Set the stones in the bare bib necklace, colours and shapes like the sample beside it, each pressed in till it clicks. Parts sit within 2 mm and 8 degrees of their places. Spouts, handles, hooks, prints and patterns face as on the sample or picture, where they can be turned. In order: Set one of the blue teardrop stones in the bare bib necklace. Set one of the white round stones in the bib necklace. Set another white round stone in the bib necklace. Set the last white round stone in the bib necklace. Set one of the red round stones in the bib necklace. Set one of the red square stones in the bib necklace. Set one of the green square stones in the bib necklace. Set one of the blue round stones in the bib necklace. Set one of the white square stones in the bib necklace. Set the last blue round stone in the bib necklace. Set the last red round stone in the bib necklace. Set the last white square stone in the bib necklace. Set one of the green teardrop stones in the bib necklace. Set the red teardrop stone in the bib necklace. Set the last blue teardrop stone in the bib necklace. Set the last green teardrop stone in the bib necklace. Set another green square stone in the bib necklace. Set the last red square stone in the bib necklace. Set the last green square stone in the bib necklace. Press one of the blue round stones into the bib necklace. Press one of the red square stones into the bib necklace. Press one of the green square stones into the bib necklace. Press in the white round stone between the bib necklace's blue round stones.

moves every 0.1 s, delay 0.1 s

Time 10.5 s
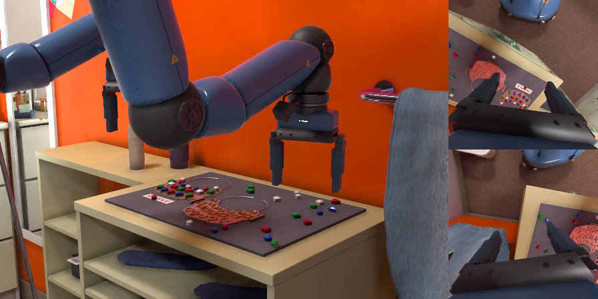C512 R535564492500600500409500541094e481523435 L454549542500600500409500541094e398514491

hold
B502496505
B506487519
L501500500 B512476536
B517466551
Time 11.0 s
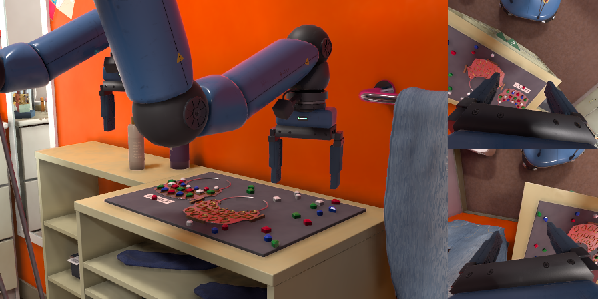C512 R535564496501600500407500538094e483523437 L452549544500600500407500538094e398514491

B521459559
B522457563
B521460560
B518466551
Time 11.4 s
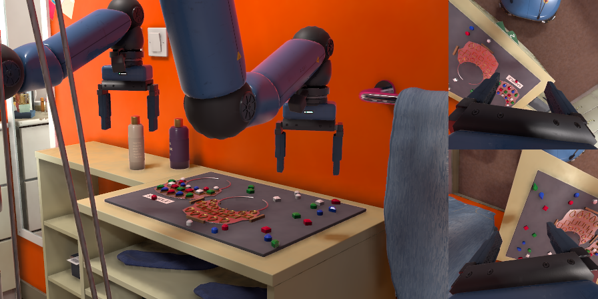C512 R540565521500600500402500520094e497523452 L450549553500600500402500520094e405514490

B513476537
B506488521
hold
hold
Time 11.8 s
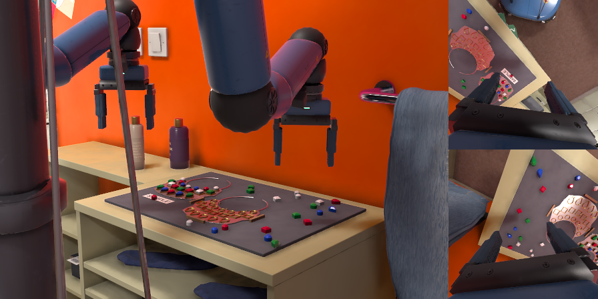C512 R540565535500600500401500510094e506522464 L447550558500600500401500510094e409514491

hold
R500499499
hold
hold
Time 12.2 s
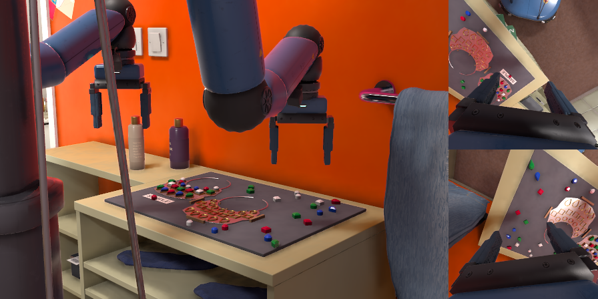C512 R538564534500600500401500511094e505523464 L446549556500600500401500511094e409514490

hold
hold
hold
hold
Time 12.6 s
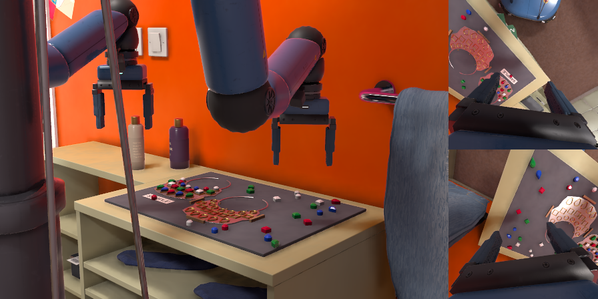C512 R539564534500600500401500511094e505523464 L447550557500600500401500511094e409514491

R500502500 L500502500
R501509500e500508500 L501508500e500508500
R501517500e500517500 L501517500e500517500
R500523500e500521500 L500523500e500522499
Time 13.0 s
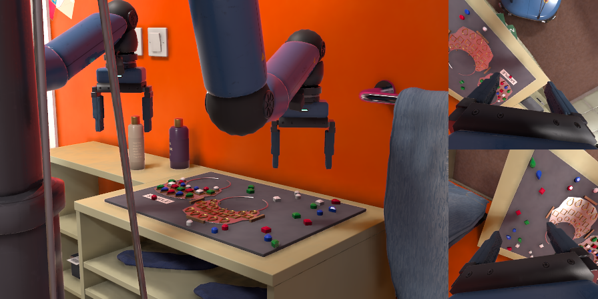C512 R539567534500600500401500511094e505524464 L446552557500600500401500511094e409515490

R499524500e500521499 L499524500e499521499
R499522500e500520499 L499522500e500520499
R500519500e500520500 L500520500e500520500
R500517500e500520501 L500518500e500520501
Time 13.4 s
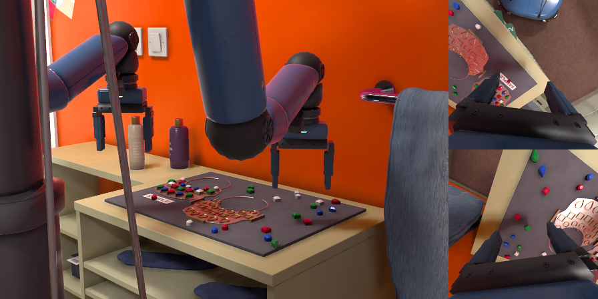C512 R539578534500600500401500511094e505533463 L446563557500600500401500511094e409525490

R500513500e501520501 L500513500e501519501
R500506500e501512501 L500506500e501511501
hold
hold
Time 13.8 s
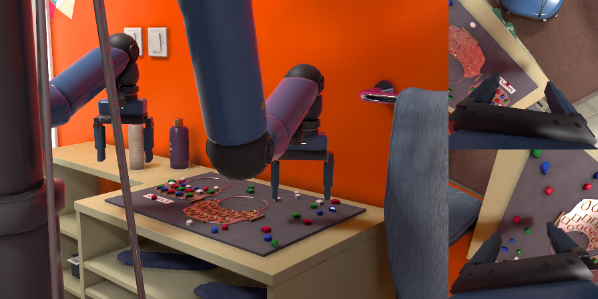C512 R539582534500600500401500511094e505541464 L446567557500600500401500511094e409532491

hold
L500500499
R501501500500500500460
R503501502499498500460 L496502498500501500500
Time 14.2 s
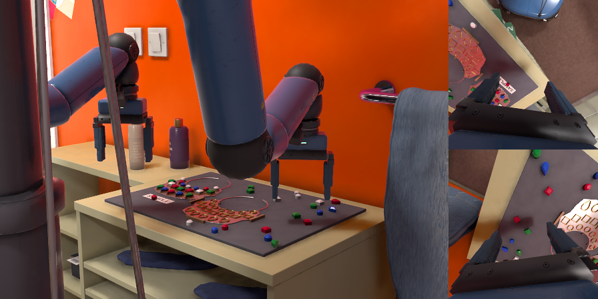C512 R539582534500600500401500511094e505540464 L446567557500600500401500511094e409532490

R506502505498495500460 L490504496
R511504509495491500460 L481507494500503500500
R517506513493487500460 L471511490500505500500
R523507517491483499466 L463516487500505500500
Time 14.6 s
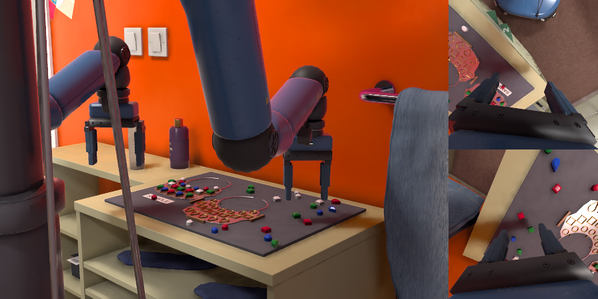C512 R543584537500600494400500500055e508539468 L440570555500600500401500514094e406534488

R526508520490480498500 L458518485500506500500
R525507520490480498500 L458517486500506500500
R523505518491482498500 L462515487500506500500
R518504514494486497500 L471512489500505501500
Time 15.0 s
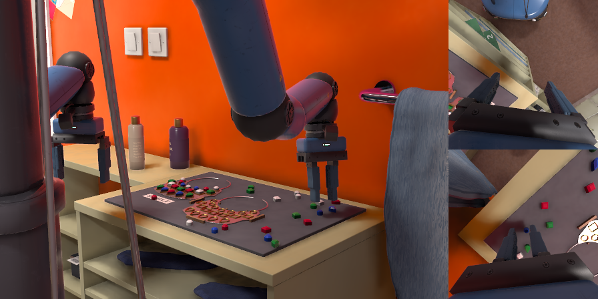C512 R554587545505598480404499471029e515530483 L422577549501600500403501523094e397540478

R513505510496490497500 L479509492500503501500
R508504506498494498500 L487505495500502500500
R505502503499497499500 L493502497
R502502501499498500500
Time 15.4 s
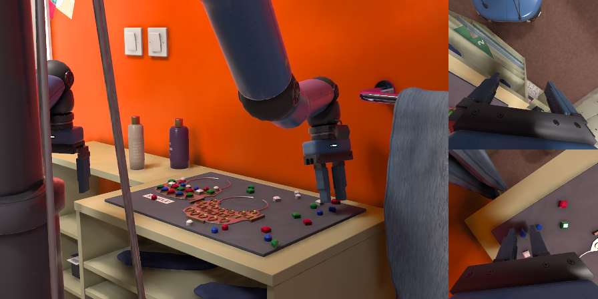C512 R559589549511596475409500459029e518523492 L414581546501600500404501528094e392542472

L499500499
L500500500
L500500500
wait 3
R500506500500502500500
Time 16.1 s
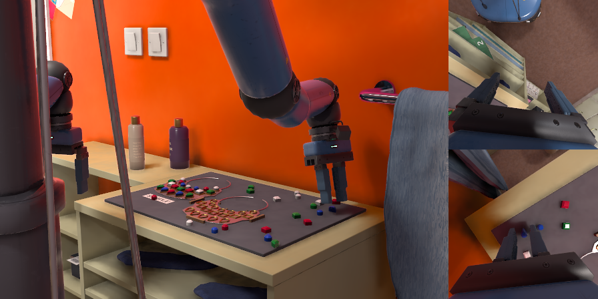C512 R560589550512596475409500458029e519522493 L414581546500600500404500528094e392542471

R500512500501503500490
R500509500
R500504499500501500471
hold
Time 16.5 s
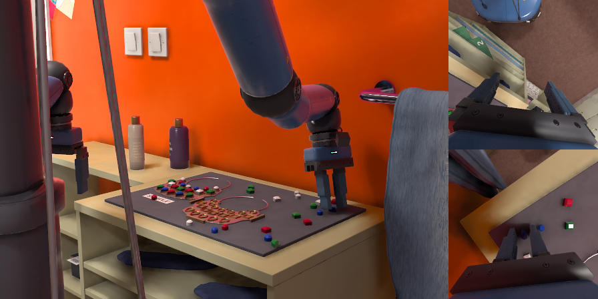C512 R560593550511596475408500460029e519522493 L414581546500600500404500528094e392542471

hold
R500499500
hold
R500494500
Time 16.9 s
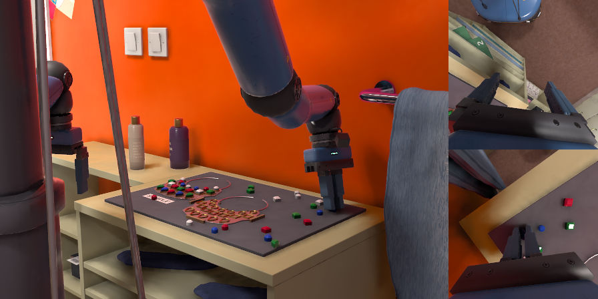C512 R560593549511596475408500461013e519521493 L414581546500600500404500528094e392542471

R499489500
R496488502500502500500
R490489504500506500500
R480489507500513500500
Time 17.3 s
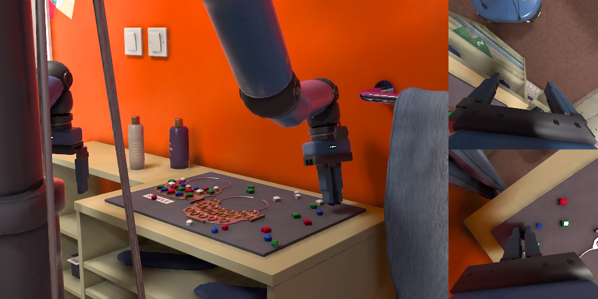C512 R558589550510596475407500463012e519522493 L414581546500600500404500528094e392542471

R469491509499519500500
R458494509500524500500
R451496507500527500500
R447498503500527500500
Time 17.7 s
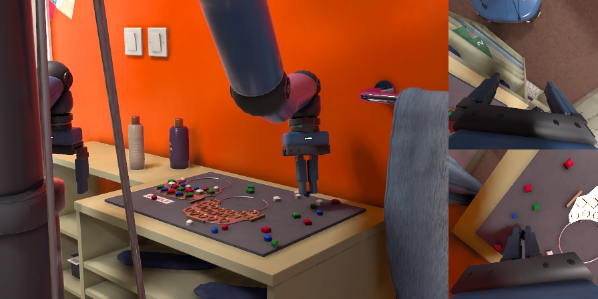C512 R543586554502596473400501493012e515522495 L414581546500600500404500528094e392542471

R445499499500526500500
R444500495500525501500
R444500492500524501500
R444500489500523501500
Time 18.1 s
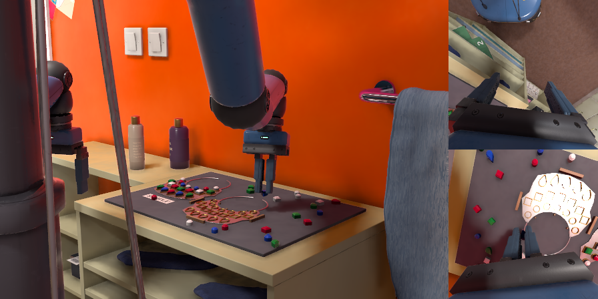C512 R519585554492596474405501532012e506526492 L414581546500600500404500528094e392542471

R444501488500522501500
R447503487500520501500
R452505487500517500500
R463506489500513500500
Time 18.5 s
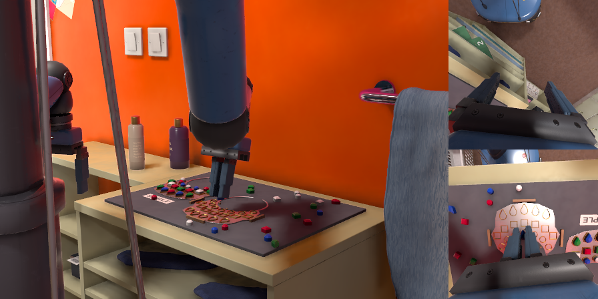C512 R495586548484596478420500560012e498533483 L414581546500600500404500528094e392542471

R474506491500509501500
R484505495500506501500
R492503498
R497501499500501500500
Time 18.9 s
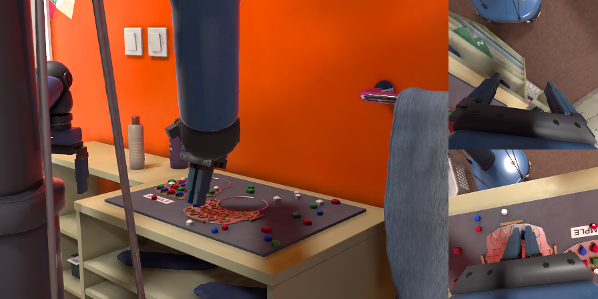C512 R484589545481596480428500569012e494536477 L414581546500600500404500528094e392542471

R499500499
hold
hold
hold
hold
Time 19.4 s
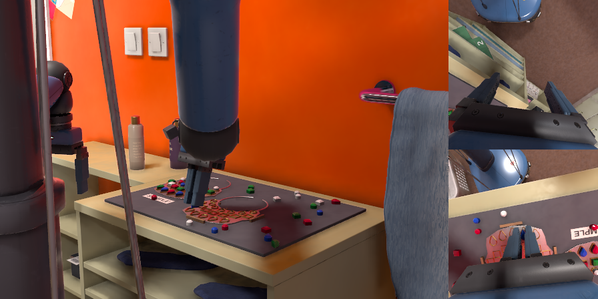C512 R484589545481596480428500570012e494536477 L414581546500600500404500528094e392542471

hold
R500503500
R501507501
R501506501
R500504500
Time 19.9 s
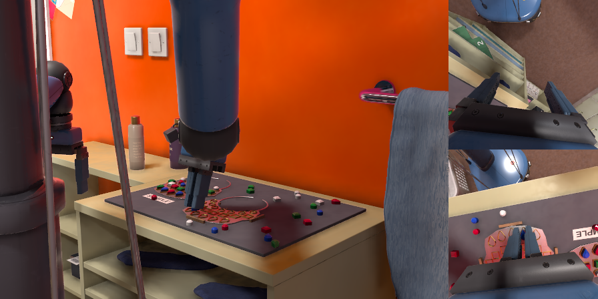C512 R484591545481596480428500570012e494536477 L414581546500600500404500528094e392542471

R500504499
R500504499
R500503500
hold
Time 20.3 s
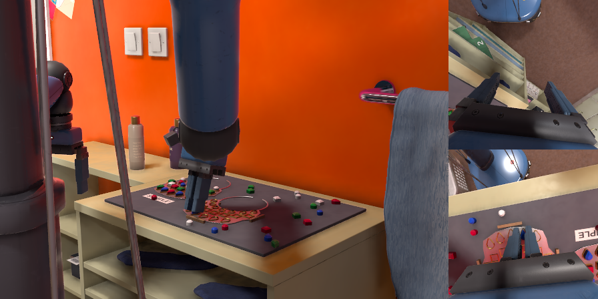C512 R484592545481596480428500570012e494536477 L414581546500600500404500528094e392542471

hold
R500504500
R500508500
hold
R500508500
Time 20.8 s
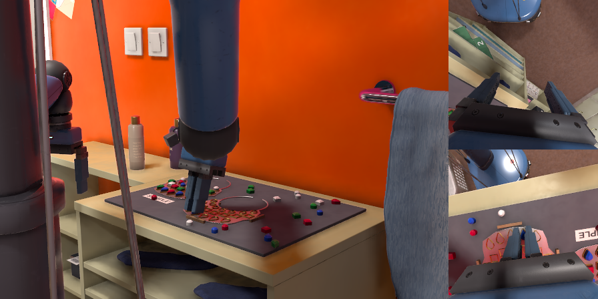C512 R484593545481596481428500570013e494536477 L413581545500600500404500528094e392542471

hold
hold
R500505500499500500510
R500502500500500500505
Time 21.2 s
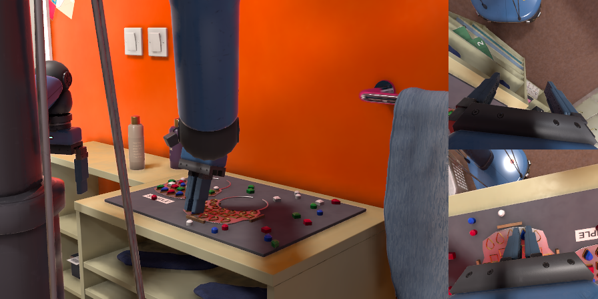C512 R484593545481596481428500570013e494536477 L413581545500600500404500528094e392542471

R500501500
hold
hold
R500500499
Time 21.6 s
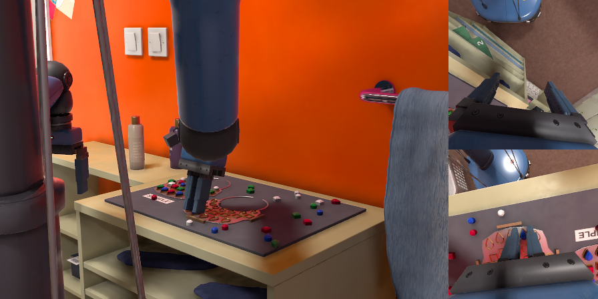C512 R484593545481596481428500570018e494536477 L414581546500600500404500528094e392542471

R500498500
R500496500
R500492500
R500489499
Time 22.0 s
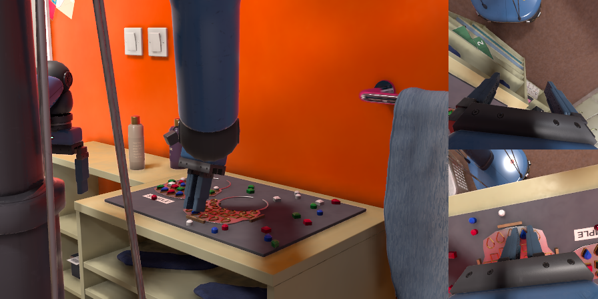C512 R484591545481596481428500570018e494537477 L414581546500600500404500528094e392542471

R500489497501498499500
R499491493502496498500
R498495486505492496500
R498500481508488494509
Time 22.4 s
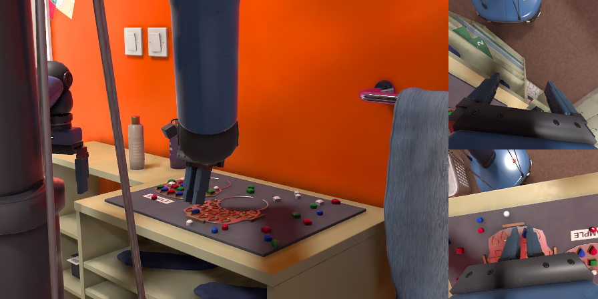C512 R483587543484597483425500566018e493537475 L414581546500600500404500528094e392542471

R498503476509485493500
R498504475510484493500
R498505479509487495500
R498506485506491497500
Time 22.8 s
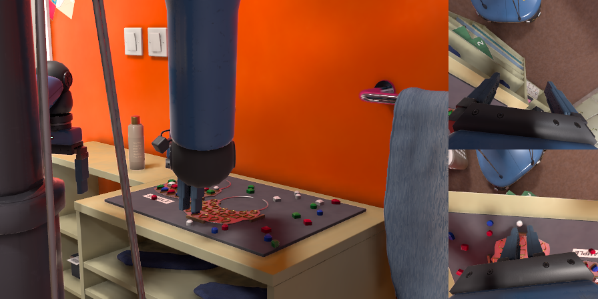C512 R482588533497600495412500548025e491542460 L414581546500600500404500528094e392542471

R499505492504495498500
R500503496502497499500
hold
R499501499
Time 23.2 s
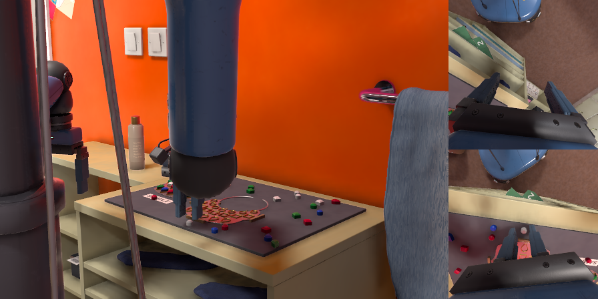C512 R482590530500600500409500541027e492544451 L414581546500600500404500528094e392542471

R499500500500500500500
R500500500
hold
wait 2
R500506500
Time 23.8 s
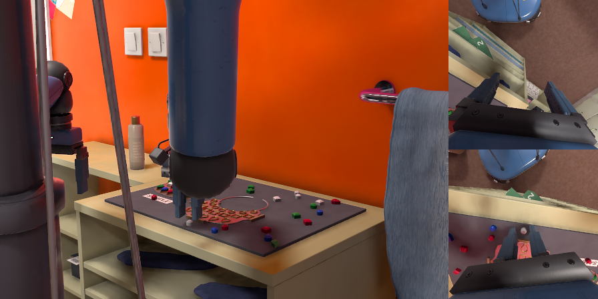C512 R482590530500600500409500541027e492544451 L414581546500600500404500528094e392542471

R500511500500500500491
R500508500
R500503500
R500501500
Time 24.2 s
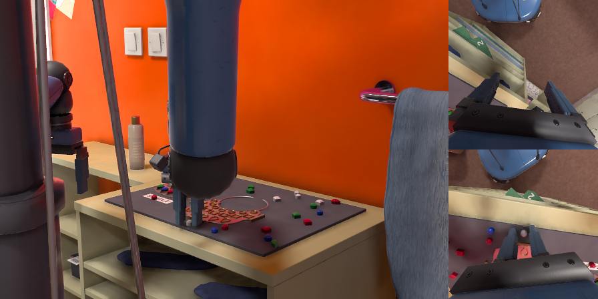C512 R482594530500600500409500541021e492544451 L414581546500600500404500528094e392542471

hold
hold
R500499500500500500482
hold
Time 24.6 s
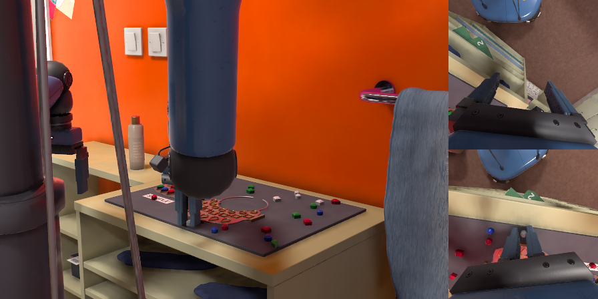C512 R482594530500600500409500541012e492544451 L414581546500600500404500528094e392542471

R500500500
hold
R500497500
R500492500
R503488503
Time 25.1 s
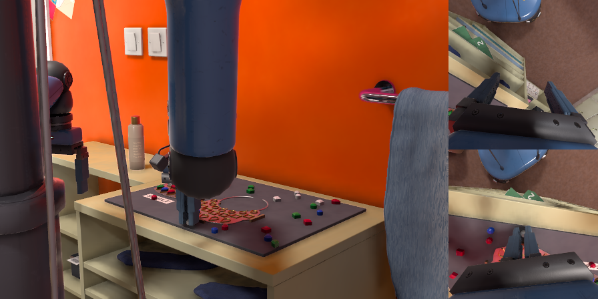C512 R482593530500600500409500541011e492544451 L414581546500600500404500528094e392542471

R507488508500501500500
R514490518500502500500
R522493529500503499500
R527497535500503499500
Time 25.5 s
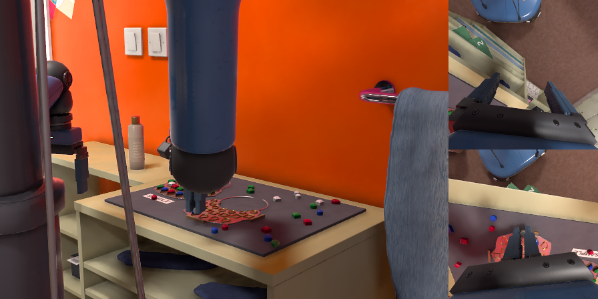C512 R487588535500600500410500543011e492543455 L414581546500600500404500528094e392542471

R527502534500503500500
R521505527500503500500
R513503517501502500500
R507501508
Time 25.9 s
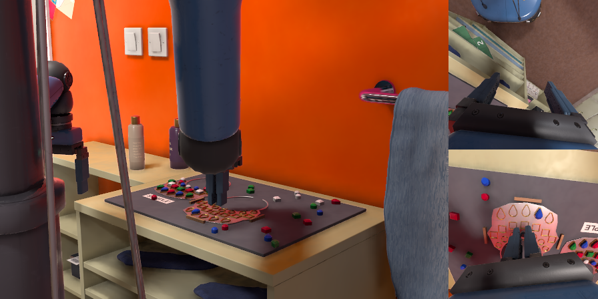C512 R497589549500600499412500547011e494540469 L414581546500600500404500528094e392542471

R503500503
hold
hold
hold
R500500500
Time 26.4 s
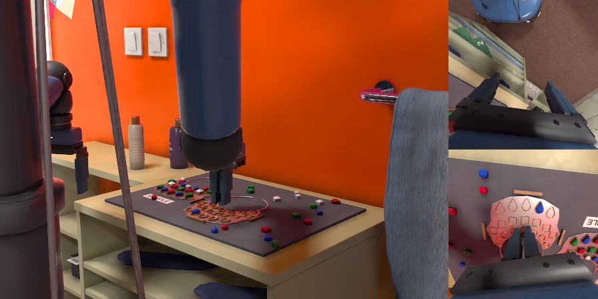C512 R498590550500600500412500548011e495539471 L414581546500600500404500528094e392542471

R500500500
hold
hold
R500503500500501500500
R500506500
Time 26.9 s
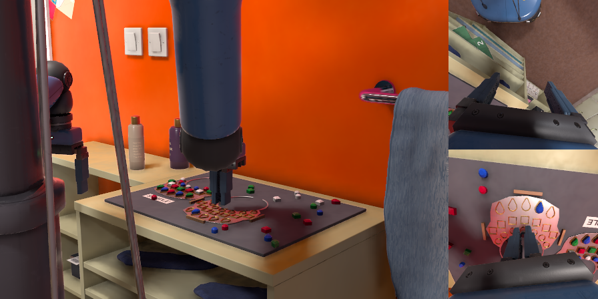C512 R498590550500600500412500548011e495539471 L414581546500600500404500528094e392542471

R500506500
R500505500
R500504500
R500504500
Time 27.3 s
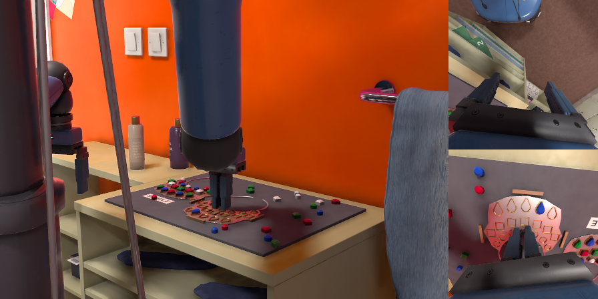C512 R499593550500600500412500548011e495539471 L414581546500600500404500528094e392542471

hold
hold
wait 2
R500504500
R500507500
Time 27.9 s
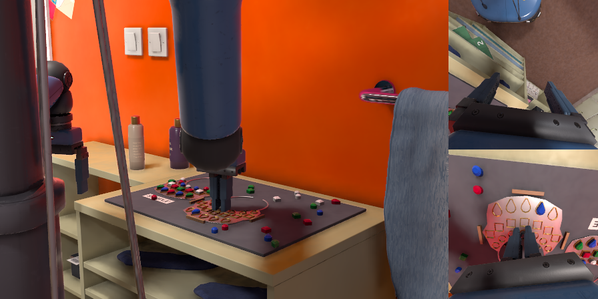C512 R499593550500600500412500548011e495539471 L414581546500600500404500528094e392542471

R500508500
hold
hold
R500504500499500500510
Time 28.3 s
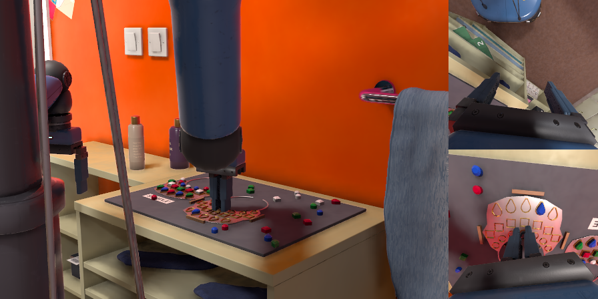C512 R499593550500600501412500548011e495539471 L413581545500600500404500528094e392542471

R500501500499500500506
hold
R500500500
hold
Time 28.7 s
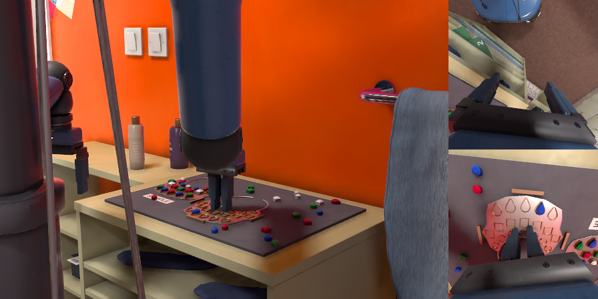C512 R499594551500600500412500548017e495539471 L414581546500600500404500528094e392542471

R500499499
R500498500
R500496500
R500491500
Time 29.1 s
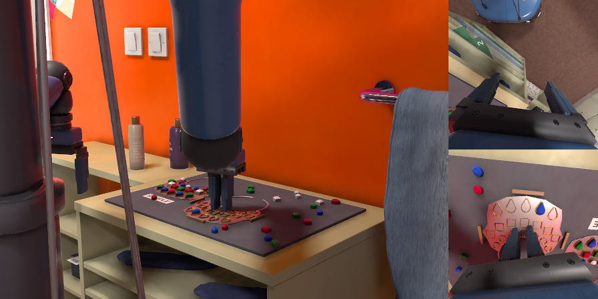C512 R499593551500600500412500548017e495539471 L414581546500600500404500528094e392542471

R501488500
R504487503501499500500
R510489507502499499500
R521494515503499498500
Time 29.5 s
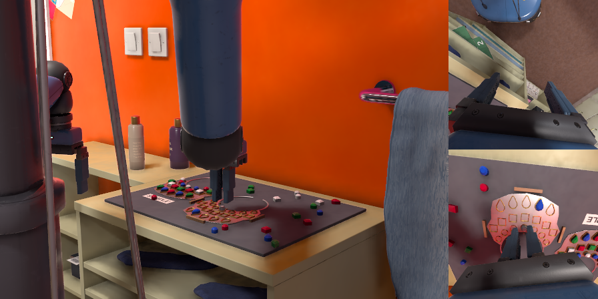C512 R500588551500600501412500548017e495539471 L414581546500600500404500528094e392542471

R531498522504499498510
R539500529505498498500
R545500533506498497500
R548499534507498496500
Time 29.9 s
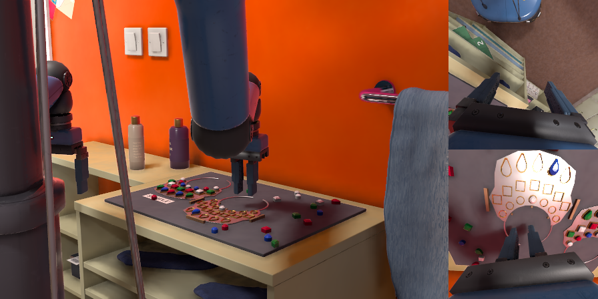C512 R515587562503600507411500546027e499536478 L414581546500600500404500528094e392542471

R548499534507498496500
R545500532506498497500
R540501530506498497500
R532503524505498497500
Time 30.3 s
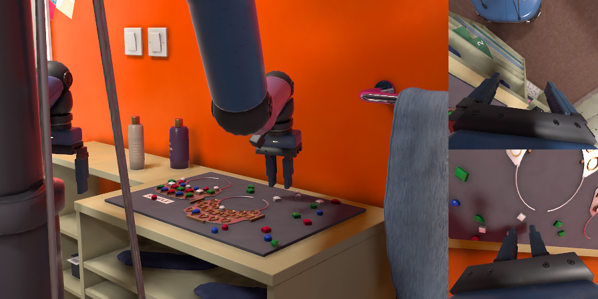C512 R535587576508598517410500543027e507528489 L414581546500600500404500528094e392542471

R523505516504499498500
R513504509
R506502505502500499500
R502500503
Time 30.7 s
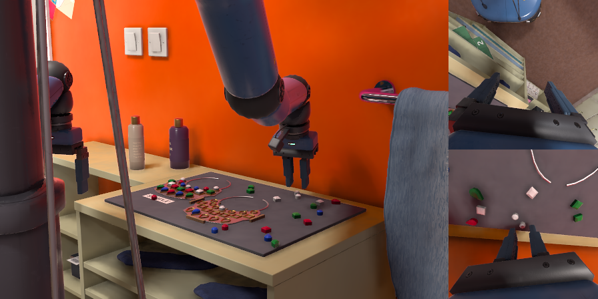C512 R544589583510597521409500542027e513522495 L414581546500600500404500528094e392542471

hold
R500500500
hold
hold
hold
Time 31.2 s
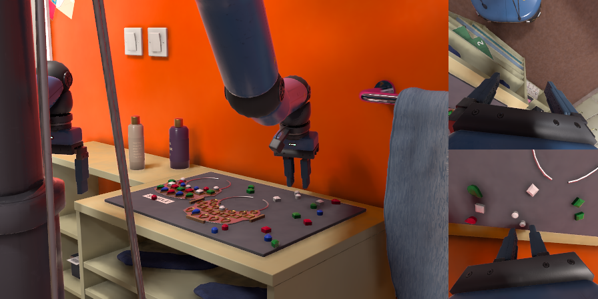C512 R545589583511597522409500542027e513522495 L414581546500600500404500528094e392542471

hold
R500506500
R499512500500499500490
R499510500
R500504500500500501473
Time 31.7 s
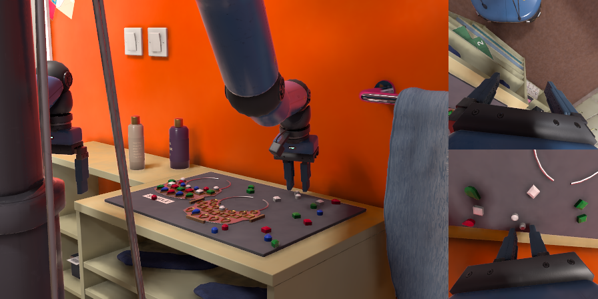C512 R545592583510597522409500541027e513522496 L414581546500600500404500528094e392542471

hold
hold
hold
R500499499
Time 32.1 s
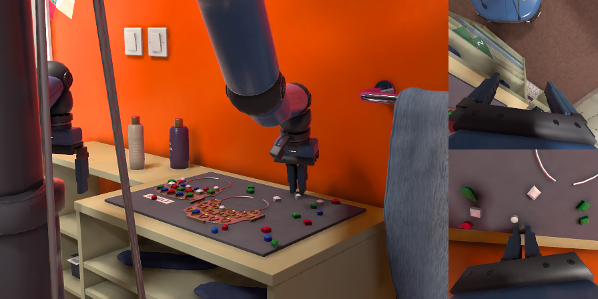C512 R545593583510597522409500541011e513521496 L414581546500600500404500528094e392542471

R500495499
R499490499
R496488496
R492488490500501500500
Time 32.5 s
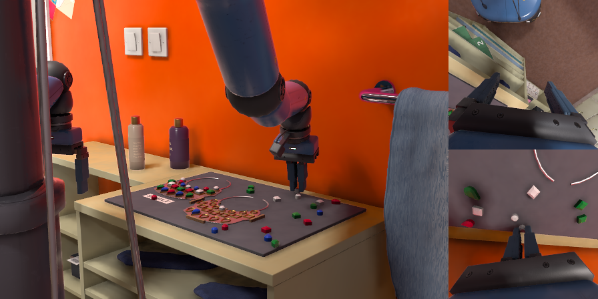C512 R545591583510597522409500541011e513522495 L414581546500600500404500528094e392542471

R485489480
R477492470500502500500
R469496461500503500500
R465498456499503500500
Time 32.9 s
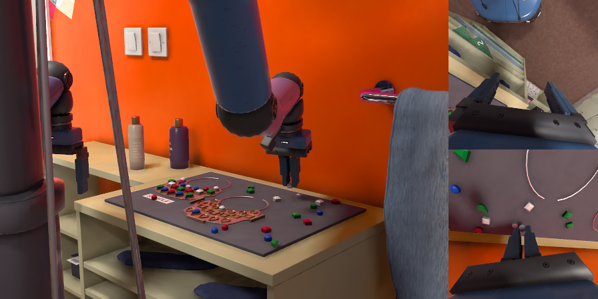C512 R538586575510597522410500543011e508530485 L414581546500600500404500528094e392542471

R465501456499503500500
R468504460
R475507469500502500500
R482507478
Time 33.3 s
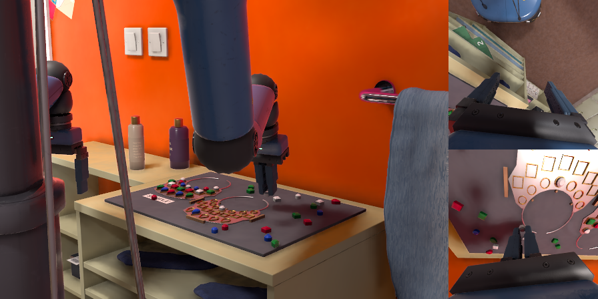C512 R523586557511597522411500546011e499540466 L413581546500600500404500528094e392542471

R489506487
R495504493
R498501497
R499500499
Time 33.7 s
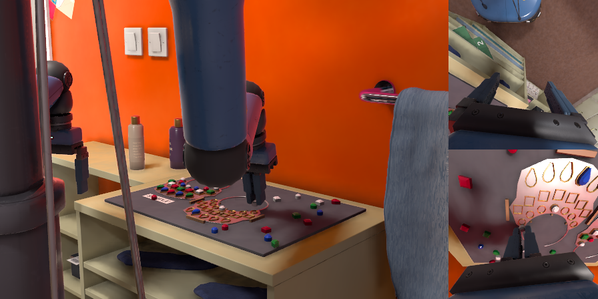C512 R517589550512597522412500548011e497542459 L414581546500600500404500528094e392542471

hold
hold
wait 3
R500503499500501500500
R500506499
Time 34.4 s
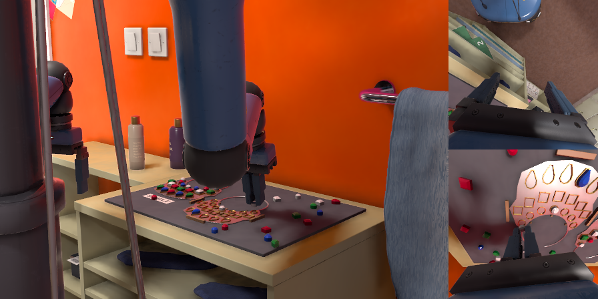C512 R517589550512597522412500548011e497543459 L414581546500600500404500528094e392542471

R500506499
R500505500
R500504500
R500503500
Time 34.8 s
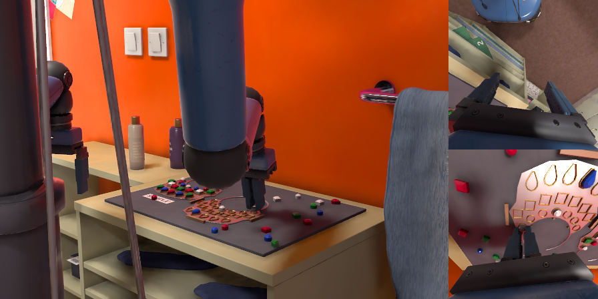C512 R517592549512597521412500548011e497543458 L414581546500600500404500528094e392542471

R500502500
hold
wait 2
R500504500
R500507499
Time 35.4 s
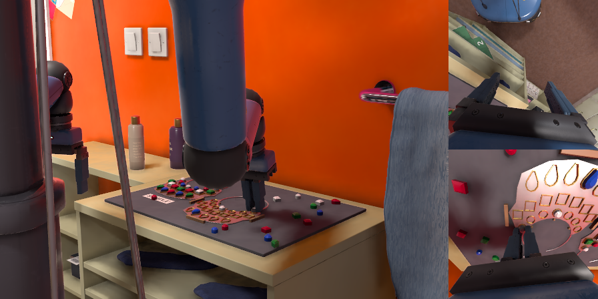C512 R517593549512597521412500548011e497543458 L414581546500600500404500528094e392542471

R500508499
hold
hold
R500504499499500501510
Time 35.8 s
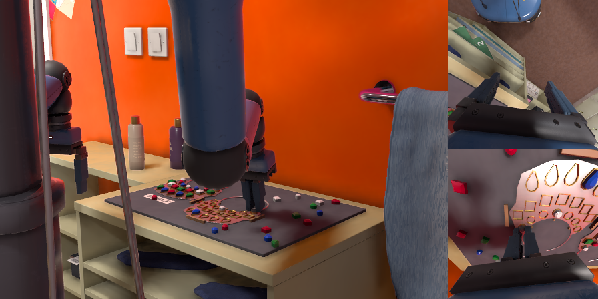C512 R517593549512597522412500548011e497543458 L413581545500600500404500528094e392542471

R500501499499500500504
R500500499499500500500
hold
hold
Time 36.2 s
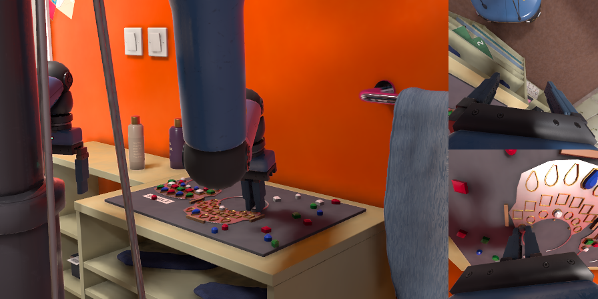C512 R517593549512597521412500548019e497543458 L414581546500600500404500528094e392542471

R500499500
R500497500
R500496500
R500492500
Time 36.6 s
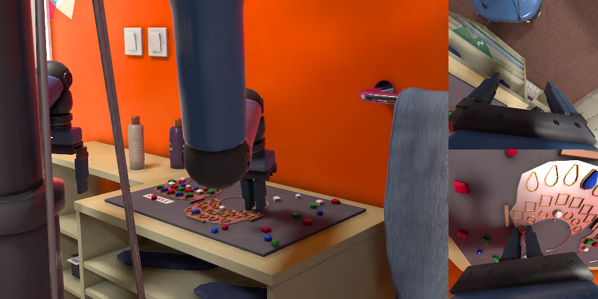C512 R517592549512597521412500548015e497543459 L414581546500600500404500528094e392542471

R500488501
R503488503499500500500
R508492507498499501500
R515496515497498502500
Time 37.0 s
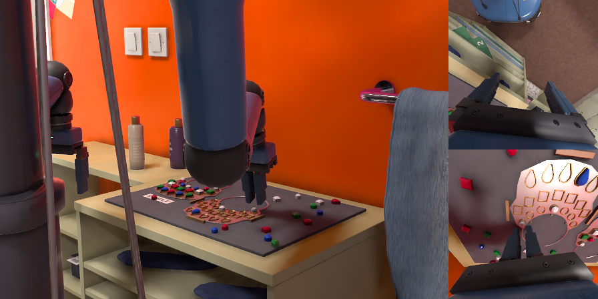C512 R518588550512597521412500548015e497542460 L414581546500600500404500528094e392542471

R523499522495498503512
R529500529493498504500
R533500533492498504500
R533502532492497504500
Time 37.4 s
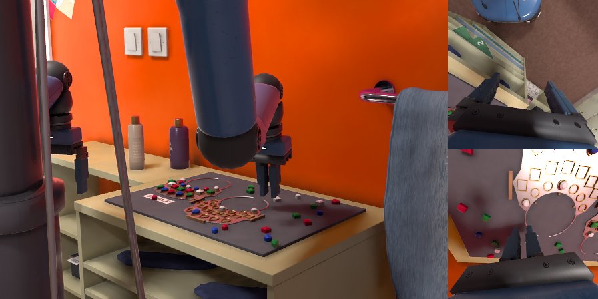C512 R527587559507599513411500546022e503537474 L414581546500600500404500528094e392542471

R531505529493497503500
R524506522494498502500
R516506515496499502500
R509504509498499501500
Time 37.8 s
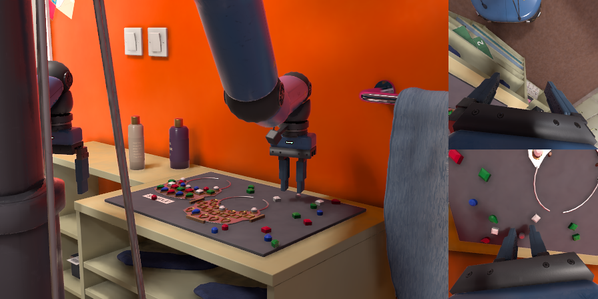C512 R541589572501600502409500542027e513522495 L414581546500600500404500528094e392542471

R505502504
R502501502
R501500501500500500500
hold
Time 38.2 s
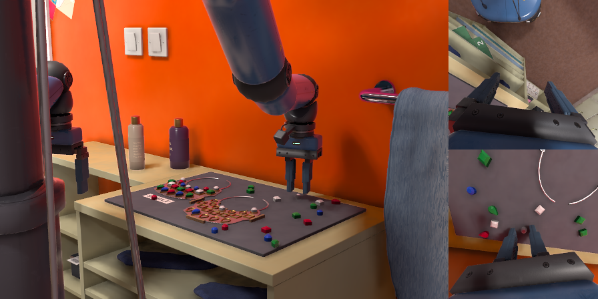C512 R544591574500600500409500541027e516516501 L414581546500600500404500528094e392542471

hold
hold
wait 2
R499505500
R499510500500500500490
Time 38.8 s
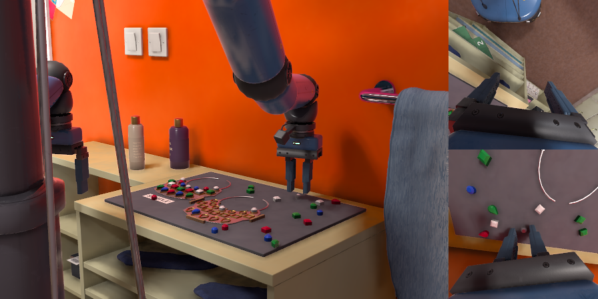C512 R544591575500600500409500541027e516516501 L414581546500600500404500528094e392542471

R500508500
R500503500500500500473
R500500500
hold
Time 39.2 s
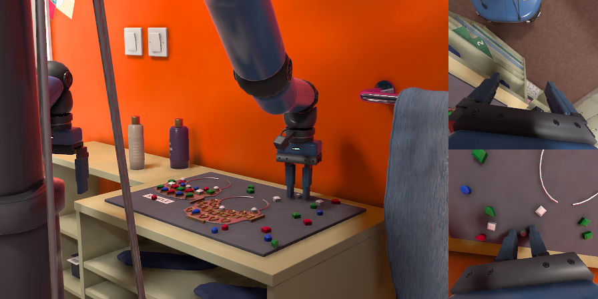C512 R543594575500600500409500541027e517514502 L414581546500600500404500528094e392542471

hold
R500499500
R500494500
R499489499
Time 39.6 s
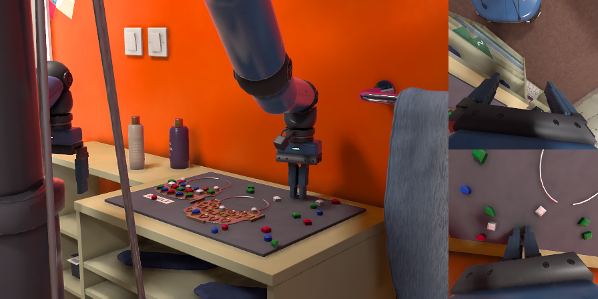C512 R543594575500600500409500541011e517514502 L414581546500600500404500528094e392542471

R495488499500497500500
R489489498500493500500
R478492496500488500500
R467495495500482500500
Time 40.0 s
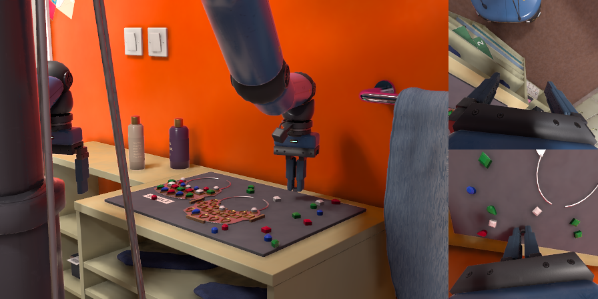C512 R541589574500600500407500537011e515518500 L414581546500600500404500528094e392542471

R458497494500476500500
R452499493500473500500
R449500492499471500500
R449500493499471500500
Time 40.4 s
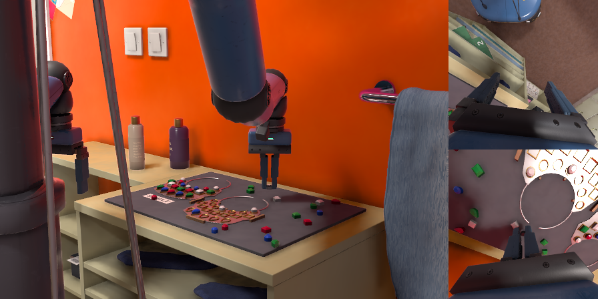C512 R523587572500600500400500503011e506525494 L414581546500600500404500528094e392542471

R452500493500473500500
R457501494500476501500
R467503495500481501500
R476505496500486500500
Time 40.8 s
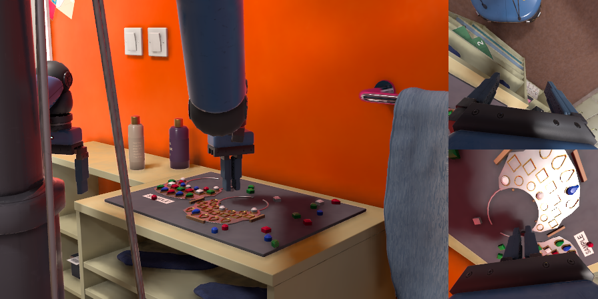C512 R502588569500600500407500462011e497529489 L414581546500600500404500528094e392542471

R485505498500491500500
R493503499500496501500
R497501499500499501500
R499500500500499500500
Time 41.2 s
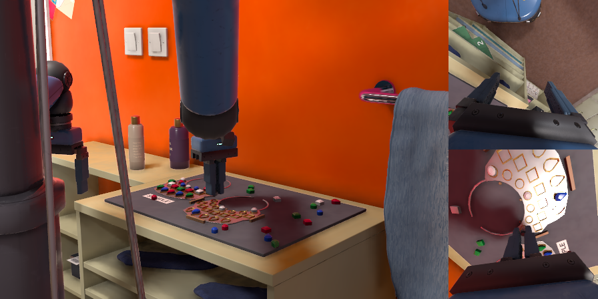C512 R495590568500600500414500449011e494530488 L414581546500600500404500528094e392542471

hold
hold
hold
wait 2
R500503499
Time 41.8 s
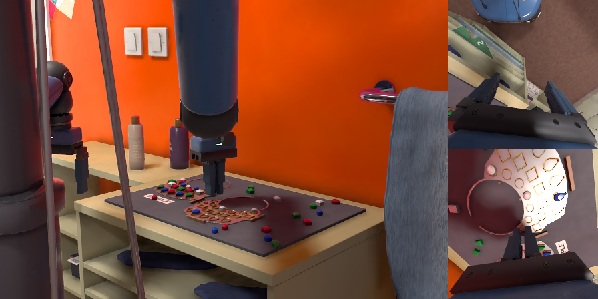C512 R494590568500600500415500448011e494530488 L414581546500600500404500528094e392542471

R500506499
R500506500
R500504500
R500503500
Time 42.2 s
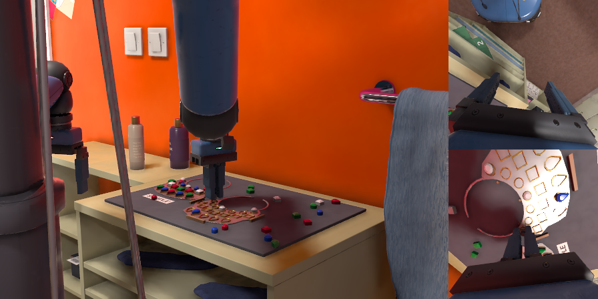C512 R494592568500600500415500448011e494530488 L414581546500600500404500528094e392542471

R500504499
hold
hold
R500500500
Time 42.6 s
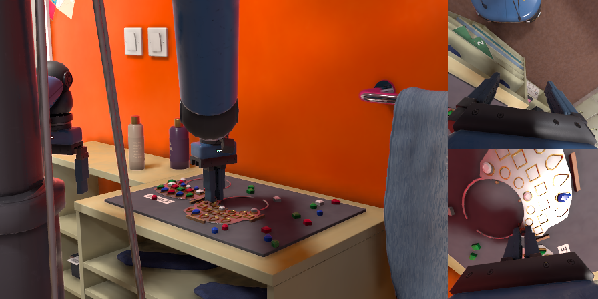C512 R494593568500600500415500448011e494530488 L414581546500600500404500528094e392542471

hold
R500500500
R500504500
R500507500
R500508500
hold
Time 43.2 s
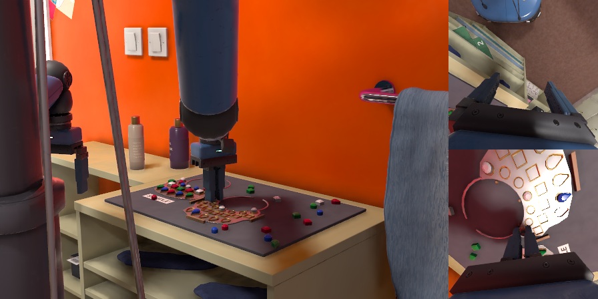C512 R494593568500600500415500448011e494530489 L413581545500600500404500528094e392542471

hold
R500504500499501500510
R500501499500501500505
R500500499500500500500
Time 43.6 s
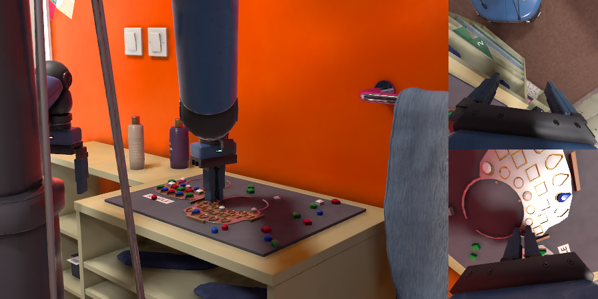C512 R494593568500600500414500449011e494530489 L413581545500600500404500528094e392542471

hold
hold
hold
R500498500
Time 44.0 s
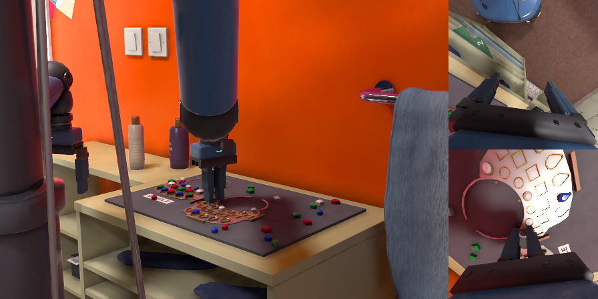C512 R494593568500600500414500448016e494530488 L414581546500600500404500528094e392542471

R500496501
R500491501
R499488500
R495489500
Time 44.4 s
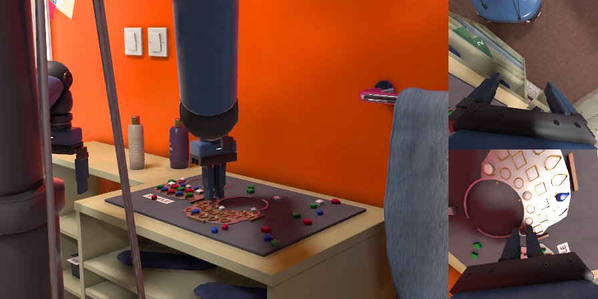C512 R494591568500600500414500449016e494530488 L414581546500600500404500528094e392542471

R490492501500501500500
R480495503500503500500
R470499505500505500510
R461500507500506500500
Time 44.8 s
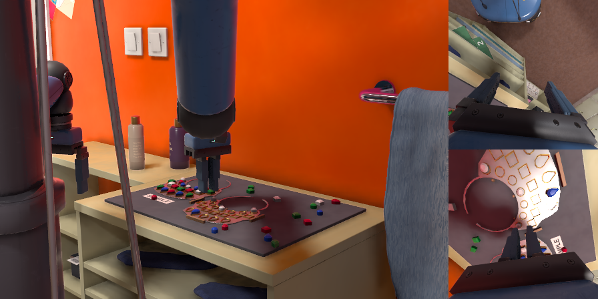C512 R490588569500600500413500450016e492530489 L414581546500600500404500528094e392542471

R455500507500507500500
R455501507500507500500
R460502506500506501500
R469504505500504501500
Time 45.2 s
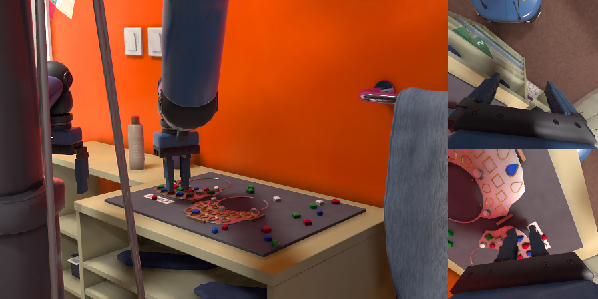C512 R471588572501600500409501459026e484526493 L414581546500600500404500528094e392542471

R478506503500503500500
R487504502
R493502501501501500500
hold
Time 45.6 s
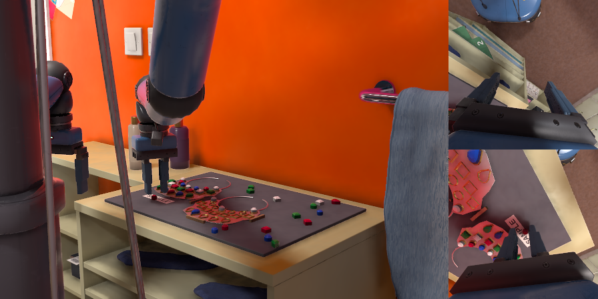C512 R461590574501600499407500464026e479522497 L414581546500600500404500528094e392542471

R499500500
hold
R500500500
hold
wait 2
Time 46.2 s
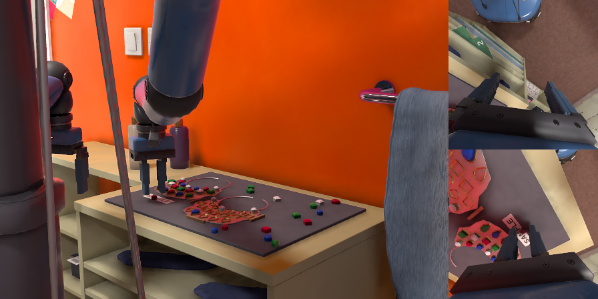C512 R460591574500600500407501465026e478522497 L414581546500600500404500528094e392542471

R501505499
R501510499499500501490
R501508500
R500503501500500500473
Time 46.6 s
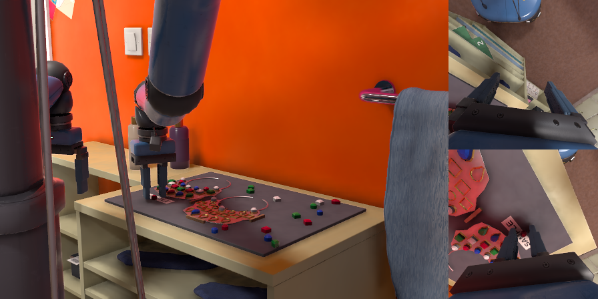C512 R460593574500600499407500465026e479522497 L414581546500600500404500528094e392542471

hold
hold
hold
R500499499
R500494499
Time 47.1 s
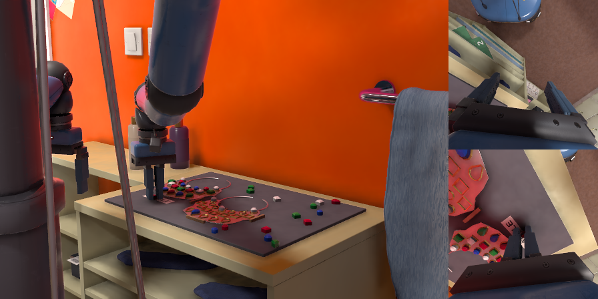C512 R460594574500600500407500465011e479521498 L414581546500600500404500528094e392542471

R501489500500501500500
R505488498500503500500
R510489496500505500500
R519492493500510500500
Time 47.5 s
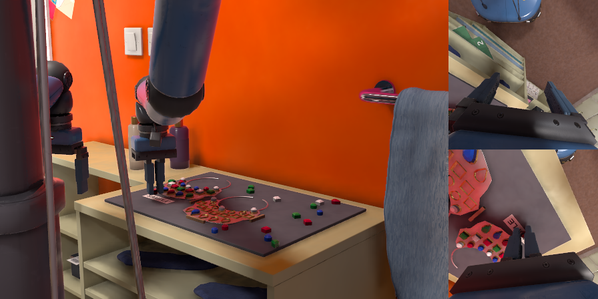C512 R461590574500600500406500466011e479523496 L414581546500600500404500528094e392542471

R529494489500515500500
R539497485500519500500
R544499484500522500500
R543501484500522500500
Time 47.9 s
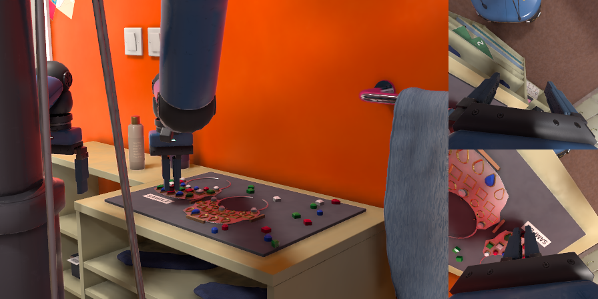C512 R473587569500600500401500487011e485529490 L413581546500600500404500528094e392542471

R539501485499520499500
R530503488499516499500
R521505492500511500500
R513505496500506500500
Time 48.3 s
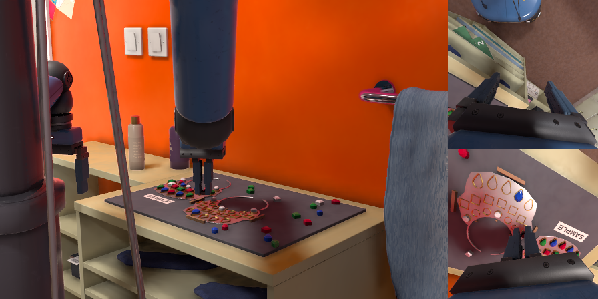C512 R490588562500600500402500517011e492533483 L414581546500600500404500528094e392542471

R507503498500503500500
R503501499500502499500
hold
R500500500500500500500
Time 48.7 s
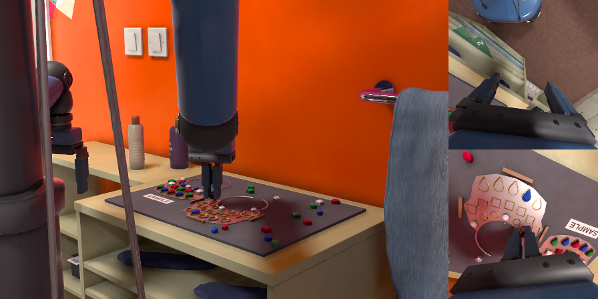C512 R494590561500600500403500524011e493534481 L414581546500600500404500528094e392542471

hold
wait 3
R499502499
R499505499
R499506499500499500500
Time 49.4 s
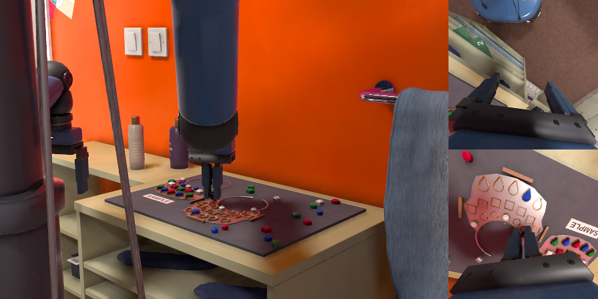C512 R494590561500600500403500524011e493534481 L414581546500600500404500528094e392542471

R500505500
R500504500
R500503500
R500502499
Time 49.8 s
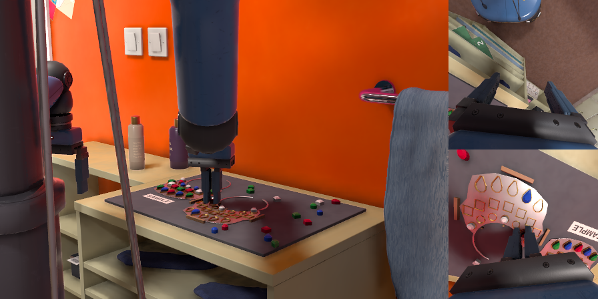C512 R493593561500600500403500523011e493534481 L414581546500600500404500528094e392542471

hold
hold
R500504500
R500507500
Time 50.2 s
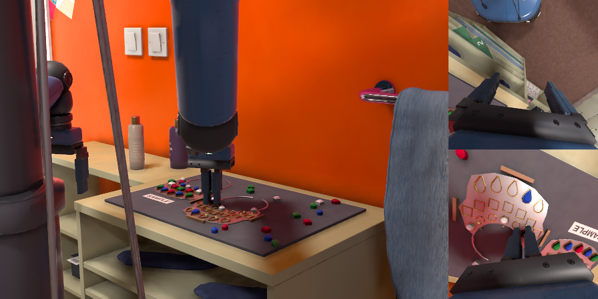C512 R493593561500600500403500523011e493534481 L414581546500600500404500528094e392542471

R500507500
hold
hold
R500504499499500500510
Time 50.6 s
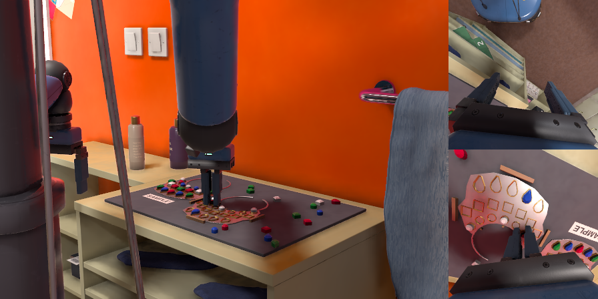C512 R493593561500600500403500523011e493534481 L413581545500600500404500528094e392542471

R500501499500500500504
R500500499
hold
hold
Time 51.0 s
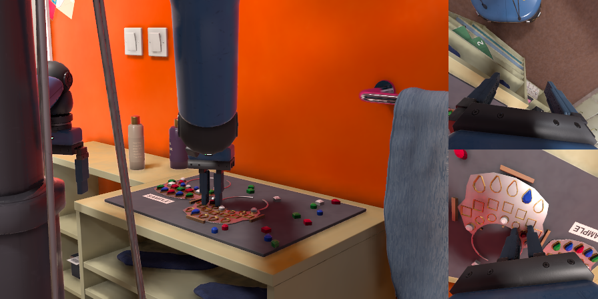C512 R493593561500600500403500523015e493535481 L414581546500600500404500528094e392542471

R500499500
R500497500
R500495500
R500492500
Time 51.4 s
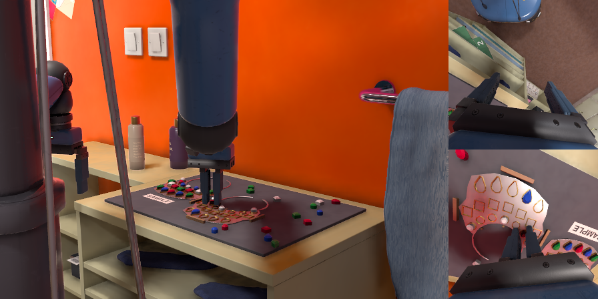C512 R493593561500600500403500523015e493534481 L414581546500600500404500528094e392542471

R501489500
R505489497500499500500
R511492493500498500500
R521496486500495500500
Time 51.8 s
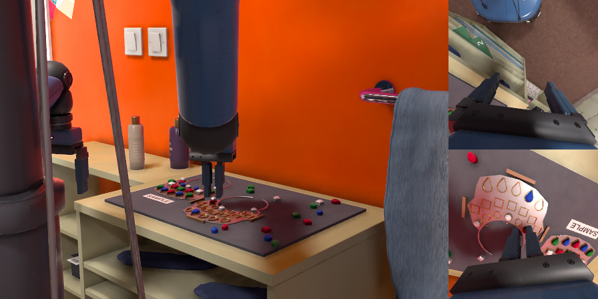C512 R495588560500600500403500522015e493535480 L414581546500600500404500528094e392542471

R532499479500492500513
R543500474500491500500
R549500470499489500500
R551500468499488500500
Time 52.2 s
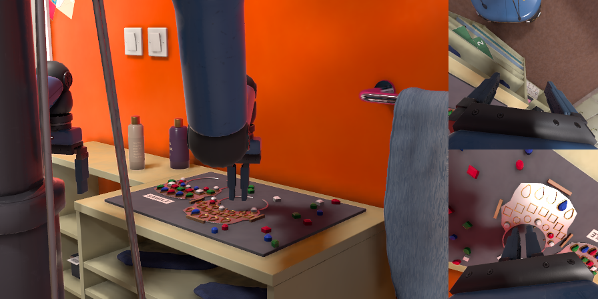C512 R511588550500600500401500510018e498538473 L414581546500600500404500528094e392542471

R550500468500489500500
R548501470500489500500
R544503473500490499500
R534505479500492499500
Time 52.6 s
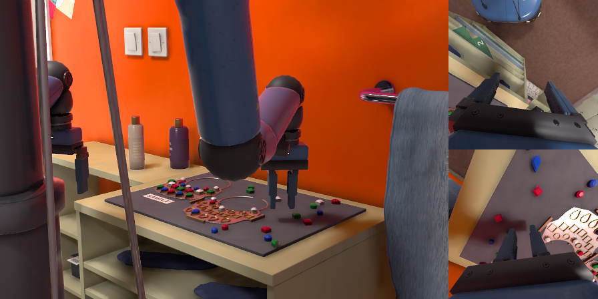C512 R532588536499600500400499493028e502541463 L414581546500600500404500528094e392542471

R524506485500495499500
R515505492499497499500
R508503496
R504500498500499500500
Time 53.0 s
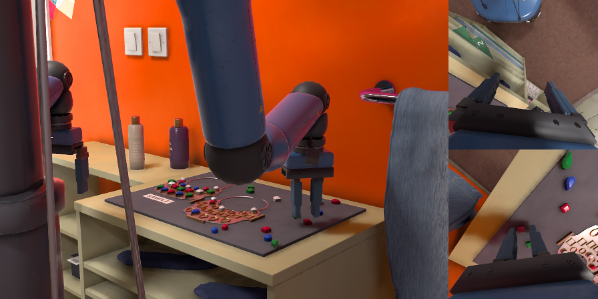C512 R542591530500600500401500486028e504542460 L414581546500600500404500528094e392542471

hold
R500500500
hold
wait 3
R500505500
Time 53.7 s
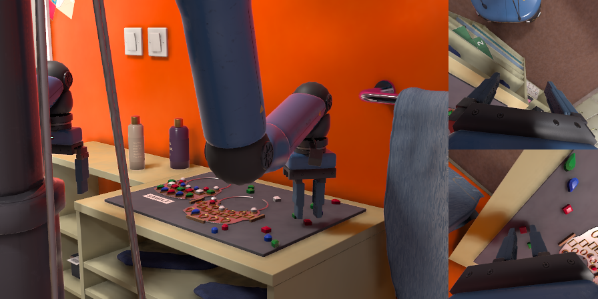C512 R542591530500600500401500485028e505542460 L414581546500600500404500528094e392542471

R500509500500499500490
R500508500
R500504500500500500471
hold
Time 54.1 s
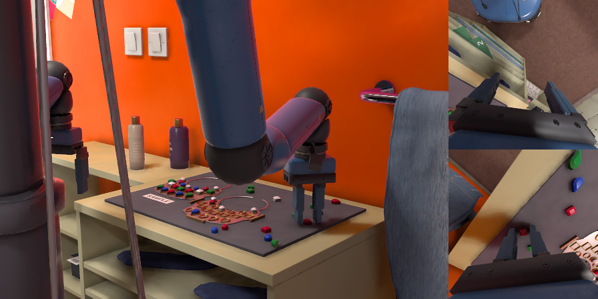C512 R542594530500600500401500484028e505542460 L414581546500600500404500528094e392542471

hold
hold
R500498500
R500494500
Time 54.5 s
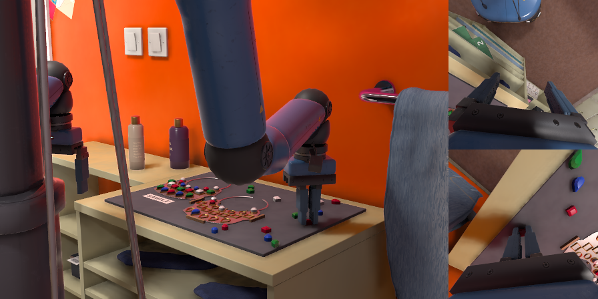C512 R542594530500600500401500484013e505542460 L414581546500600500404500528094e392542471

R499490500
R495488501500498500500
R490489503500496500500
R481491505500492500500
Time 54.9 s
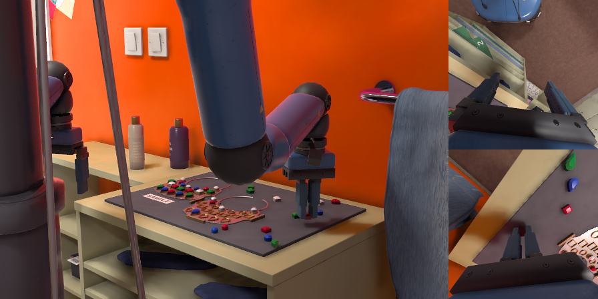C512 R541590530500600500401500483013e505542460 L414581546500600500404500528094e392542471

R472494508500487500500
R464497510500484500500
R458499512500482500500
R456500512500480500500
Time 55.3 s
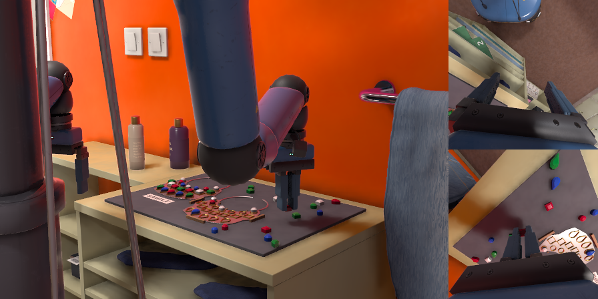C512 R530587534500600500406500466013e501542460 L414581546500600500404500528094e392542471

R456500512500480501500
R459500512500482501500
R463501511500484501500
R470503508500487501500
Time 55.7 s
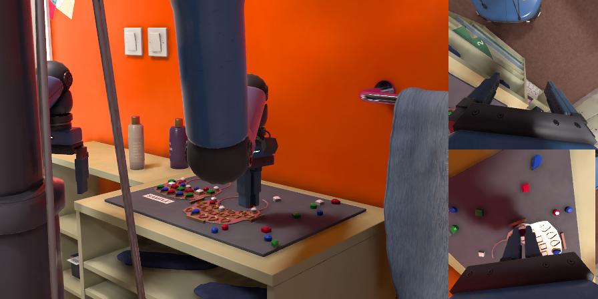C512 R511587540500600500420500440013e497542462 L414581546500600500404500528094e392542471

R479505506501491500500
R488504504501494500500
R494503502
R497501501500499500500
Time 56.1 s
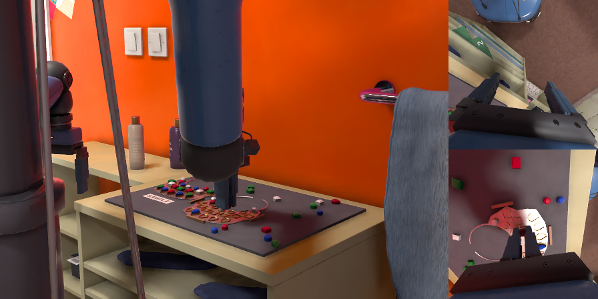C512 R501589543500600500430500428013e495541463 L414581546500600500404500528094e392542471

hold
hold
hold
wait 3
R500503500
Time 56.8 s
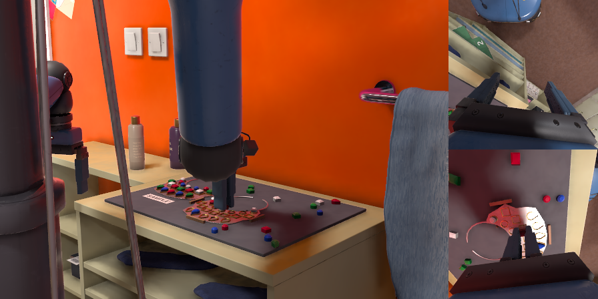C512 R500590543500600500431500428013e495541464 L414581546500600500404500528094e392542471

R500506500
R500506499
R500505499
R500504500
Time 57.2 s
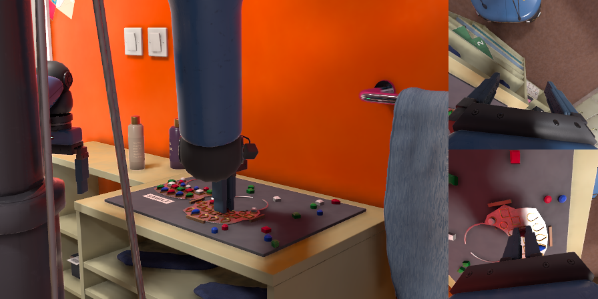C512 R500592543500600500431500428013e495541463 L414581546500600500404500528094e392542471

R500503500
R500502500
hold
hold
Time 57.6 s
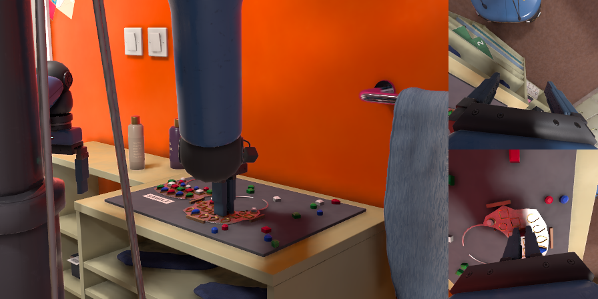C512 R500593543500600500431500428013e495541463 L414581546500600500404500528094e392542471

hold
R500504500
R500507500
R500508500
hold
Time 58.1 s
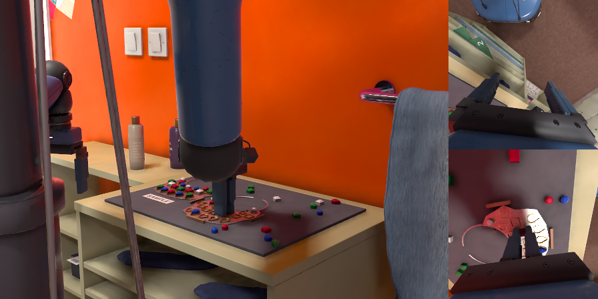C512 R500593543501600501431501428013e495541463 L413581545500600500404500528094e392542471

hold
R500504500499500501510
R500501499499500501505
R500500499500500500500
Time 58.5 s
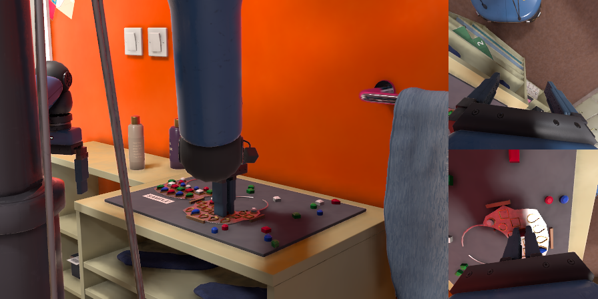C512 R500593543500600500431500428013e495541464 L413581546500600500404500528094e392542471

hold
hold
hold
R500498500
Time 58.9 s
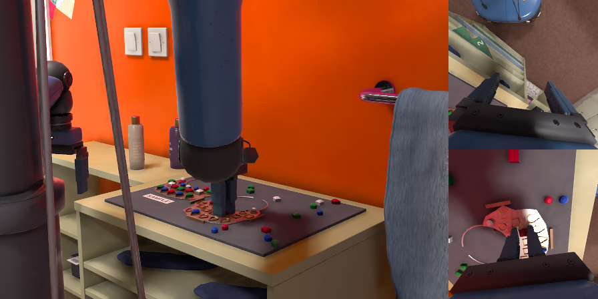C512 R500593543500600500431500428023e495542463 L414581546500600500404500528094e392542471

R500495501
R500491501
R501488500
R505490499500502500500
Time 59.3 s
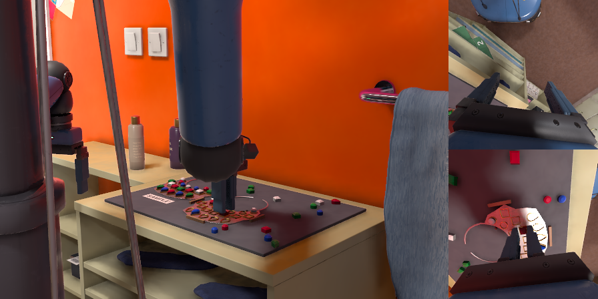C512 R500591543500600500431500428018e495541463 L414581546500600500404500528094e392542471

R511492499500504500500
R522496499500509500500
R533499499500514500510
R542500498500518500500
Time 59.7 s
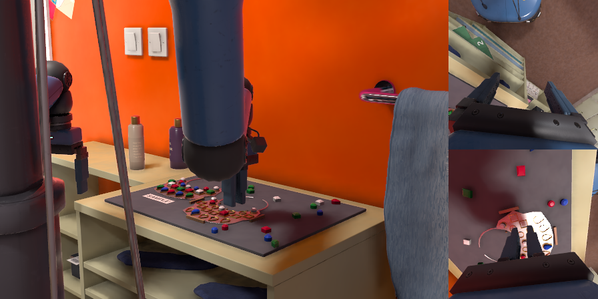C512 R507588542500600500424500435018e496541464 L413581546500600500404500528094e392542471

R548500498500520500500
R548501498500520500500
R544503498500519500500
R535505499500515499500
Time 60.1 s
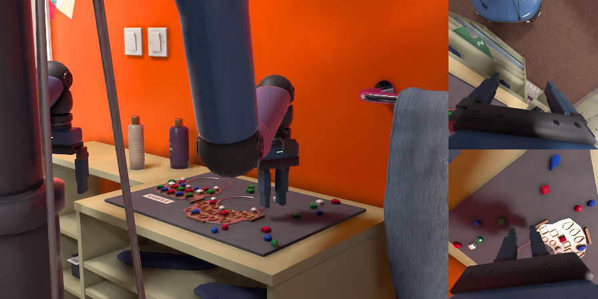C512 R528588541499600500408499461028e502540466 L414581546500600500404500528094e392542471

R525505499500510499500
R514504499500506499500
R507503500500503500500
R503501500
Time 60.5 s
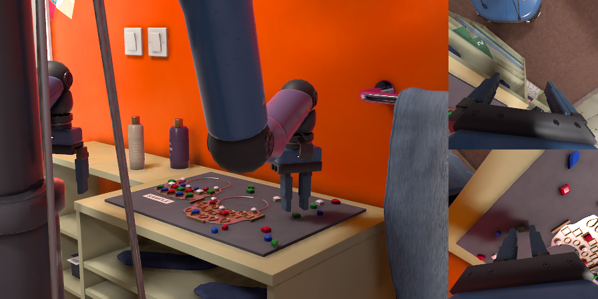C512 R537591541500600500403500474028e506539468 L414581546500600500404500528094e392542471

R501500500500501500500
hold
hold
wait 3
R500505499
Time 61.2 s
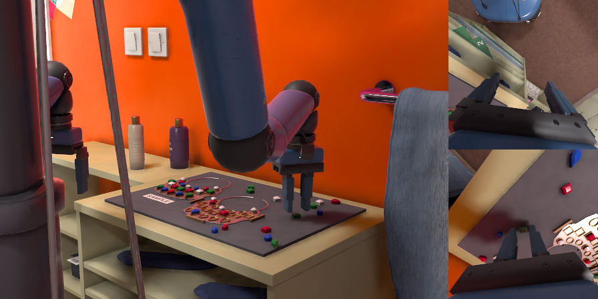C512 R538591541500600500403500475028e506539468 L414581546500600500404500528094e392542471

R500509499500501499490
R500508500
R499504500500500500472
hold
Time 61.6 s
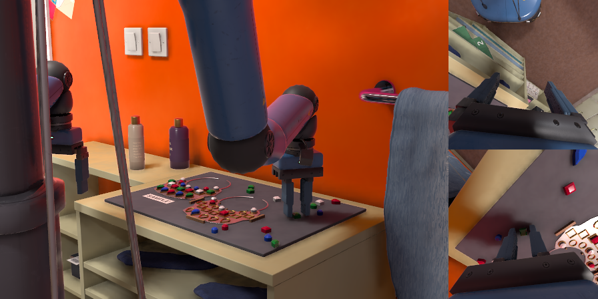C512 R538594541500600500403500476028e506539468 L414581546500600500404500528094e392542471

hold
hold
R500499500
R500494500
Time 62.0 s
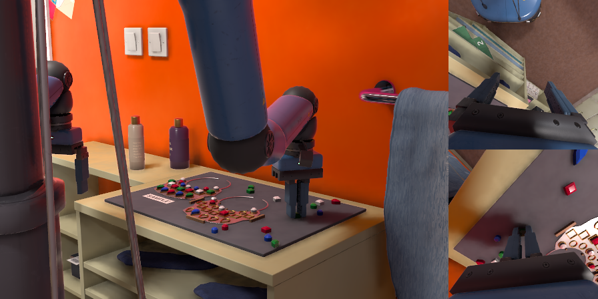C512 R538594541500600500403500476013e506539468 L414581546500600500404500528094e392542471

R499489500
R495488502500499500500
R489489505500496500500
R478491510500492500500
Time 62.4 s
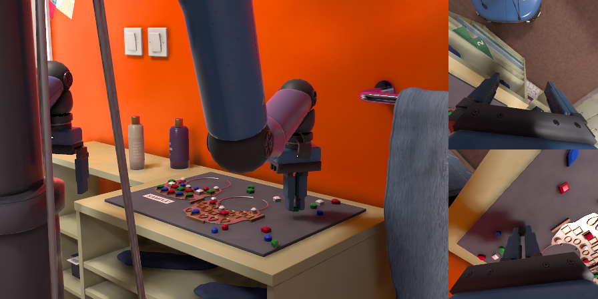C512 R536590542500600500403500475013e506539468 L414581546500600500404500528094e392542471

R466494516500489500500
R456497520500486500500
R450499523500484501500
R447500524500483501500
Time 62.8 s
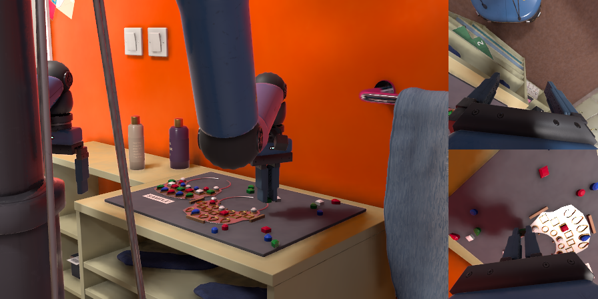C512 R520587549501600500410500457013e502538471 L414581546500600500404500528094e392542471

R448500524500483500500
R450500522500484500500
R455500520500486501500
R465503516500489501500
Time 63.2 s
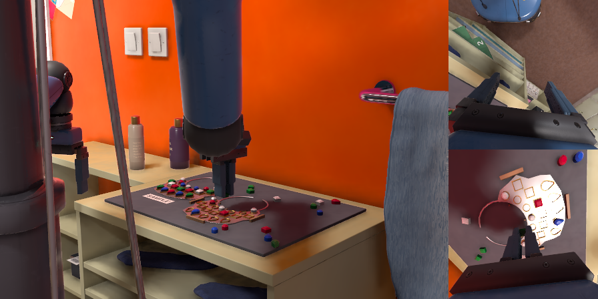C512 R498588560501600499423500436013e495535479 L414581546500600500404500528094e392542471

R475505511501492500500
R486504506501495500500
R493502503
R497501502500499501500
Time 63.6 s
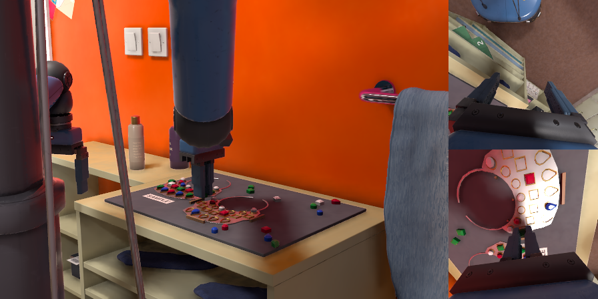C512 R488590564500600500431500428013e491533484 L413581546500600500404500528094e392542471

hold
hold
hold
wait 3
R500503499
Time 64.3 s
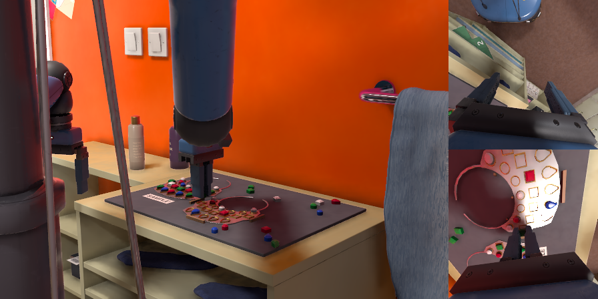C512 R488590565500600500431500428013e491532485 L414581546500600500404500528094e392542471

R500506499
R500505500
R500504500
R500504500
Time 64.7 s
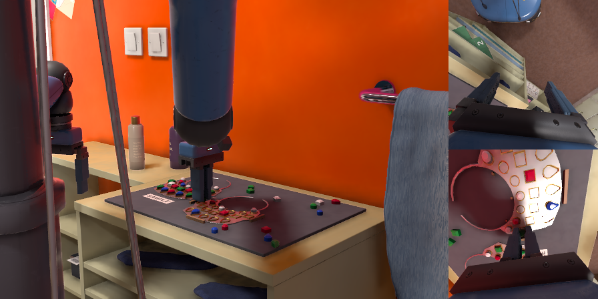C512 R488592564500600500431500428013e491532485 L414581546500600500404500528094e392542471

R500504499
hold
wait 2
R500504499
R500507499
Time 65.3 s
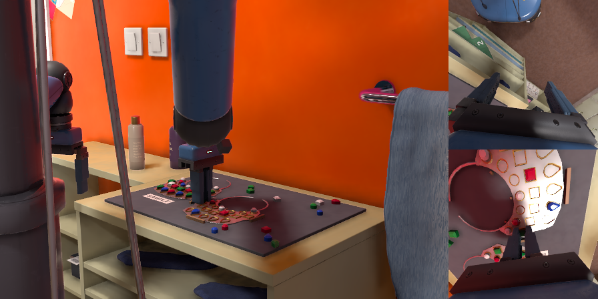C512 R487593564500600500431500428013e491532484 L413581546500600500404500528094e392542471

R500508499
hold
hold
R500504499499500500510
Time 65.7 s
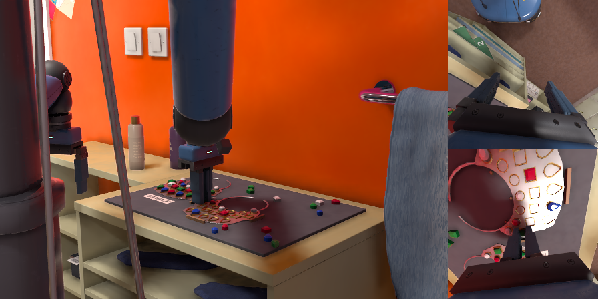C512 R487593564500600501431501428013e491532485 L413581545500600500404500528094e392542471

R500501499499500500505
hold
R500500499
hold
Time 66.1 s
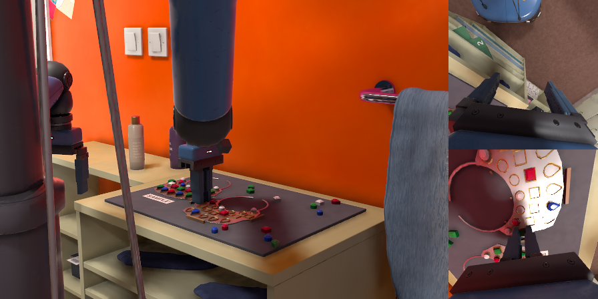C512 R487593564500600500431500428013e491532485 L414581546500600500404500528094e392542471

hold
R500498501
R500495501
R500491500
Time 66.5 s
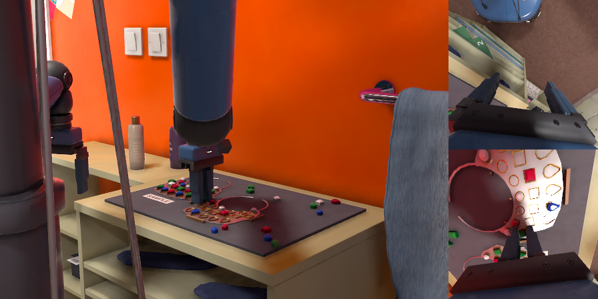C512 R488593564500600500431500428018e491532485 L414581546500600500404500528094e392542471

R500489499
R505490498500501500500
R512492497
R523495493500502500500
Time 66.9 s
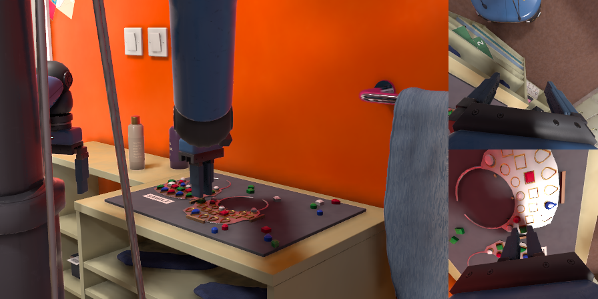C512 R488589564500600500431500428018e491532484 L414581546500600500404500528094e392542471

R534498490500503500509
R545500487500504500500
R552500485500504500500
R554500484500504500500
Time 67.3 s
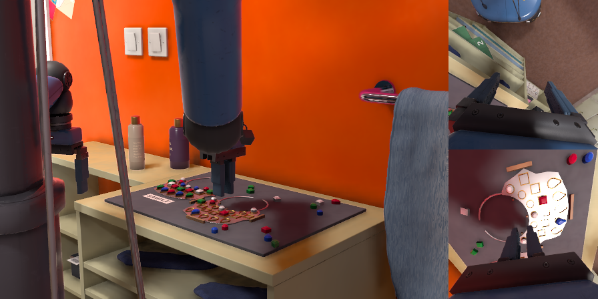C512 R503588560500600500428500431018e496535480 L414581546500600500404500528094e392542471

R554500484500504499500
R554500484500505499500
R553500484500505500500
R550501485499504500500
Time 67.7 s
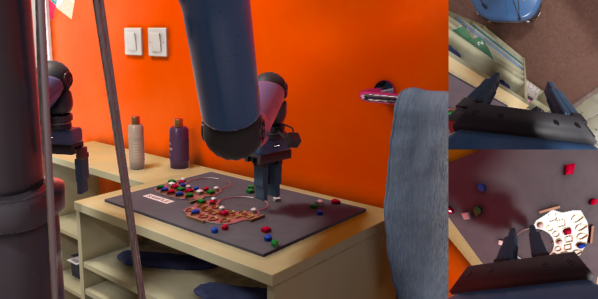C512 R527588553500600500423500436027e504536476 L414581546500600500404500528094e392542471

R546503487499504499500
R536505490500503499500
R525505492
R515503495500501499500
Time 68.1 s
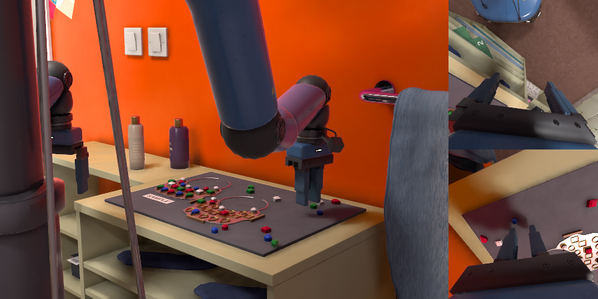C512 R546589547500600500420500441027e511535475 L414581546500600500404500528094e392542471

R508502498
R503501500
hold
hold
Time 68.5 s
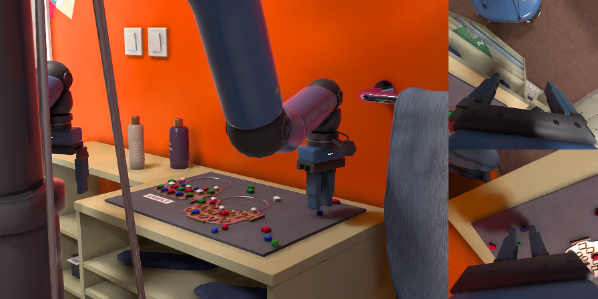C512 R551590545500600500419500441027e513535475 L414581546500600500404500528094e392542471

R500500499
hold
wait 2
R500505500
R500510499500500501490
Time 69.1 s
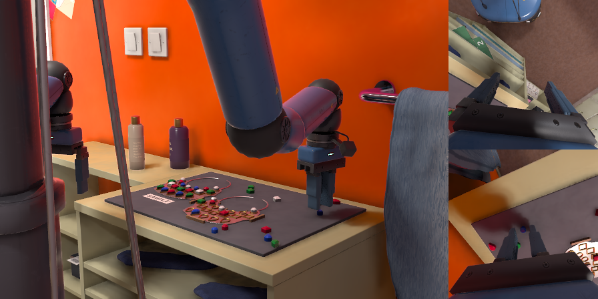C512 R551591545500600500419500441027e513535475 L414581546500600500404500528094e392542471

R500508499
R500503500500500500473
hold
hold
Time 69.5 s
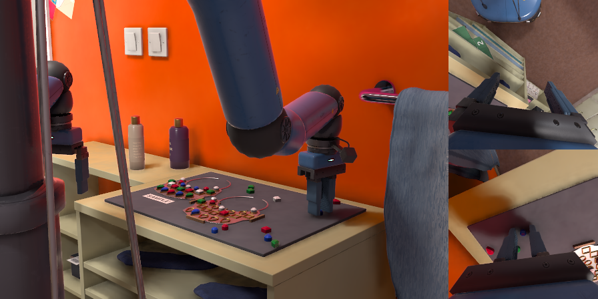C512 R551594545500600500419500441023e513535475 L414581546500600500404500528094e392542471

hold
hold
R500495499
R499490500
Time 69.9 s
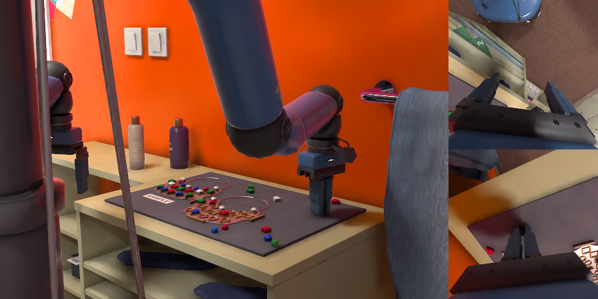C512 R551594545500600500419500441011e513535475 L414581546500600500404500528094e392542471

R495488501
R487488502500501500500
R475491505
R463494507500502500500
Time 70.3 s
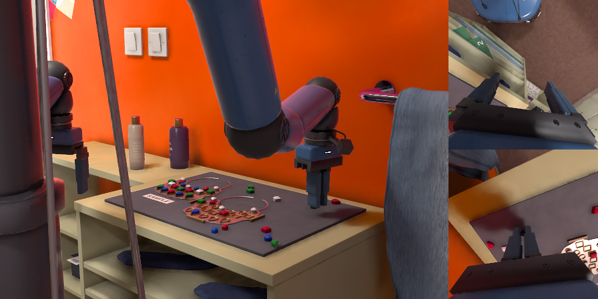C512 R548589545500600500419500442011e512535475 L414581546500600500404500528094e392542471

R451497509500502500500
R444499510500502500500
R442500511500502500500
R442500511500502501500
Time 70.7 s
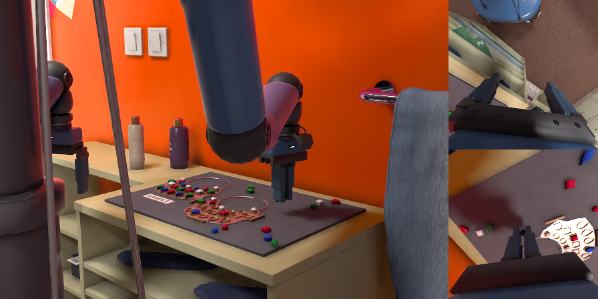C512 R528587549501600500417500444011e504537474 L414581546500600500404500528094e392542471

R445500510500502501500
R451501509500502501500
R462503507501502501500
R472505505
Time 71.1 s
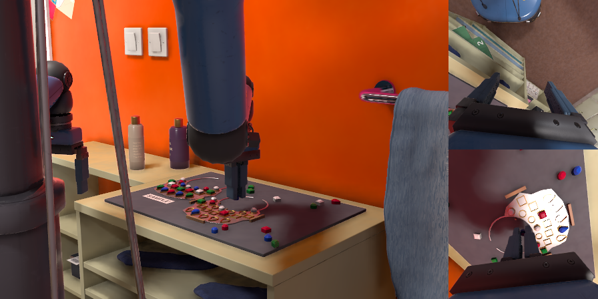C512 R504588554500600499415500447011e497537475 L414581546500600500404500528094e392542471

R483505503500501500500
R492502502
R497500501
R499500500
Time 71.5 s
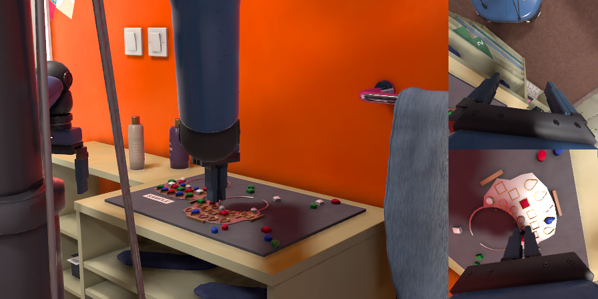C512 R496590556500600500414500448011e494537476 L414581546500600500404500528094e392542471

hold
hold
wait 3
R500503500
R500506500
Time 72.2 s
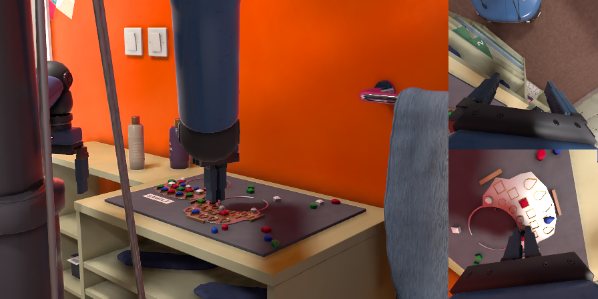C512 R495590556500600500414500448011e494537476 L414581546500600500404500528094e392542471

R500506499
R500504499
R500504500
R500504500
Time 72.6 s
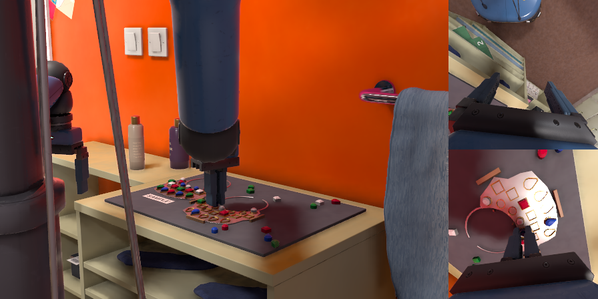C512 R495592556500600500414500448011e494537476 L414581546500600500404500528094e392542471

hold
hold
hold
R500504500
R500507500
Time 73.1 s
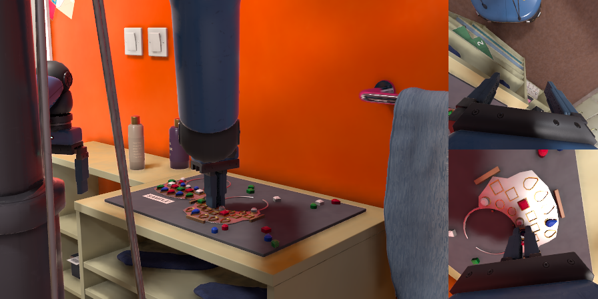C512 R495593556500600500414500448011e494537476 L414581546500600500404500528094e392542471

R500508500
hold
hold
R500504500499499501510
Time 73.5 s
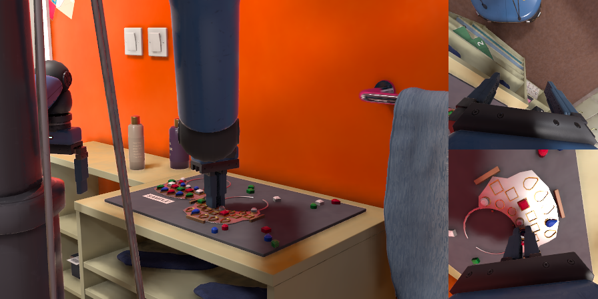C512 R495593556500600501414501448011e494537476 L413581545500600500404500528094e392542471

R500501500499499501506
R500500500500500500500
hold
hold
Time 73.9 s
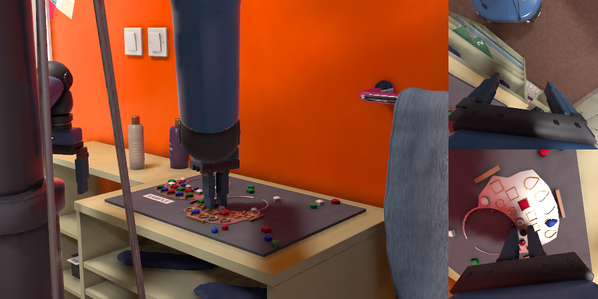C512 R495593556500600500415500448021e494537476 L414581546500600500404500528094e392542471

hold
R500497499
R500495500
R500492500
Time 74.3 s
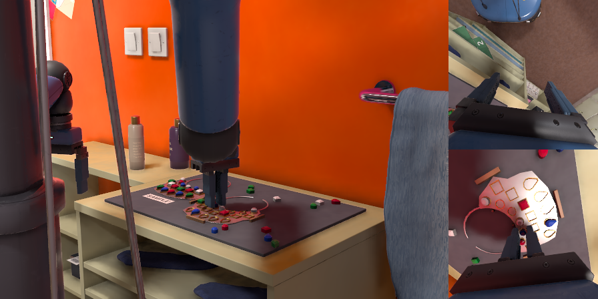C512 R495592556500600500415500448017e494537476 L414581546500600500404500528094e392542471

R500489500
R504490502500501500500
R511493504500503500500
R521496508500505500500
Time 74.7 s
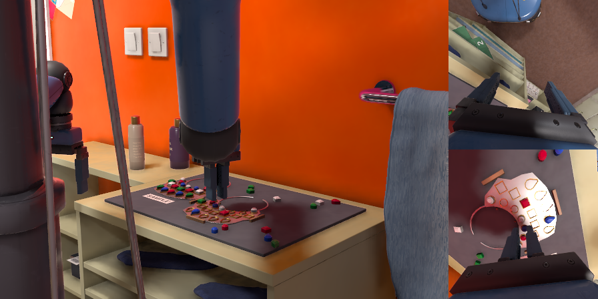C512 R497588556500600500414500449017e494537476 L414581546500600500404500528094e392542471

R531499511500507500511
R540500515500509500500
R545500517500510500500
R545501517500510500500
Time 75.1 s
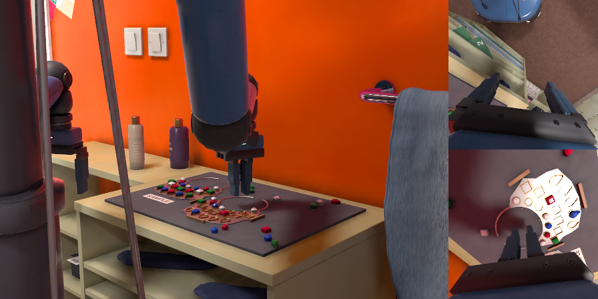C512 R512588562500600500409500459021e499534482 L414581546500600500404500528094e392542471

R541503515500509500500
R532504512500507499500
R523505508500505499500
R513504505501503500500
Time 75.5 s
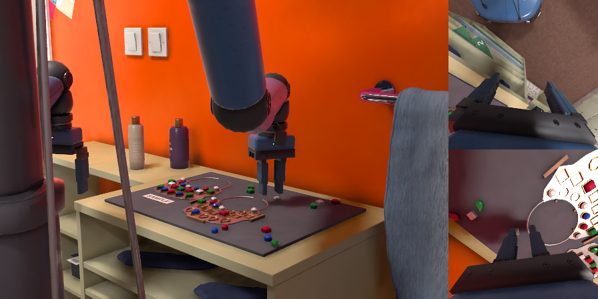C512 R528590568500600500404500471028e507527490 L414581546500600500404500528094e392542471

R506502503501502500500
R503500501
hold
hold
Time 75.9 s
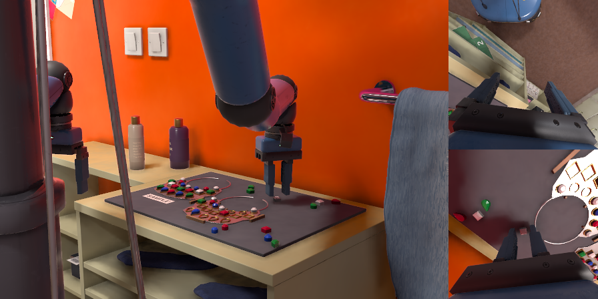C512 R531590569500600500404500474028e509526492 L414581546500600500404500528094e392542471

R500500500
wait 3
R500505500500499500497
R500510500
R500508499500499500500
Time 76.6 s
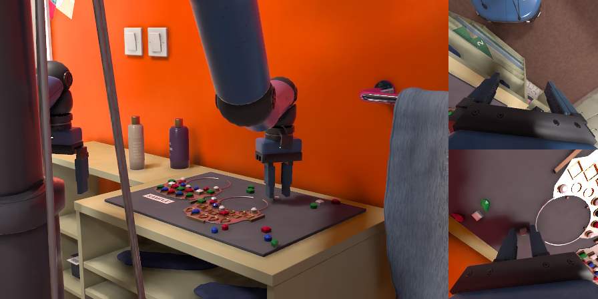C512 R531592569500600500404500473028e509525492 L414581546500600500404500528094e392542471

R500503500
R500501500500500500475
hold
hold
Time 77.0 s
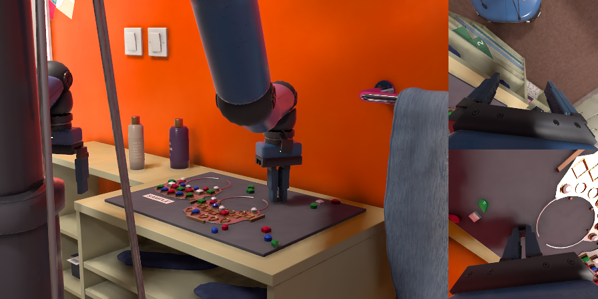C512 R531594569500600500404500472013e509525493 L414581546500600500404500528094e392542471

R500499499
R500494499
R499490500
R495488499500498500500
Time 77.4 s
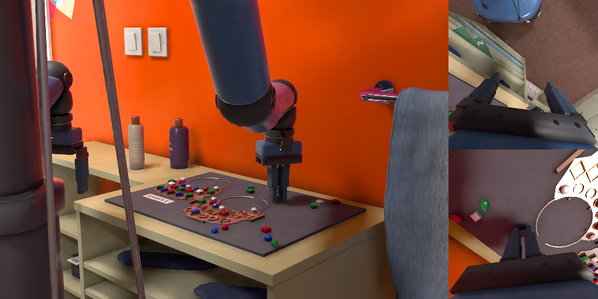C512 R531592569500600500404500472013e509525492 L414581546500600500404500528094e392542471

R488488496500495500500
R475491492500491500500
R463494489500487500500
R453497486500483500500
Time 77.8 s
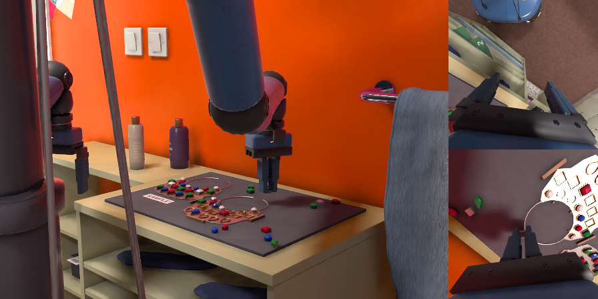C512 R523588567500600500407500462013e506528489 L414581546500600500404500528094e392542471

R446499485499481500500
R446501485499481500500
R451501486500482500500
R463503488500486501500
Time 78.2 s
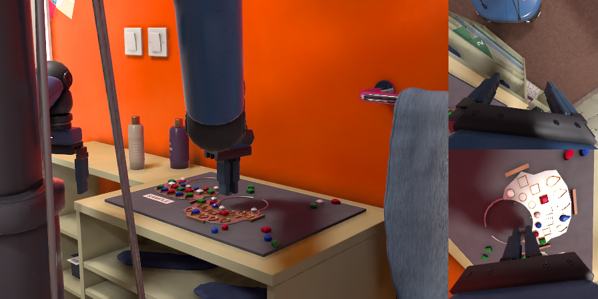C512 R500588560501600500422500438013e496534482 L413581546500600500404500528094e392542471

R474505492500491501500
R484505495500495500500
R491503498500497500500
R496501499
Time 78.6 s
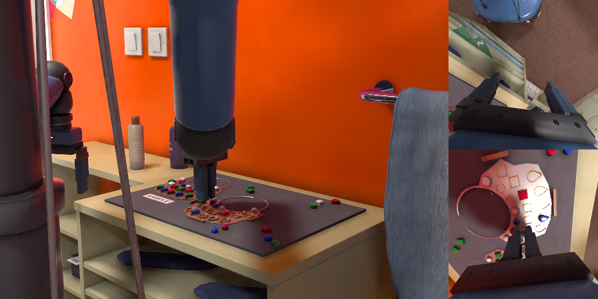C512 R489589557500600500430500428013e492536478 L414581546500600500404500528094e392542471

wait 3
R500500500
hold
hold
R500503500
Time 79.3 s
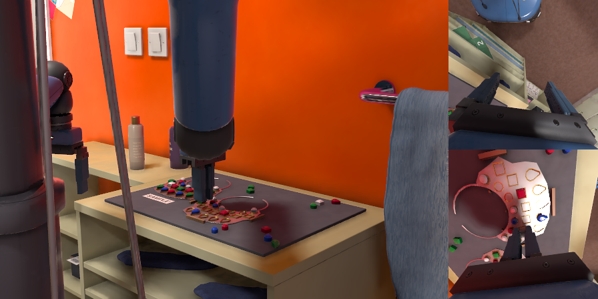C512 R489590557500600500431500428013e492536477 L414581546500600500404500528094e392542471

R501506500
R501506500
R500505500
R500504500
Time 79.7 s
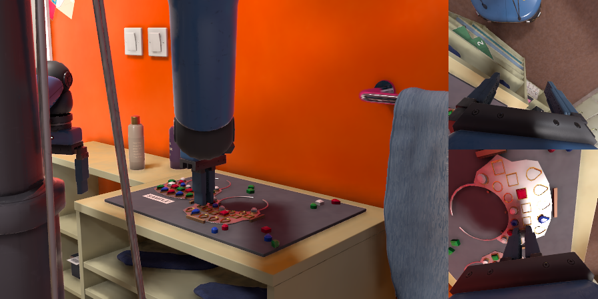C512 R489592557500600500431500428013e492536477 L414581546500600500404500528094e392542471

R500504500
hold
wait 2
R500504500
R500507500
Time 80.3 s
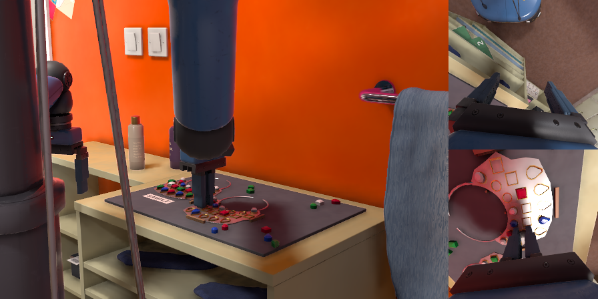C512 R489593557500600500431500428013e492536478 L414581546500600500404500528094e392542471

R500508499
hold
hold
R500504500499500500510
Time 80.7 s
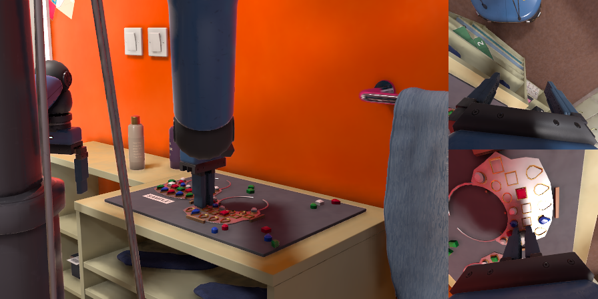C512 R489593557500600501431501428013e492536478 L413581545500600500404500528094e392542471

R500501500499500500503
R500500500
hold
hold
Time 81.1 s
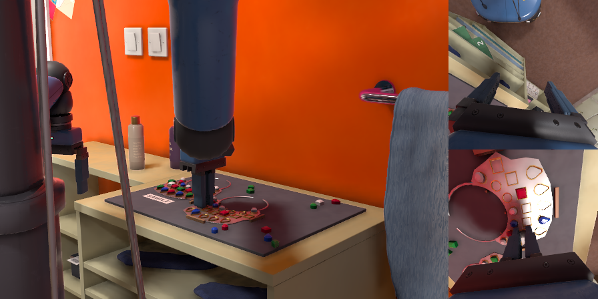C512 R489593557500600500431500428013e492536478 L414581546500600500404500528094e392542471

hold
R500497500
R500495500
R500492500
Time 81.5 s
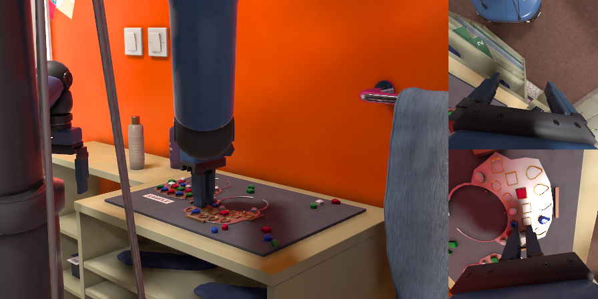C512 R489593557500600500431500428016e492536478 L414581546500600500404500528094e392542471

R500489499
R500489497500503500500
R501492492500508500500
R503496486500515500500
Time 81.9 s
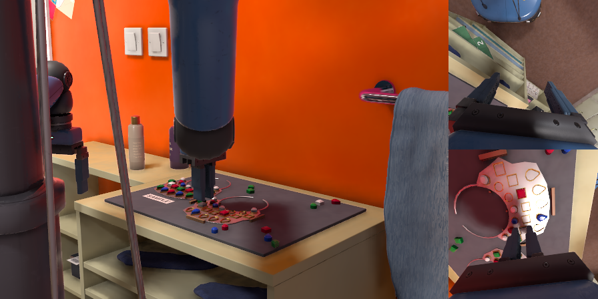C512 R489589557500600500429500429016e492536477 L414581546500600500404500528094e392542471

R504499480500523500511
R505500474500530500500
R505500469500534500500
R505500467500536500500
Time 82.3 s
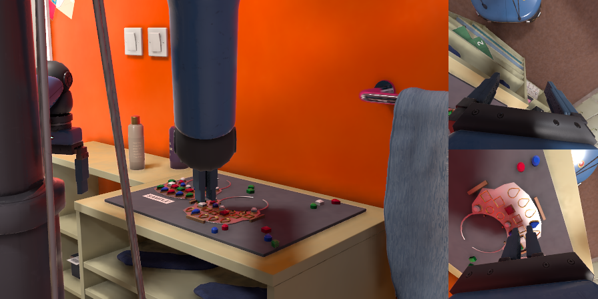C512 R490588549500600500410500456016e492540469 L414581546500600500404500528094e392542471

R506500468500537500500
R506500468500537500500
R505500468499536500500
R505502470499534500500
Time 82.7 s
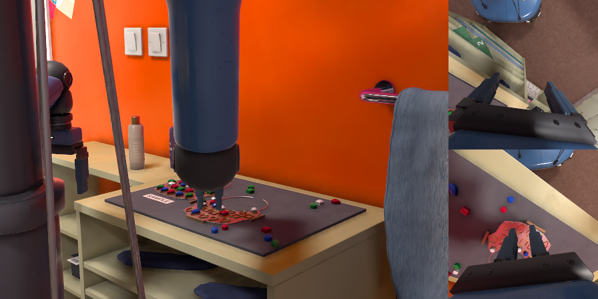C512 R493588534500600501401500511027e493543455 L414581546500600500404500528094e392542471

R505504473500531500500
R504505479500524500500
R503505485500517500500
R502504491500511500500
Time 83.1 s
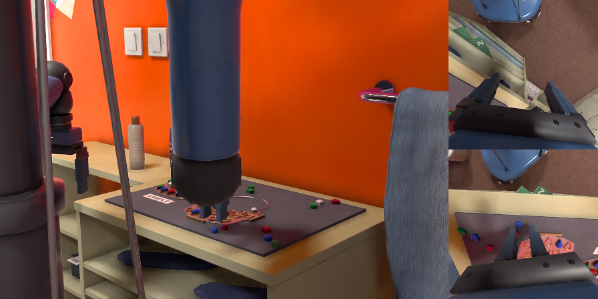C512 R495589522500600500416500554027e493545444 L414581546500600500404500528094e392542471

R501503495500506500500
hold
hold
hold
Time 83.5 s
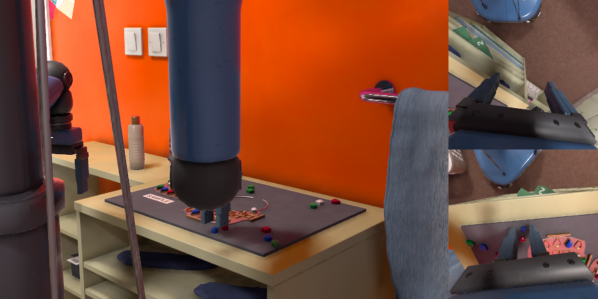C512 R495591520500600500422500563027e493545440 L414581546500600500404500528094e392542471

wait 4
R500506500500501500496
R500510499500501500490
R500508499
hold
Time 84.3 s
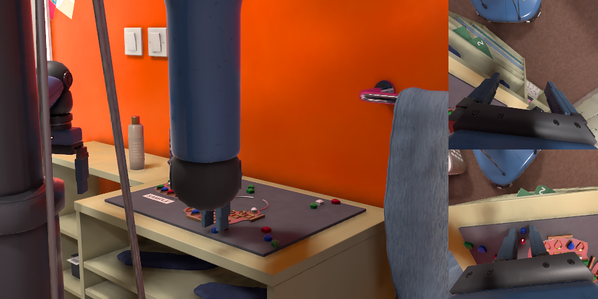C512 R495593520500600500423500564027e493545440 L414581546500600500404500528094e392542471

R500501500
R500500500500500500483
hold
hold
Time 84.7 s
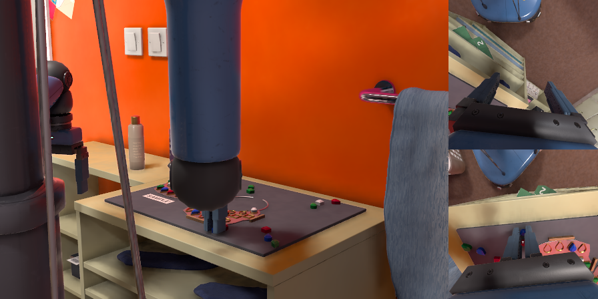C512 R495594520500600500423500564012e493545440 L414581546500600500404500528094e392542471

hold
R500499500
R500494500
R500489501
R501488505500499500500
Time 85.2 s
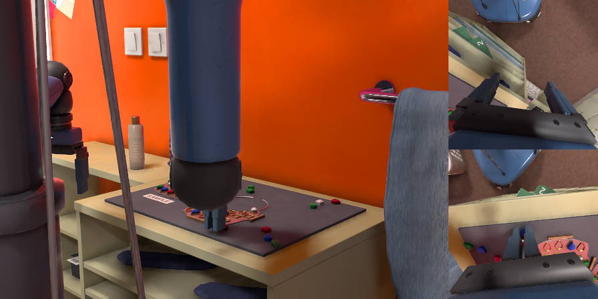C512 R495592520500600500423500564011e493545440 L414581546500600500404500528094e392542471

R503489512500497500500
R507492523499495500500
R511495534499494500500
R513497542500493500500
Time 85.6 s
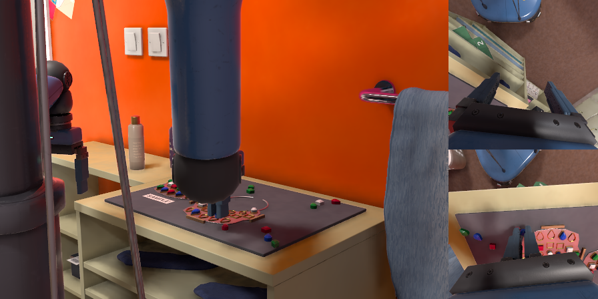C512 R497588527500600499419500559011e493545447 L414581546500600500404500528094e392542471

R514500545501492500500
R511503537501493500500
R508505526501495500500
R505504515500497500500
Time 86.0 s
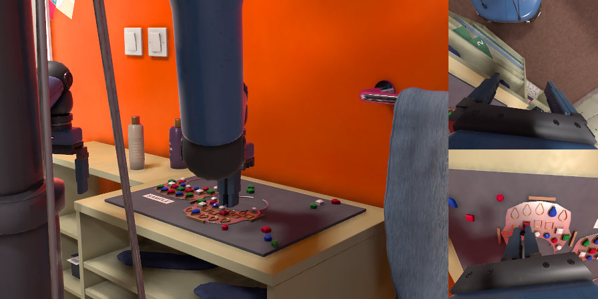C512 R503589545500600500414500550011e495541464 L414581546500600500404500528094e392542471

R502501507
R501500503
hold
hold
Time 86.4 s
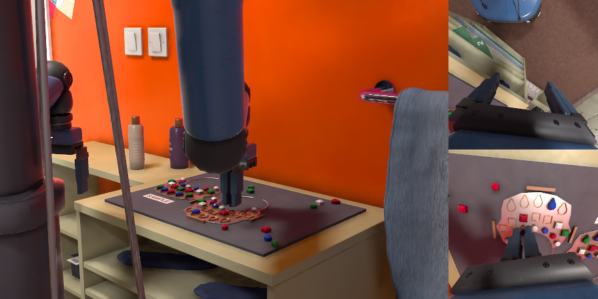C512 R504590548500600499413500549011e496540469 L414581546500600500404500528094e392542471

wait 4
R499503500501499500500
R499506500
R500506500
R500505500
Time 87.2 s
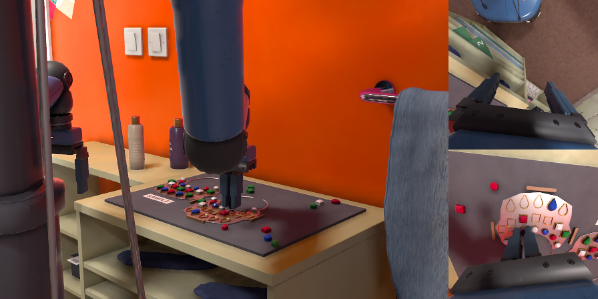C512 R504591548500600500412500548011e496540468 L414581546500600500404500528094e392542471

R500504500
R500504500
hold
hold
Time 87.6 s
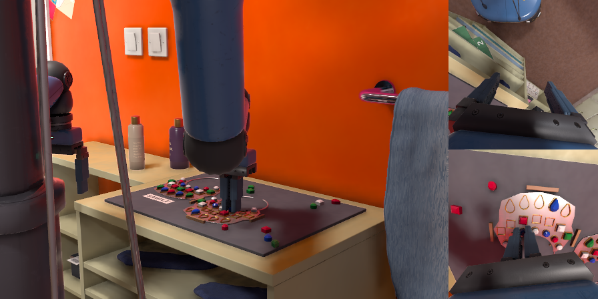C512 R504593548500600500412500548011e496540468 L414581546500600500404500528094e392542471

hold
R500504500
R500507499
R500508499
R500508499499500500500
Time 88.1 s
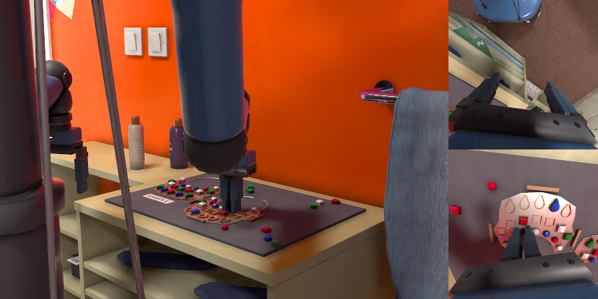C512 R504593548500600501412499548011e496540468 L413581545500600500404500528094e392542471

hold
hold
R500504500499500500510
R500501500500500500504
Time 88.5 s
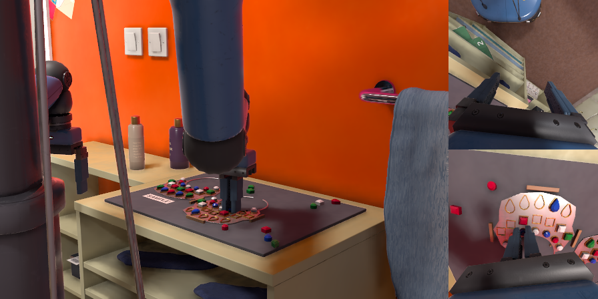C512 R504593548500600500412500548011e496540469 L413581545500600500404500528094e392542471

hold
R500500500
hold
hold
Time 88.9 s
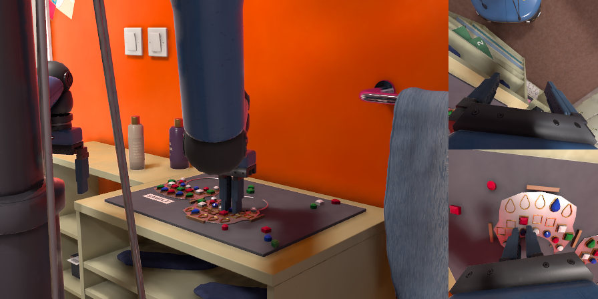C512 R504593548500600500412500548015e496540468 L414581546500600500404500528094e392542471

R500498500
R500495500
R500491500
R500489499
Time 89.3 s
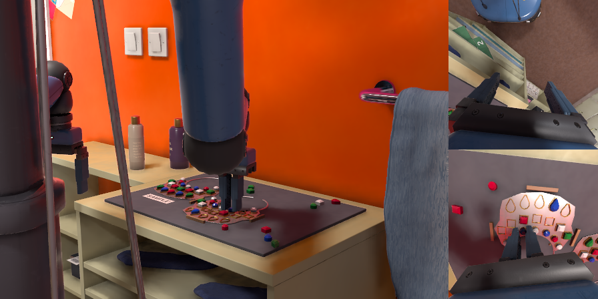C512 R504592548500600500412500548015e496540468 L414581546500600500404500528094e392542471

R499489495500502500500
R498492489499506500500
R497496480500511500500
R496499470500515500512
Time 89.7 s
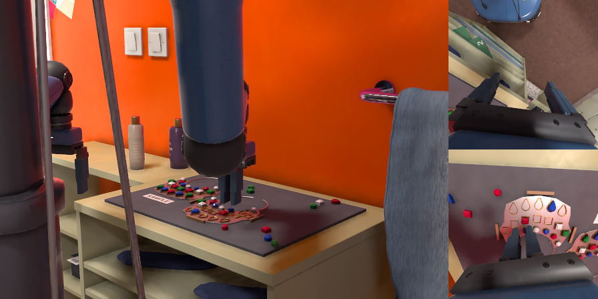C512 R503588545500600500416500554015e496540467 L414581546500600500404500528094e392542471

R495501463500519500500
R495503462500520500500
R496505469500516500500
R497506478499512500500
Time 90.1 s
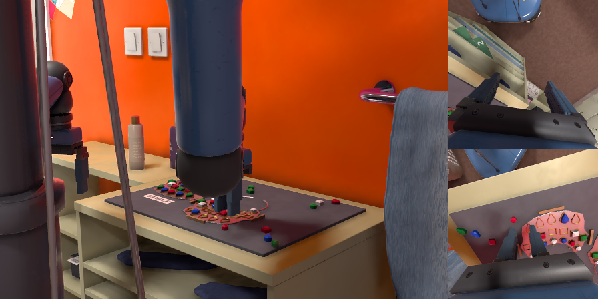C512 R501589529500600500434500575027e494544452 L414581546500600500404500528094e392542471

R498505486499507500500
R498503493500503500500
R499502497
R500501499500501500500
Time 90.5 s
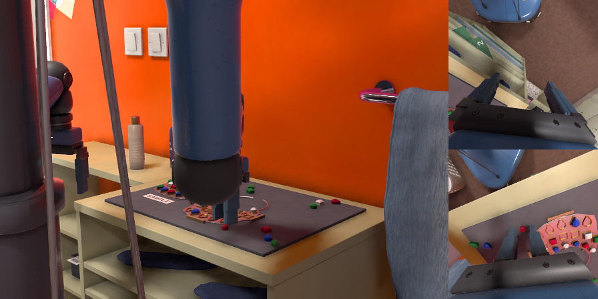C512 R500590524500600500441500581027e494545445 L414581546500600500404500528094e392542471

hold
hold
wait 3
R500505499500500500497
R500510499500500500490
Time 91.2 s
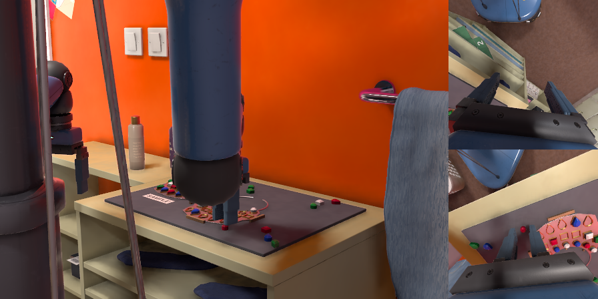C512 R500591524500600500442500581027e494545445 L414581546500600500404500528094e392542471

R500508500
R500503501500500500473
hold
hold
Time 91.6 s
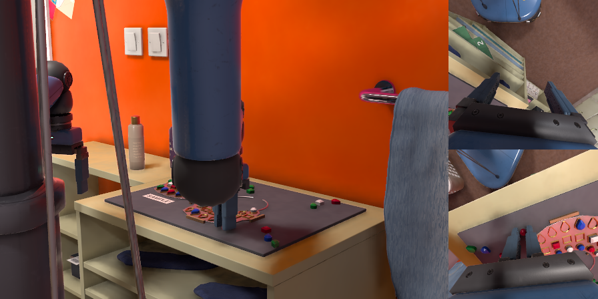C512 R500594524500600500442500581012e494545445 L414581546500600500404500528094e392542471

hold
R500499499
R500495499
R500490500
R502488505500503500500
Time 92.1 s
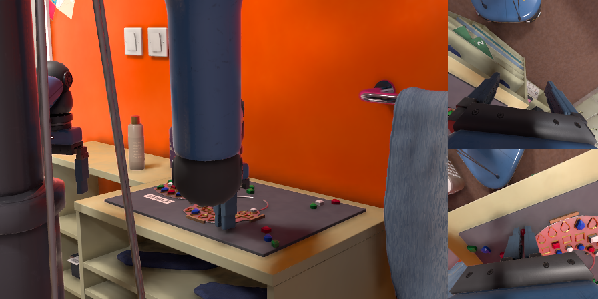C512 R500593523500600500442500581011e494545444 L414581546500600500404500528094e392542471

R504488510500507500500
R508491519500514500500
R512495528500521500500
R514498535500526500500
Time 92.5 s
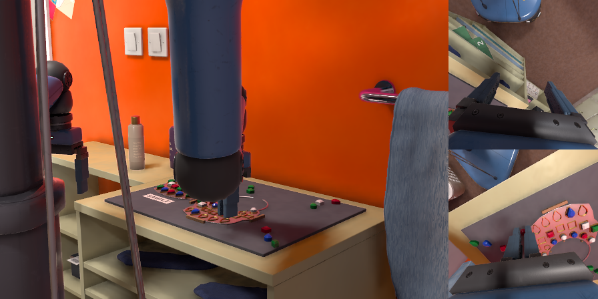C512 R502588528500600500452500588011e494544450 L414581546500600500404500528094e392542471

R514500536500527500500
R512502530500522500500
R509504521501516500500
R505504512501510500500
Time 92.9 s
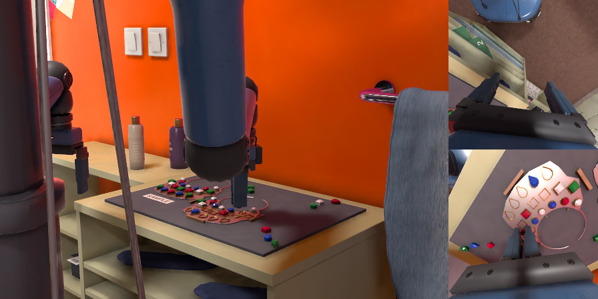C512 R508588543500600499487501599011e497541465 L414581546500600500404500528094e392542471

R502502506501505500500
R501501502
R501500501500501500500
hold
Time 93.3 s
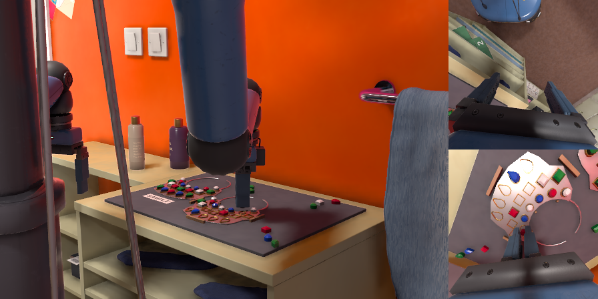C512 R510590546500600500498500600011e498540468 L414581546500600500404500528094e392542471

hold
hold
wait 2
R499503500
R499506500
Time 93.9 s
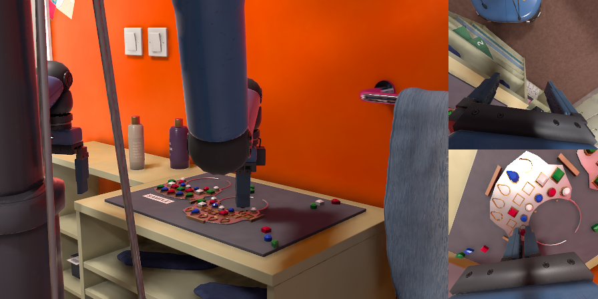C512 R510590546500600500498500600011e498540468 L414581546500600500404500528094e392542471

R500506500
R500504500
R500504500
R500504500
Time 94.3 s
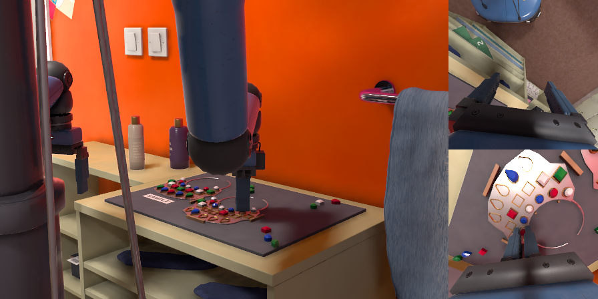C512 R510592547500600500498500600011e498540468 L414581546500600500404500528094e392542471

hold
hold
hold
R500504500
R500507500
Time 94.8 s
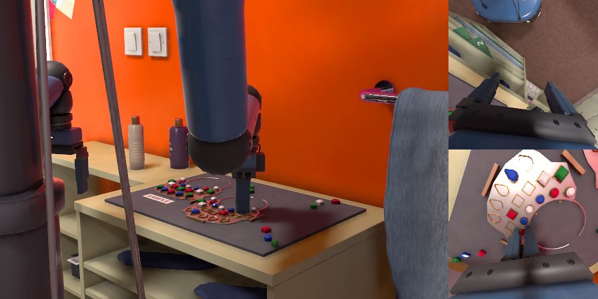C512 R510593547500600500498500600011e498540468 L414581546500600500404500528094e392542471

R500508500
hold
hold
R500504500500500500510
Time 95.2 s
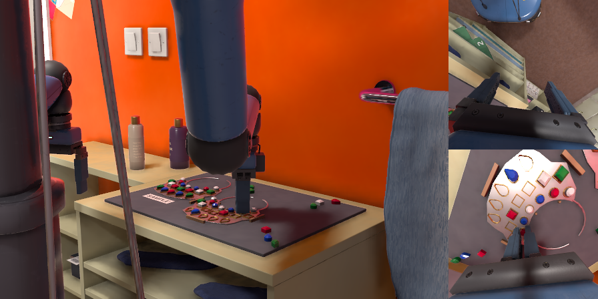C512 R510593547500600500498500600011e498540468 L413581545500600500404500528094e392542471

R500501500500500500504
hold
hold
R500500500
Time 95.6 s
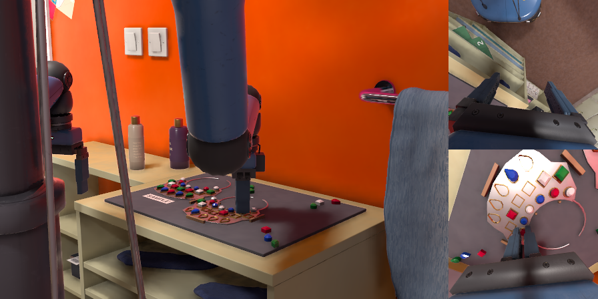C512 R510593547500600500498500600013e498540468 L414581546500600500404500528094e392542471

hold
R500497500
R500496500
R500492500
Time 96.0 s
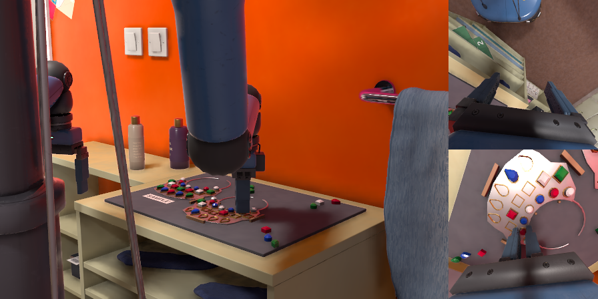C512 R510593547500600500498500600015e498540468 L414581546500600500404500528094e392542471

R500488500
R504489501500498500500
R510493504500496500500
R520496508500492500500
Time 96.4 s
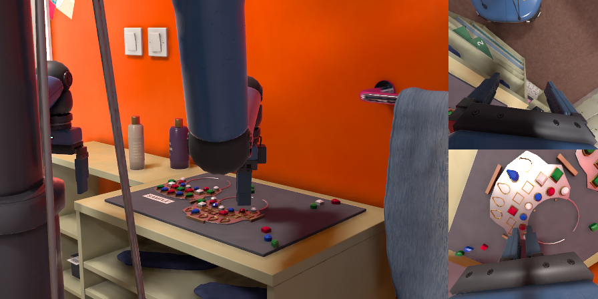C512 R511588547500600500496500600015e498540468 L414581546500600500404500528094e392542471

R530499511500488500513
R539500515500485500500
R544500517500483500500
R546499518500482500500
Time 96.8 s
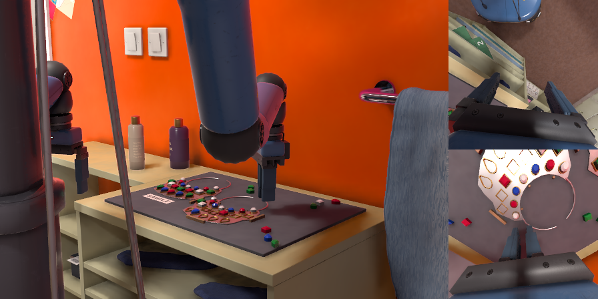C512 R526588553500600500477500597023e503537475 L414581546500600500404500528094e392542471

R546500518500481499500
R544501516500482499500
R539502515500484500500
R531504512500488500500
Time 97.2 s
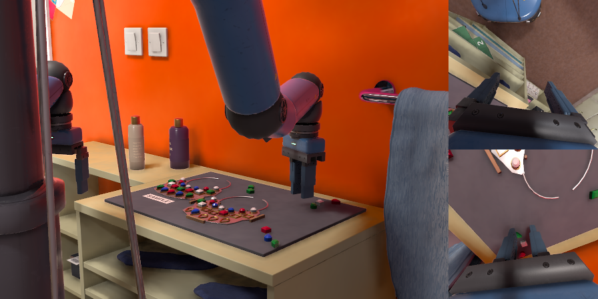C512 R546588560500600500451500587028e513529485 L414581546500600500404500528094e392542471

R522505508501492499500
R513504505501495499500
R507502503500497500500
hold
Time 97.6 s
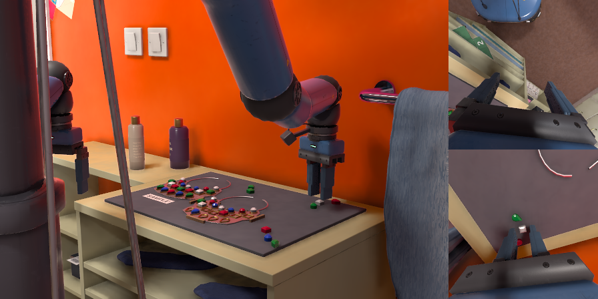C512 R554591563500600500441500581028e519523492 L414581546500600500404500528094e392542471

hold
R500500500
hold
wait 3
R500505500500498499500
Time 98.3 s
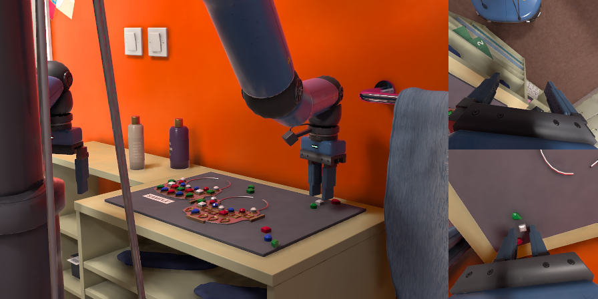C512 R555591564500600500441500581028e520522492 L414581546500600500404500528094e392542471

R500510500500497499490
R500508500500498500500
R500503500500499500472
hold
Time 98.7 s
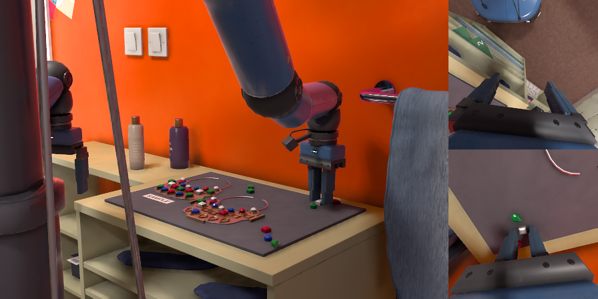C512 R555594564500600500438500579019e520522493 L414581546500600500404500528094e392542471

hold
hold
R500499500
R500495500
R500489499
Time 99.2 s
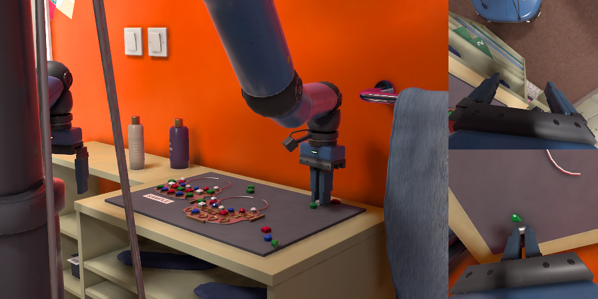C512 R555594564500600500438501579013e520522493 L414581546500600500404500528094e392542471

R497488497500503500500
R492489496500507500500
R485491493500512500500
R478494489500518500500
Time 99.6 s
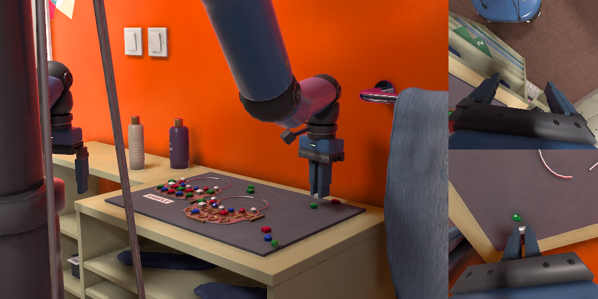C512 R553589563501600500442500582013e518524491 L414581546500600500404500528094e392542471

R472497486500524500500
R468499484500528501500
R466500482500529501500
R465500482500529500500
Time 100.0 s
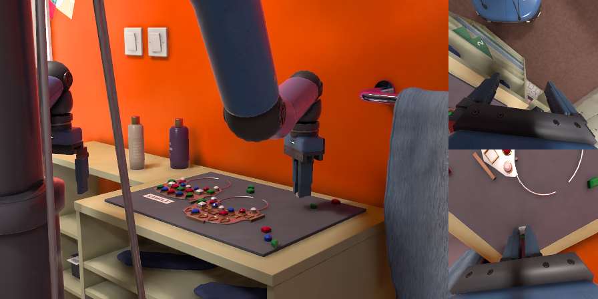C512 R541587557500600500474500596013e511531483 L414581546500600500404500528094e392542471

R466500483500530500500
R466500483500530500500
R466501483500530501500
R467501483500529501500
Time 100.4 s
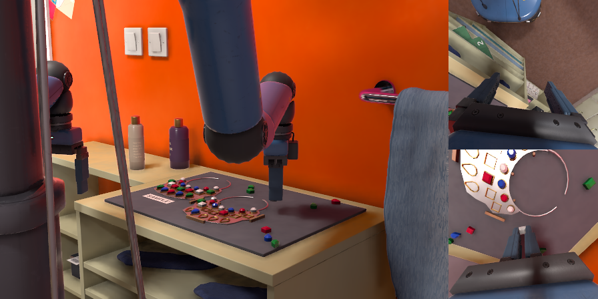C512 R526587549501600500519500598013e503537473 L414581546500600500404500528094e392542471

R468500484500527500500
R471501485500525500500
R477503489500520501500
R484505492500515501500
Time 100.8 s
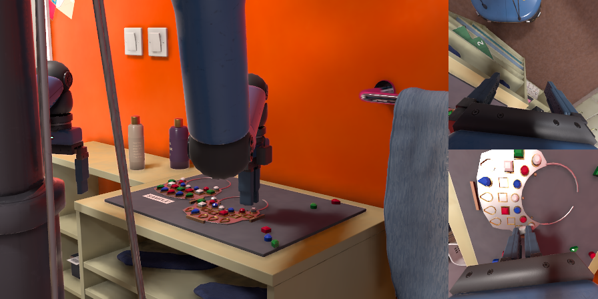C512 R512588542501600500557499582013e498541464 L414581546500600500404500528094e392542471

R491505495500509500500
R495503498500504500500
hold
R499500499500501500500
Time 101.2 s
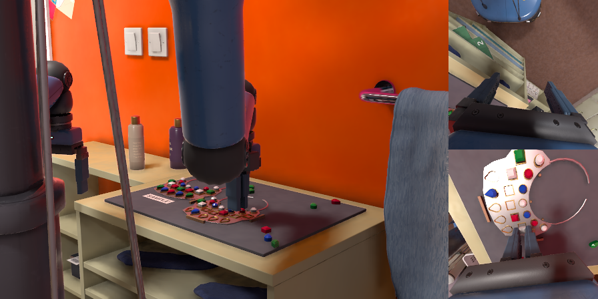C512 R507590540500600500569500572013e496542461 L414581546500600500404500528094e392542471

hold
R500500500
hold
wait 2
R500503500
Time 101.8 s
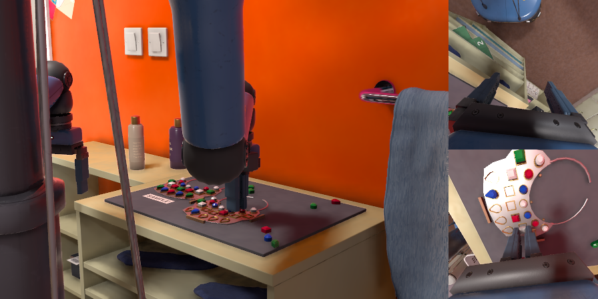C512 R507590540500600500570500572013e496542461 L414581546500600500404500528094e392542471

R500506500
R500506500
R500505500
R500504500
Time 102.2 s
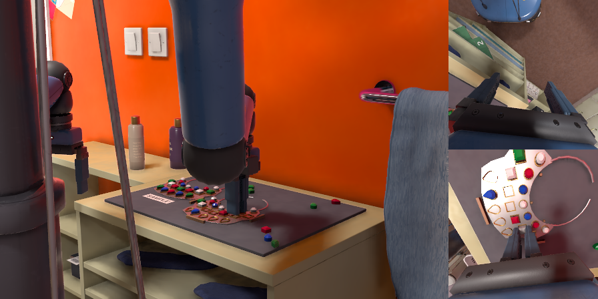C512 R507592540500600500570500572013e496542461 L414581546500600500404500528094e392542471

R500503500
R500502499
hold
R500501500
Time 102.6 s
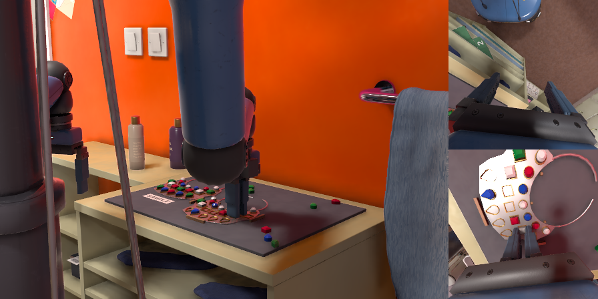C512 R507593540500600501570499572013e496542461 L414581546500600500404500528094e392542471

hold
hold
R500505500
R500508500
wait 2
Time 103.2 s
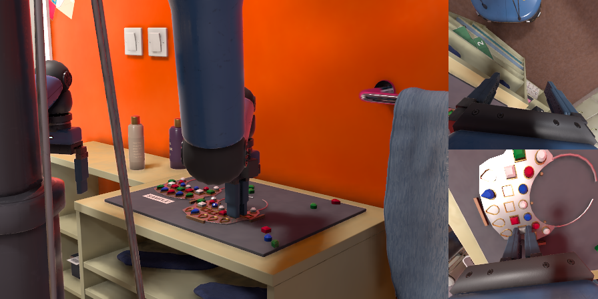C512 R507593540500600501570499572013e496542461 L413581545500600500404500528094e392542471

hold
R500505500499500500510
R500501499499500500503
hold
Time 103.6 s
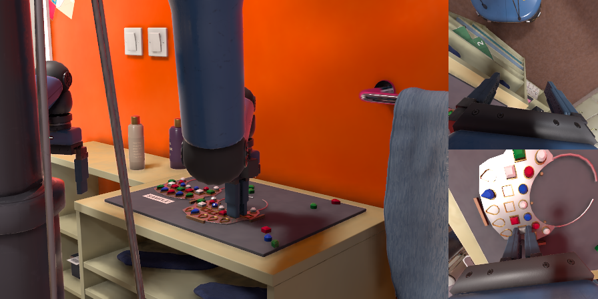C512 R507593540500600500570500572014e496542461 L413581545500600500404500528094e392542471

R500500500
hold
R500498500
R500497500
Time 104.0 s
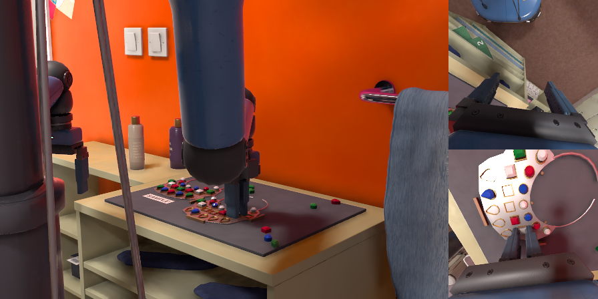C512 R507593540500600500570500572016e496542461 L414581546500600500404500528094e392542471

R500496500
R500492500
R501488500
R504487501500502500500
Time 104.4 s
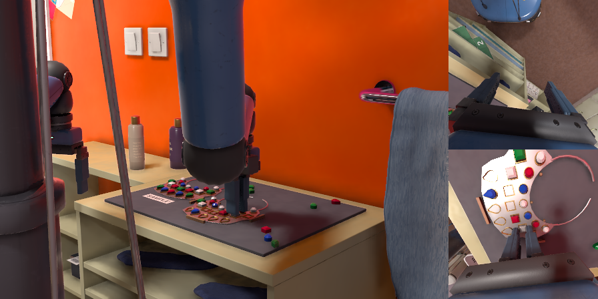C512 R507591540500600500570500572016e496542461 L414581546500600500404500528094e392542471

R509490503499505499500
R519494507498509498500
R529498510496514497513
R537500513495519496500
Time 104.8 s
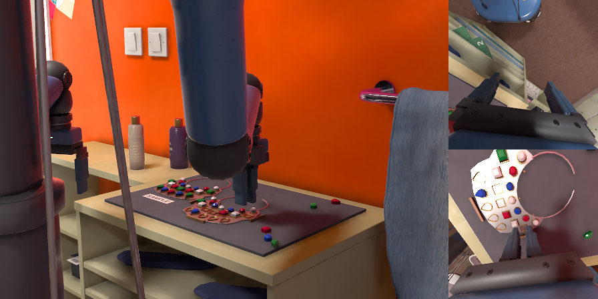C512 R513587542502600497577500564016e497541465 L413581546500600500404500528094e392542471

R542500515494521496500
R545500515494522496500
R544499514494522497500
R542500513494521497500
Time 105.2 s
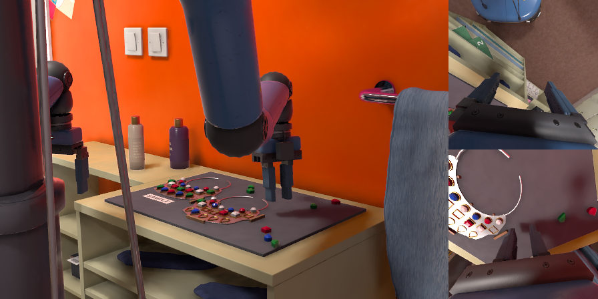C512 R532587548505599487593500536029e504535478 L414581546500600500404500528094e392542471

R538501513494519498500
R529503510495515499500
R521504507497510499500
R512504504498506499500
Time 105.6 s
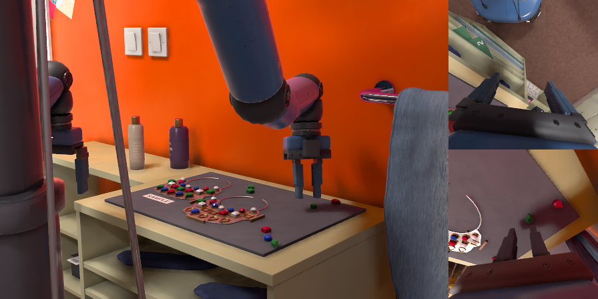C512 R547588553502597477599501510029e515524492 L414581546500600500404500528094e392542471

R506502502499503499500
R503501500
hold
R500500500
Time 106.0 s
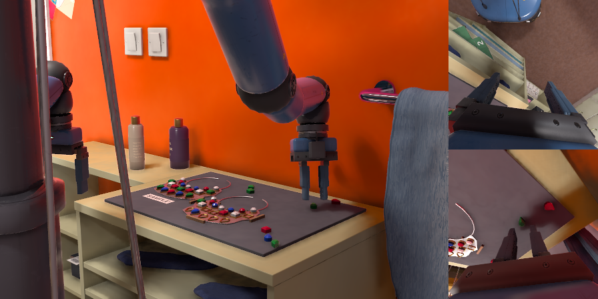C512 R550589554502597476600500506029e518520496 L414581546500600500404500528094e392542471

hold
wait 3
R500506500500502500500
R499512501500503500490
R499509501
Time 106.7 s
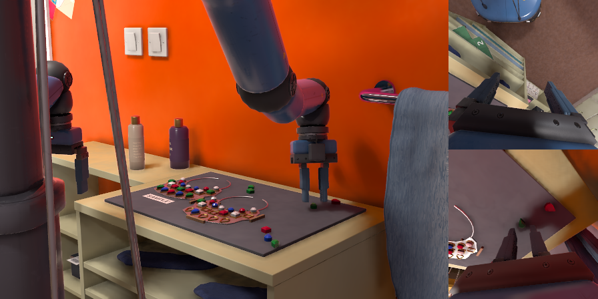C512 R550591554501597476600500504029e518520496 L414581546500600500404500528094e392542471

R500504500500501500471
hold
hold
hold
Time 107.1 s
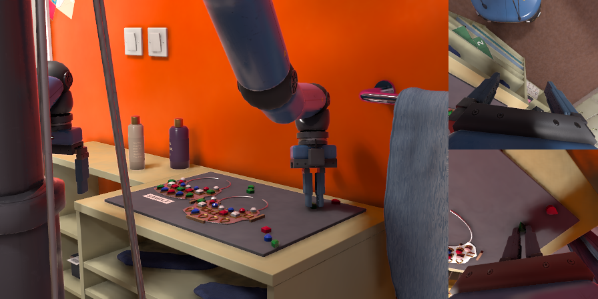C512 R550593554501597475600500503013e518519497 L414581546500600500404500528094e392542471

R500499500
R500494500
R499489500500499500500
R497488500500497500500
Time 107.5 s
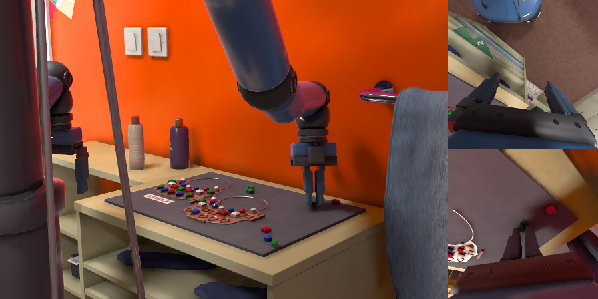C512 R550591554501597476600500503013e518519497 L414581546500600500404500528094e392542471

R493489499500493500500
R486490499500486500500
R479492500500480500500
R474495500500474500500
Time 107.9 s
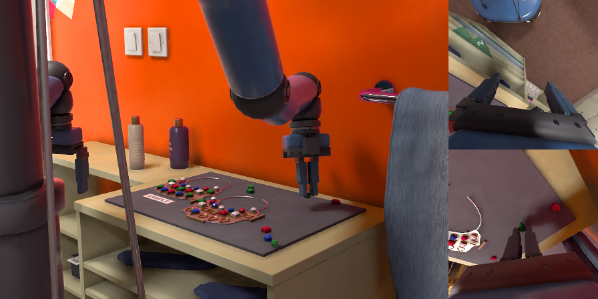C512 R545587554505597477598499519013e515523494 L414581546500600500404500528094e392542471

R470498499500469500500
R468500499500467500500
R468500499499468500500
R468500500499468501500
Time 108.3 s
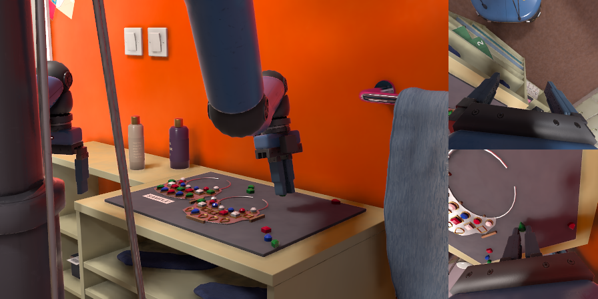C512 R532586554516597482579499562013e506529488 L414581546500600500404500528094e392542471

R469500500500468501500
R469500500500467500500
R468500499500467500500
R468500499500468500500
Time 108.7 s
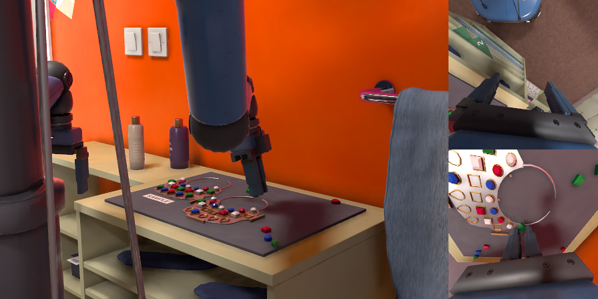C512 R518586555523597491539500592013e498534481 L414581546500600500404500528094e392542471

R468500500500468500500
R468500500500468500500
R469500500500468501500
R469500499500468501500
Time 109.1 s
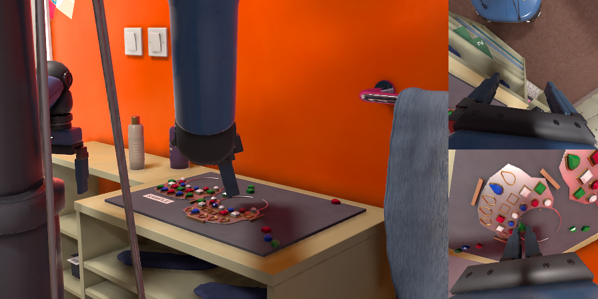C512 R503586555525597503490500600013e492537474 L414581546500600500404500528094e392542471

R469500500500468500500
R471502500500469500500
R473504500500472500500
R479506499500479500500
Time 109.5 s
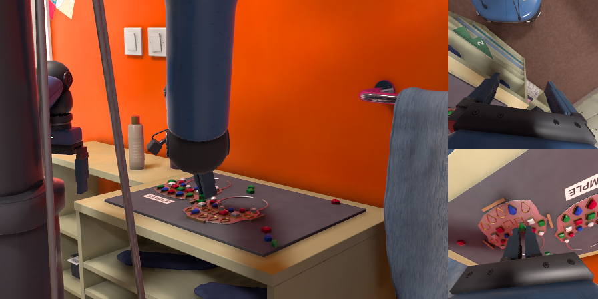C512 R490587555520597514445500584013e489540469 L414581546500600500404500528094e392542471

R485506500500485500500
R491505500500491500500
R495503500500495501500
hold
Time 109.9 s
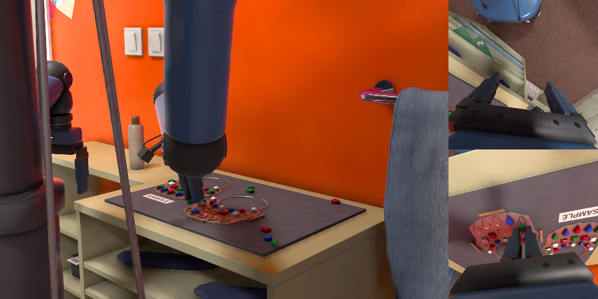C512 R484589555517597518429500571013e488540466 L414581546500600500404500528094e392542471

R500500500500499500500
hold
hold
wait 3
R500502499
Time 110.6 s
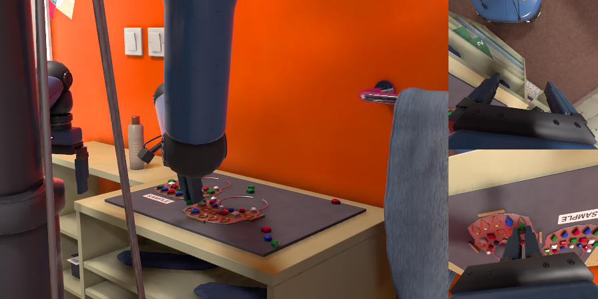C512 R484589555517597518428500569013e488540466 L414581546500600500404500528094e392542471

R499505499500501500500
R499506499
R500504500
R501504500
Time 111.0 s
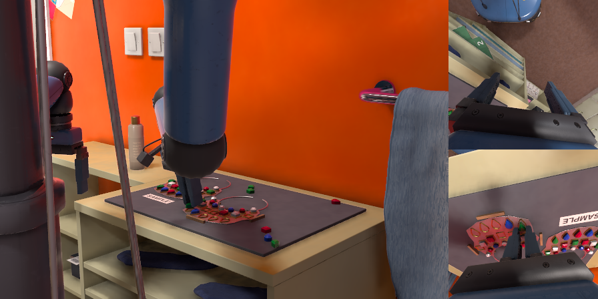C512 R483591555517597518428500570013e488541466 L414581546500600500404500528094e392542471

R500504500
hold
hold
hold
R500504499
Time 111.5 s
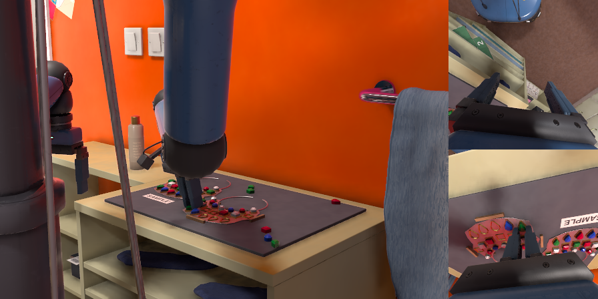C512 R484592555517597518428500570013e488541466 L414581546500600500404500528094e392542471

R500507499
R500507499
hold
hold
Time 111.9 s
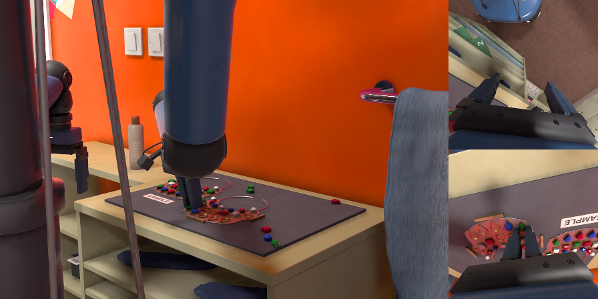C512 R484593555517597518429499570013e488540466 L414581545500600500404500528094e392542471

R500504499499500500510
R500501500499500500503
R500500500
hold
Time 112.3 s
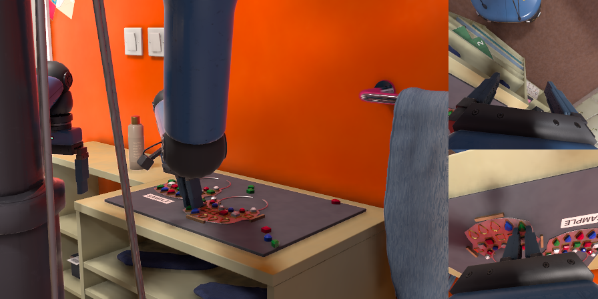C512 R484593555517597517429500570014e488541466 L414581546500600500404500528094e392542471

hold
hold
R500498500
R500496499
R500491500
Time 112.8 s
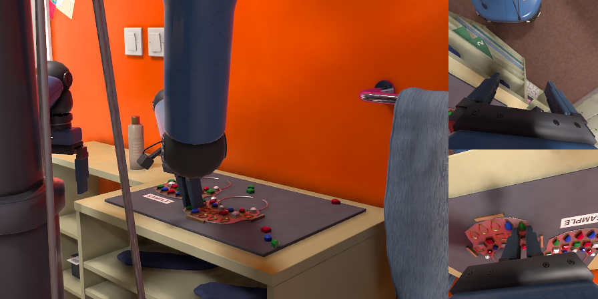C512 R484592555517597517429500570016e488540466 L414581546500600500404500528094e392542471

R501488500
R505488500500502500500
R510491501500505500500
R521495503499511501500
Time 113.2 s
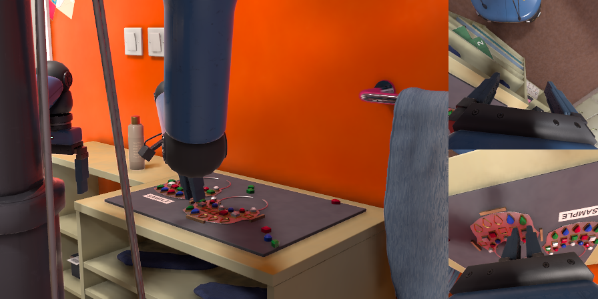C512 R485588555517597517430500572016e488540466 L414581546500600500404500528094e392542471

R532499504499516501512
R541500505499520501500
R547500506499524501500
R550500505499525501500
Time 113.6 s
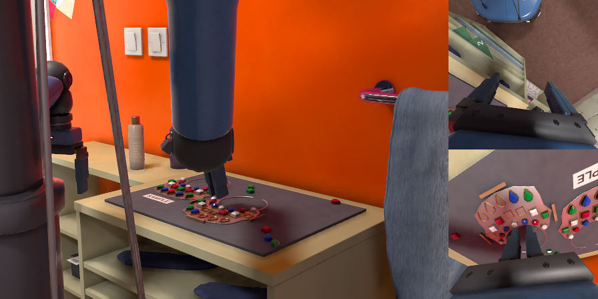C512 R500587557519598511451500587021e491539470 L414581546500600500404500528094e392542471

R550499505500525501500
R549499506500525501500
R549500506500525501500
R549500506500525501500
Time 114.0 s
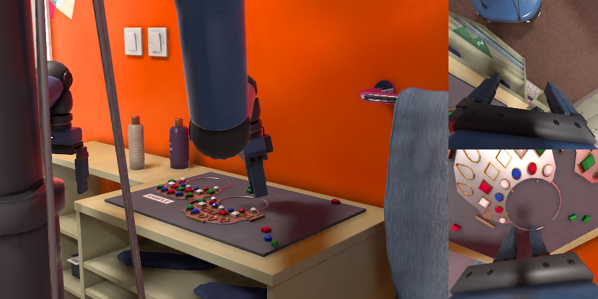C512 R522587559520598502488500599028e498536478 L414581546500600500404500528094e392542471

R549499506500525501500
R550499506500524501500
R549500505501524501500
R546500505501523501500
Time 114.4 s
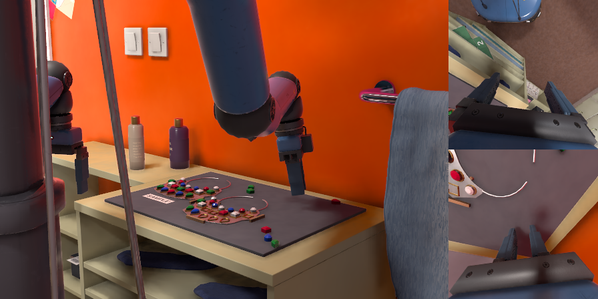C512 R545587561517598495526501596028e508529487 L414581546500600500404500528094e392542471

R542501505501521501500
R533504504501517500500
R523505502500512500500
R513504502500507500500
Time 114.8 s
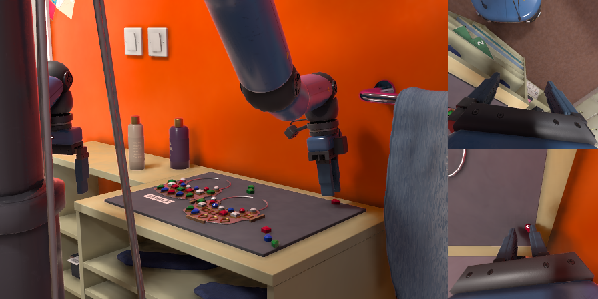C512 R561589563513599491554500584028e519520495 L414581546500600500404500528094e392542471

R507502501501503500500
R503500500501501500500
R501500500
hold
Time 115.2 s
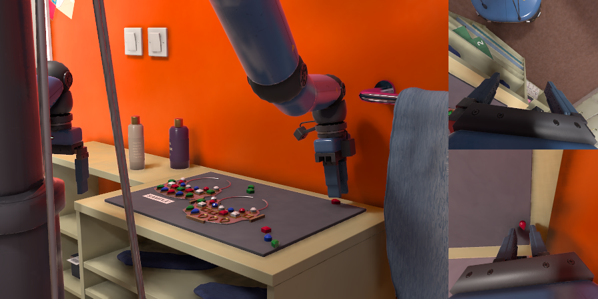C512 R565590563513599491558500582028e522516498 L414581546500600500404500528094e392542471

hold
hold
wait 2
R499506500500499500500
R499512501500498500490
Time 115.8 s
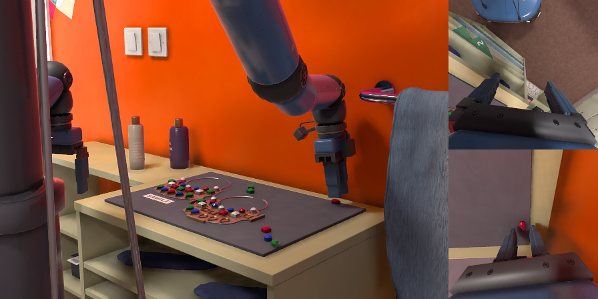C512 R565590563513599491558500582028e522516498 L414581546500600500404500528094e392542471

R500509501500498500500
R500503500500499500472
R500500500
hold
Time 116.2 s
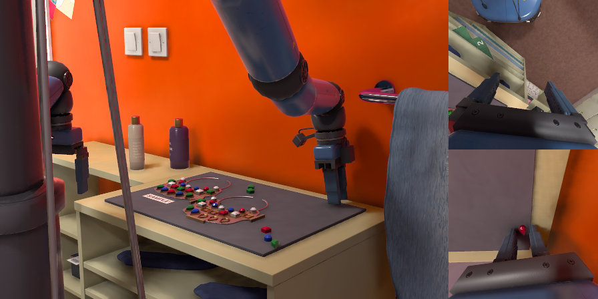C512 R564594563513599491556500583021e523515499 L414581546500600500404500528094e392542471

hold
R500499500
R500494500
R500490500
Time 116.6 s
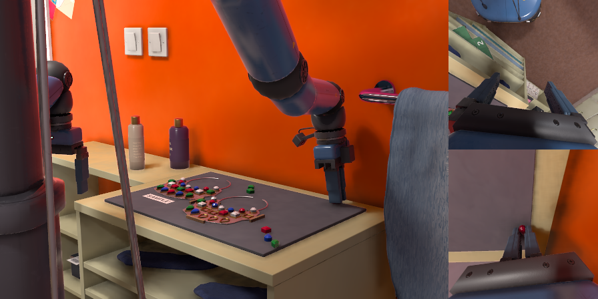C512 R564593563513599491556500583013e523515499 L414581546500600500404500528094e392542471

R498488499500497500500
R495489498500492500500
R490490496500484500500
R486492495499477500500
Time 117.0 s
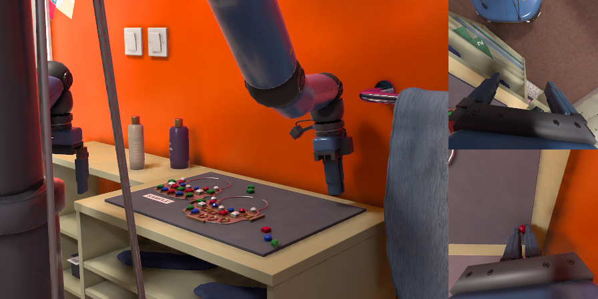C512 R563588563514599493548500588012e521518497 L414581546500600500404500528094e392542471

R483496494499471500500
R481499493500467500500
R479500493500464500500
R479500493500464500500
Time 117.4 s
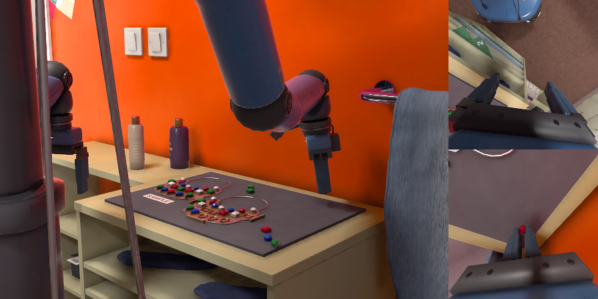C512 R555587561516599500503500600012e515527489 L414581546500600500404500528094e392542471

R479500493500464500500
R479500494500464500500
R479500494500464500500
R479500493499464500500
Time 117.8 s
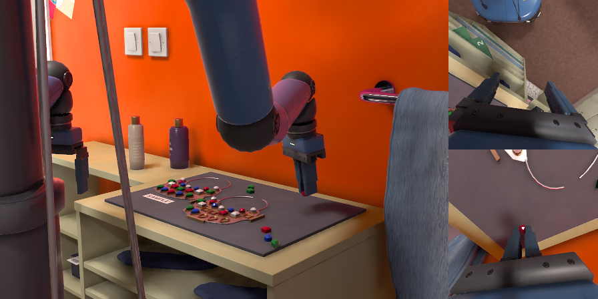C512 R545586558514599508450500587012e509533480 L414581546500600500404500528094e392542471

R479500493499464500500
R479500494500464500500
R479501493500464501500
R480500493500464501500
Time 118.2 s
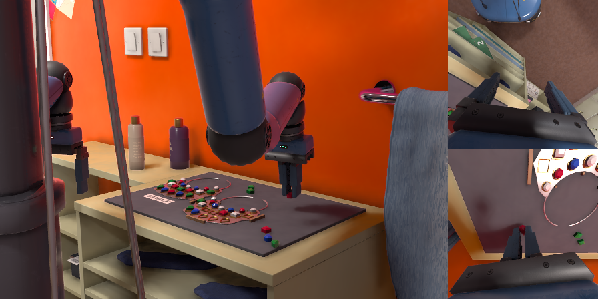C512 R536587555508599514412500547012e505537473 L414581546500600500404500528094e392542471

R479500493500464500500
R479500493500464500500
R479500494500464500500
R479500493500464500500
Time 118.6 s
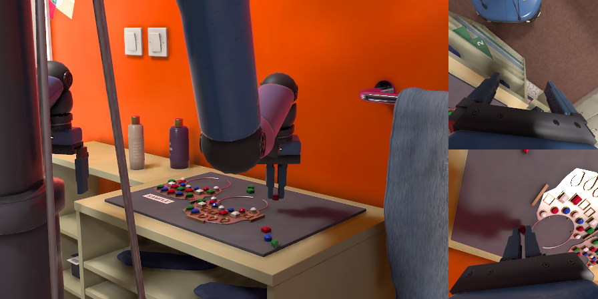C512 R527587552499599516400500494012e503539468 L414581546500600500404500528094e392542471

R479500493500464500500
R479499494500464500500
R479500494500464500500
R479500493499464500500
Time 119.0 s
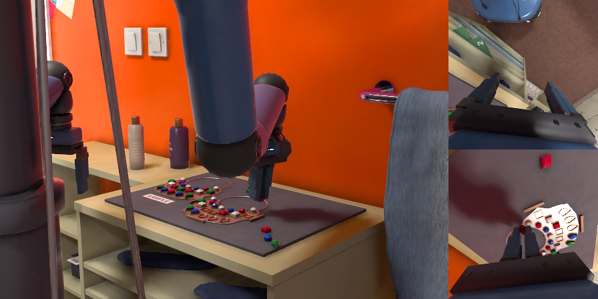C512 R517586549491599513419500442012e501540466 L414581546500600500404500528094e392542471

R479500493499464500500
R479500493500464500500
R479500493500464501500
R479499493500464501500
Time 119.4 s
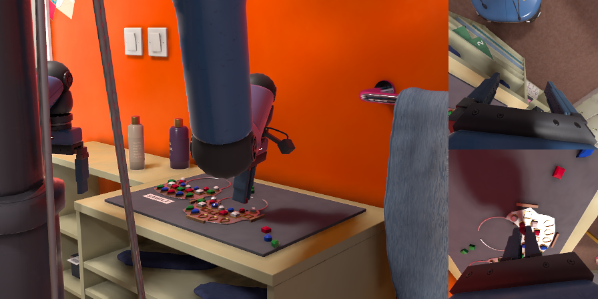C512 R508587546486599506461500408012e499541466 L414581546500600500404500528094e392542471

R479499493500464500500
R479500493500464500500
R479500494500464500500
R479500494500465500500
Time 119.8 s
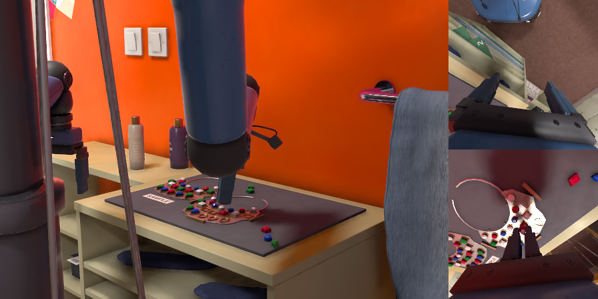C512 R498587543485599497516500401012e497540466 L414581546500600500404500528094e392542471

R481501494500467500500
R483502494500469501500
R486504495500476501500
R490506497500483500500
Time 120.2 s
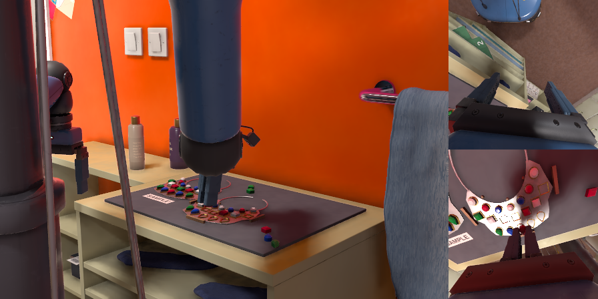C512 R490587541487599490561500421012e495540467 L414581546500600500404500528094e392542471

R494505498500490500500
R497502499500495500500
R499501499500497500500
hold
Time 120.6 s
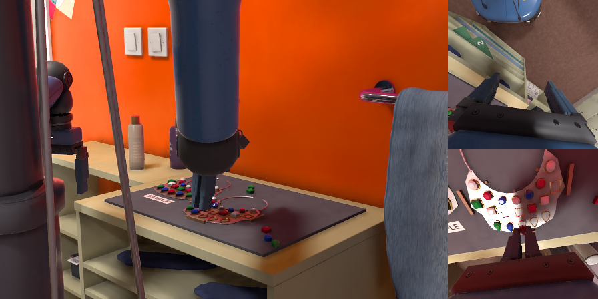C512 R488589540489599489571500430012e493540468 L414581546500600500404500528094e392542471

hold
hold
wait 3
R500503500
R500506501
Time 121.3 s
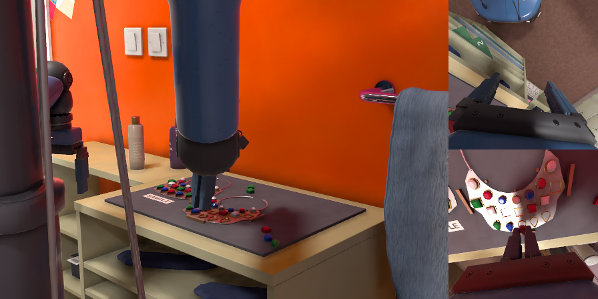C512 R488590540489599489572500430012e493540467 L414581546500600500404500528094e392542471

R500506500
R500504500
R500504500
R500503500
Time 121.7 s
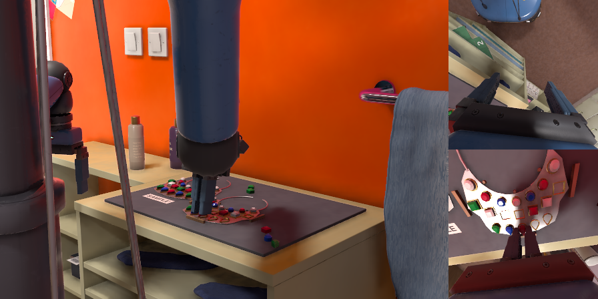C512 R488592540489599488572500430013e493540467 L414581546500600500404500528094e392542471

R500502500
hold
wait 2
R500504500
R500507500
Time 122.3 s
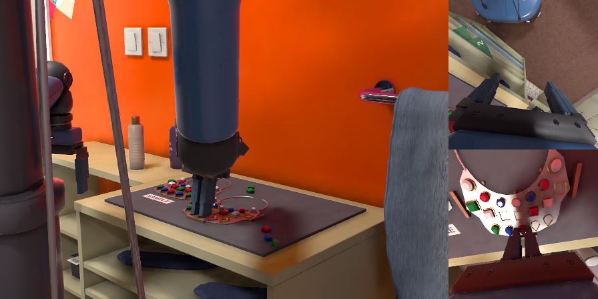C512 R488593540489599488572500430012e493540467 L414581546500600500404500528094e392542471

R500508500
hold
hold
R500504500500500500510
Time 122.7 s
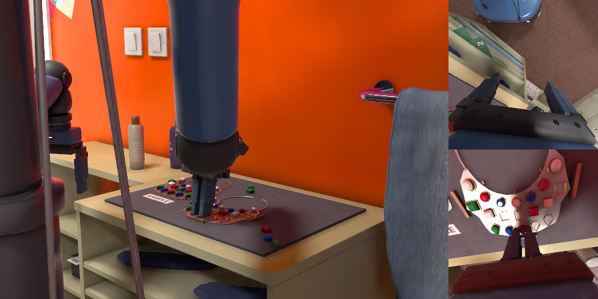C512 R488593541489599489572500430012e493540468 L413581545500600500404500528094e392542471

R500501500
R500500500
hold
hold
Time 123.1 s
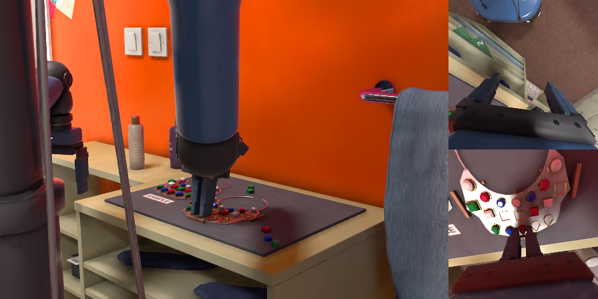C512 R488593541489599489572500430022e493540467 L414581546500600500404500528094e392542471

R499499500500500500493
R499497500
R500496500
R500492500
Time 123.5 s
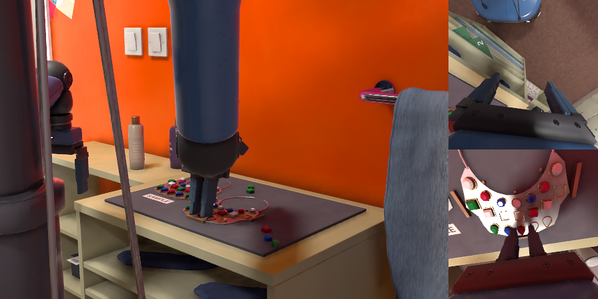C512 R488593541489599489572500430022e493540467 L414581546500600500404500528094e392542471

R501488499500501500500
R502488498500503500500
R503492496500507500500
R506496494500515499500
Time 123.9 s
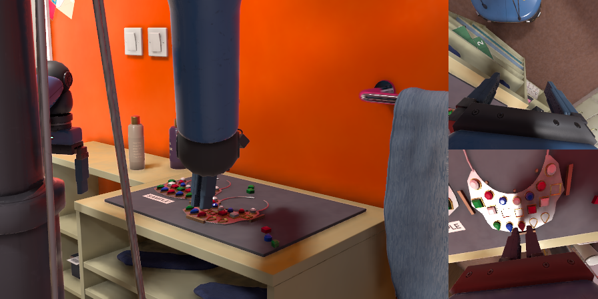C512 R488588540489599489570500429015e493540467 L414581546500600500404500528094e392542471

R510498491501522499513
R513499487501529499500
R515500485501533498500
R516500485501534498500
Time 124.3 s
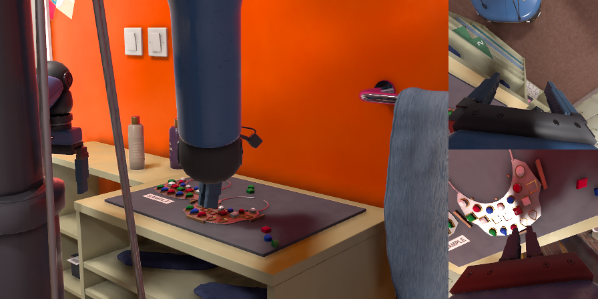C512 R492587536488599494544500410018e494542461 L414581546500600500404500528094e392542471

R516500485500535498500
R516500485500535498500
R516500485500535497500
R516500485499535497500
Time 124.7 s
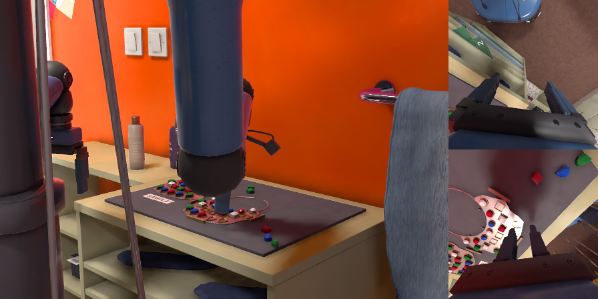C512 R499587529489599501492500400028e495544451 L414581546500600500404500528094e392542471

R515500485499535498500
R516500485499535498500
R516500485498535498500
R516500485498535499500
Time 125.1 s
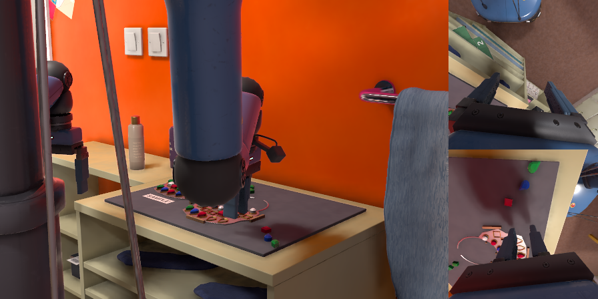C512 R506587523495600504442500419028e494545443 L414581546500600500404500528094e392542471

R516500485498535499500
R516500485498535498500
R515500485498534499500
R514503485498532499500
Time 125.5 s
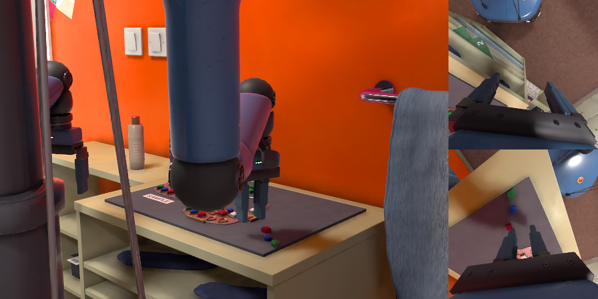C512 R513587516499600503408500461028e493545439 L414581546500600500404500528094e392542471

R513505487498530499500
R510506490498523500500
R508506493498516500500
R505505496499510500500
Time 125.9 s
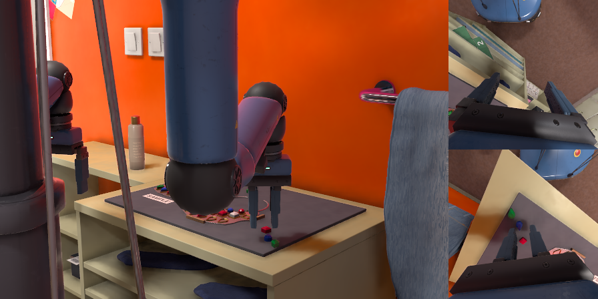C512 R519589510500600501400500503028e492545436 L414581546500600500404500528094e392542471

R502503498500505500500
R500501499500502500500
R500500500500501500500
hold
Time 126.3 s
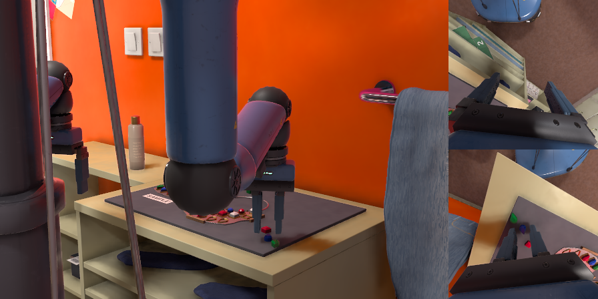C512 R520591509500600500401500514028e492545435 L414581546500600500404500528094e392542471

R500499500
hold
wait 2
R500506500500500500496
R500510500500500500490
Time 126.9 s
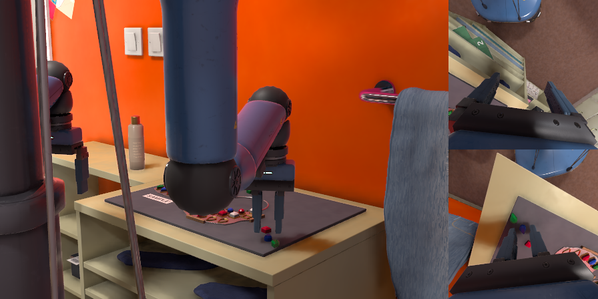C512 R520591509500600500401500514028e492545435 L414581546500600500404500528094e392542471

R500508500
R501503500500500500472
hold
R500500500
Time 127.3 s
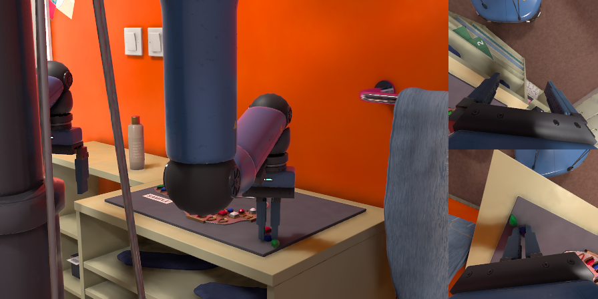C512 R520594509500600500401500514013e492545435 L414581546500600500404500528094e392542471

hold
R500499500
R500495500
R500490500
R499488501500497500500
R497488503500493500500
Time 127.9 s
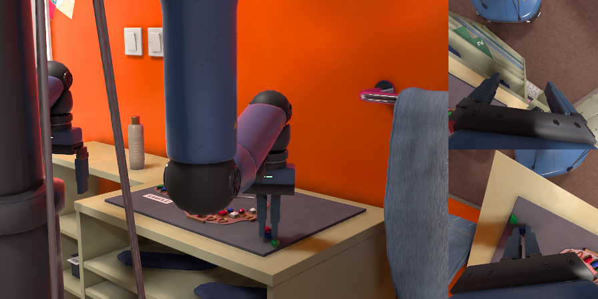C512 R520592509500600500401500514012e492545435 L414581546500600500404500528094e392542471

R494491506500485500500
R491495508500478500500
R489497511500472500500
R488499513500467500500
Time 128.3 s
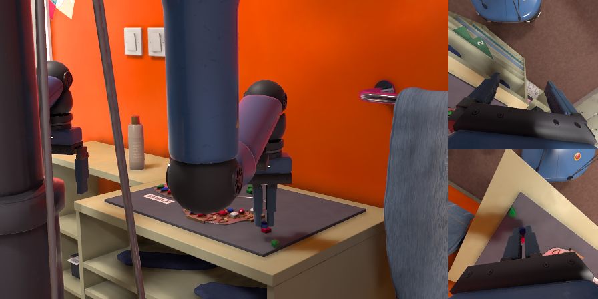C512 R518588512500600500400500493012e493545437 L414581546500600500404500528094e392542471

R488500513500465500500
R487500513500465501500
R487500513500465501500
R487500513500465500500
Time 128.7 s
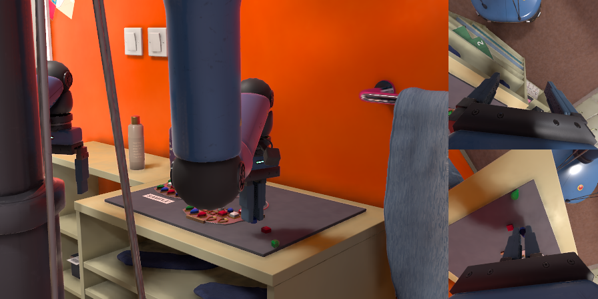C512 R513588518500600500417500444012e494545442 L414581546500600500404500528094e392542471

R487499513501465500500
R487499514501465500500
R487500513500465500500
R487500513500465500500
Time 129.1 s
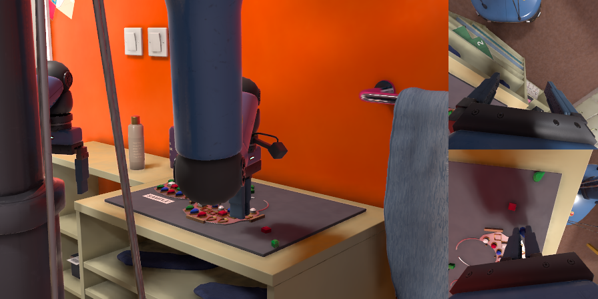C512 R507587524500600500458500409012e494545446 L414581546500600500404500528094e392542471

R487499513500465500500
R488499513500465500500
R488500513500466500500
R487500513500466501500
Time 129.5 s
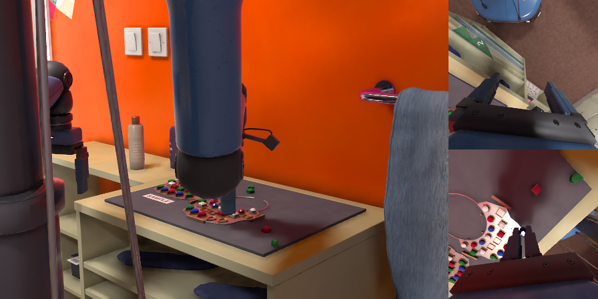C512 R501587529500600500511500401012e494544451 L414581546500600500404500528094e392542471

R488500513500467501500
R489501511500470500500
R491503509500477500500
R494504506501484500500
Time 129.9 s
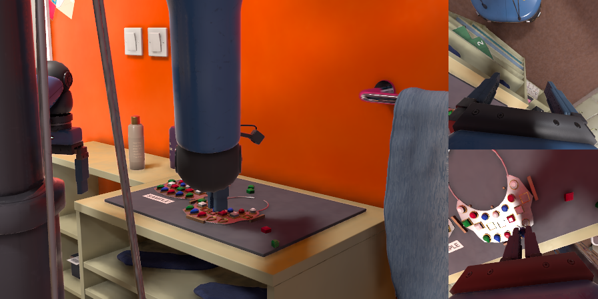C512 R496588535500600499557499418012e494543457 L414581546500600500404500528094e392542471

R496504503501490500500
R498503501500494500500
hold
hold
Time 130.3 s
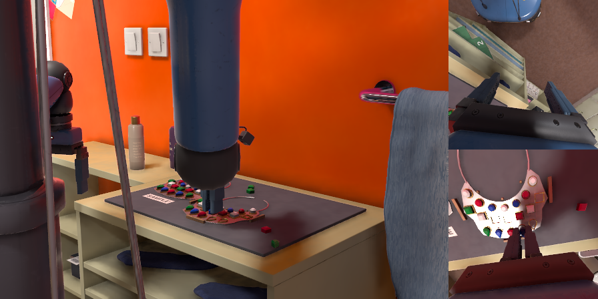C512 R494590537500600500571500430012e493543458 L414581546500600500404500528094e392542471

hold
R500500500
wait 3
R499503500500502500500
R498506499500503500500
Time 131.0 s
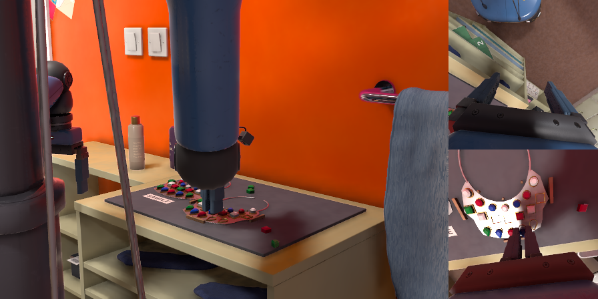C512 R494590537500600500571500430012e493543458 L414581546500600500404500528094e392542471

R498506499500502500500
R499504500
R500503500
R500504500
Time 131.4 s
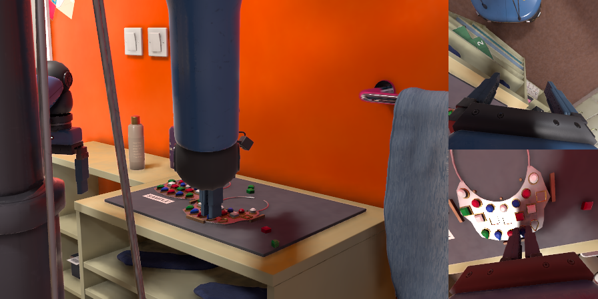C512 R493592537500600500569500428012e493543458 L414581546500600500404500528094e392542471

hold
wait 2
R500504500
R500507500
R500508500
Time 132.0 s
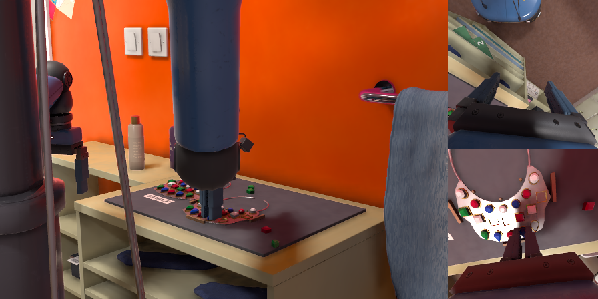C512 R493593537500600500569500428012e493543458 L414581546500600500404500528094e392542471

hold
hold
R500504500499501501510
R500501500
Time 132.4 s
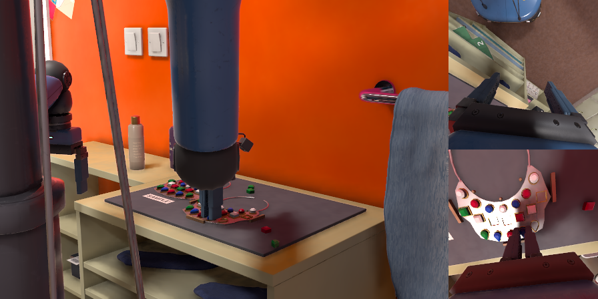C512 R493593537501600500569500428013e493543458 L413581545500600500404500528094e392542471

R500500500500500500500
hold
hold
R500499500500500500493
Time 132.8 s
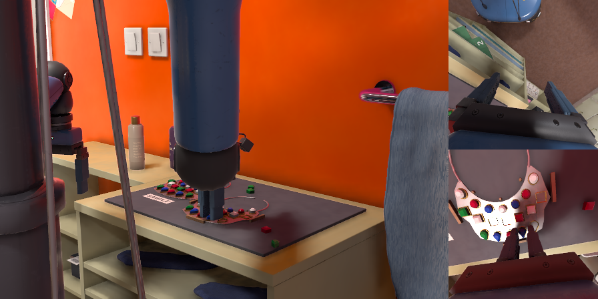C512 R493593537500600500569500427022e493543458 L414581546500600500404500528094e392542471

R500498500
R499496500
R499491500
R500488500
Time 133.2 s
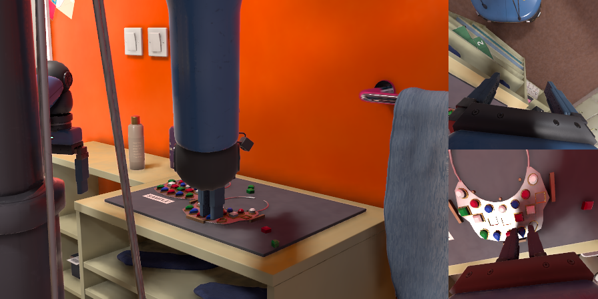C512 R493592537500600500569500427015e493543458 L414581546500600500404500528094e392542471

R502489498500503500500
R504493496500508500500
R506497493500515500500
R509499489500522500513
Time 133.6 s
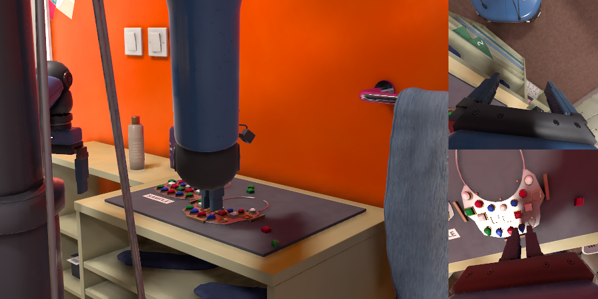C512 R494588536500600500564500424015e493543457 L414581546500600500404500528094e392542471

R512500485500528500500
R514500483500532500500
R514499483500534500500
R514500483500535500500
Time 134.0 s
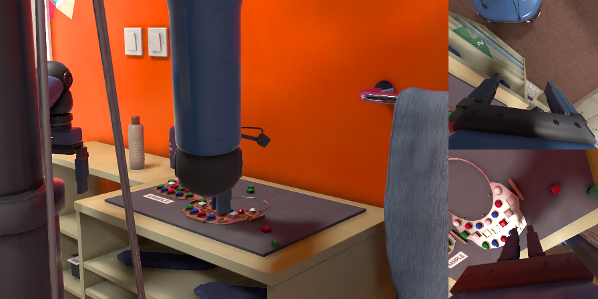C512 R499588530500600500529500404026e494544452 L414581546500600500404500528094e392542471

R514501483500535500500
R515500483500535500500
R515500482500535500500
R514500483500534500500
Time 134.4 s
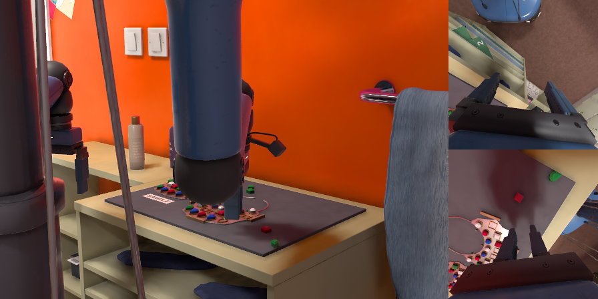C512 R505588523500600500475500403028e494545445 L414581546500600500404500528094e392542471

R514500483499534500500
R514500483499535500500
R514500483500535500500
R515500483500535499500
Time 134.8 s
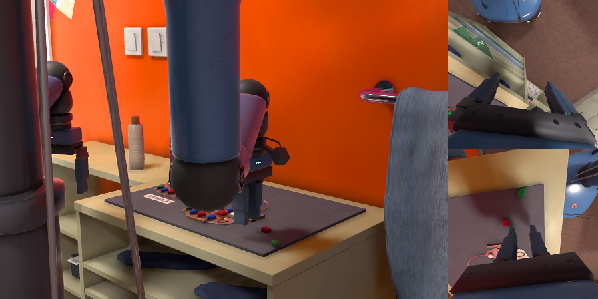C512 R512588515500600500429500429028e493545439 L414581546500600500404500528094e392542471

R515499483500535499500
R514500483500534500500
R513502484500532500500
R512503485499529500500
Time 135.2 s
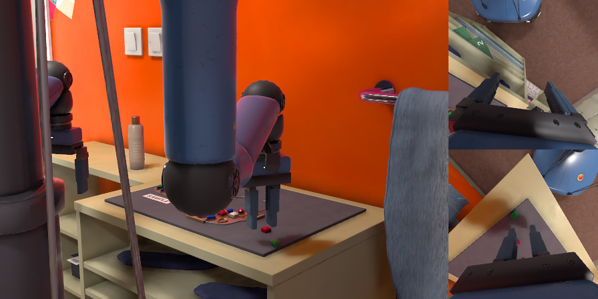C512 R518588507500600500403500475028e491545433 L414581546500600500404500528094e392542471

R510504489499523500500
R507506492500517500500
R504505495500510500500
R502502497500505500500
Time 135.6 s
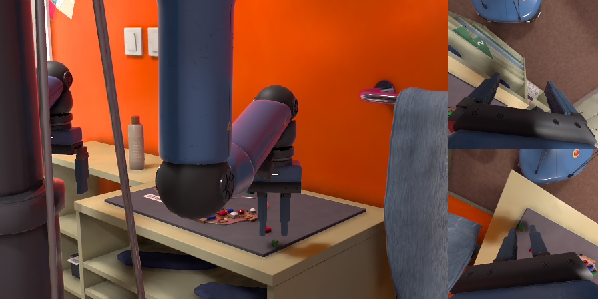C512 R522590502500600500401500512028e489545430 L414581546500600500404500528094e392542471

hold
R500500500
hold
R500500500
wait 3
R500505500
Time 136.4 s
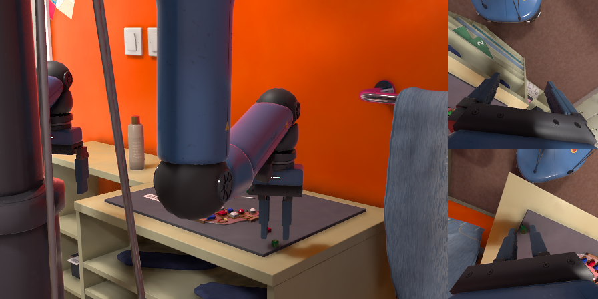C512 R523591501500600500401500516028e489544430 L414581546500600500404500528094e392542471

R500510500500500500490
R500508499
R500503500500500499472
R500501500
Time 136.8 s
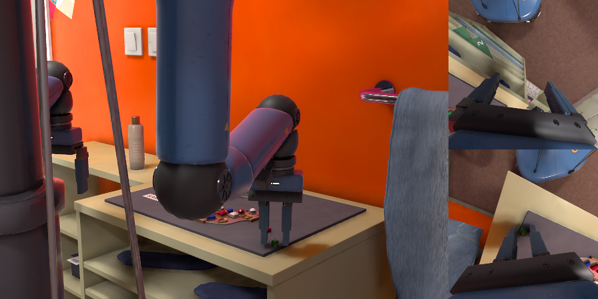C512 R523593501500600500401500516028e489544430 L414581546500600500404500528094e392542471

hold
hold
R500499500
R500494500
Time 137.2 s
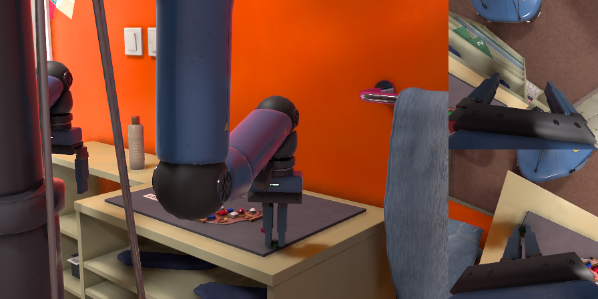C512 R523594501501600500401501516013e489544429 L414581546500600500404500528094e392542471

R500489501500501500500
R497488504500503501500
R493489509500505501500
R486491519500510500500
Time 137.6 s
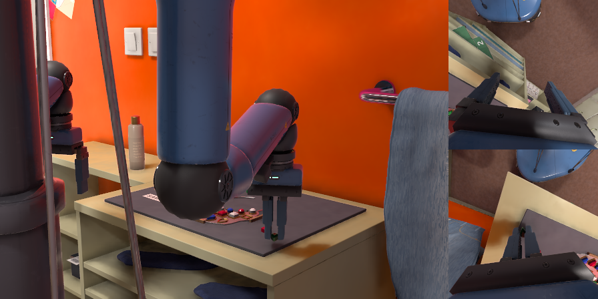C512 R522590502500600500402500518012e489545430 L414581546500600500404500528094e392542471

R479495528500516500500
R473498536500521500500
R469499541500524500500
R469500542500523500500
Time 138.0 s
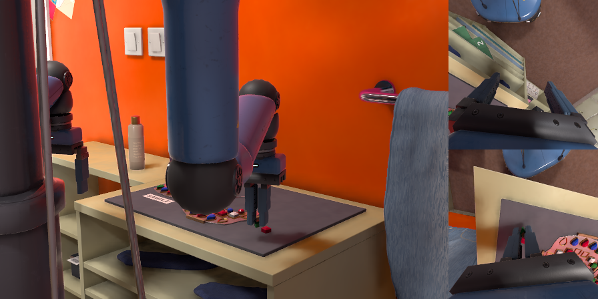C512 R514588514501600500408501540012e493545438 L414581546500600500404500528094e392542471

R472501538501521501500
R478503529501517501500
R485505521501513501500
R491504512501508500500
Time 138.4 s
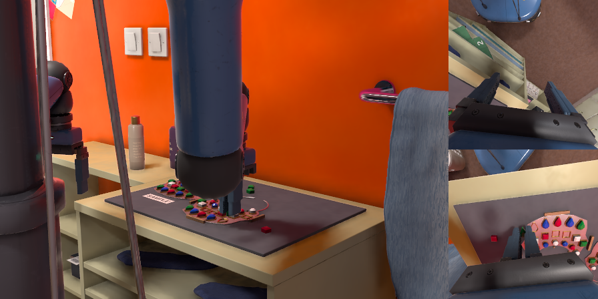C512 R502588530500600499425501567012e494544452 L414581546500600500404500528094e392542471

R495502506500504500500
R498501503
hold
hold
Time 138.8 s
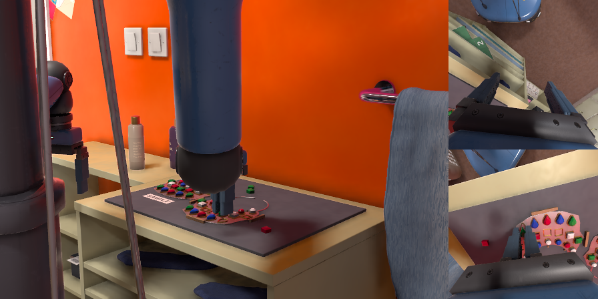C512 R499590534500600500431500573012e494543455 L414581546500600500404500528094e392542471

hold
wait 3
R500503499
R499506499500501500500
R499506499
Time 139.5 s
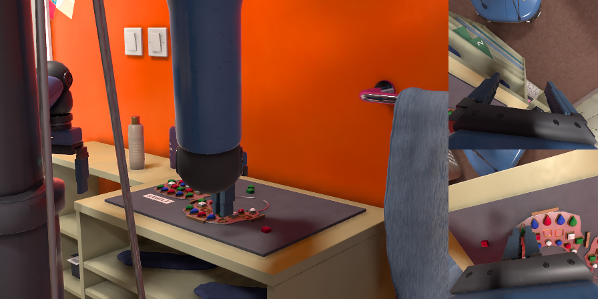C512 R499591534500600500431500573012e494543455 L414581546500600500404500528094e392542471

R500504500
R500504500
R500504500
hold
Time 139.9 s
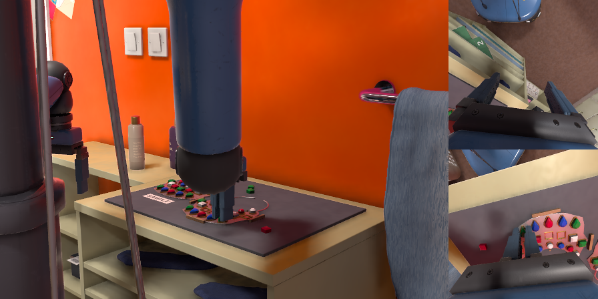C512 R499593534500600500432500573012e494543455 L414581546500600500404500528094e392542471

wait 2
R500504500
R500507500
R500508500
hold
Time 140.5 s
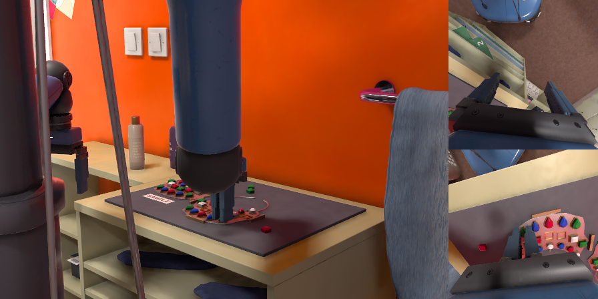C512 R499593534500600500432500573012e494543455 L413581545500600500404500528094e392542471

hold
R500504499500500500510
R500501500
R500500500
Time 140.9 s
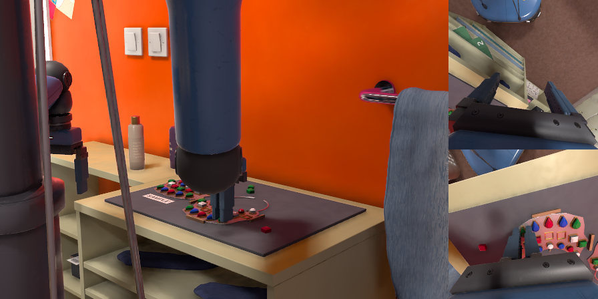C512 R499593534501600501432500573012e494544454 L413581546500600500404500528094e392542471

hold
hold
R499499501500500500493
R499497501
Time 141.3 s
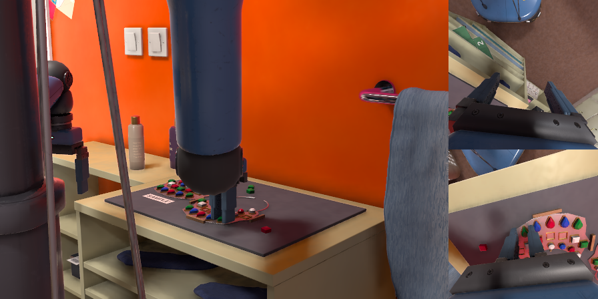C512 R499593533501600500432500573022e494544454 L414581546500600500404500528094e392542471

R500495501
R500491501
R500488500
R501487504501498500500
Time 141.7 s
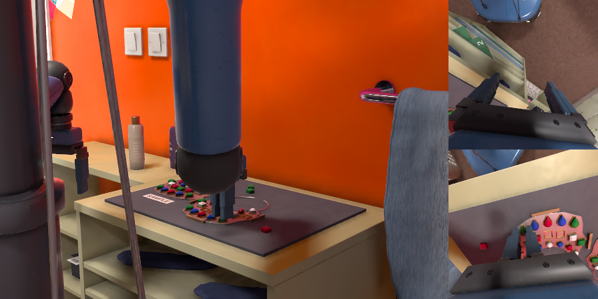C512 R499591534500600500432500573015e494543455 L414581546500600500404500528094e392542471

R503489511501497499500
R507493523502494497500
R510497535504491496513
R513499545506488495500
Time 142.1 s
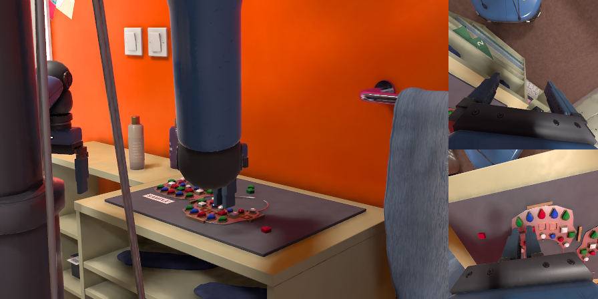C512 R501587539502600502428500569015e494542460 L414581546500600500404500528094e392542471

R515500551508487495500
R515500553508486495500
R515499553508486495500
R515499554509486495500
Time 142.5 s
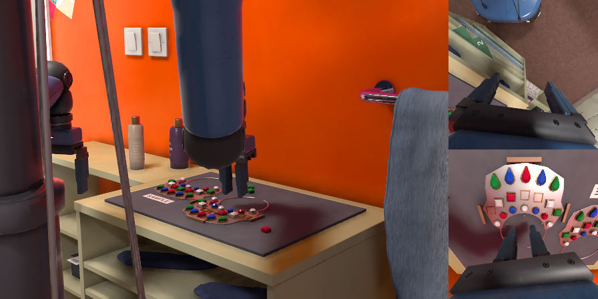C512 R507587561508599513416500554028e496538474 L414581546500600500404500528094e392542471

R515499553510486496500
R515500550509486496500
R513501546508488497500
R510503536507490498500
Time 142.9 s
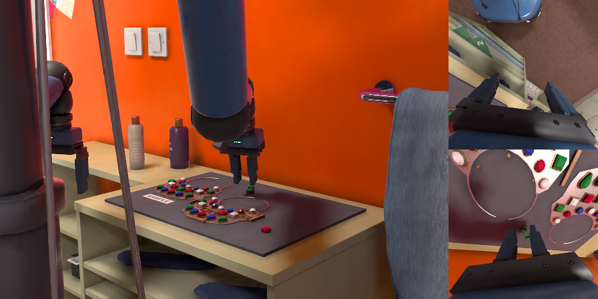C512 R514587584510596527406500535028e499530488 L414581546500600500404500528094e392542471

R507505525505493499500
R504504515503496499500
R502502508502498500500
R501501503501499500500
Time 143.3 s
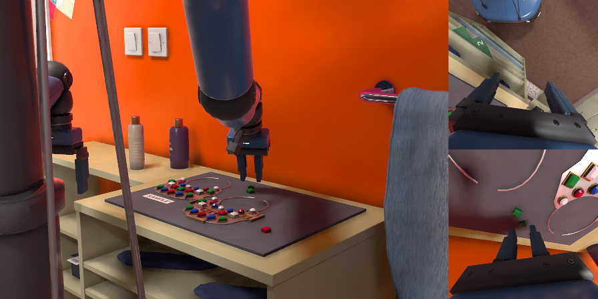C512 R518588596509593535403500524028e501523497 L414581546500600500404500528094e392542471

hold
R500500500
hold
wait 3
R499506500
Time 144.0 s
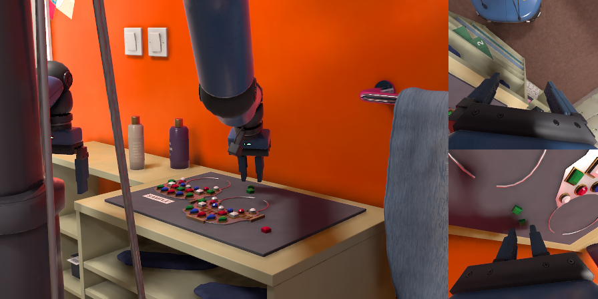C512 R518589597509593536403500523028e502523498 L414581546500600500404500528094e392542471

R499512500501501500490
R500510500
R500504499500500500472
R500500500
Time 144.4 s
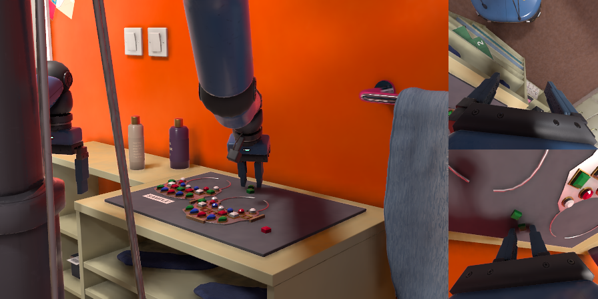C512 R518593597509593537403500524027e501522498 L414581546500600500404500528094e392542471

hold
R500500500
R500499500
R500495500
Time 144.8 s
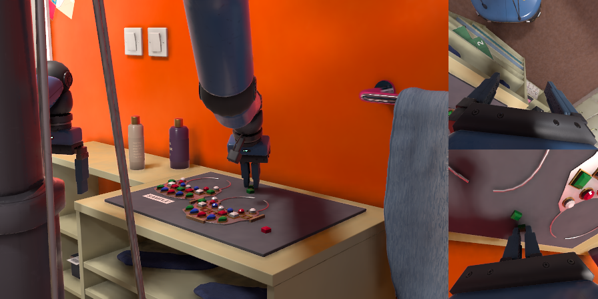C512 R518593597509593537403500524013e501522498 L414581546500600500404500528094e392542471

R500490499
R498488495500498500500
R495488490500495500500
R491490482500489500500
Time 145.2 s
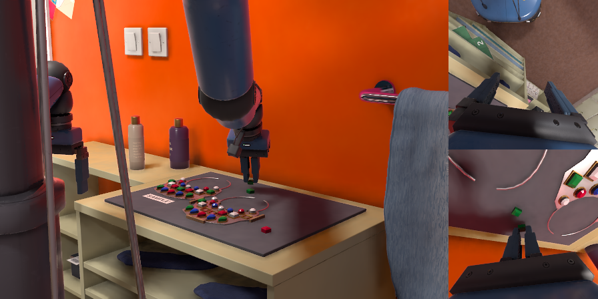C512 R517588596508593537402500522013e501524496 L414581546500600500404500528094e392542471

R487492474500484500500
R483494466500480500500
R480496460500477500500
R479499458499476500500
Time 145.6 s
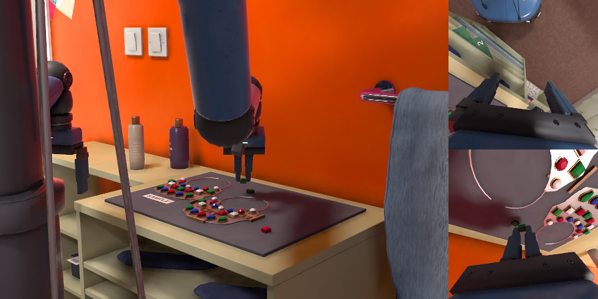C512 R511585583499593538400500496013e500532484 L414581546500600500404500528094e392542471

R479500458499476500500
R479501458500475500500
R479502458500475501500
R480504461499477501500
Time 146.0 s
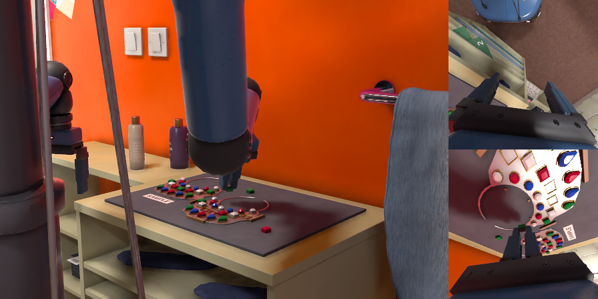C512 R501585565485593535409501459013e498540468 L414581546500600500404500528094e392542471

R482505465499479500500
R486507472500484500500
R490507480500489500500
R494505488500493500500
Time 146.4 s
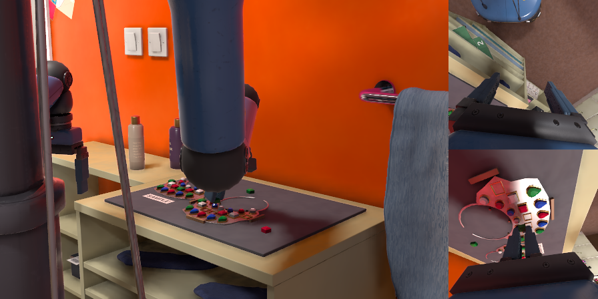C512 R494587551476593529423500436013e496543456 L414581546500600500404500528094e392542471

R497503494500496500500
R499501498
R500500499
R500500499
hold
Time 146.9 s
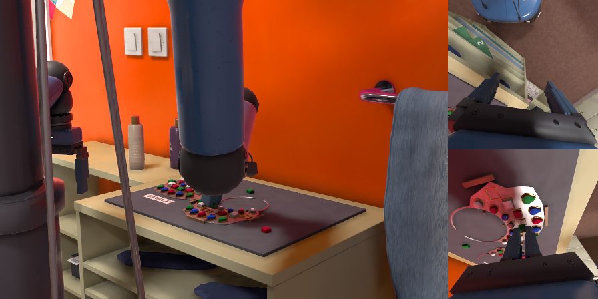C512 R492589548475593528427500432013e495544454 L414581546500600500404500528094e392542471

hold
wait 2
R500503500
R500506500
R500506500
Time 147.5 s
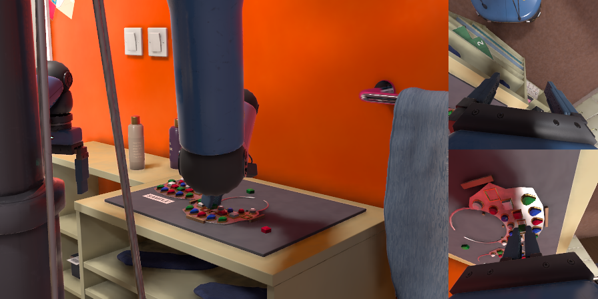C512 R492590548475593528427500432013e495544453 L414581546500600500404500528094e392542471

R500504500
R500504500
R500504500
R500502500
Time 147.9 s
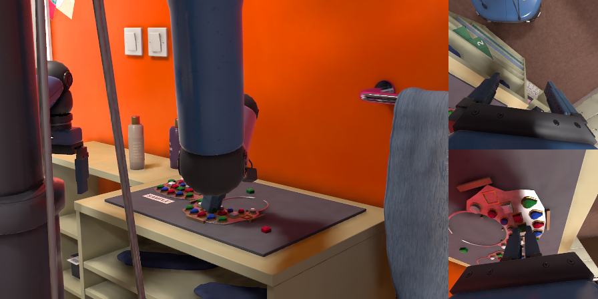C512 R492592548475593528427500432013e495544453 L414581546500600500404500528094e392542471

R500501500
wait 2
R500504500
R500507500
R500508500
hold
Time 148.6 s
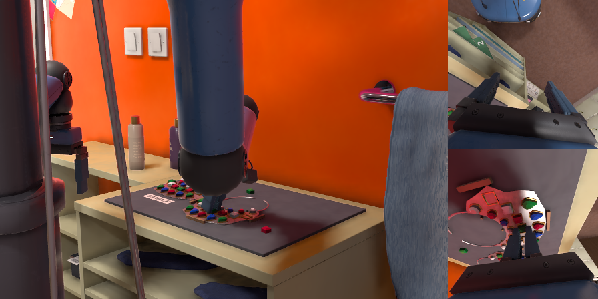C512 R492592548475593528427501432013e495544453 L413581545500600500404500528094e392542471

hold
R500505500499500500510
R500501500499500500503
hold
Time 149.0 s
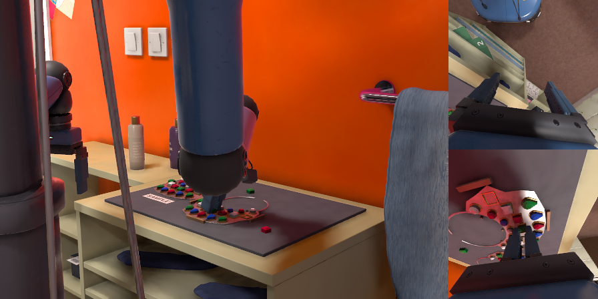C512 R492592548475593528427501432013e495544453 L413581545500600500404500528094e392542471

hold
R500500500
R500499500
R500497500
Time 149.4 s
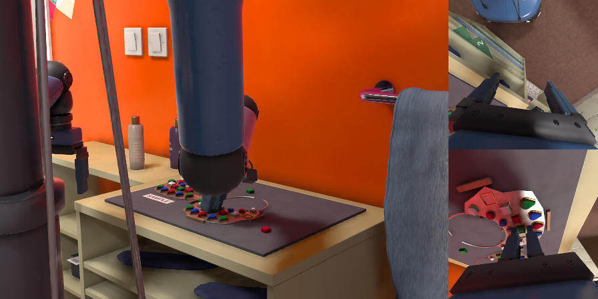C512 R492592548475593527427500432016e495544453 L414581546500600500404500528094e392542471

R500495500
R500492500
R500489499500500500484
R500493499499500499500
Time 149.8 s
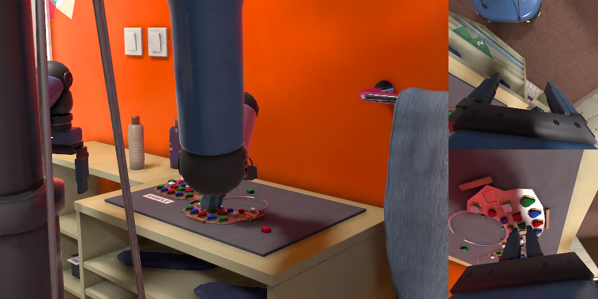C512 R492590548475593527427500432016e495544453 L414581546500600500404500528094e392542471

R500498500497500498500
R501501500495500496500
R501502499493500494500
R501502498491499491500
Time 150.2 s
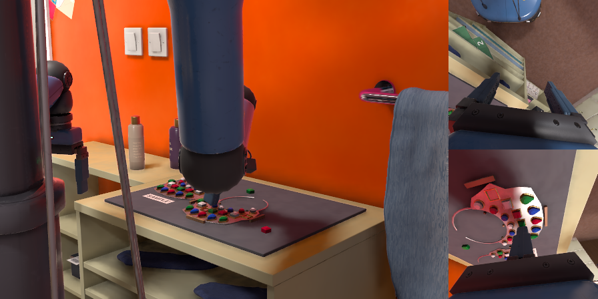C512 R493588548478595524427500432000e495543456 L414581546500600500404500528094e392542471

R502502498490500490500
R502502498490500490500
R501503498491500491500
R501502498493500493500
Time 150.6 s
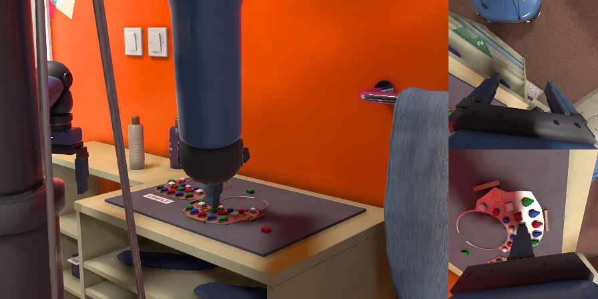C512 R493590547491599509427500431000e494542463 L414581546500600500404500528094e392542471

R501500499495500495500
R501500499497500497500
R500501499498500499500
R500502500
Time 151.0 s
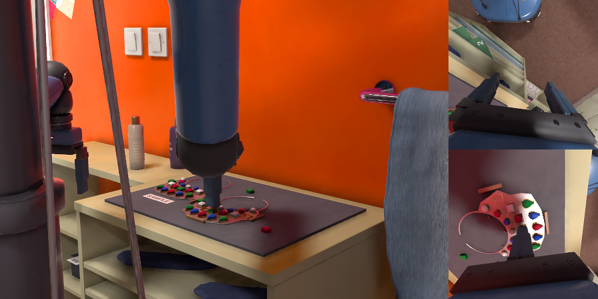C512 R494590547500600501427500432000e493540467 L414581546500600500404500528094e392542471

R500502500
R500504500
R500507499
R500509499
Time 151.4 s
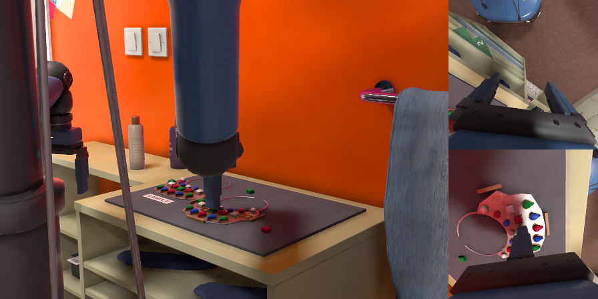C512 R494591547500600500427500432000e493540467 L414581546500600500404500528094e392542471

R500513499
R500514499
hold
hold
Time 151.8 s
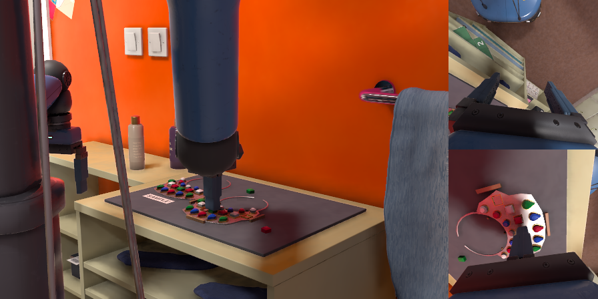C512 R494592547500600502427501432000e493540467 L413580545500600500404500528094e392542471

R500506499
R500499499
R500494499499500500500
R500491499
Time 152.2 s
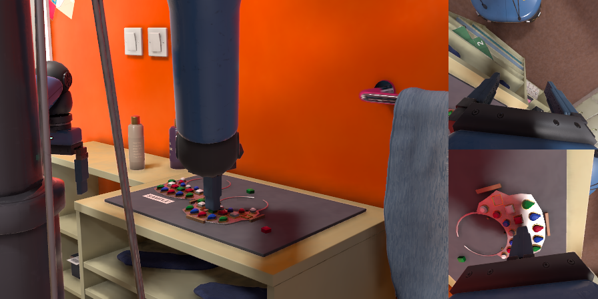C512 R494592547500600500427500432000e493540467 L413581546500600500404500528094e392542471

R503490496
R508492491500501500500
R516496484500503500500
R523499477500504500528
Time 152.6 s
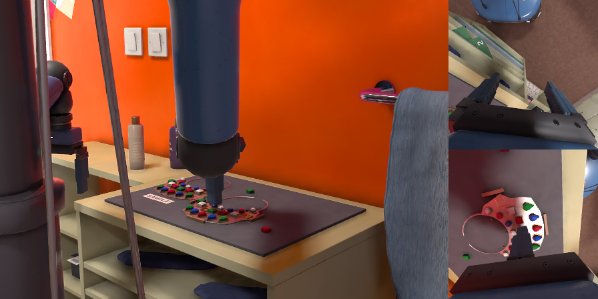C512 R496588545500600500427500432000e494541466 L413581546500600500404500528094e392542471

R530501470500504500500
R534501465500505500500
R534501465500505500500
R531503468500505499500
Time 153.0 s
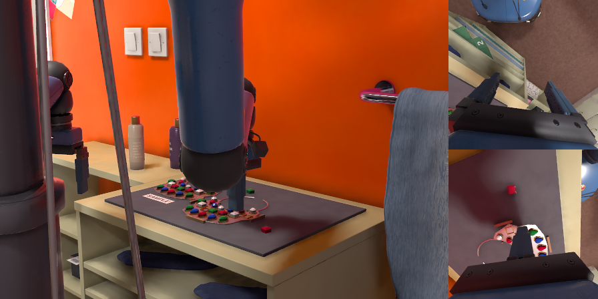C512 R508588532500600500422500437000e496543454 L414581546500600500404500528094e392542471

R524505475499504499500
R517506483499503500500
R511505491
R506503495
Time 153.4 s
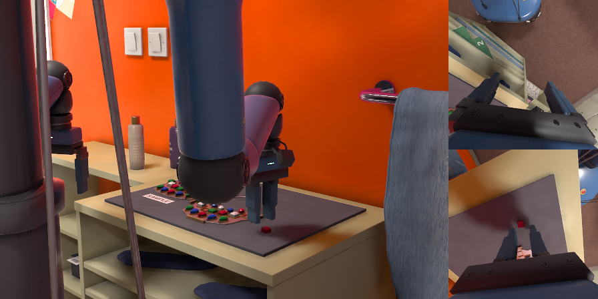C512 R519590521499600500418500442028e495545446 L414581546500600500404500528094e392542471

hold
hold
R500500499
hold
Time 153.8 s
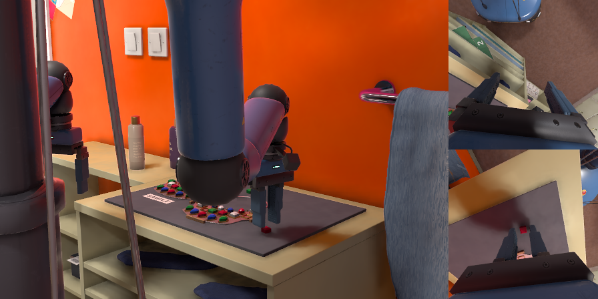C512 R520591520500600500418500442028e495545445 L414581546500600500404500528094e392542471

R500500500
hold
hold
R500505501
R500510501500500500490
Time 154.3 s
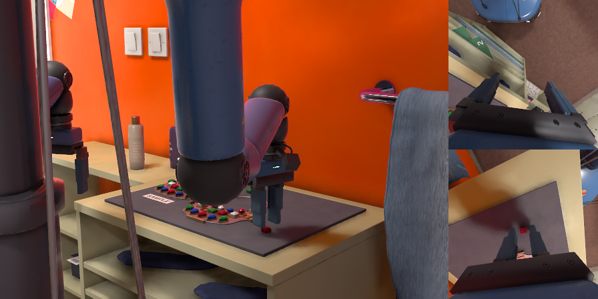C512 R520591520500600500418500442028e495545445 L414581546500600500404500528094e392542471

R499508501
R499503500501500500472
R500500500
hold
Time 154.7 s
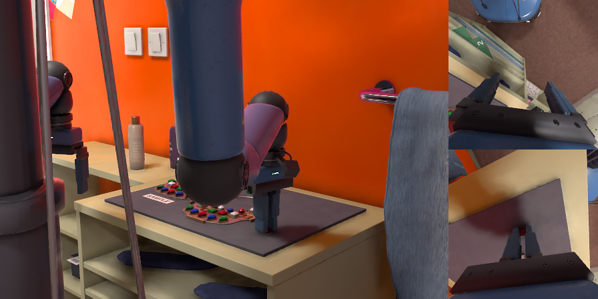C512 R520594520500600500418500442013e495545444 L414581546500600500404500528094e392542471

R500500500
R500499500
R500495500
R499490500
R496488504499499500500
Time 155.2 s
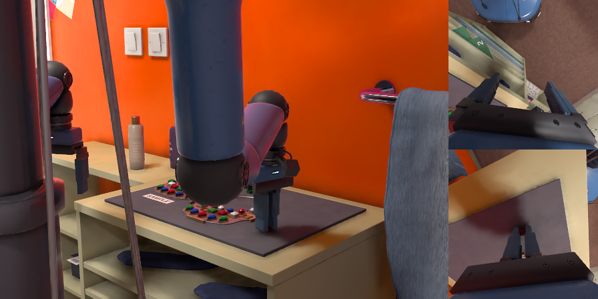C512 R520593520500600501418500442013e495545444 L414581546500600500404500528094e392542471

R491488509
R483491518500498500500
R474494528500496500500
R466497536500495500500
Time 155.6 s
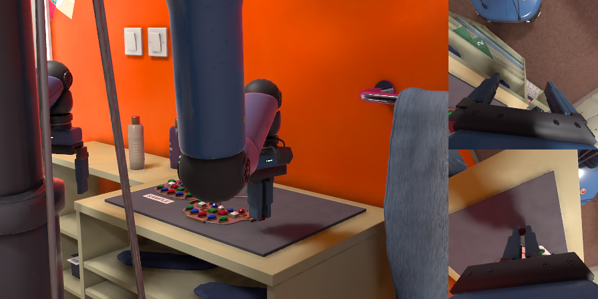C512 R516588524500600500419500441013e496544448 L414581546500600500404500528094e392542471

R461499541500495500500
R461500541501495500500
R464501537501496501500
R472503529501497501500
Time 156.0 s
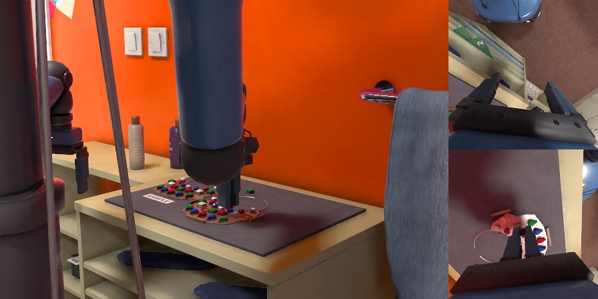C512 R500588542501600500424500435013e495542463 L414581546500600500404500528094e392542471

R480505520500497500500
R488504512
R495502506
R498501503501500501500
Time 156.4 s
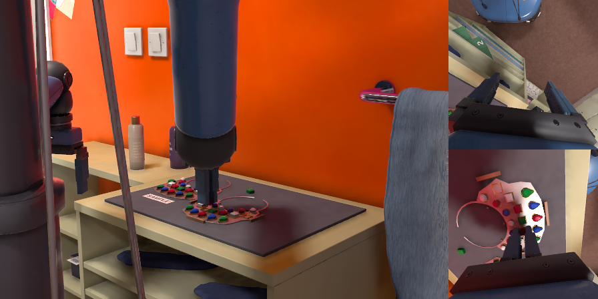C512 R491589551501600499427500432013e492538472 L414581546500600500404500528094e392542471

hold
hold
hold
hold
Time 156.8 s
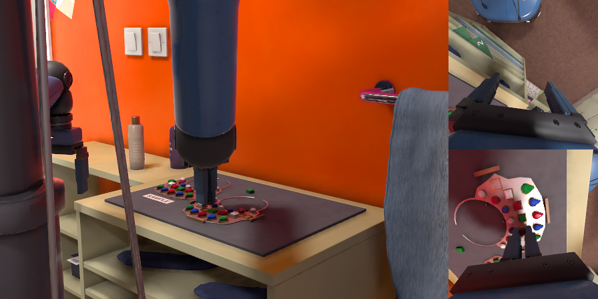C512 R490590552500600500427500432013e492538472 L414581546500600500404500528094e392542471

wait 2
R500503500500499500500
R500506500500498500500
R500506501
R500504501
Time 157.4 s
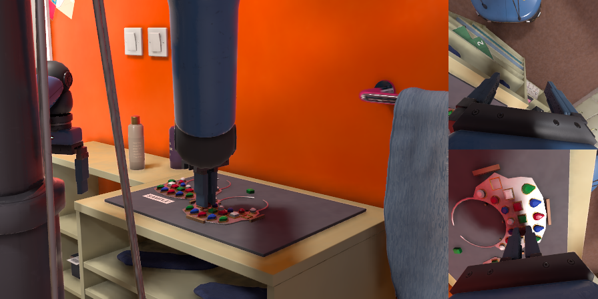C512 R490591552500600500428500430013e492538472 L414581546500600500404500528094e392542471

R500503500
R500504499
hold
hold
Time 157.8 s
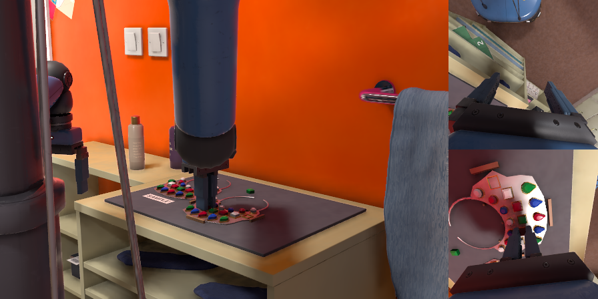C512 R490593552500600500428500430013e492538472 L414581546500600500404500528094e392542471

hold
R500504500
R500507500
R500508500
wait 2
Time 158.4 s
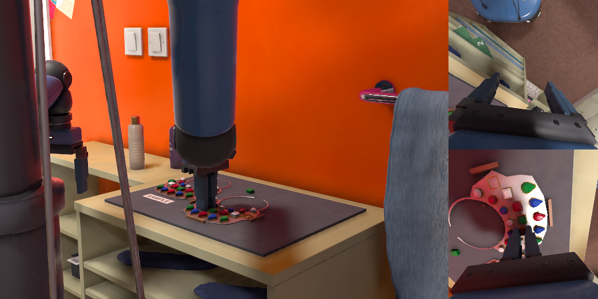C512 R490593552500600501428501430013e492538473 L413581545500600500404500528094e392542471

R500504500499499500510
R500501500499500500503
R500500500500500500500
hold
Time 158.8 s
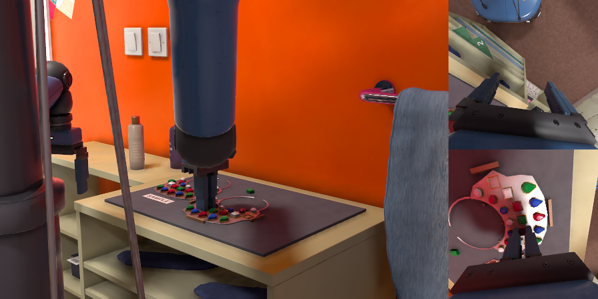C512 R490593552500600500428500430013e492538473 L414581546500600500404500528094e392542471

hold
hold
R500497500
R500495500
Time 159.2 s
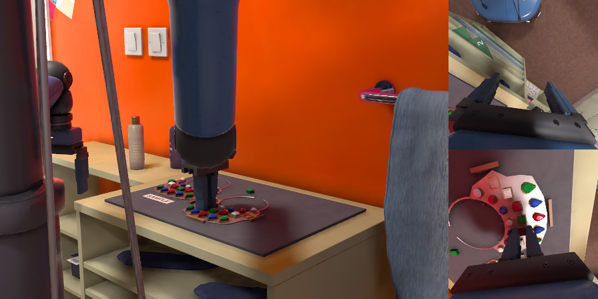C512 R490593552500600500429500430016e492538473 L414581546500600500404500528094e392542471

R500492500
R500489500
R502488502500503500500
R504489504501507501500
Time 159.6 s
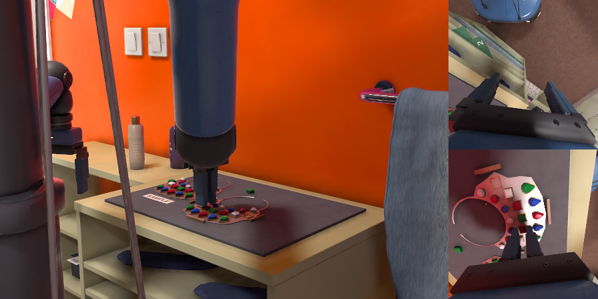C512 R490590552500600500429500430016e492538473 L414581546500600500404500528094e392542471

R507494509501514501500
R511498515502520502512
R514500519503526502500
R516500520504530501500
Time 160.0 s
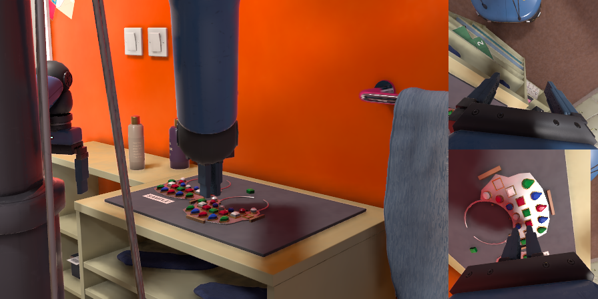C512 R493587556498600502416500446016e493537476 L414581546500600500404500528094e392542471

R517499522504531501500
R517499522505531501500
R517499522505531500500
R517500521504532500500
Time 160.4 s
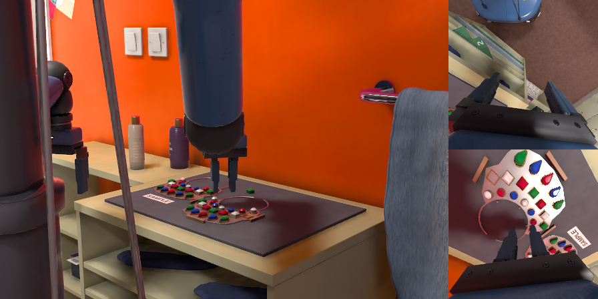C512 R501587566499600509401500490028e496534481 L414581546500600500404500528094e392542471

R517500522505532499500
R517500522505531499500
R517499521504531498500
R517499521504531498500
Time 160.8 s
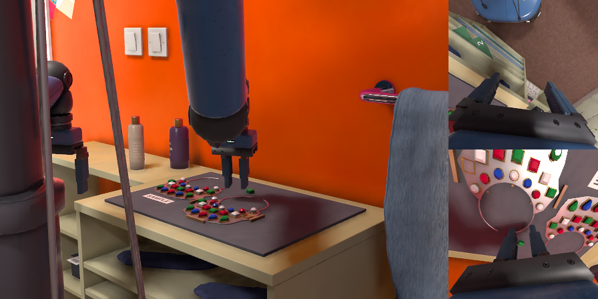C512 R508587576506599515407500538028e498530487 L414581546500600500404500528094e392542471

R515500520504530498500
R514501519503527497500
R511503515502521497500
R508504510502515498500
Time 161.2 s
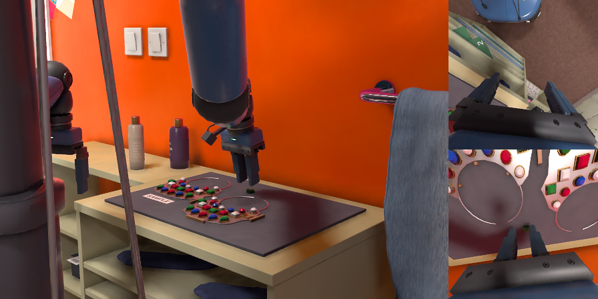C512 R516587585516598514433500574028e499523497 L414581546500600500404500528094e392542471

R505504506501509499500
R502502503501505500500
R501501501
hold
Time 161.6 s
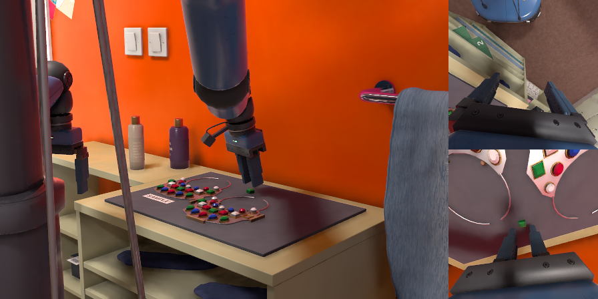C512 R518589588520597513446500584028e499519502 L414581546500600500404500528094e392542471

R500499500500500500500
hold
hold
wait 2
R500507500
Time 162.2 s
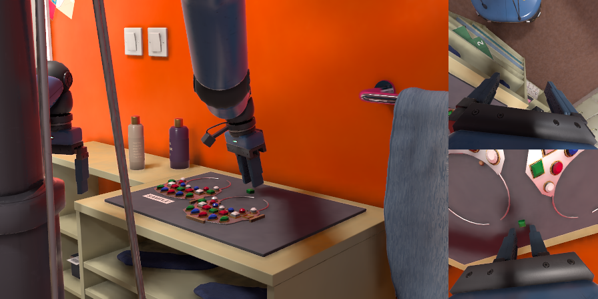C512 R518589588520597513447500585028e499519502 L414581546500600500404500528094e392542471

R500512500500499500490
R500509500
R500504500500499500472
hold
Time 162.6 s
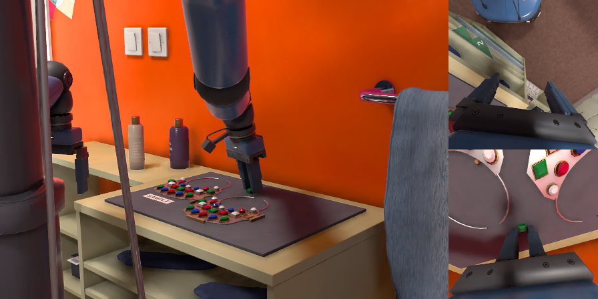C512 R518593588520597513446500584015e499518503 L414581546500600500404500528094e392542471

hold
hold
R500499500
R500495500
R500490499500501500500
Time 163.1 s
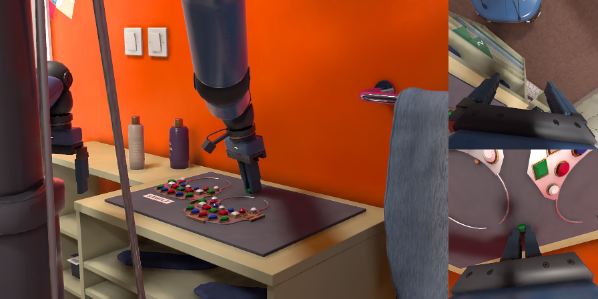C512 R518593588520597513445500584013e499518503 L414581546500600500404500528094e392542471

R499488495500504500500
R499488491500507500500
R499489482500514500500
R498492473500521500500
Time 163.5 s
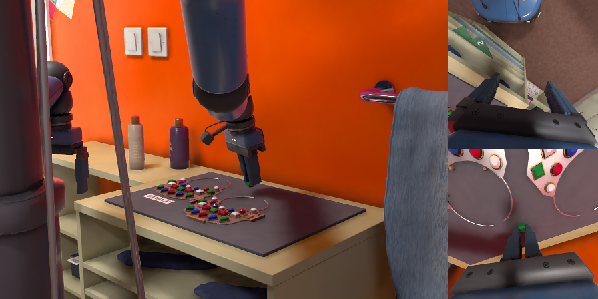C512 R518588585521597512453500588013e499521500 L414581546500600500404500528094e392542471

R497496465500527499500
R497498460499532500500
R497499458499533500500
R497500458499533500500
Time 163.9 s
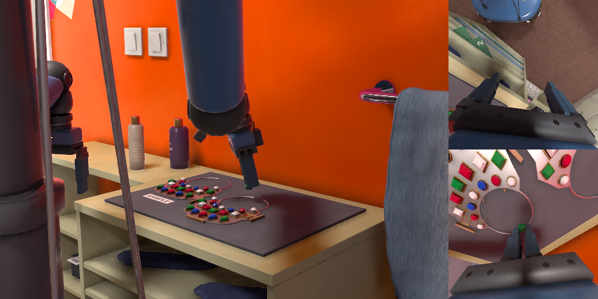C512 R517586569524597502494499600013e497529490 L414581546500600500404500528094e392542471

R496501458500534500500
R496501458500534500500
R497502460499532500500
R498504464499528500500
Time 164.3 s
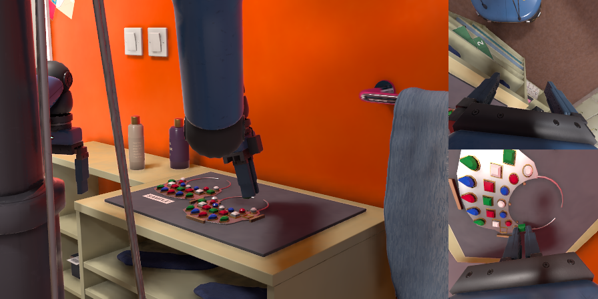C512 R515586551522597490544499590013e496536478 L414581546500600500404500528094e392542471

R498505472499522500500
R498506480500516500500
R499505488500510500500
R500503494500505500500
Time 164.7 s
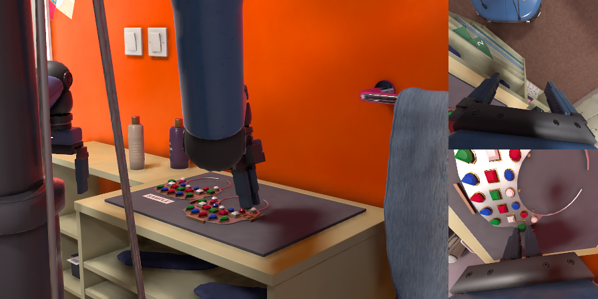C512 R514589539518597484569500572013e496539470 L414581546500600500404500528094e392542471

hold
R500500499500501500500
hold
hold
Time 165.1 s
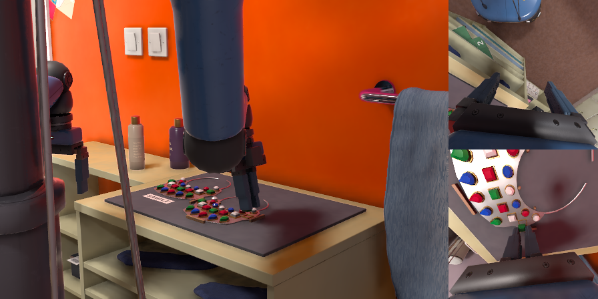C512 R514589538517597483572500570013e496539469 L414581546500600500404500528094e392542471

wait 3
R501503500500499500500
R501506501
R501506500
R501505500
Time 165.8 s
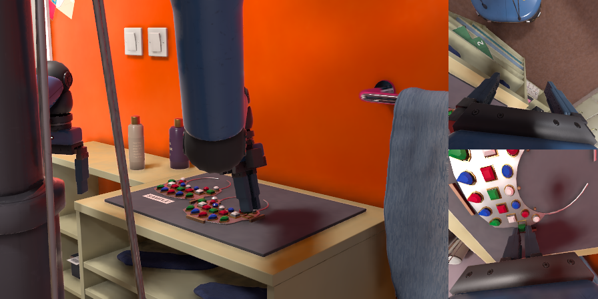C512 R514590539517597483571500570013e496539469 L414581546500600500404500528094e392542471

R500504500
R500504500
hold
hold
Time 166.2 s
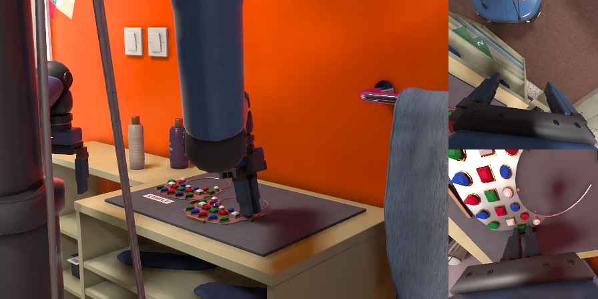C512 R514592539517597483571500570013e496539469 L414581546500600500404500528094e392542471

R500501500
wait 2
R500504500
R500507500
R500508500
hold
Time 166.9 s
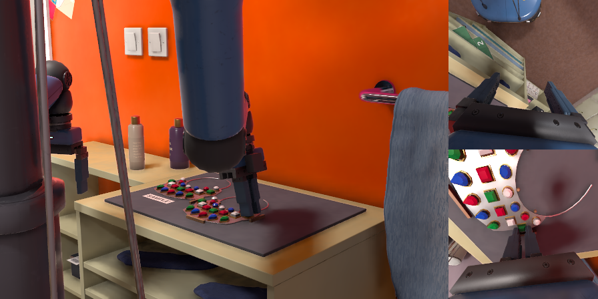C512 R514592539517597483571499570013e496539469 L413581545500600500404500528094e392542471

hold
R500504500499500501510
R500501500499500500505
R500500500500500500500
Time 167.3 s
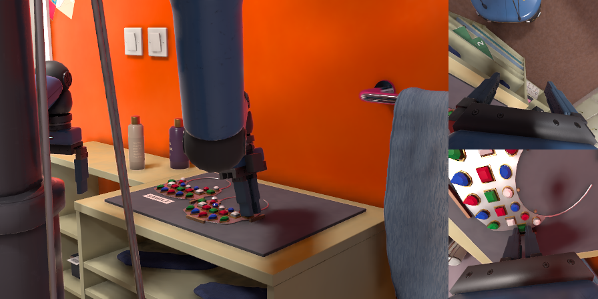C512 R514592539517597483571500570013e496539470 L413581545500600500404500528094e392542471

hold
hold
hold
R500498500
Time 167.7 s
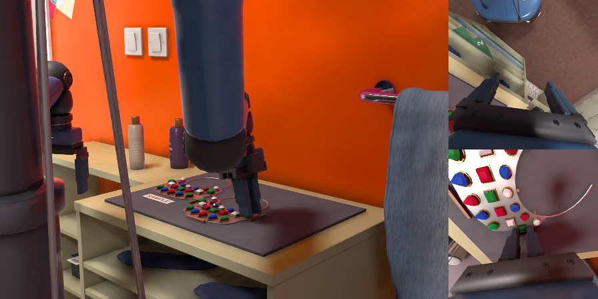C512 R514593539517597483571500570018e496539469 L414581546500600500404500528094e392542471

R500495500
R500491500
R500489499500499500482
R500493500501497501500
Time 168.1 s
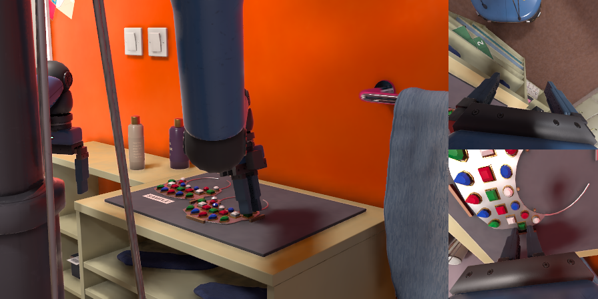C512 R514590539517597483571500570018e496539469 L414581546500600500404500528094e392542471

R499498500502494502500
R499501501503488504500
R498502502505482507500
R497503502506478509500
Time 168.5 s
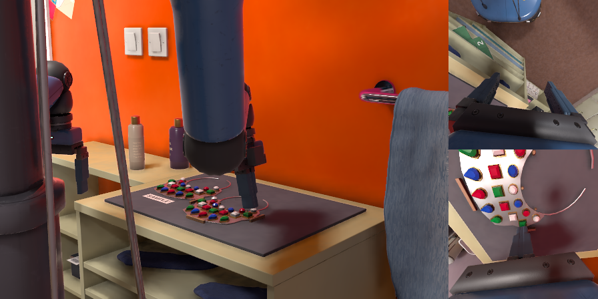C512 R514589539515598488563500577000e496540467 L414581546500600500404500528094e392542471

R497503502505476510500
R498502502504480508500
R499501502503486506500
R499500502501492504500
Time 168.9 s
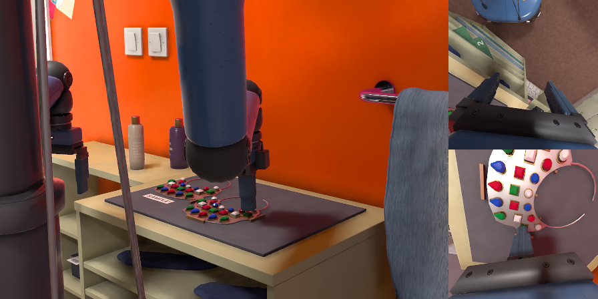C512 R513590540504600498535500594000e497542463 L414581546500600500404500528094e392542471

R499501501500496502500
R500502500500498501500
R500502499
R500504499
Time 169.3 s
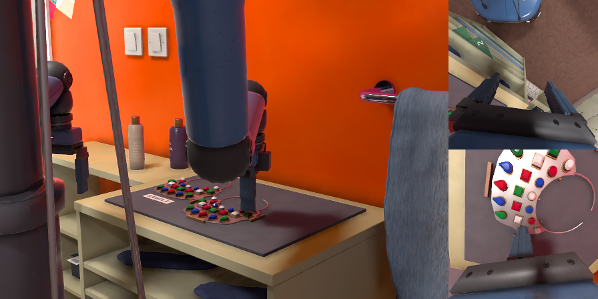C512 R512591540500600500526500596000e498542463 L414581546500600500404500528094e392542471

R500507500
R500509500
R500513500
hold
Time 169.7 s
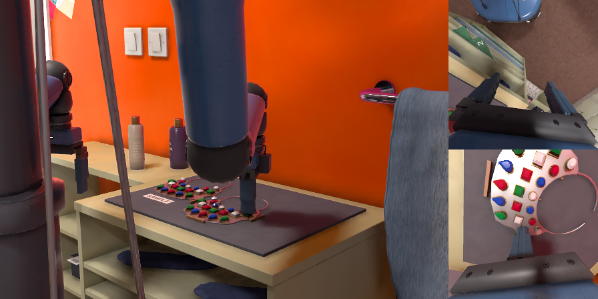C512 R512592540500600500526500596000e498541462 L413581545500600500404500528094e392542471

R500514500
hold
hold
R500506500
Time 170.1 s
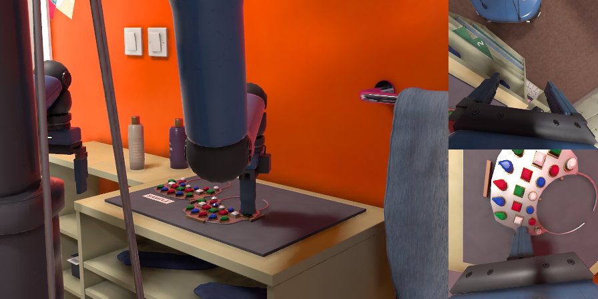C512 R512592540500600501526499596000e498541463 L413581545500600500404500528094e392542471

R500499500
R500494500
R499491501
R495492503501498500500
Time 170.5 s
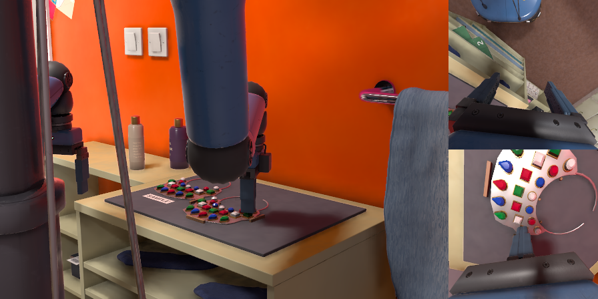C512 R512591541500600499526500596000e498542463 L414581546500600500404500528094e392542471

R489495508501495500500
R480498518500491500500
R473500526499488500500
R471503528500487500500
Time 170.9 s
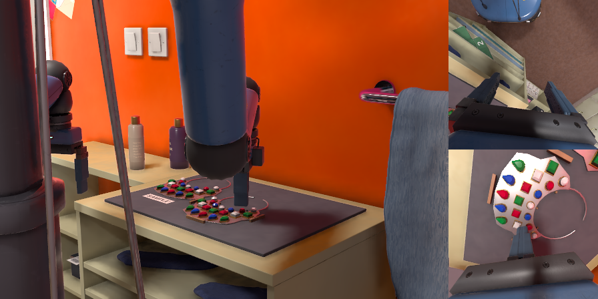C512 R508589545500600500519500598000e497540466 L413581545500600500404500528094e392542471

R473505525500489500500
R481503517500492500500
R489501509501495500500
R495502503
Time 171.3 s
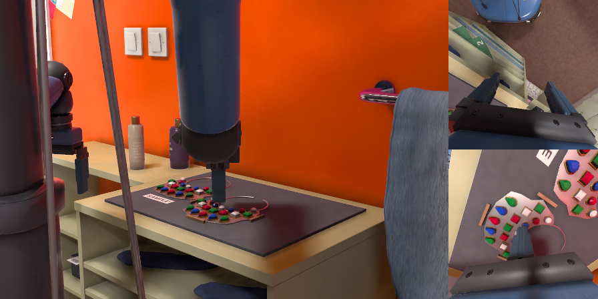C512 R497590556501600499502501600000e494537476 L413581546500600500404500528094e392542471

R499502501
R500504501500500501500
R500507501
R500510500
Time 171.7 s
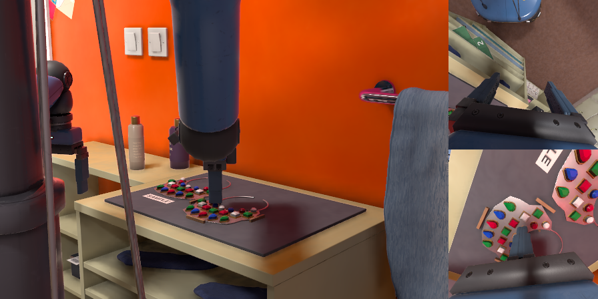C512 R495591556500600500501500600000e494536477 L414581546500600500404500528094e392542471

R500513499
R500514499
hold
hold
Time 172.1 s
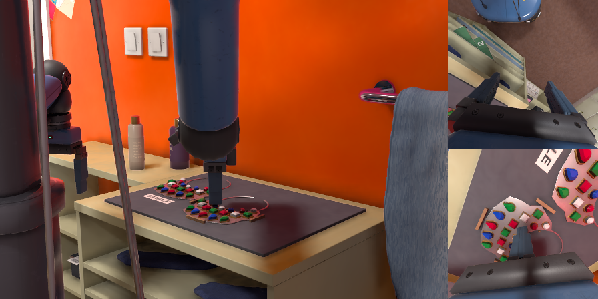C512 R495592556500600501501499600000e494536477 L413580545500600500404500528094e392542471

R500512499
R500506499
R500499500
R500494500
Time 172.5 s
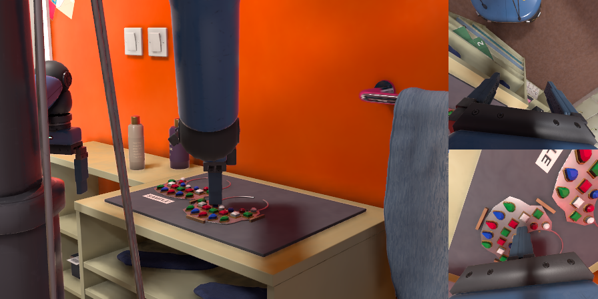C512 R495592556500600501501499600000e494536477 L413581545500600500404500528094e392542471

R499491499
R497493496
R494497494
R492501492
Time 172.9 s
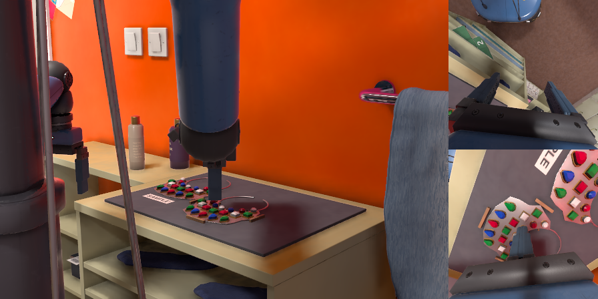C512 R495589556500600500501500600000e494537476 L414581546500600500404500528094e392542471

R491503492
R492504494
R495503496
R498502497
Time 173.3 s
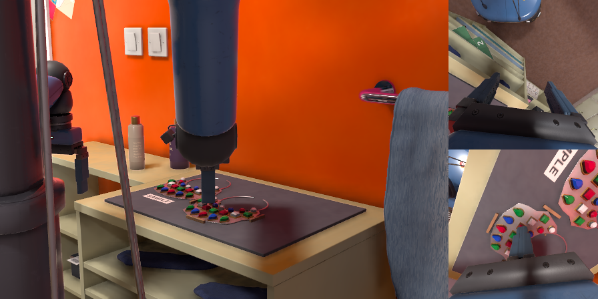C512 R491590553500600500501500600000e492538473 L414581546500600500404500528094e392542471

R499502498
R499504499
R500507500
R500510500
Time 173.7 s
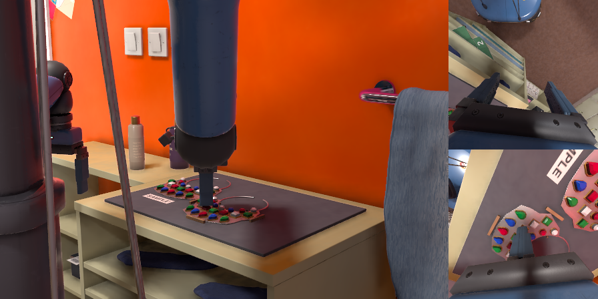C512 R490591552500600500501500600000e492538472 L414581546500600500404500528094e392542471

R500513500
hold
R501514500
hold
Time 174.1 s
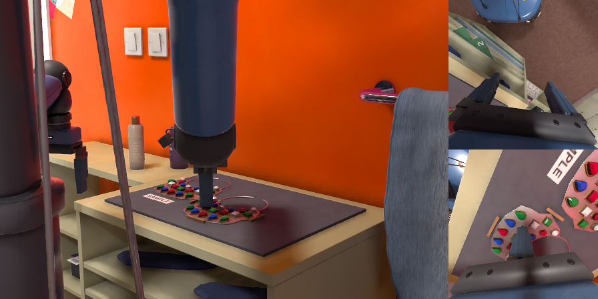C512 R490592552500600501501499600000e492538473 L413580545500600500404500528094e392542471

hold
R500506500
R500499500
R500494500
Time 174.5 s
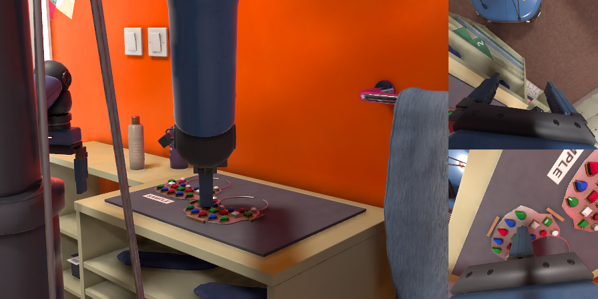C512 R490592552500600501501499600000e492538473 L413581545500600500404500528094e392542471

R500491501500499500500
R498492506500495500500
R496495513500491500500
R495500522500487500500
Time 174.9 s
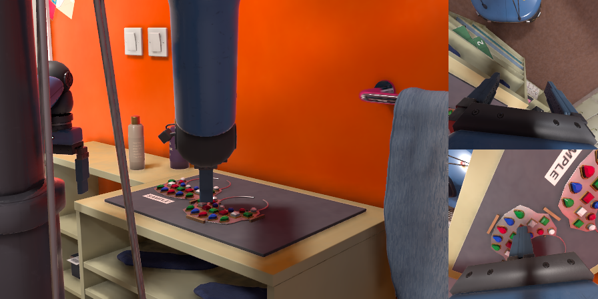C512 R490589554500600500497500600000e492538474 L414581546500600500404500528094e392542471

R495505526500485500500
R496505522500488500500
R497503513500493500500
R499501506501496500500
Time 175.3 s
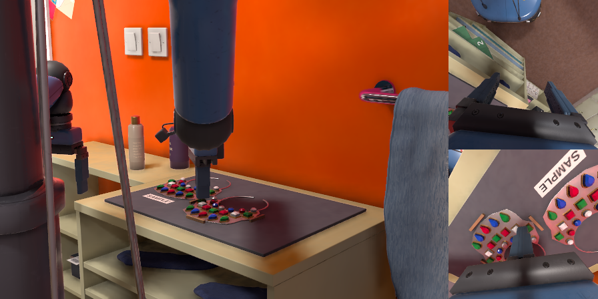C512 R488590563500600499478501598000e491533484 L414581546500600500404500528094e392542471

R499501502
R500504500
R500507500
R500510500
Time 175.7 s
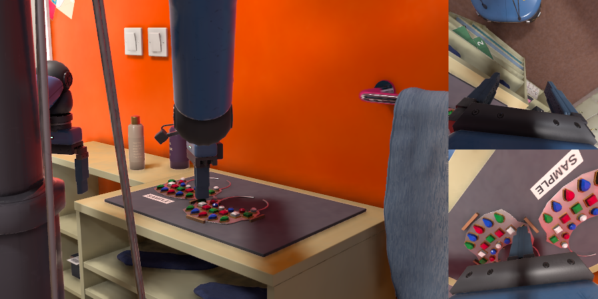C512 R488591565500600500475500597000e491532485 L414581546500600500404500528094e392542471

R500513500
R500514500
hold
hold
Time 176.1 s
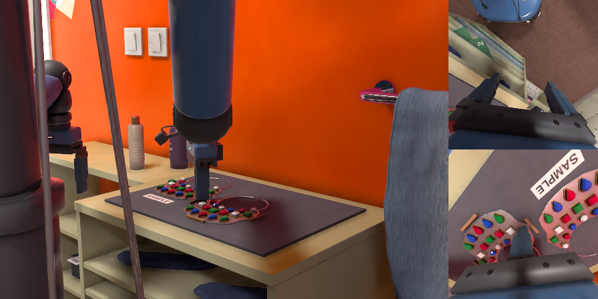C512 R488592565500600501475499597000e491532486 L413580545500600501404500528094e392542471

R500506500
R500499500
R500494500
R500490499
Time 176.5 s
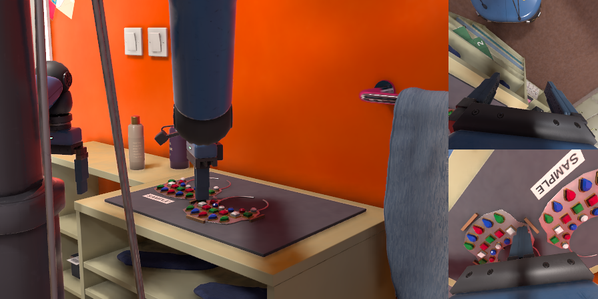C512 R488592565500600500475500597000e491532485 L413581546500600500404500528094e392542471

R501487494500500499500
R502486489
R503486479501500497500
R506486470501500495540
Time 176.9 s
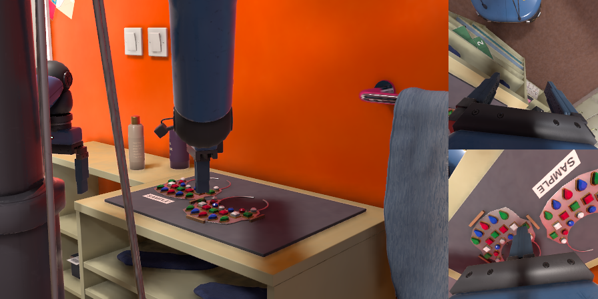C512 R488587563501600500475500597000e491533483 L413581546500600500404500528094e392542471

R507487462501500495540
R508486456501500494540
R509486455501500494540
R508488459501500494540
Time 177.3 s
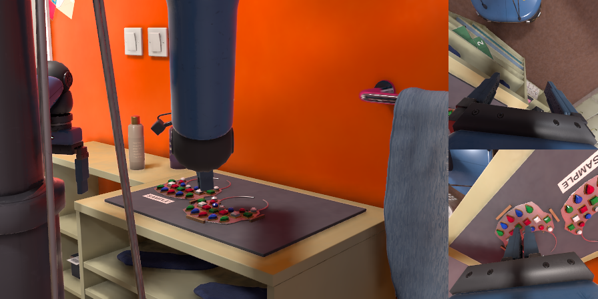C512 R491580547509600502474500597017e491540468 L414581546500600500404500528094e392542471

R506492468501500495540
R504495477501500496534
R503498487
R502500493
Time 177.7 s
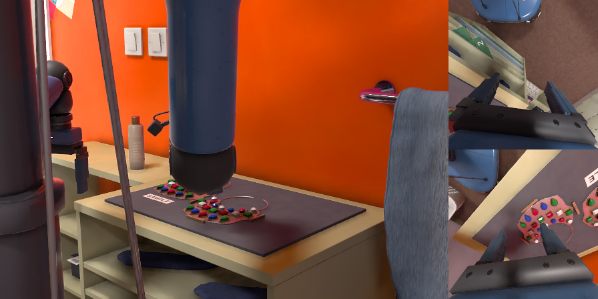C512 R493576532516599505474499597075e491544454 L414581546500600500404500528094e392542471

hold
hold
hold
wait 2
R501502503500499500460
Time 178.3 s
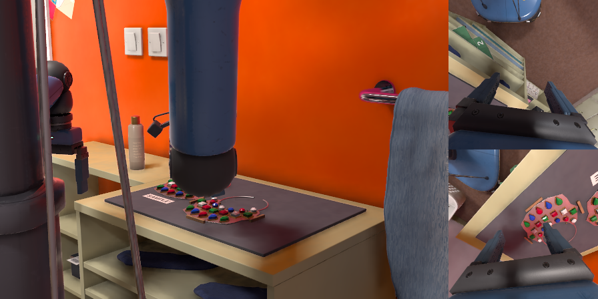C512 R494576531516599505474500597080e492544453 L414581546500600500404500528094e392542471

R502506508499497502460
R504512517498494504460
R506517526498491505500
R507520532498489507460
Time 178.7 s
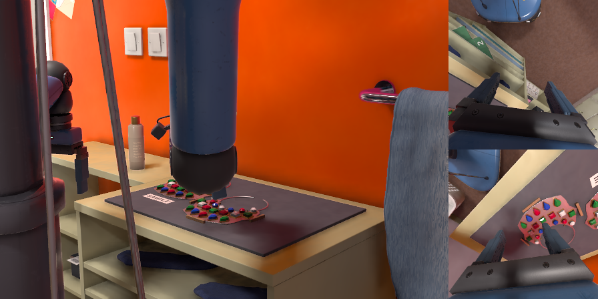C512 R495579535513599504470501595069e492543456 L414581546500600500404500528094e392542471

R507522533498488508460
R505518527498490506460
R504512519498493504500
R502507511499496502500
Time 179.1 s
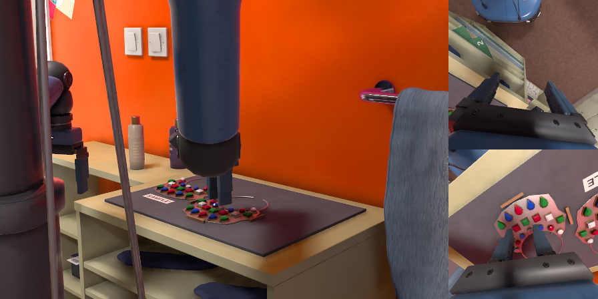C512 R498588548503600501454500589033e494540468 L414581546500600500404500528094e392542471

R501503505500498501500
R500502502
R500502501500499500500
R500504500
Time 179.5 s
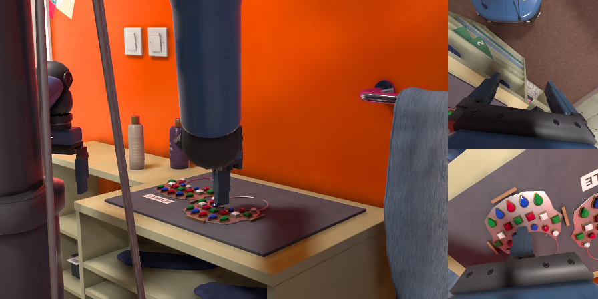C512 R499591551500600500451500587000e495539472 L414581546500600500404500528094e392542471

R500507500
R500510500
R500513499
hold
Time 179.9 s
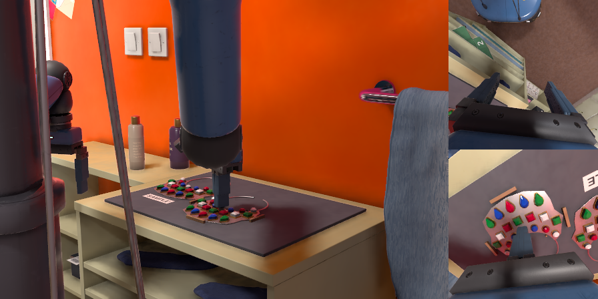C512 R499592552501600500450500587000e495538472 L413581545500600500404500528094e392542471

hold
R500514499
hold
R500512499
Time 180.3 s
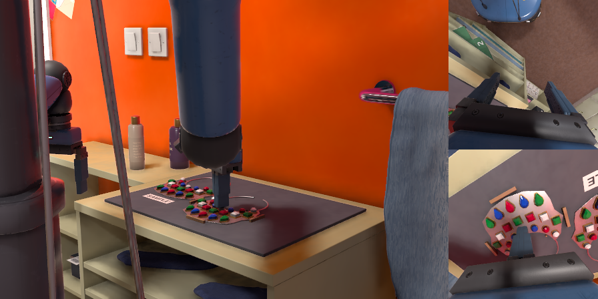C512 R499592552501600501450500587000e495538472 L413581545500600500404500528094e392542471

R500506499
R500499500
R500494500
R500490499
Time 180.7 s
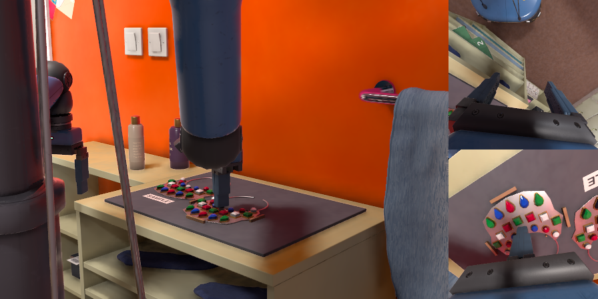C512 R499591552500600500450501587000e495539472 L414581546500600500404500528094e392542471

R502487495
R506486490501500499500
R512486483502500497500
R518486476502500496540
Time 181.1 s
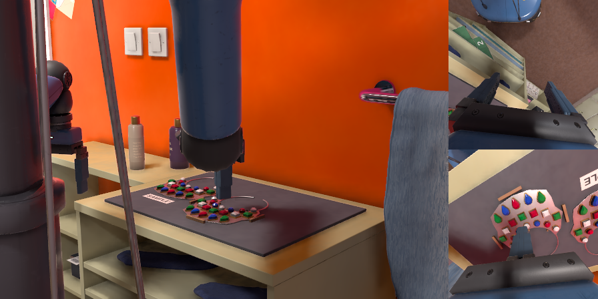C512 R500586549502600501450500587000e495539470 L413581546500600500404500528094e392542471

R524486469502500495540
R527484464503500495540
R527482463503500495540
R524482467503500495540
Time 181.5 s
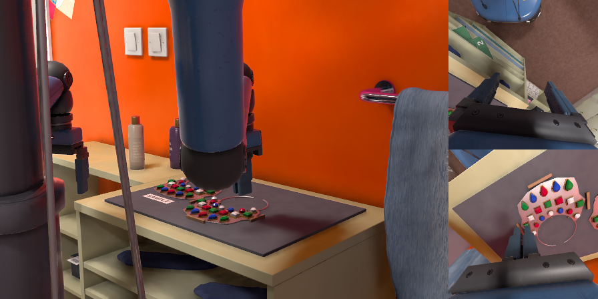C512 R511579535509599505450500587016e495543457 L414581546500600500404500528094e392542471

R518486475502500495540
R513490482501501496540
R509494489500501498528
R505497495500500499500
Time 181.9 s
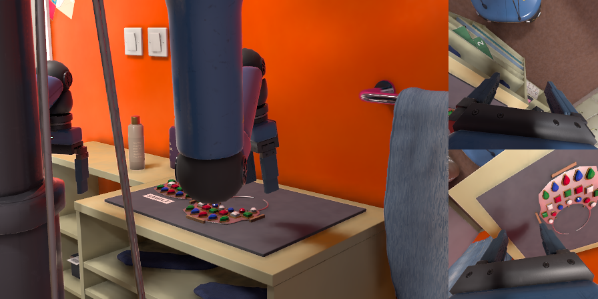C512 R518573524515599509451500587074e495545447 L414581546500600500404500528094e392542471

R502498498
hold
hold
hold
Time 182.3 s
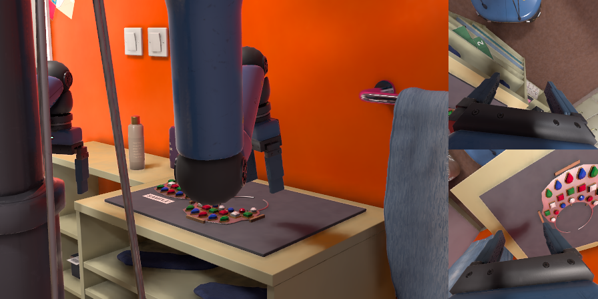C512 R519572523515598509450500587080e495545446 L414581546500600500404500528094e392542471

hold
hold
hold
hold
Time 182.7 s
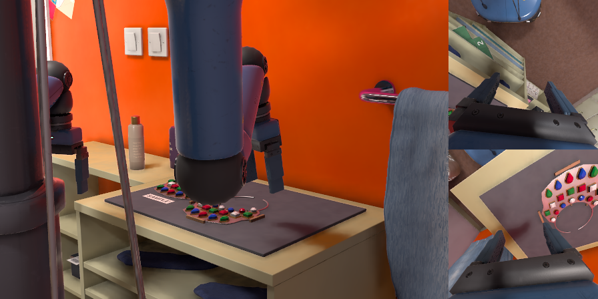C512 R519572523515598509450500587080e495545446 L414581546500600500404500528094e392542471

hold
hold
hold
hold
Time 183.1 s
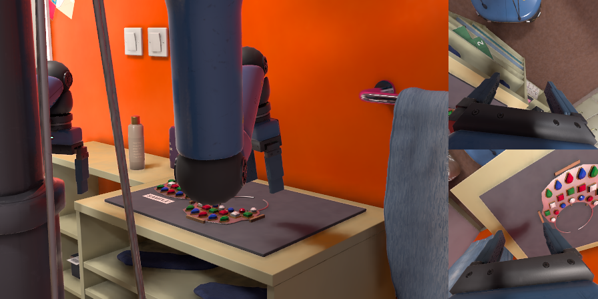C512 R519572523515598509450500587080e495545446 L414581546500600500404500528094e392542471

done
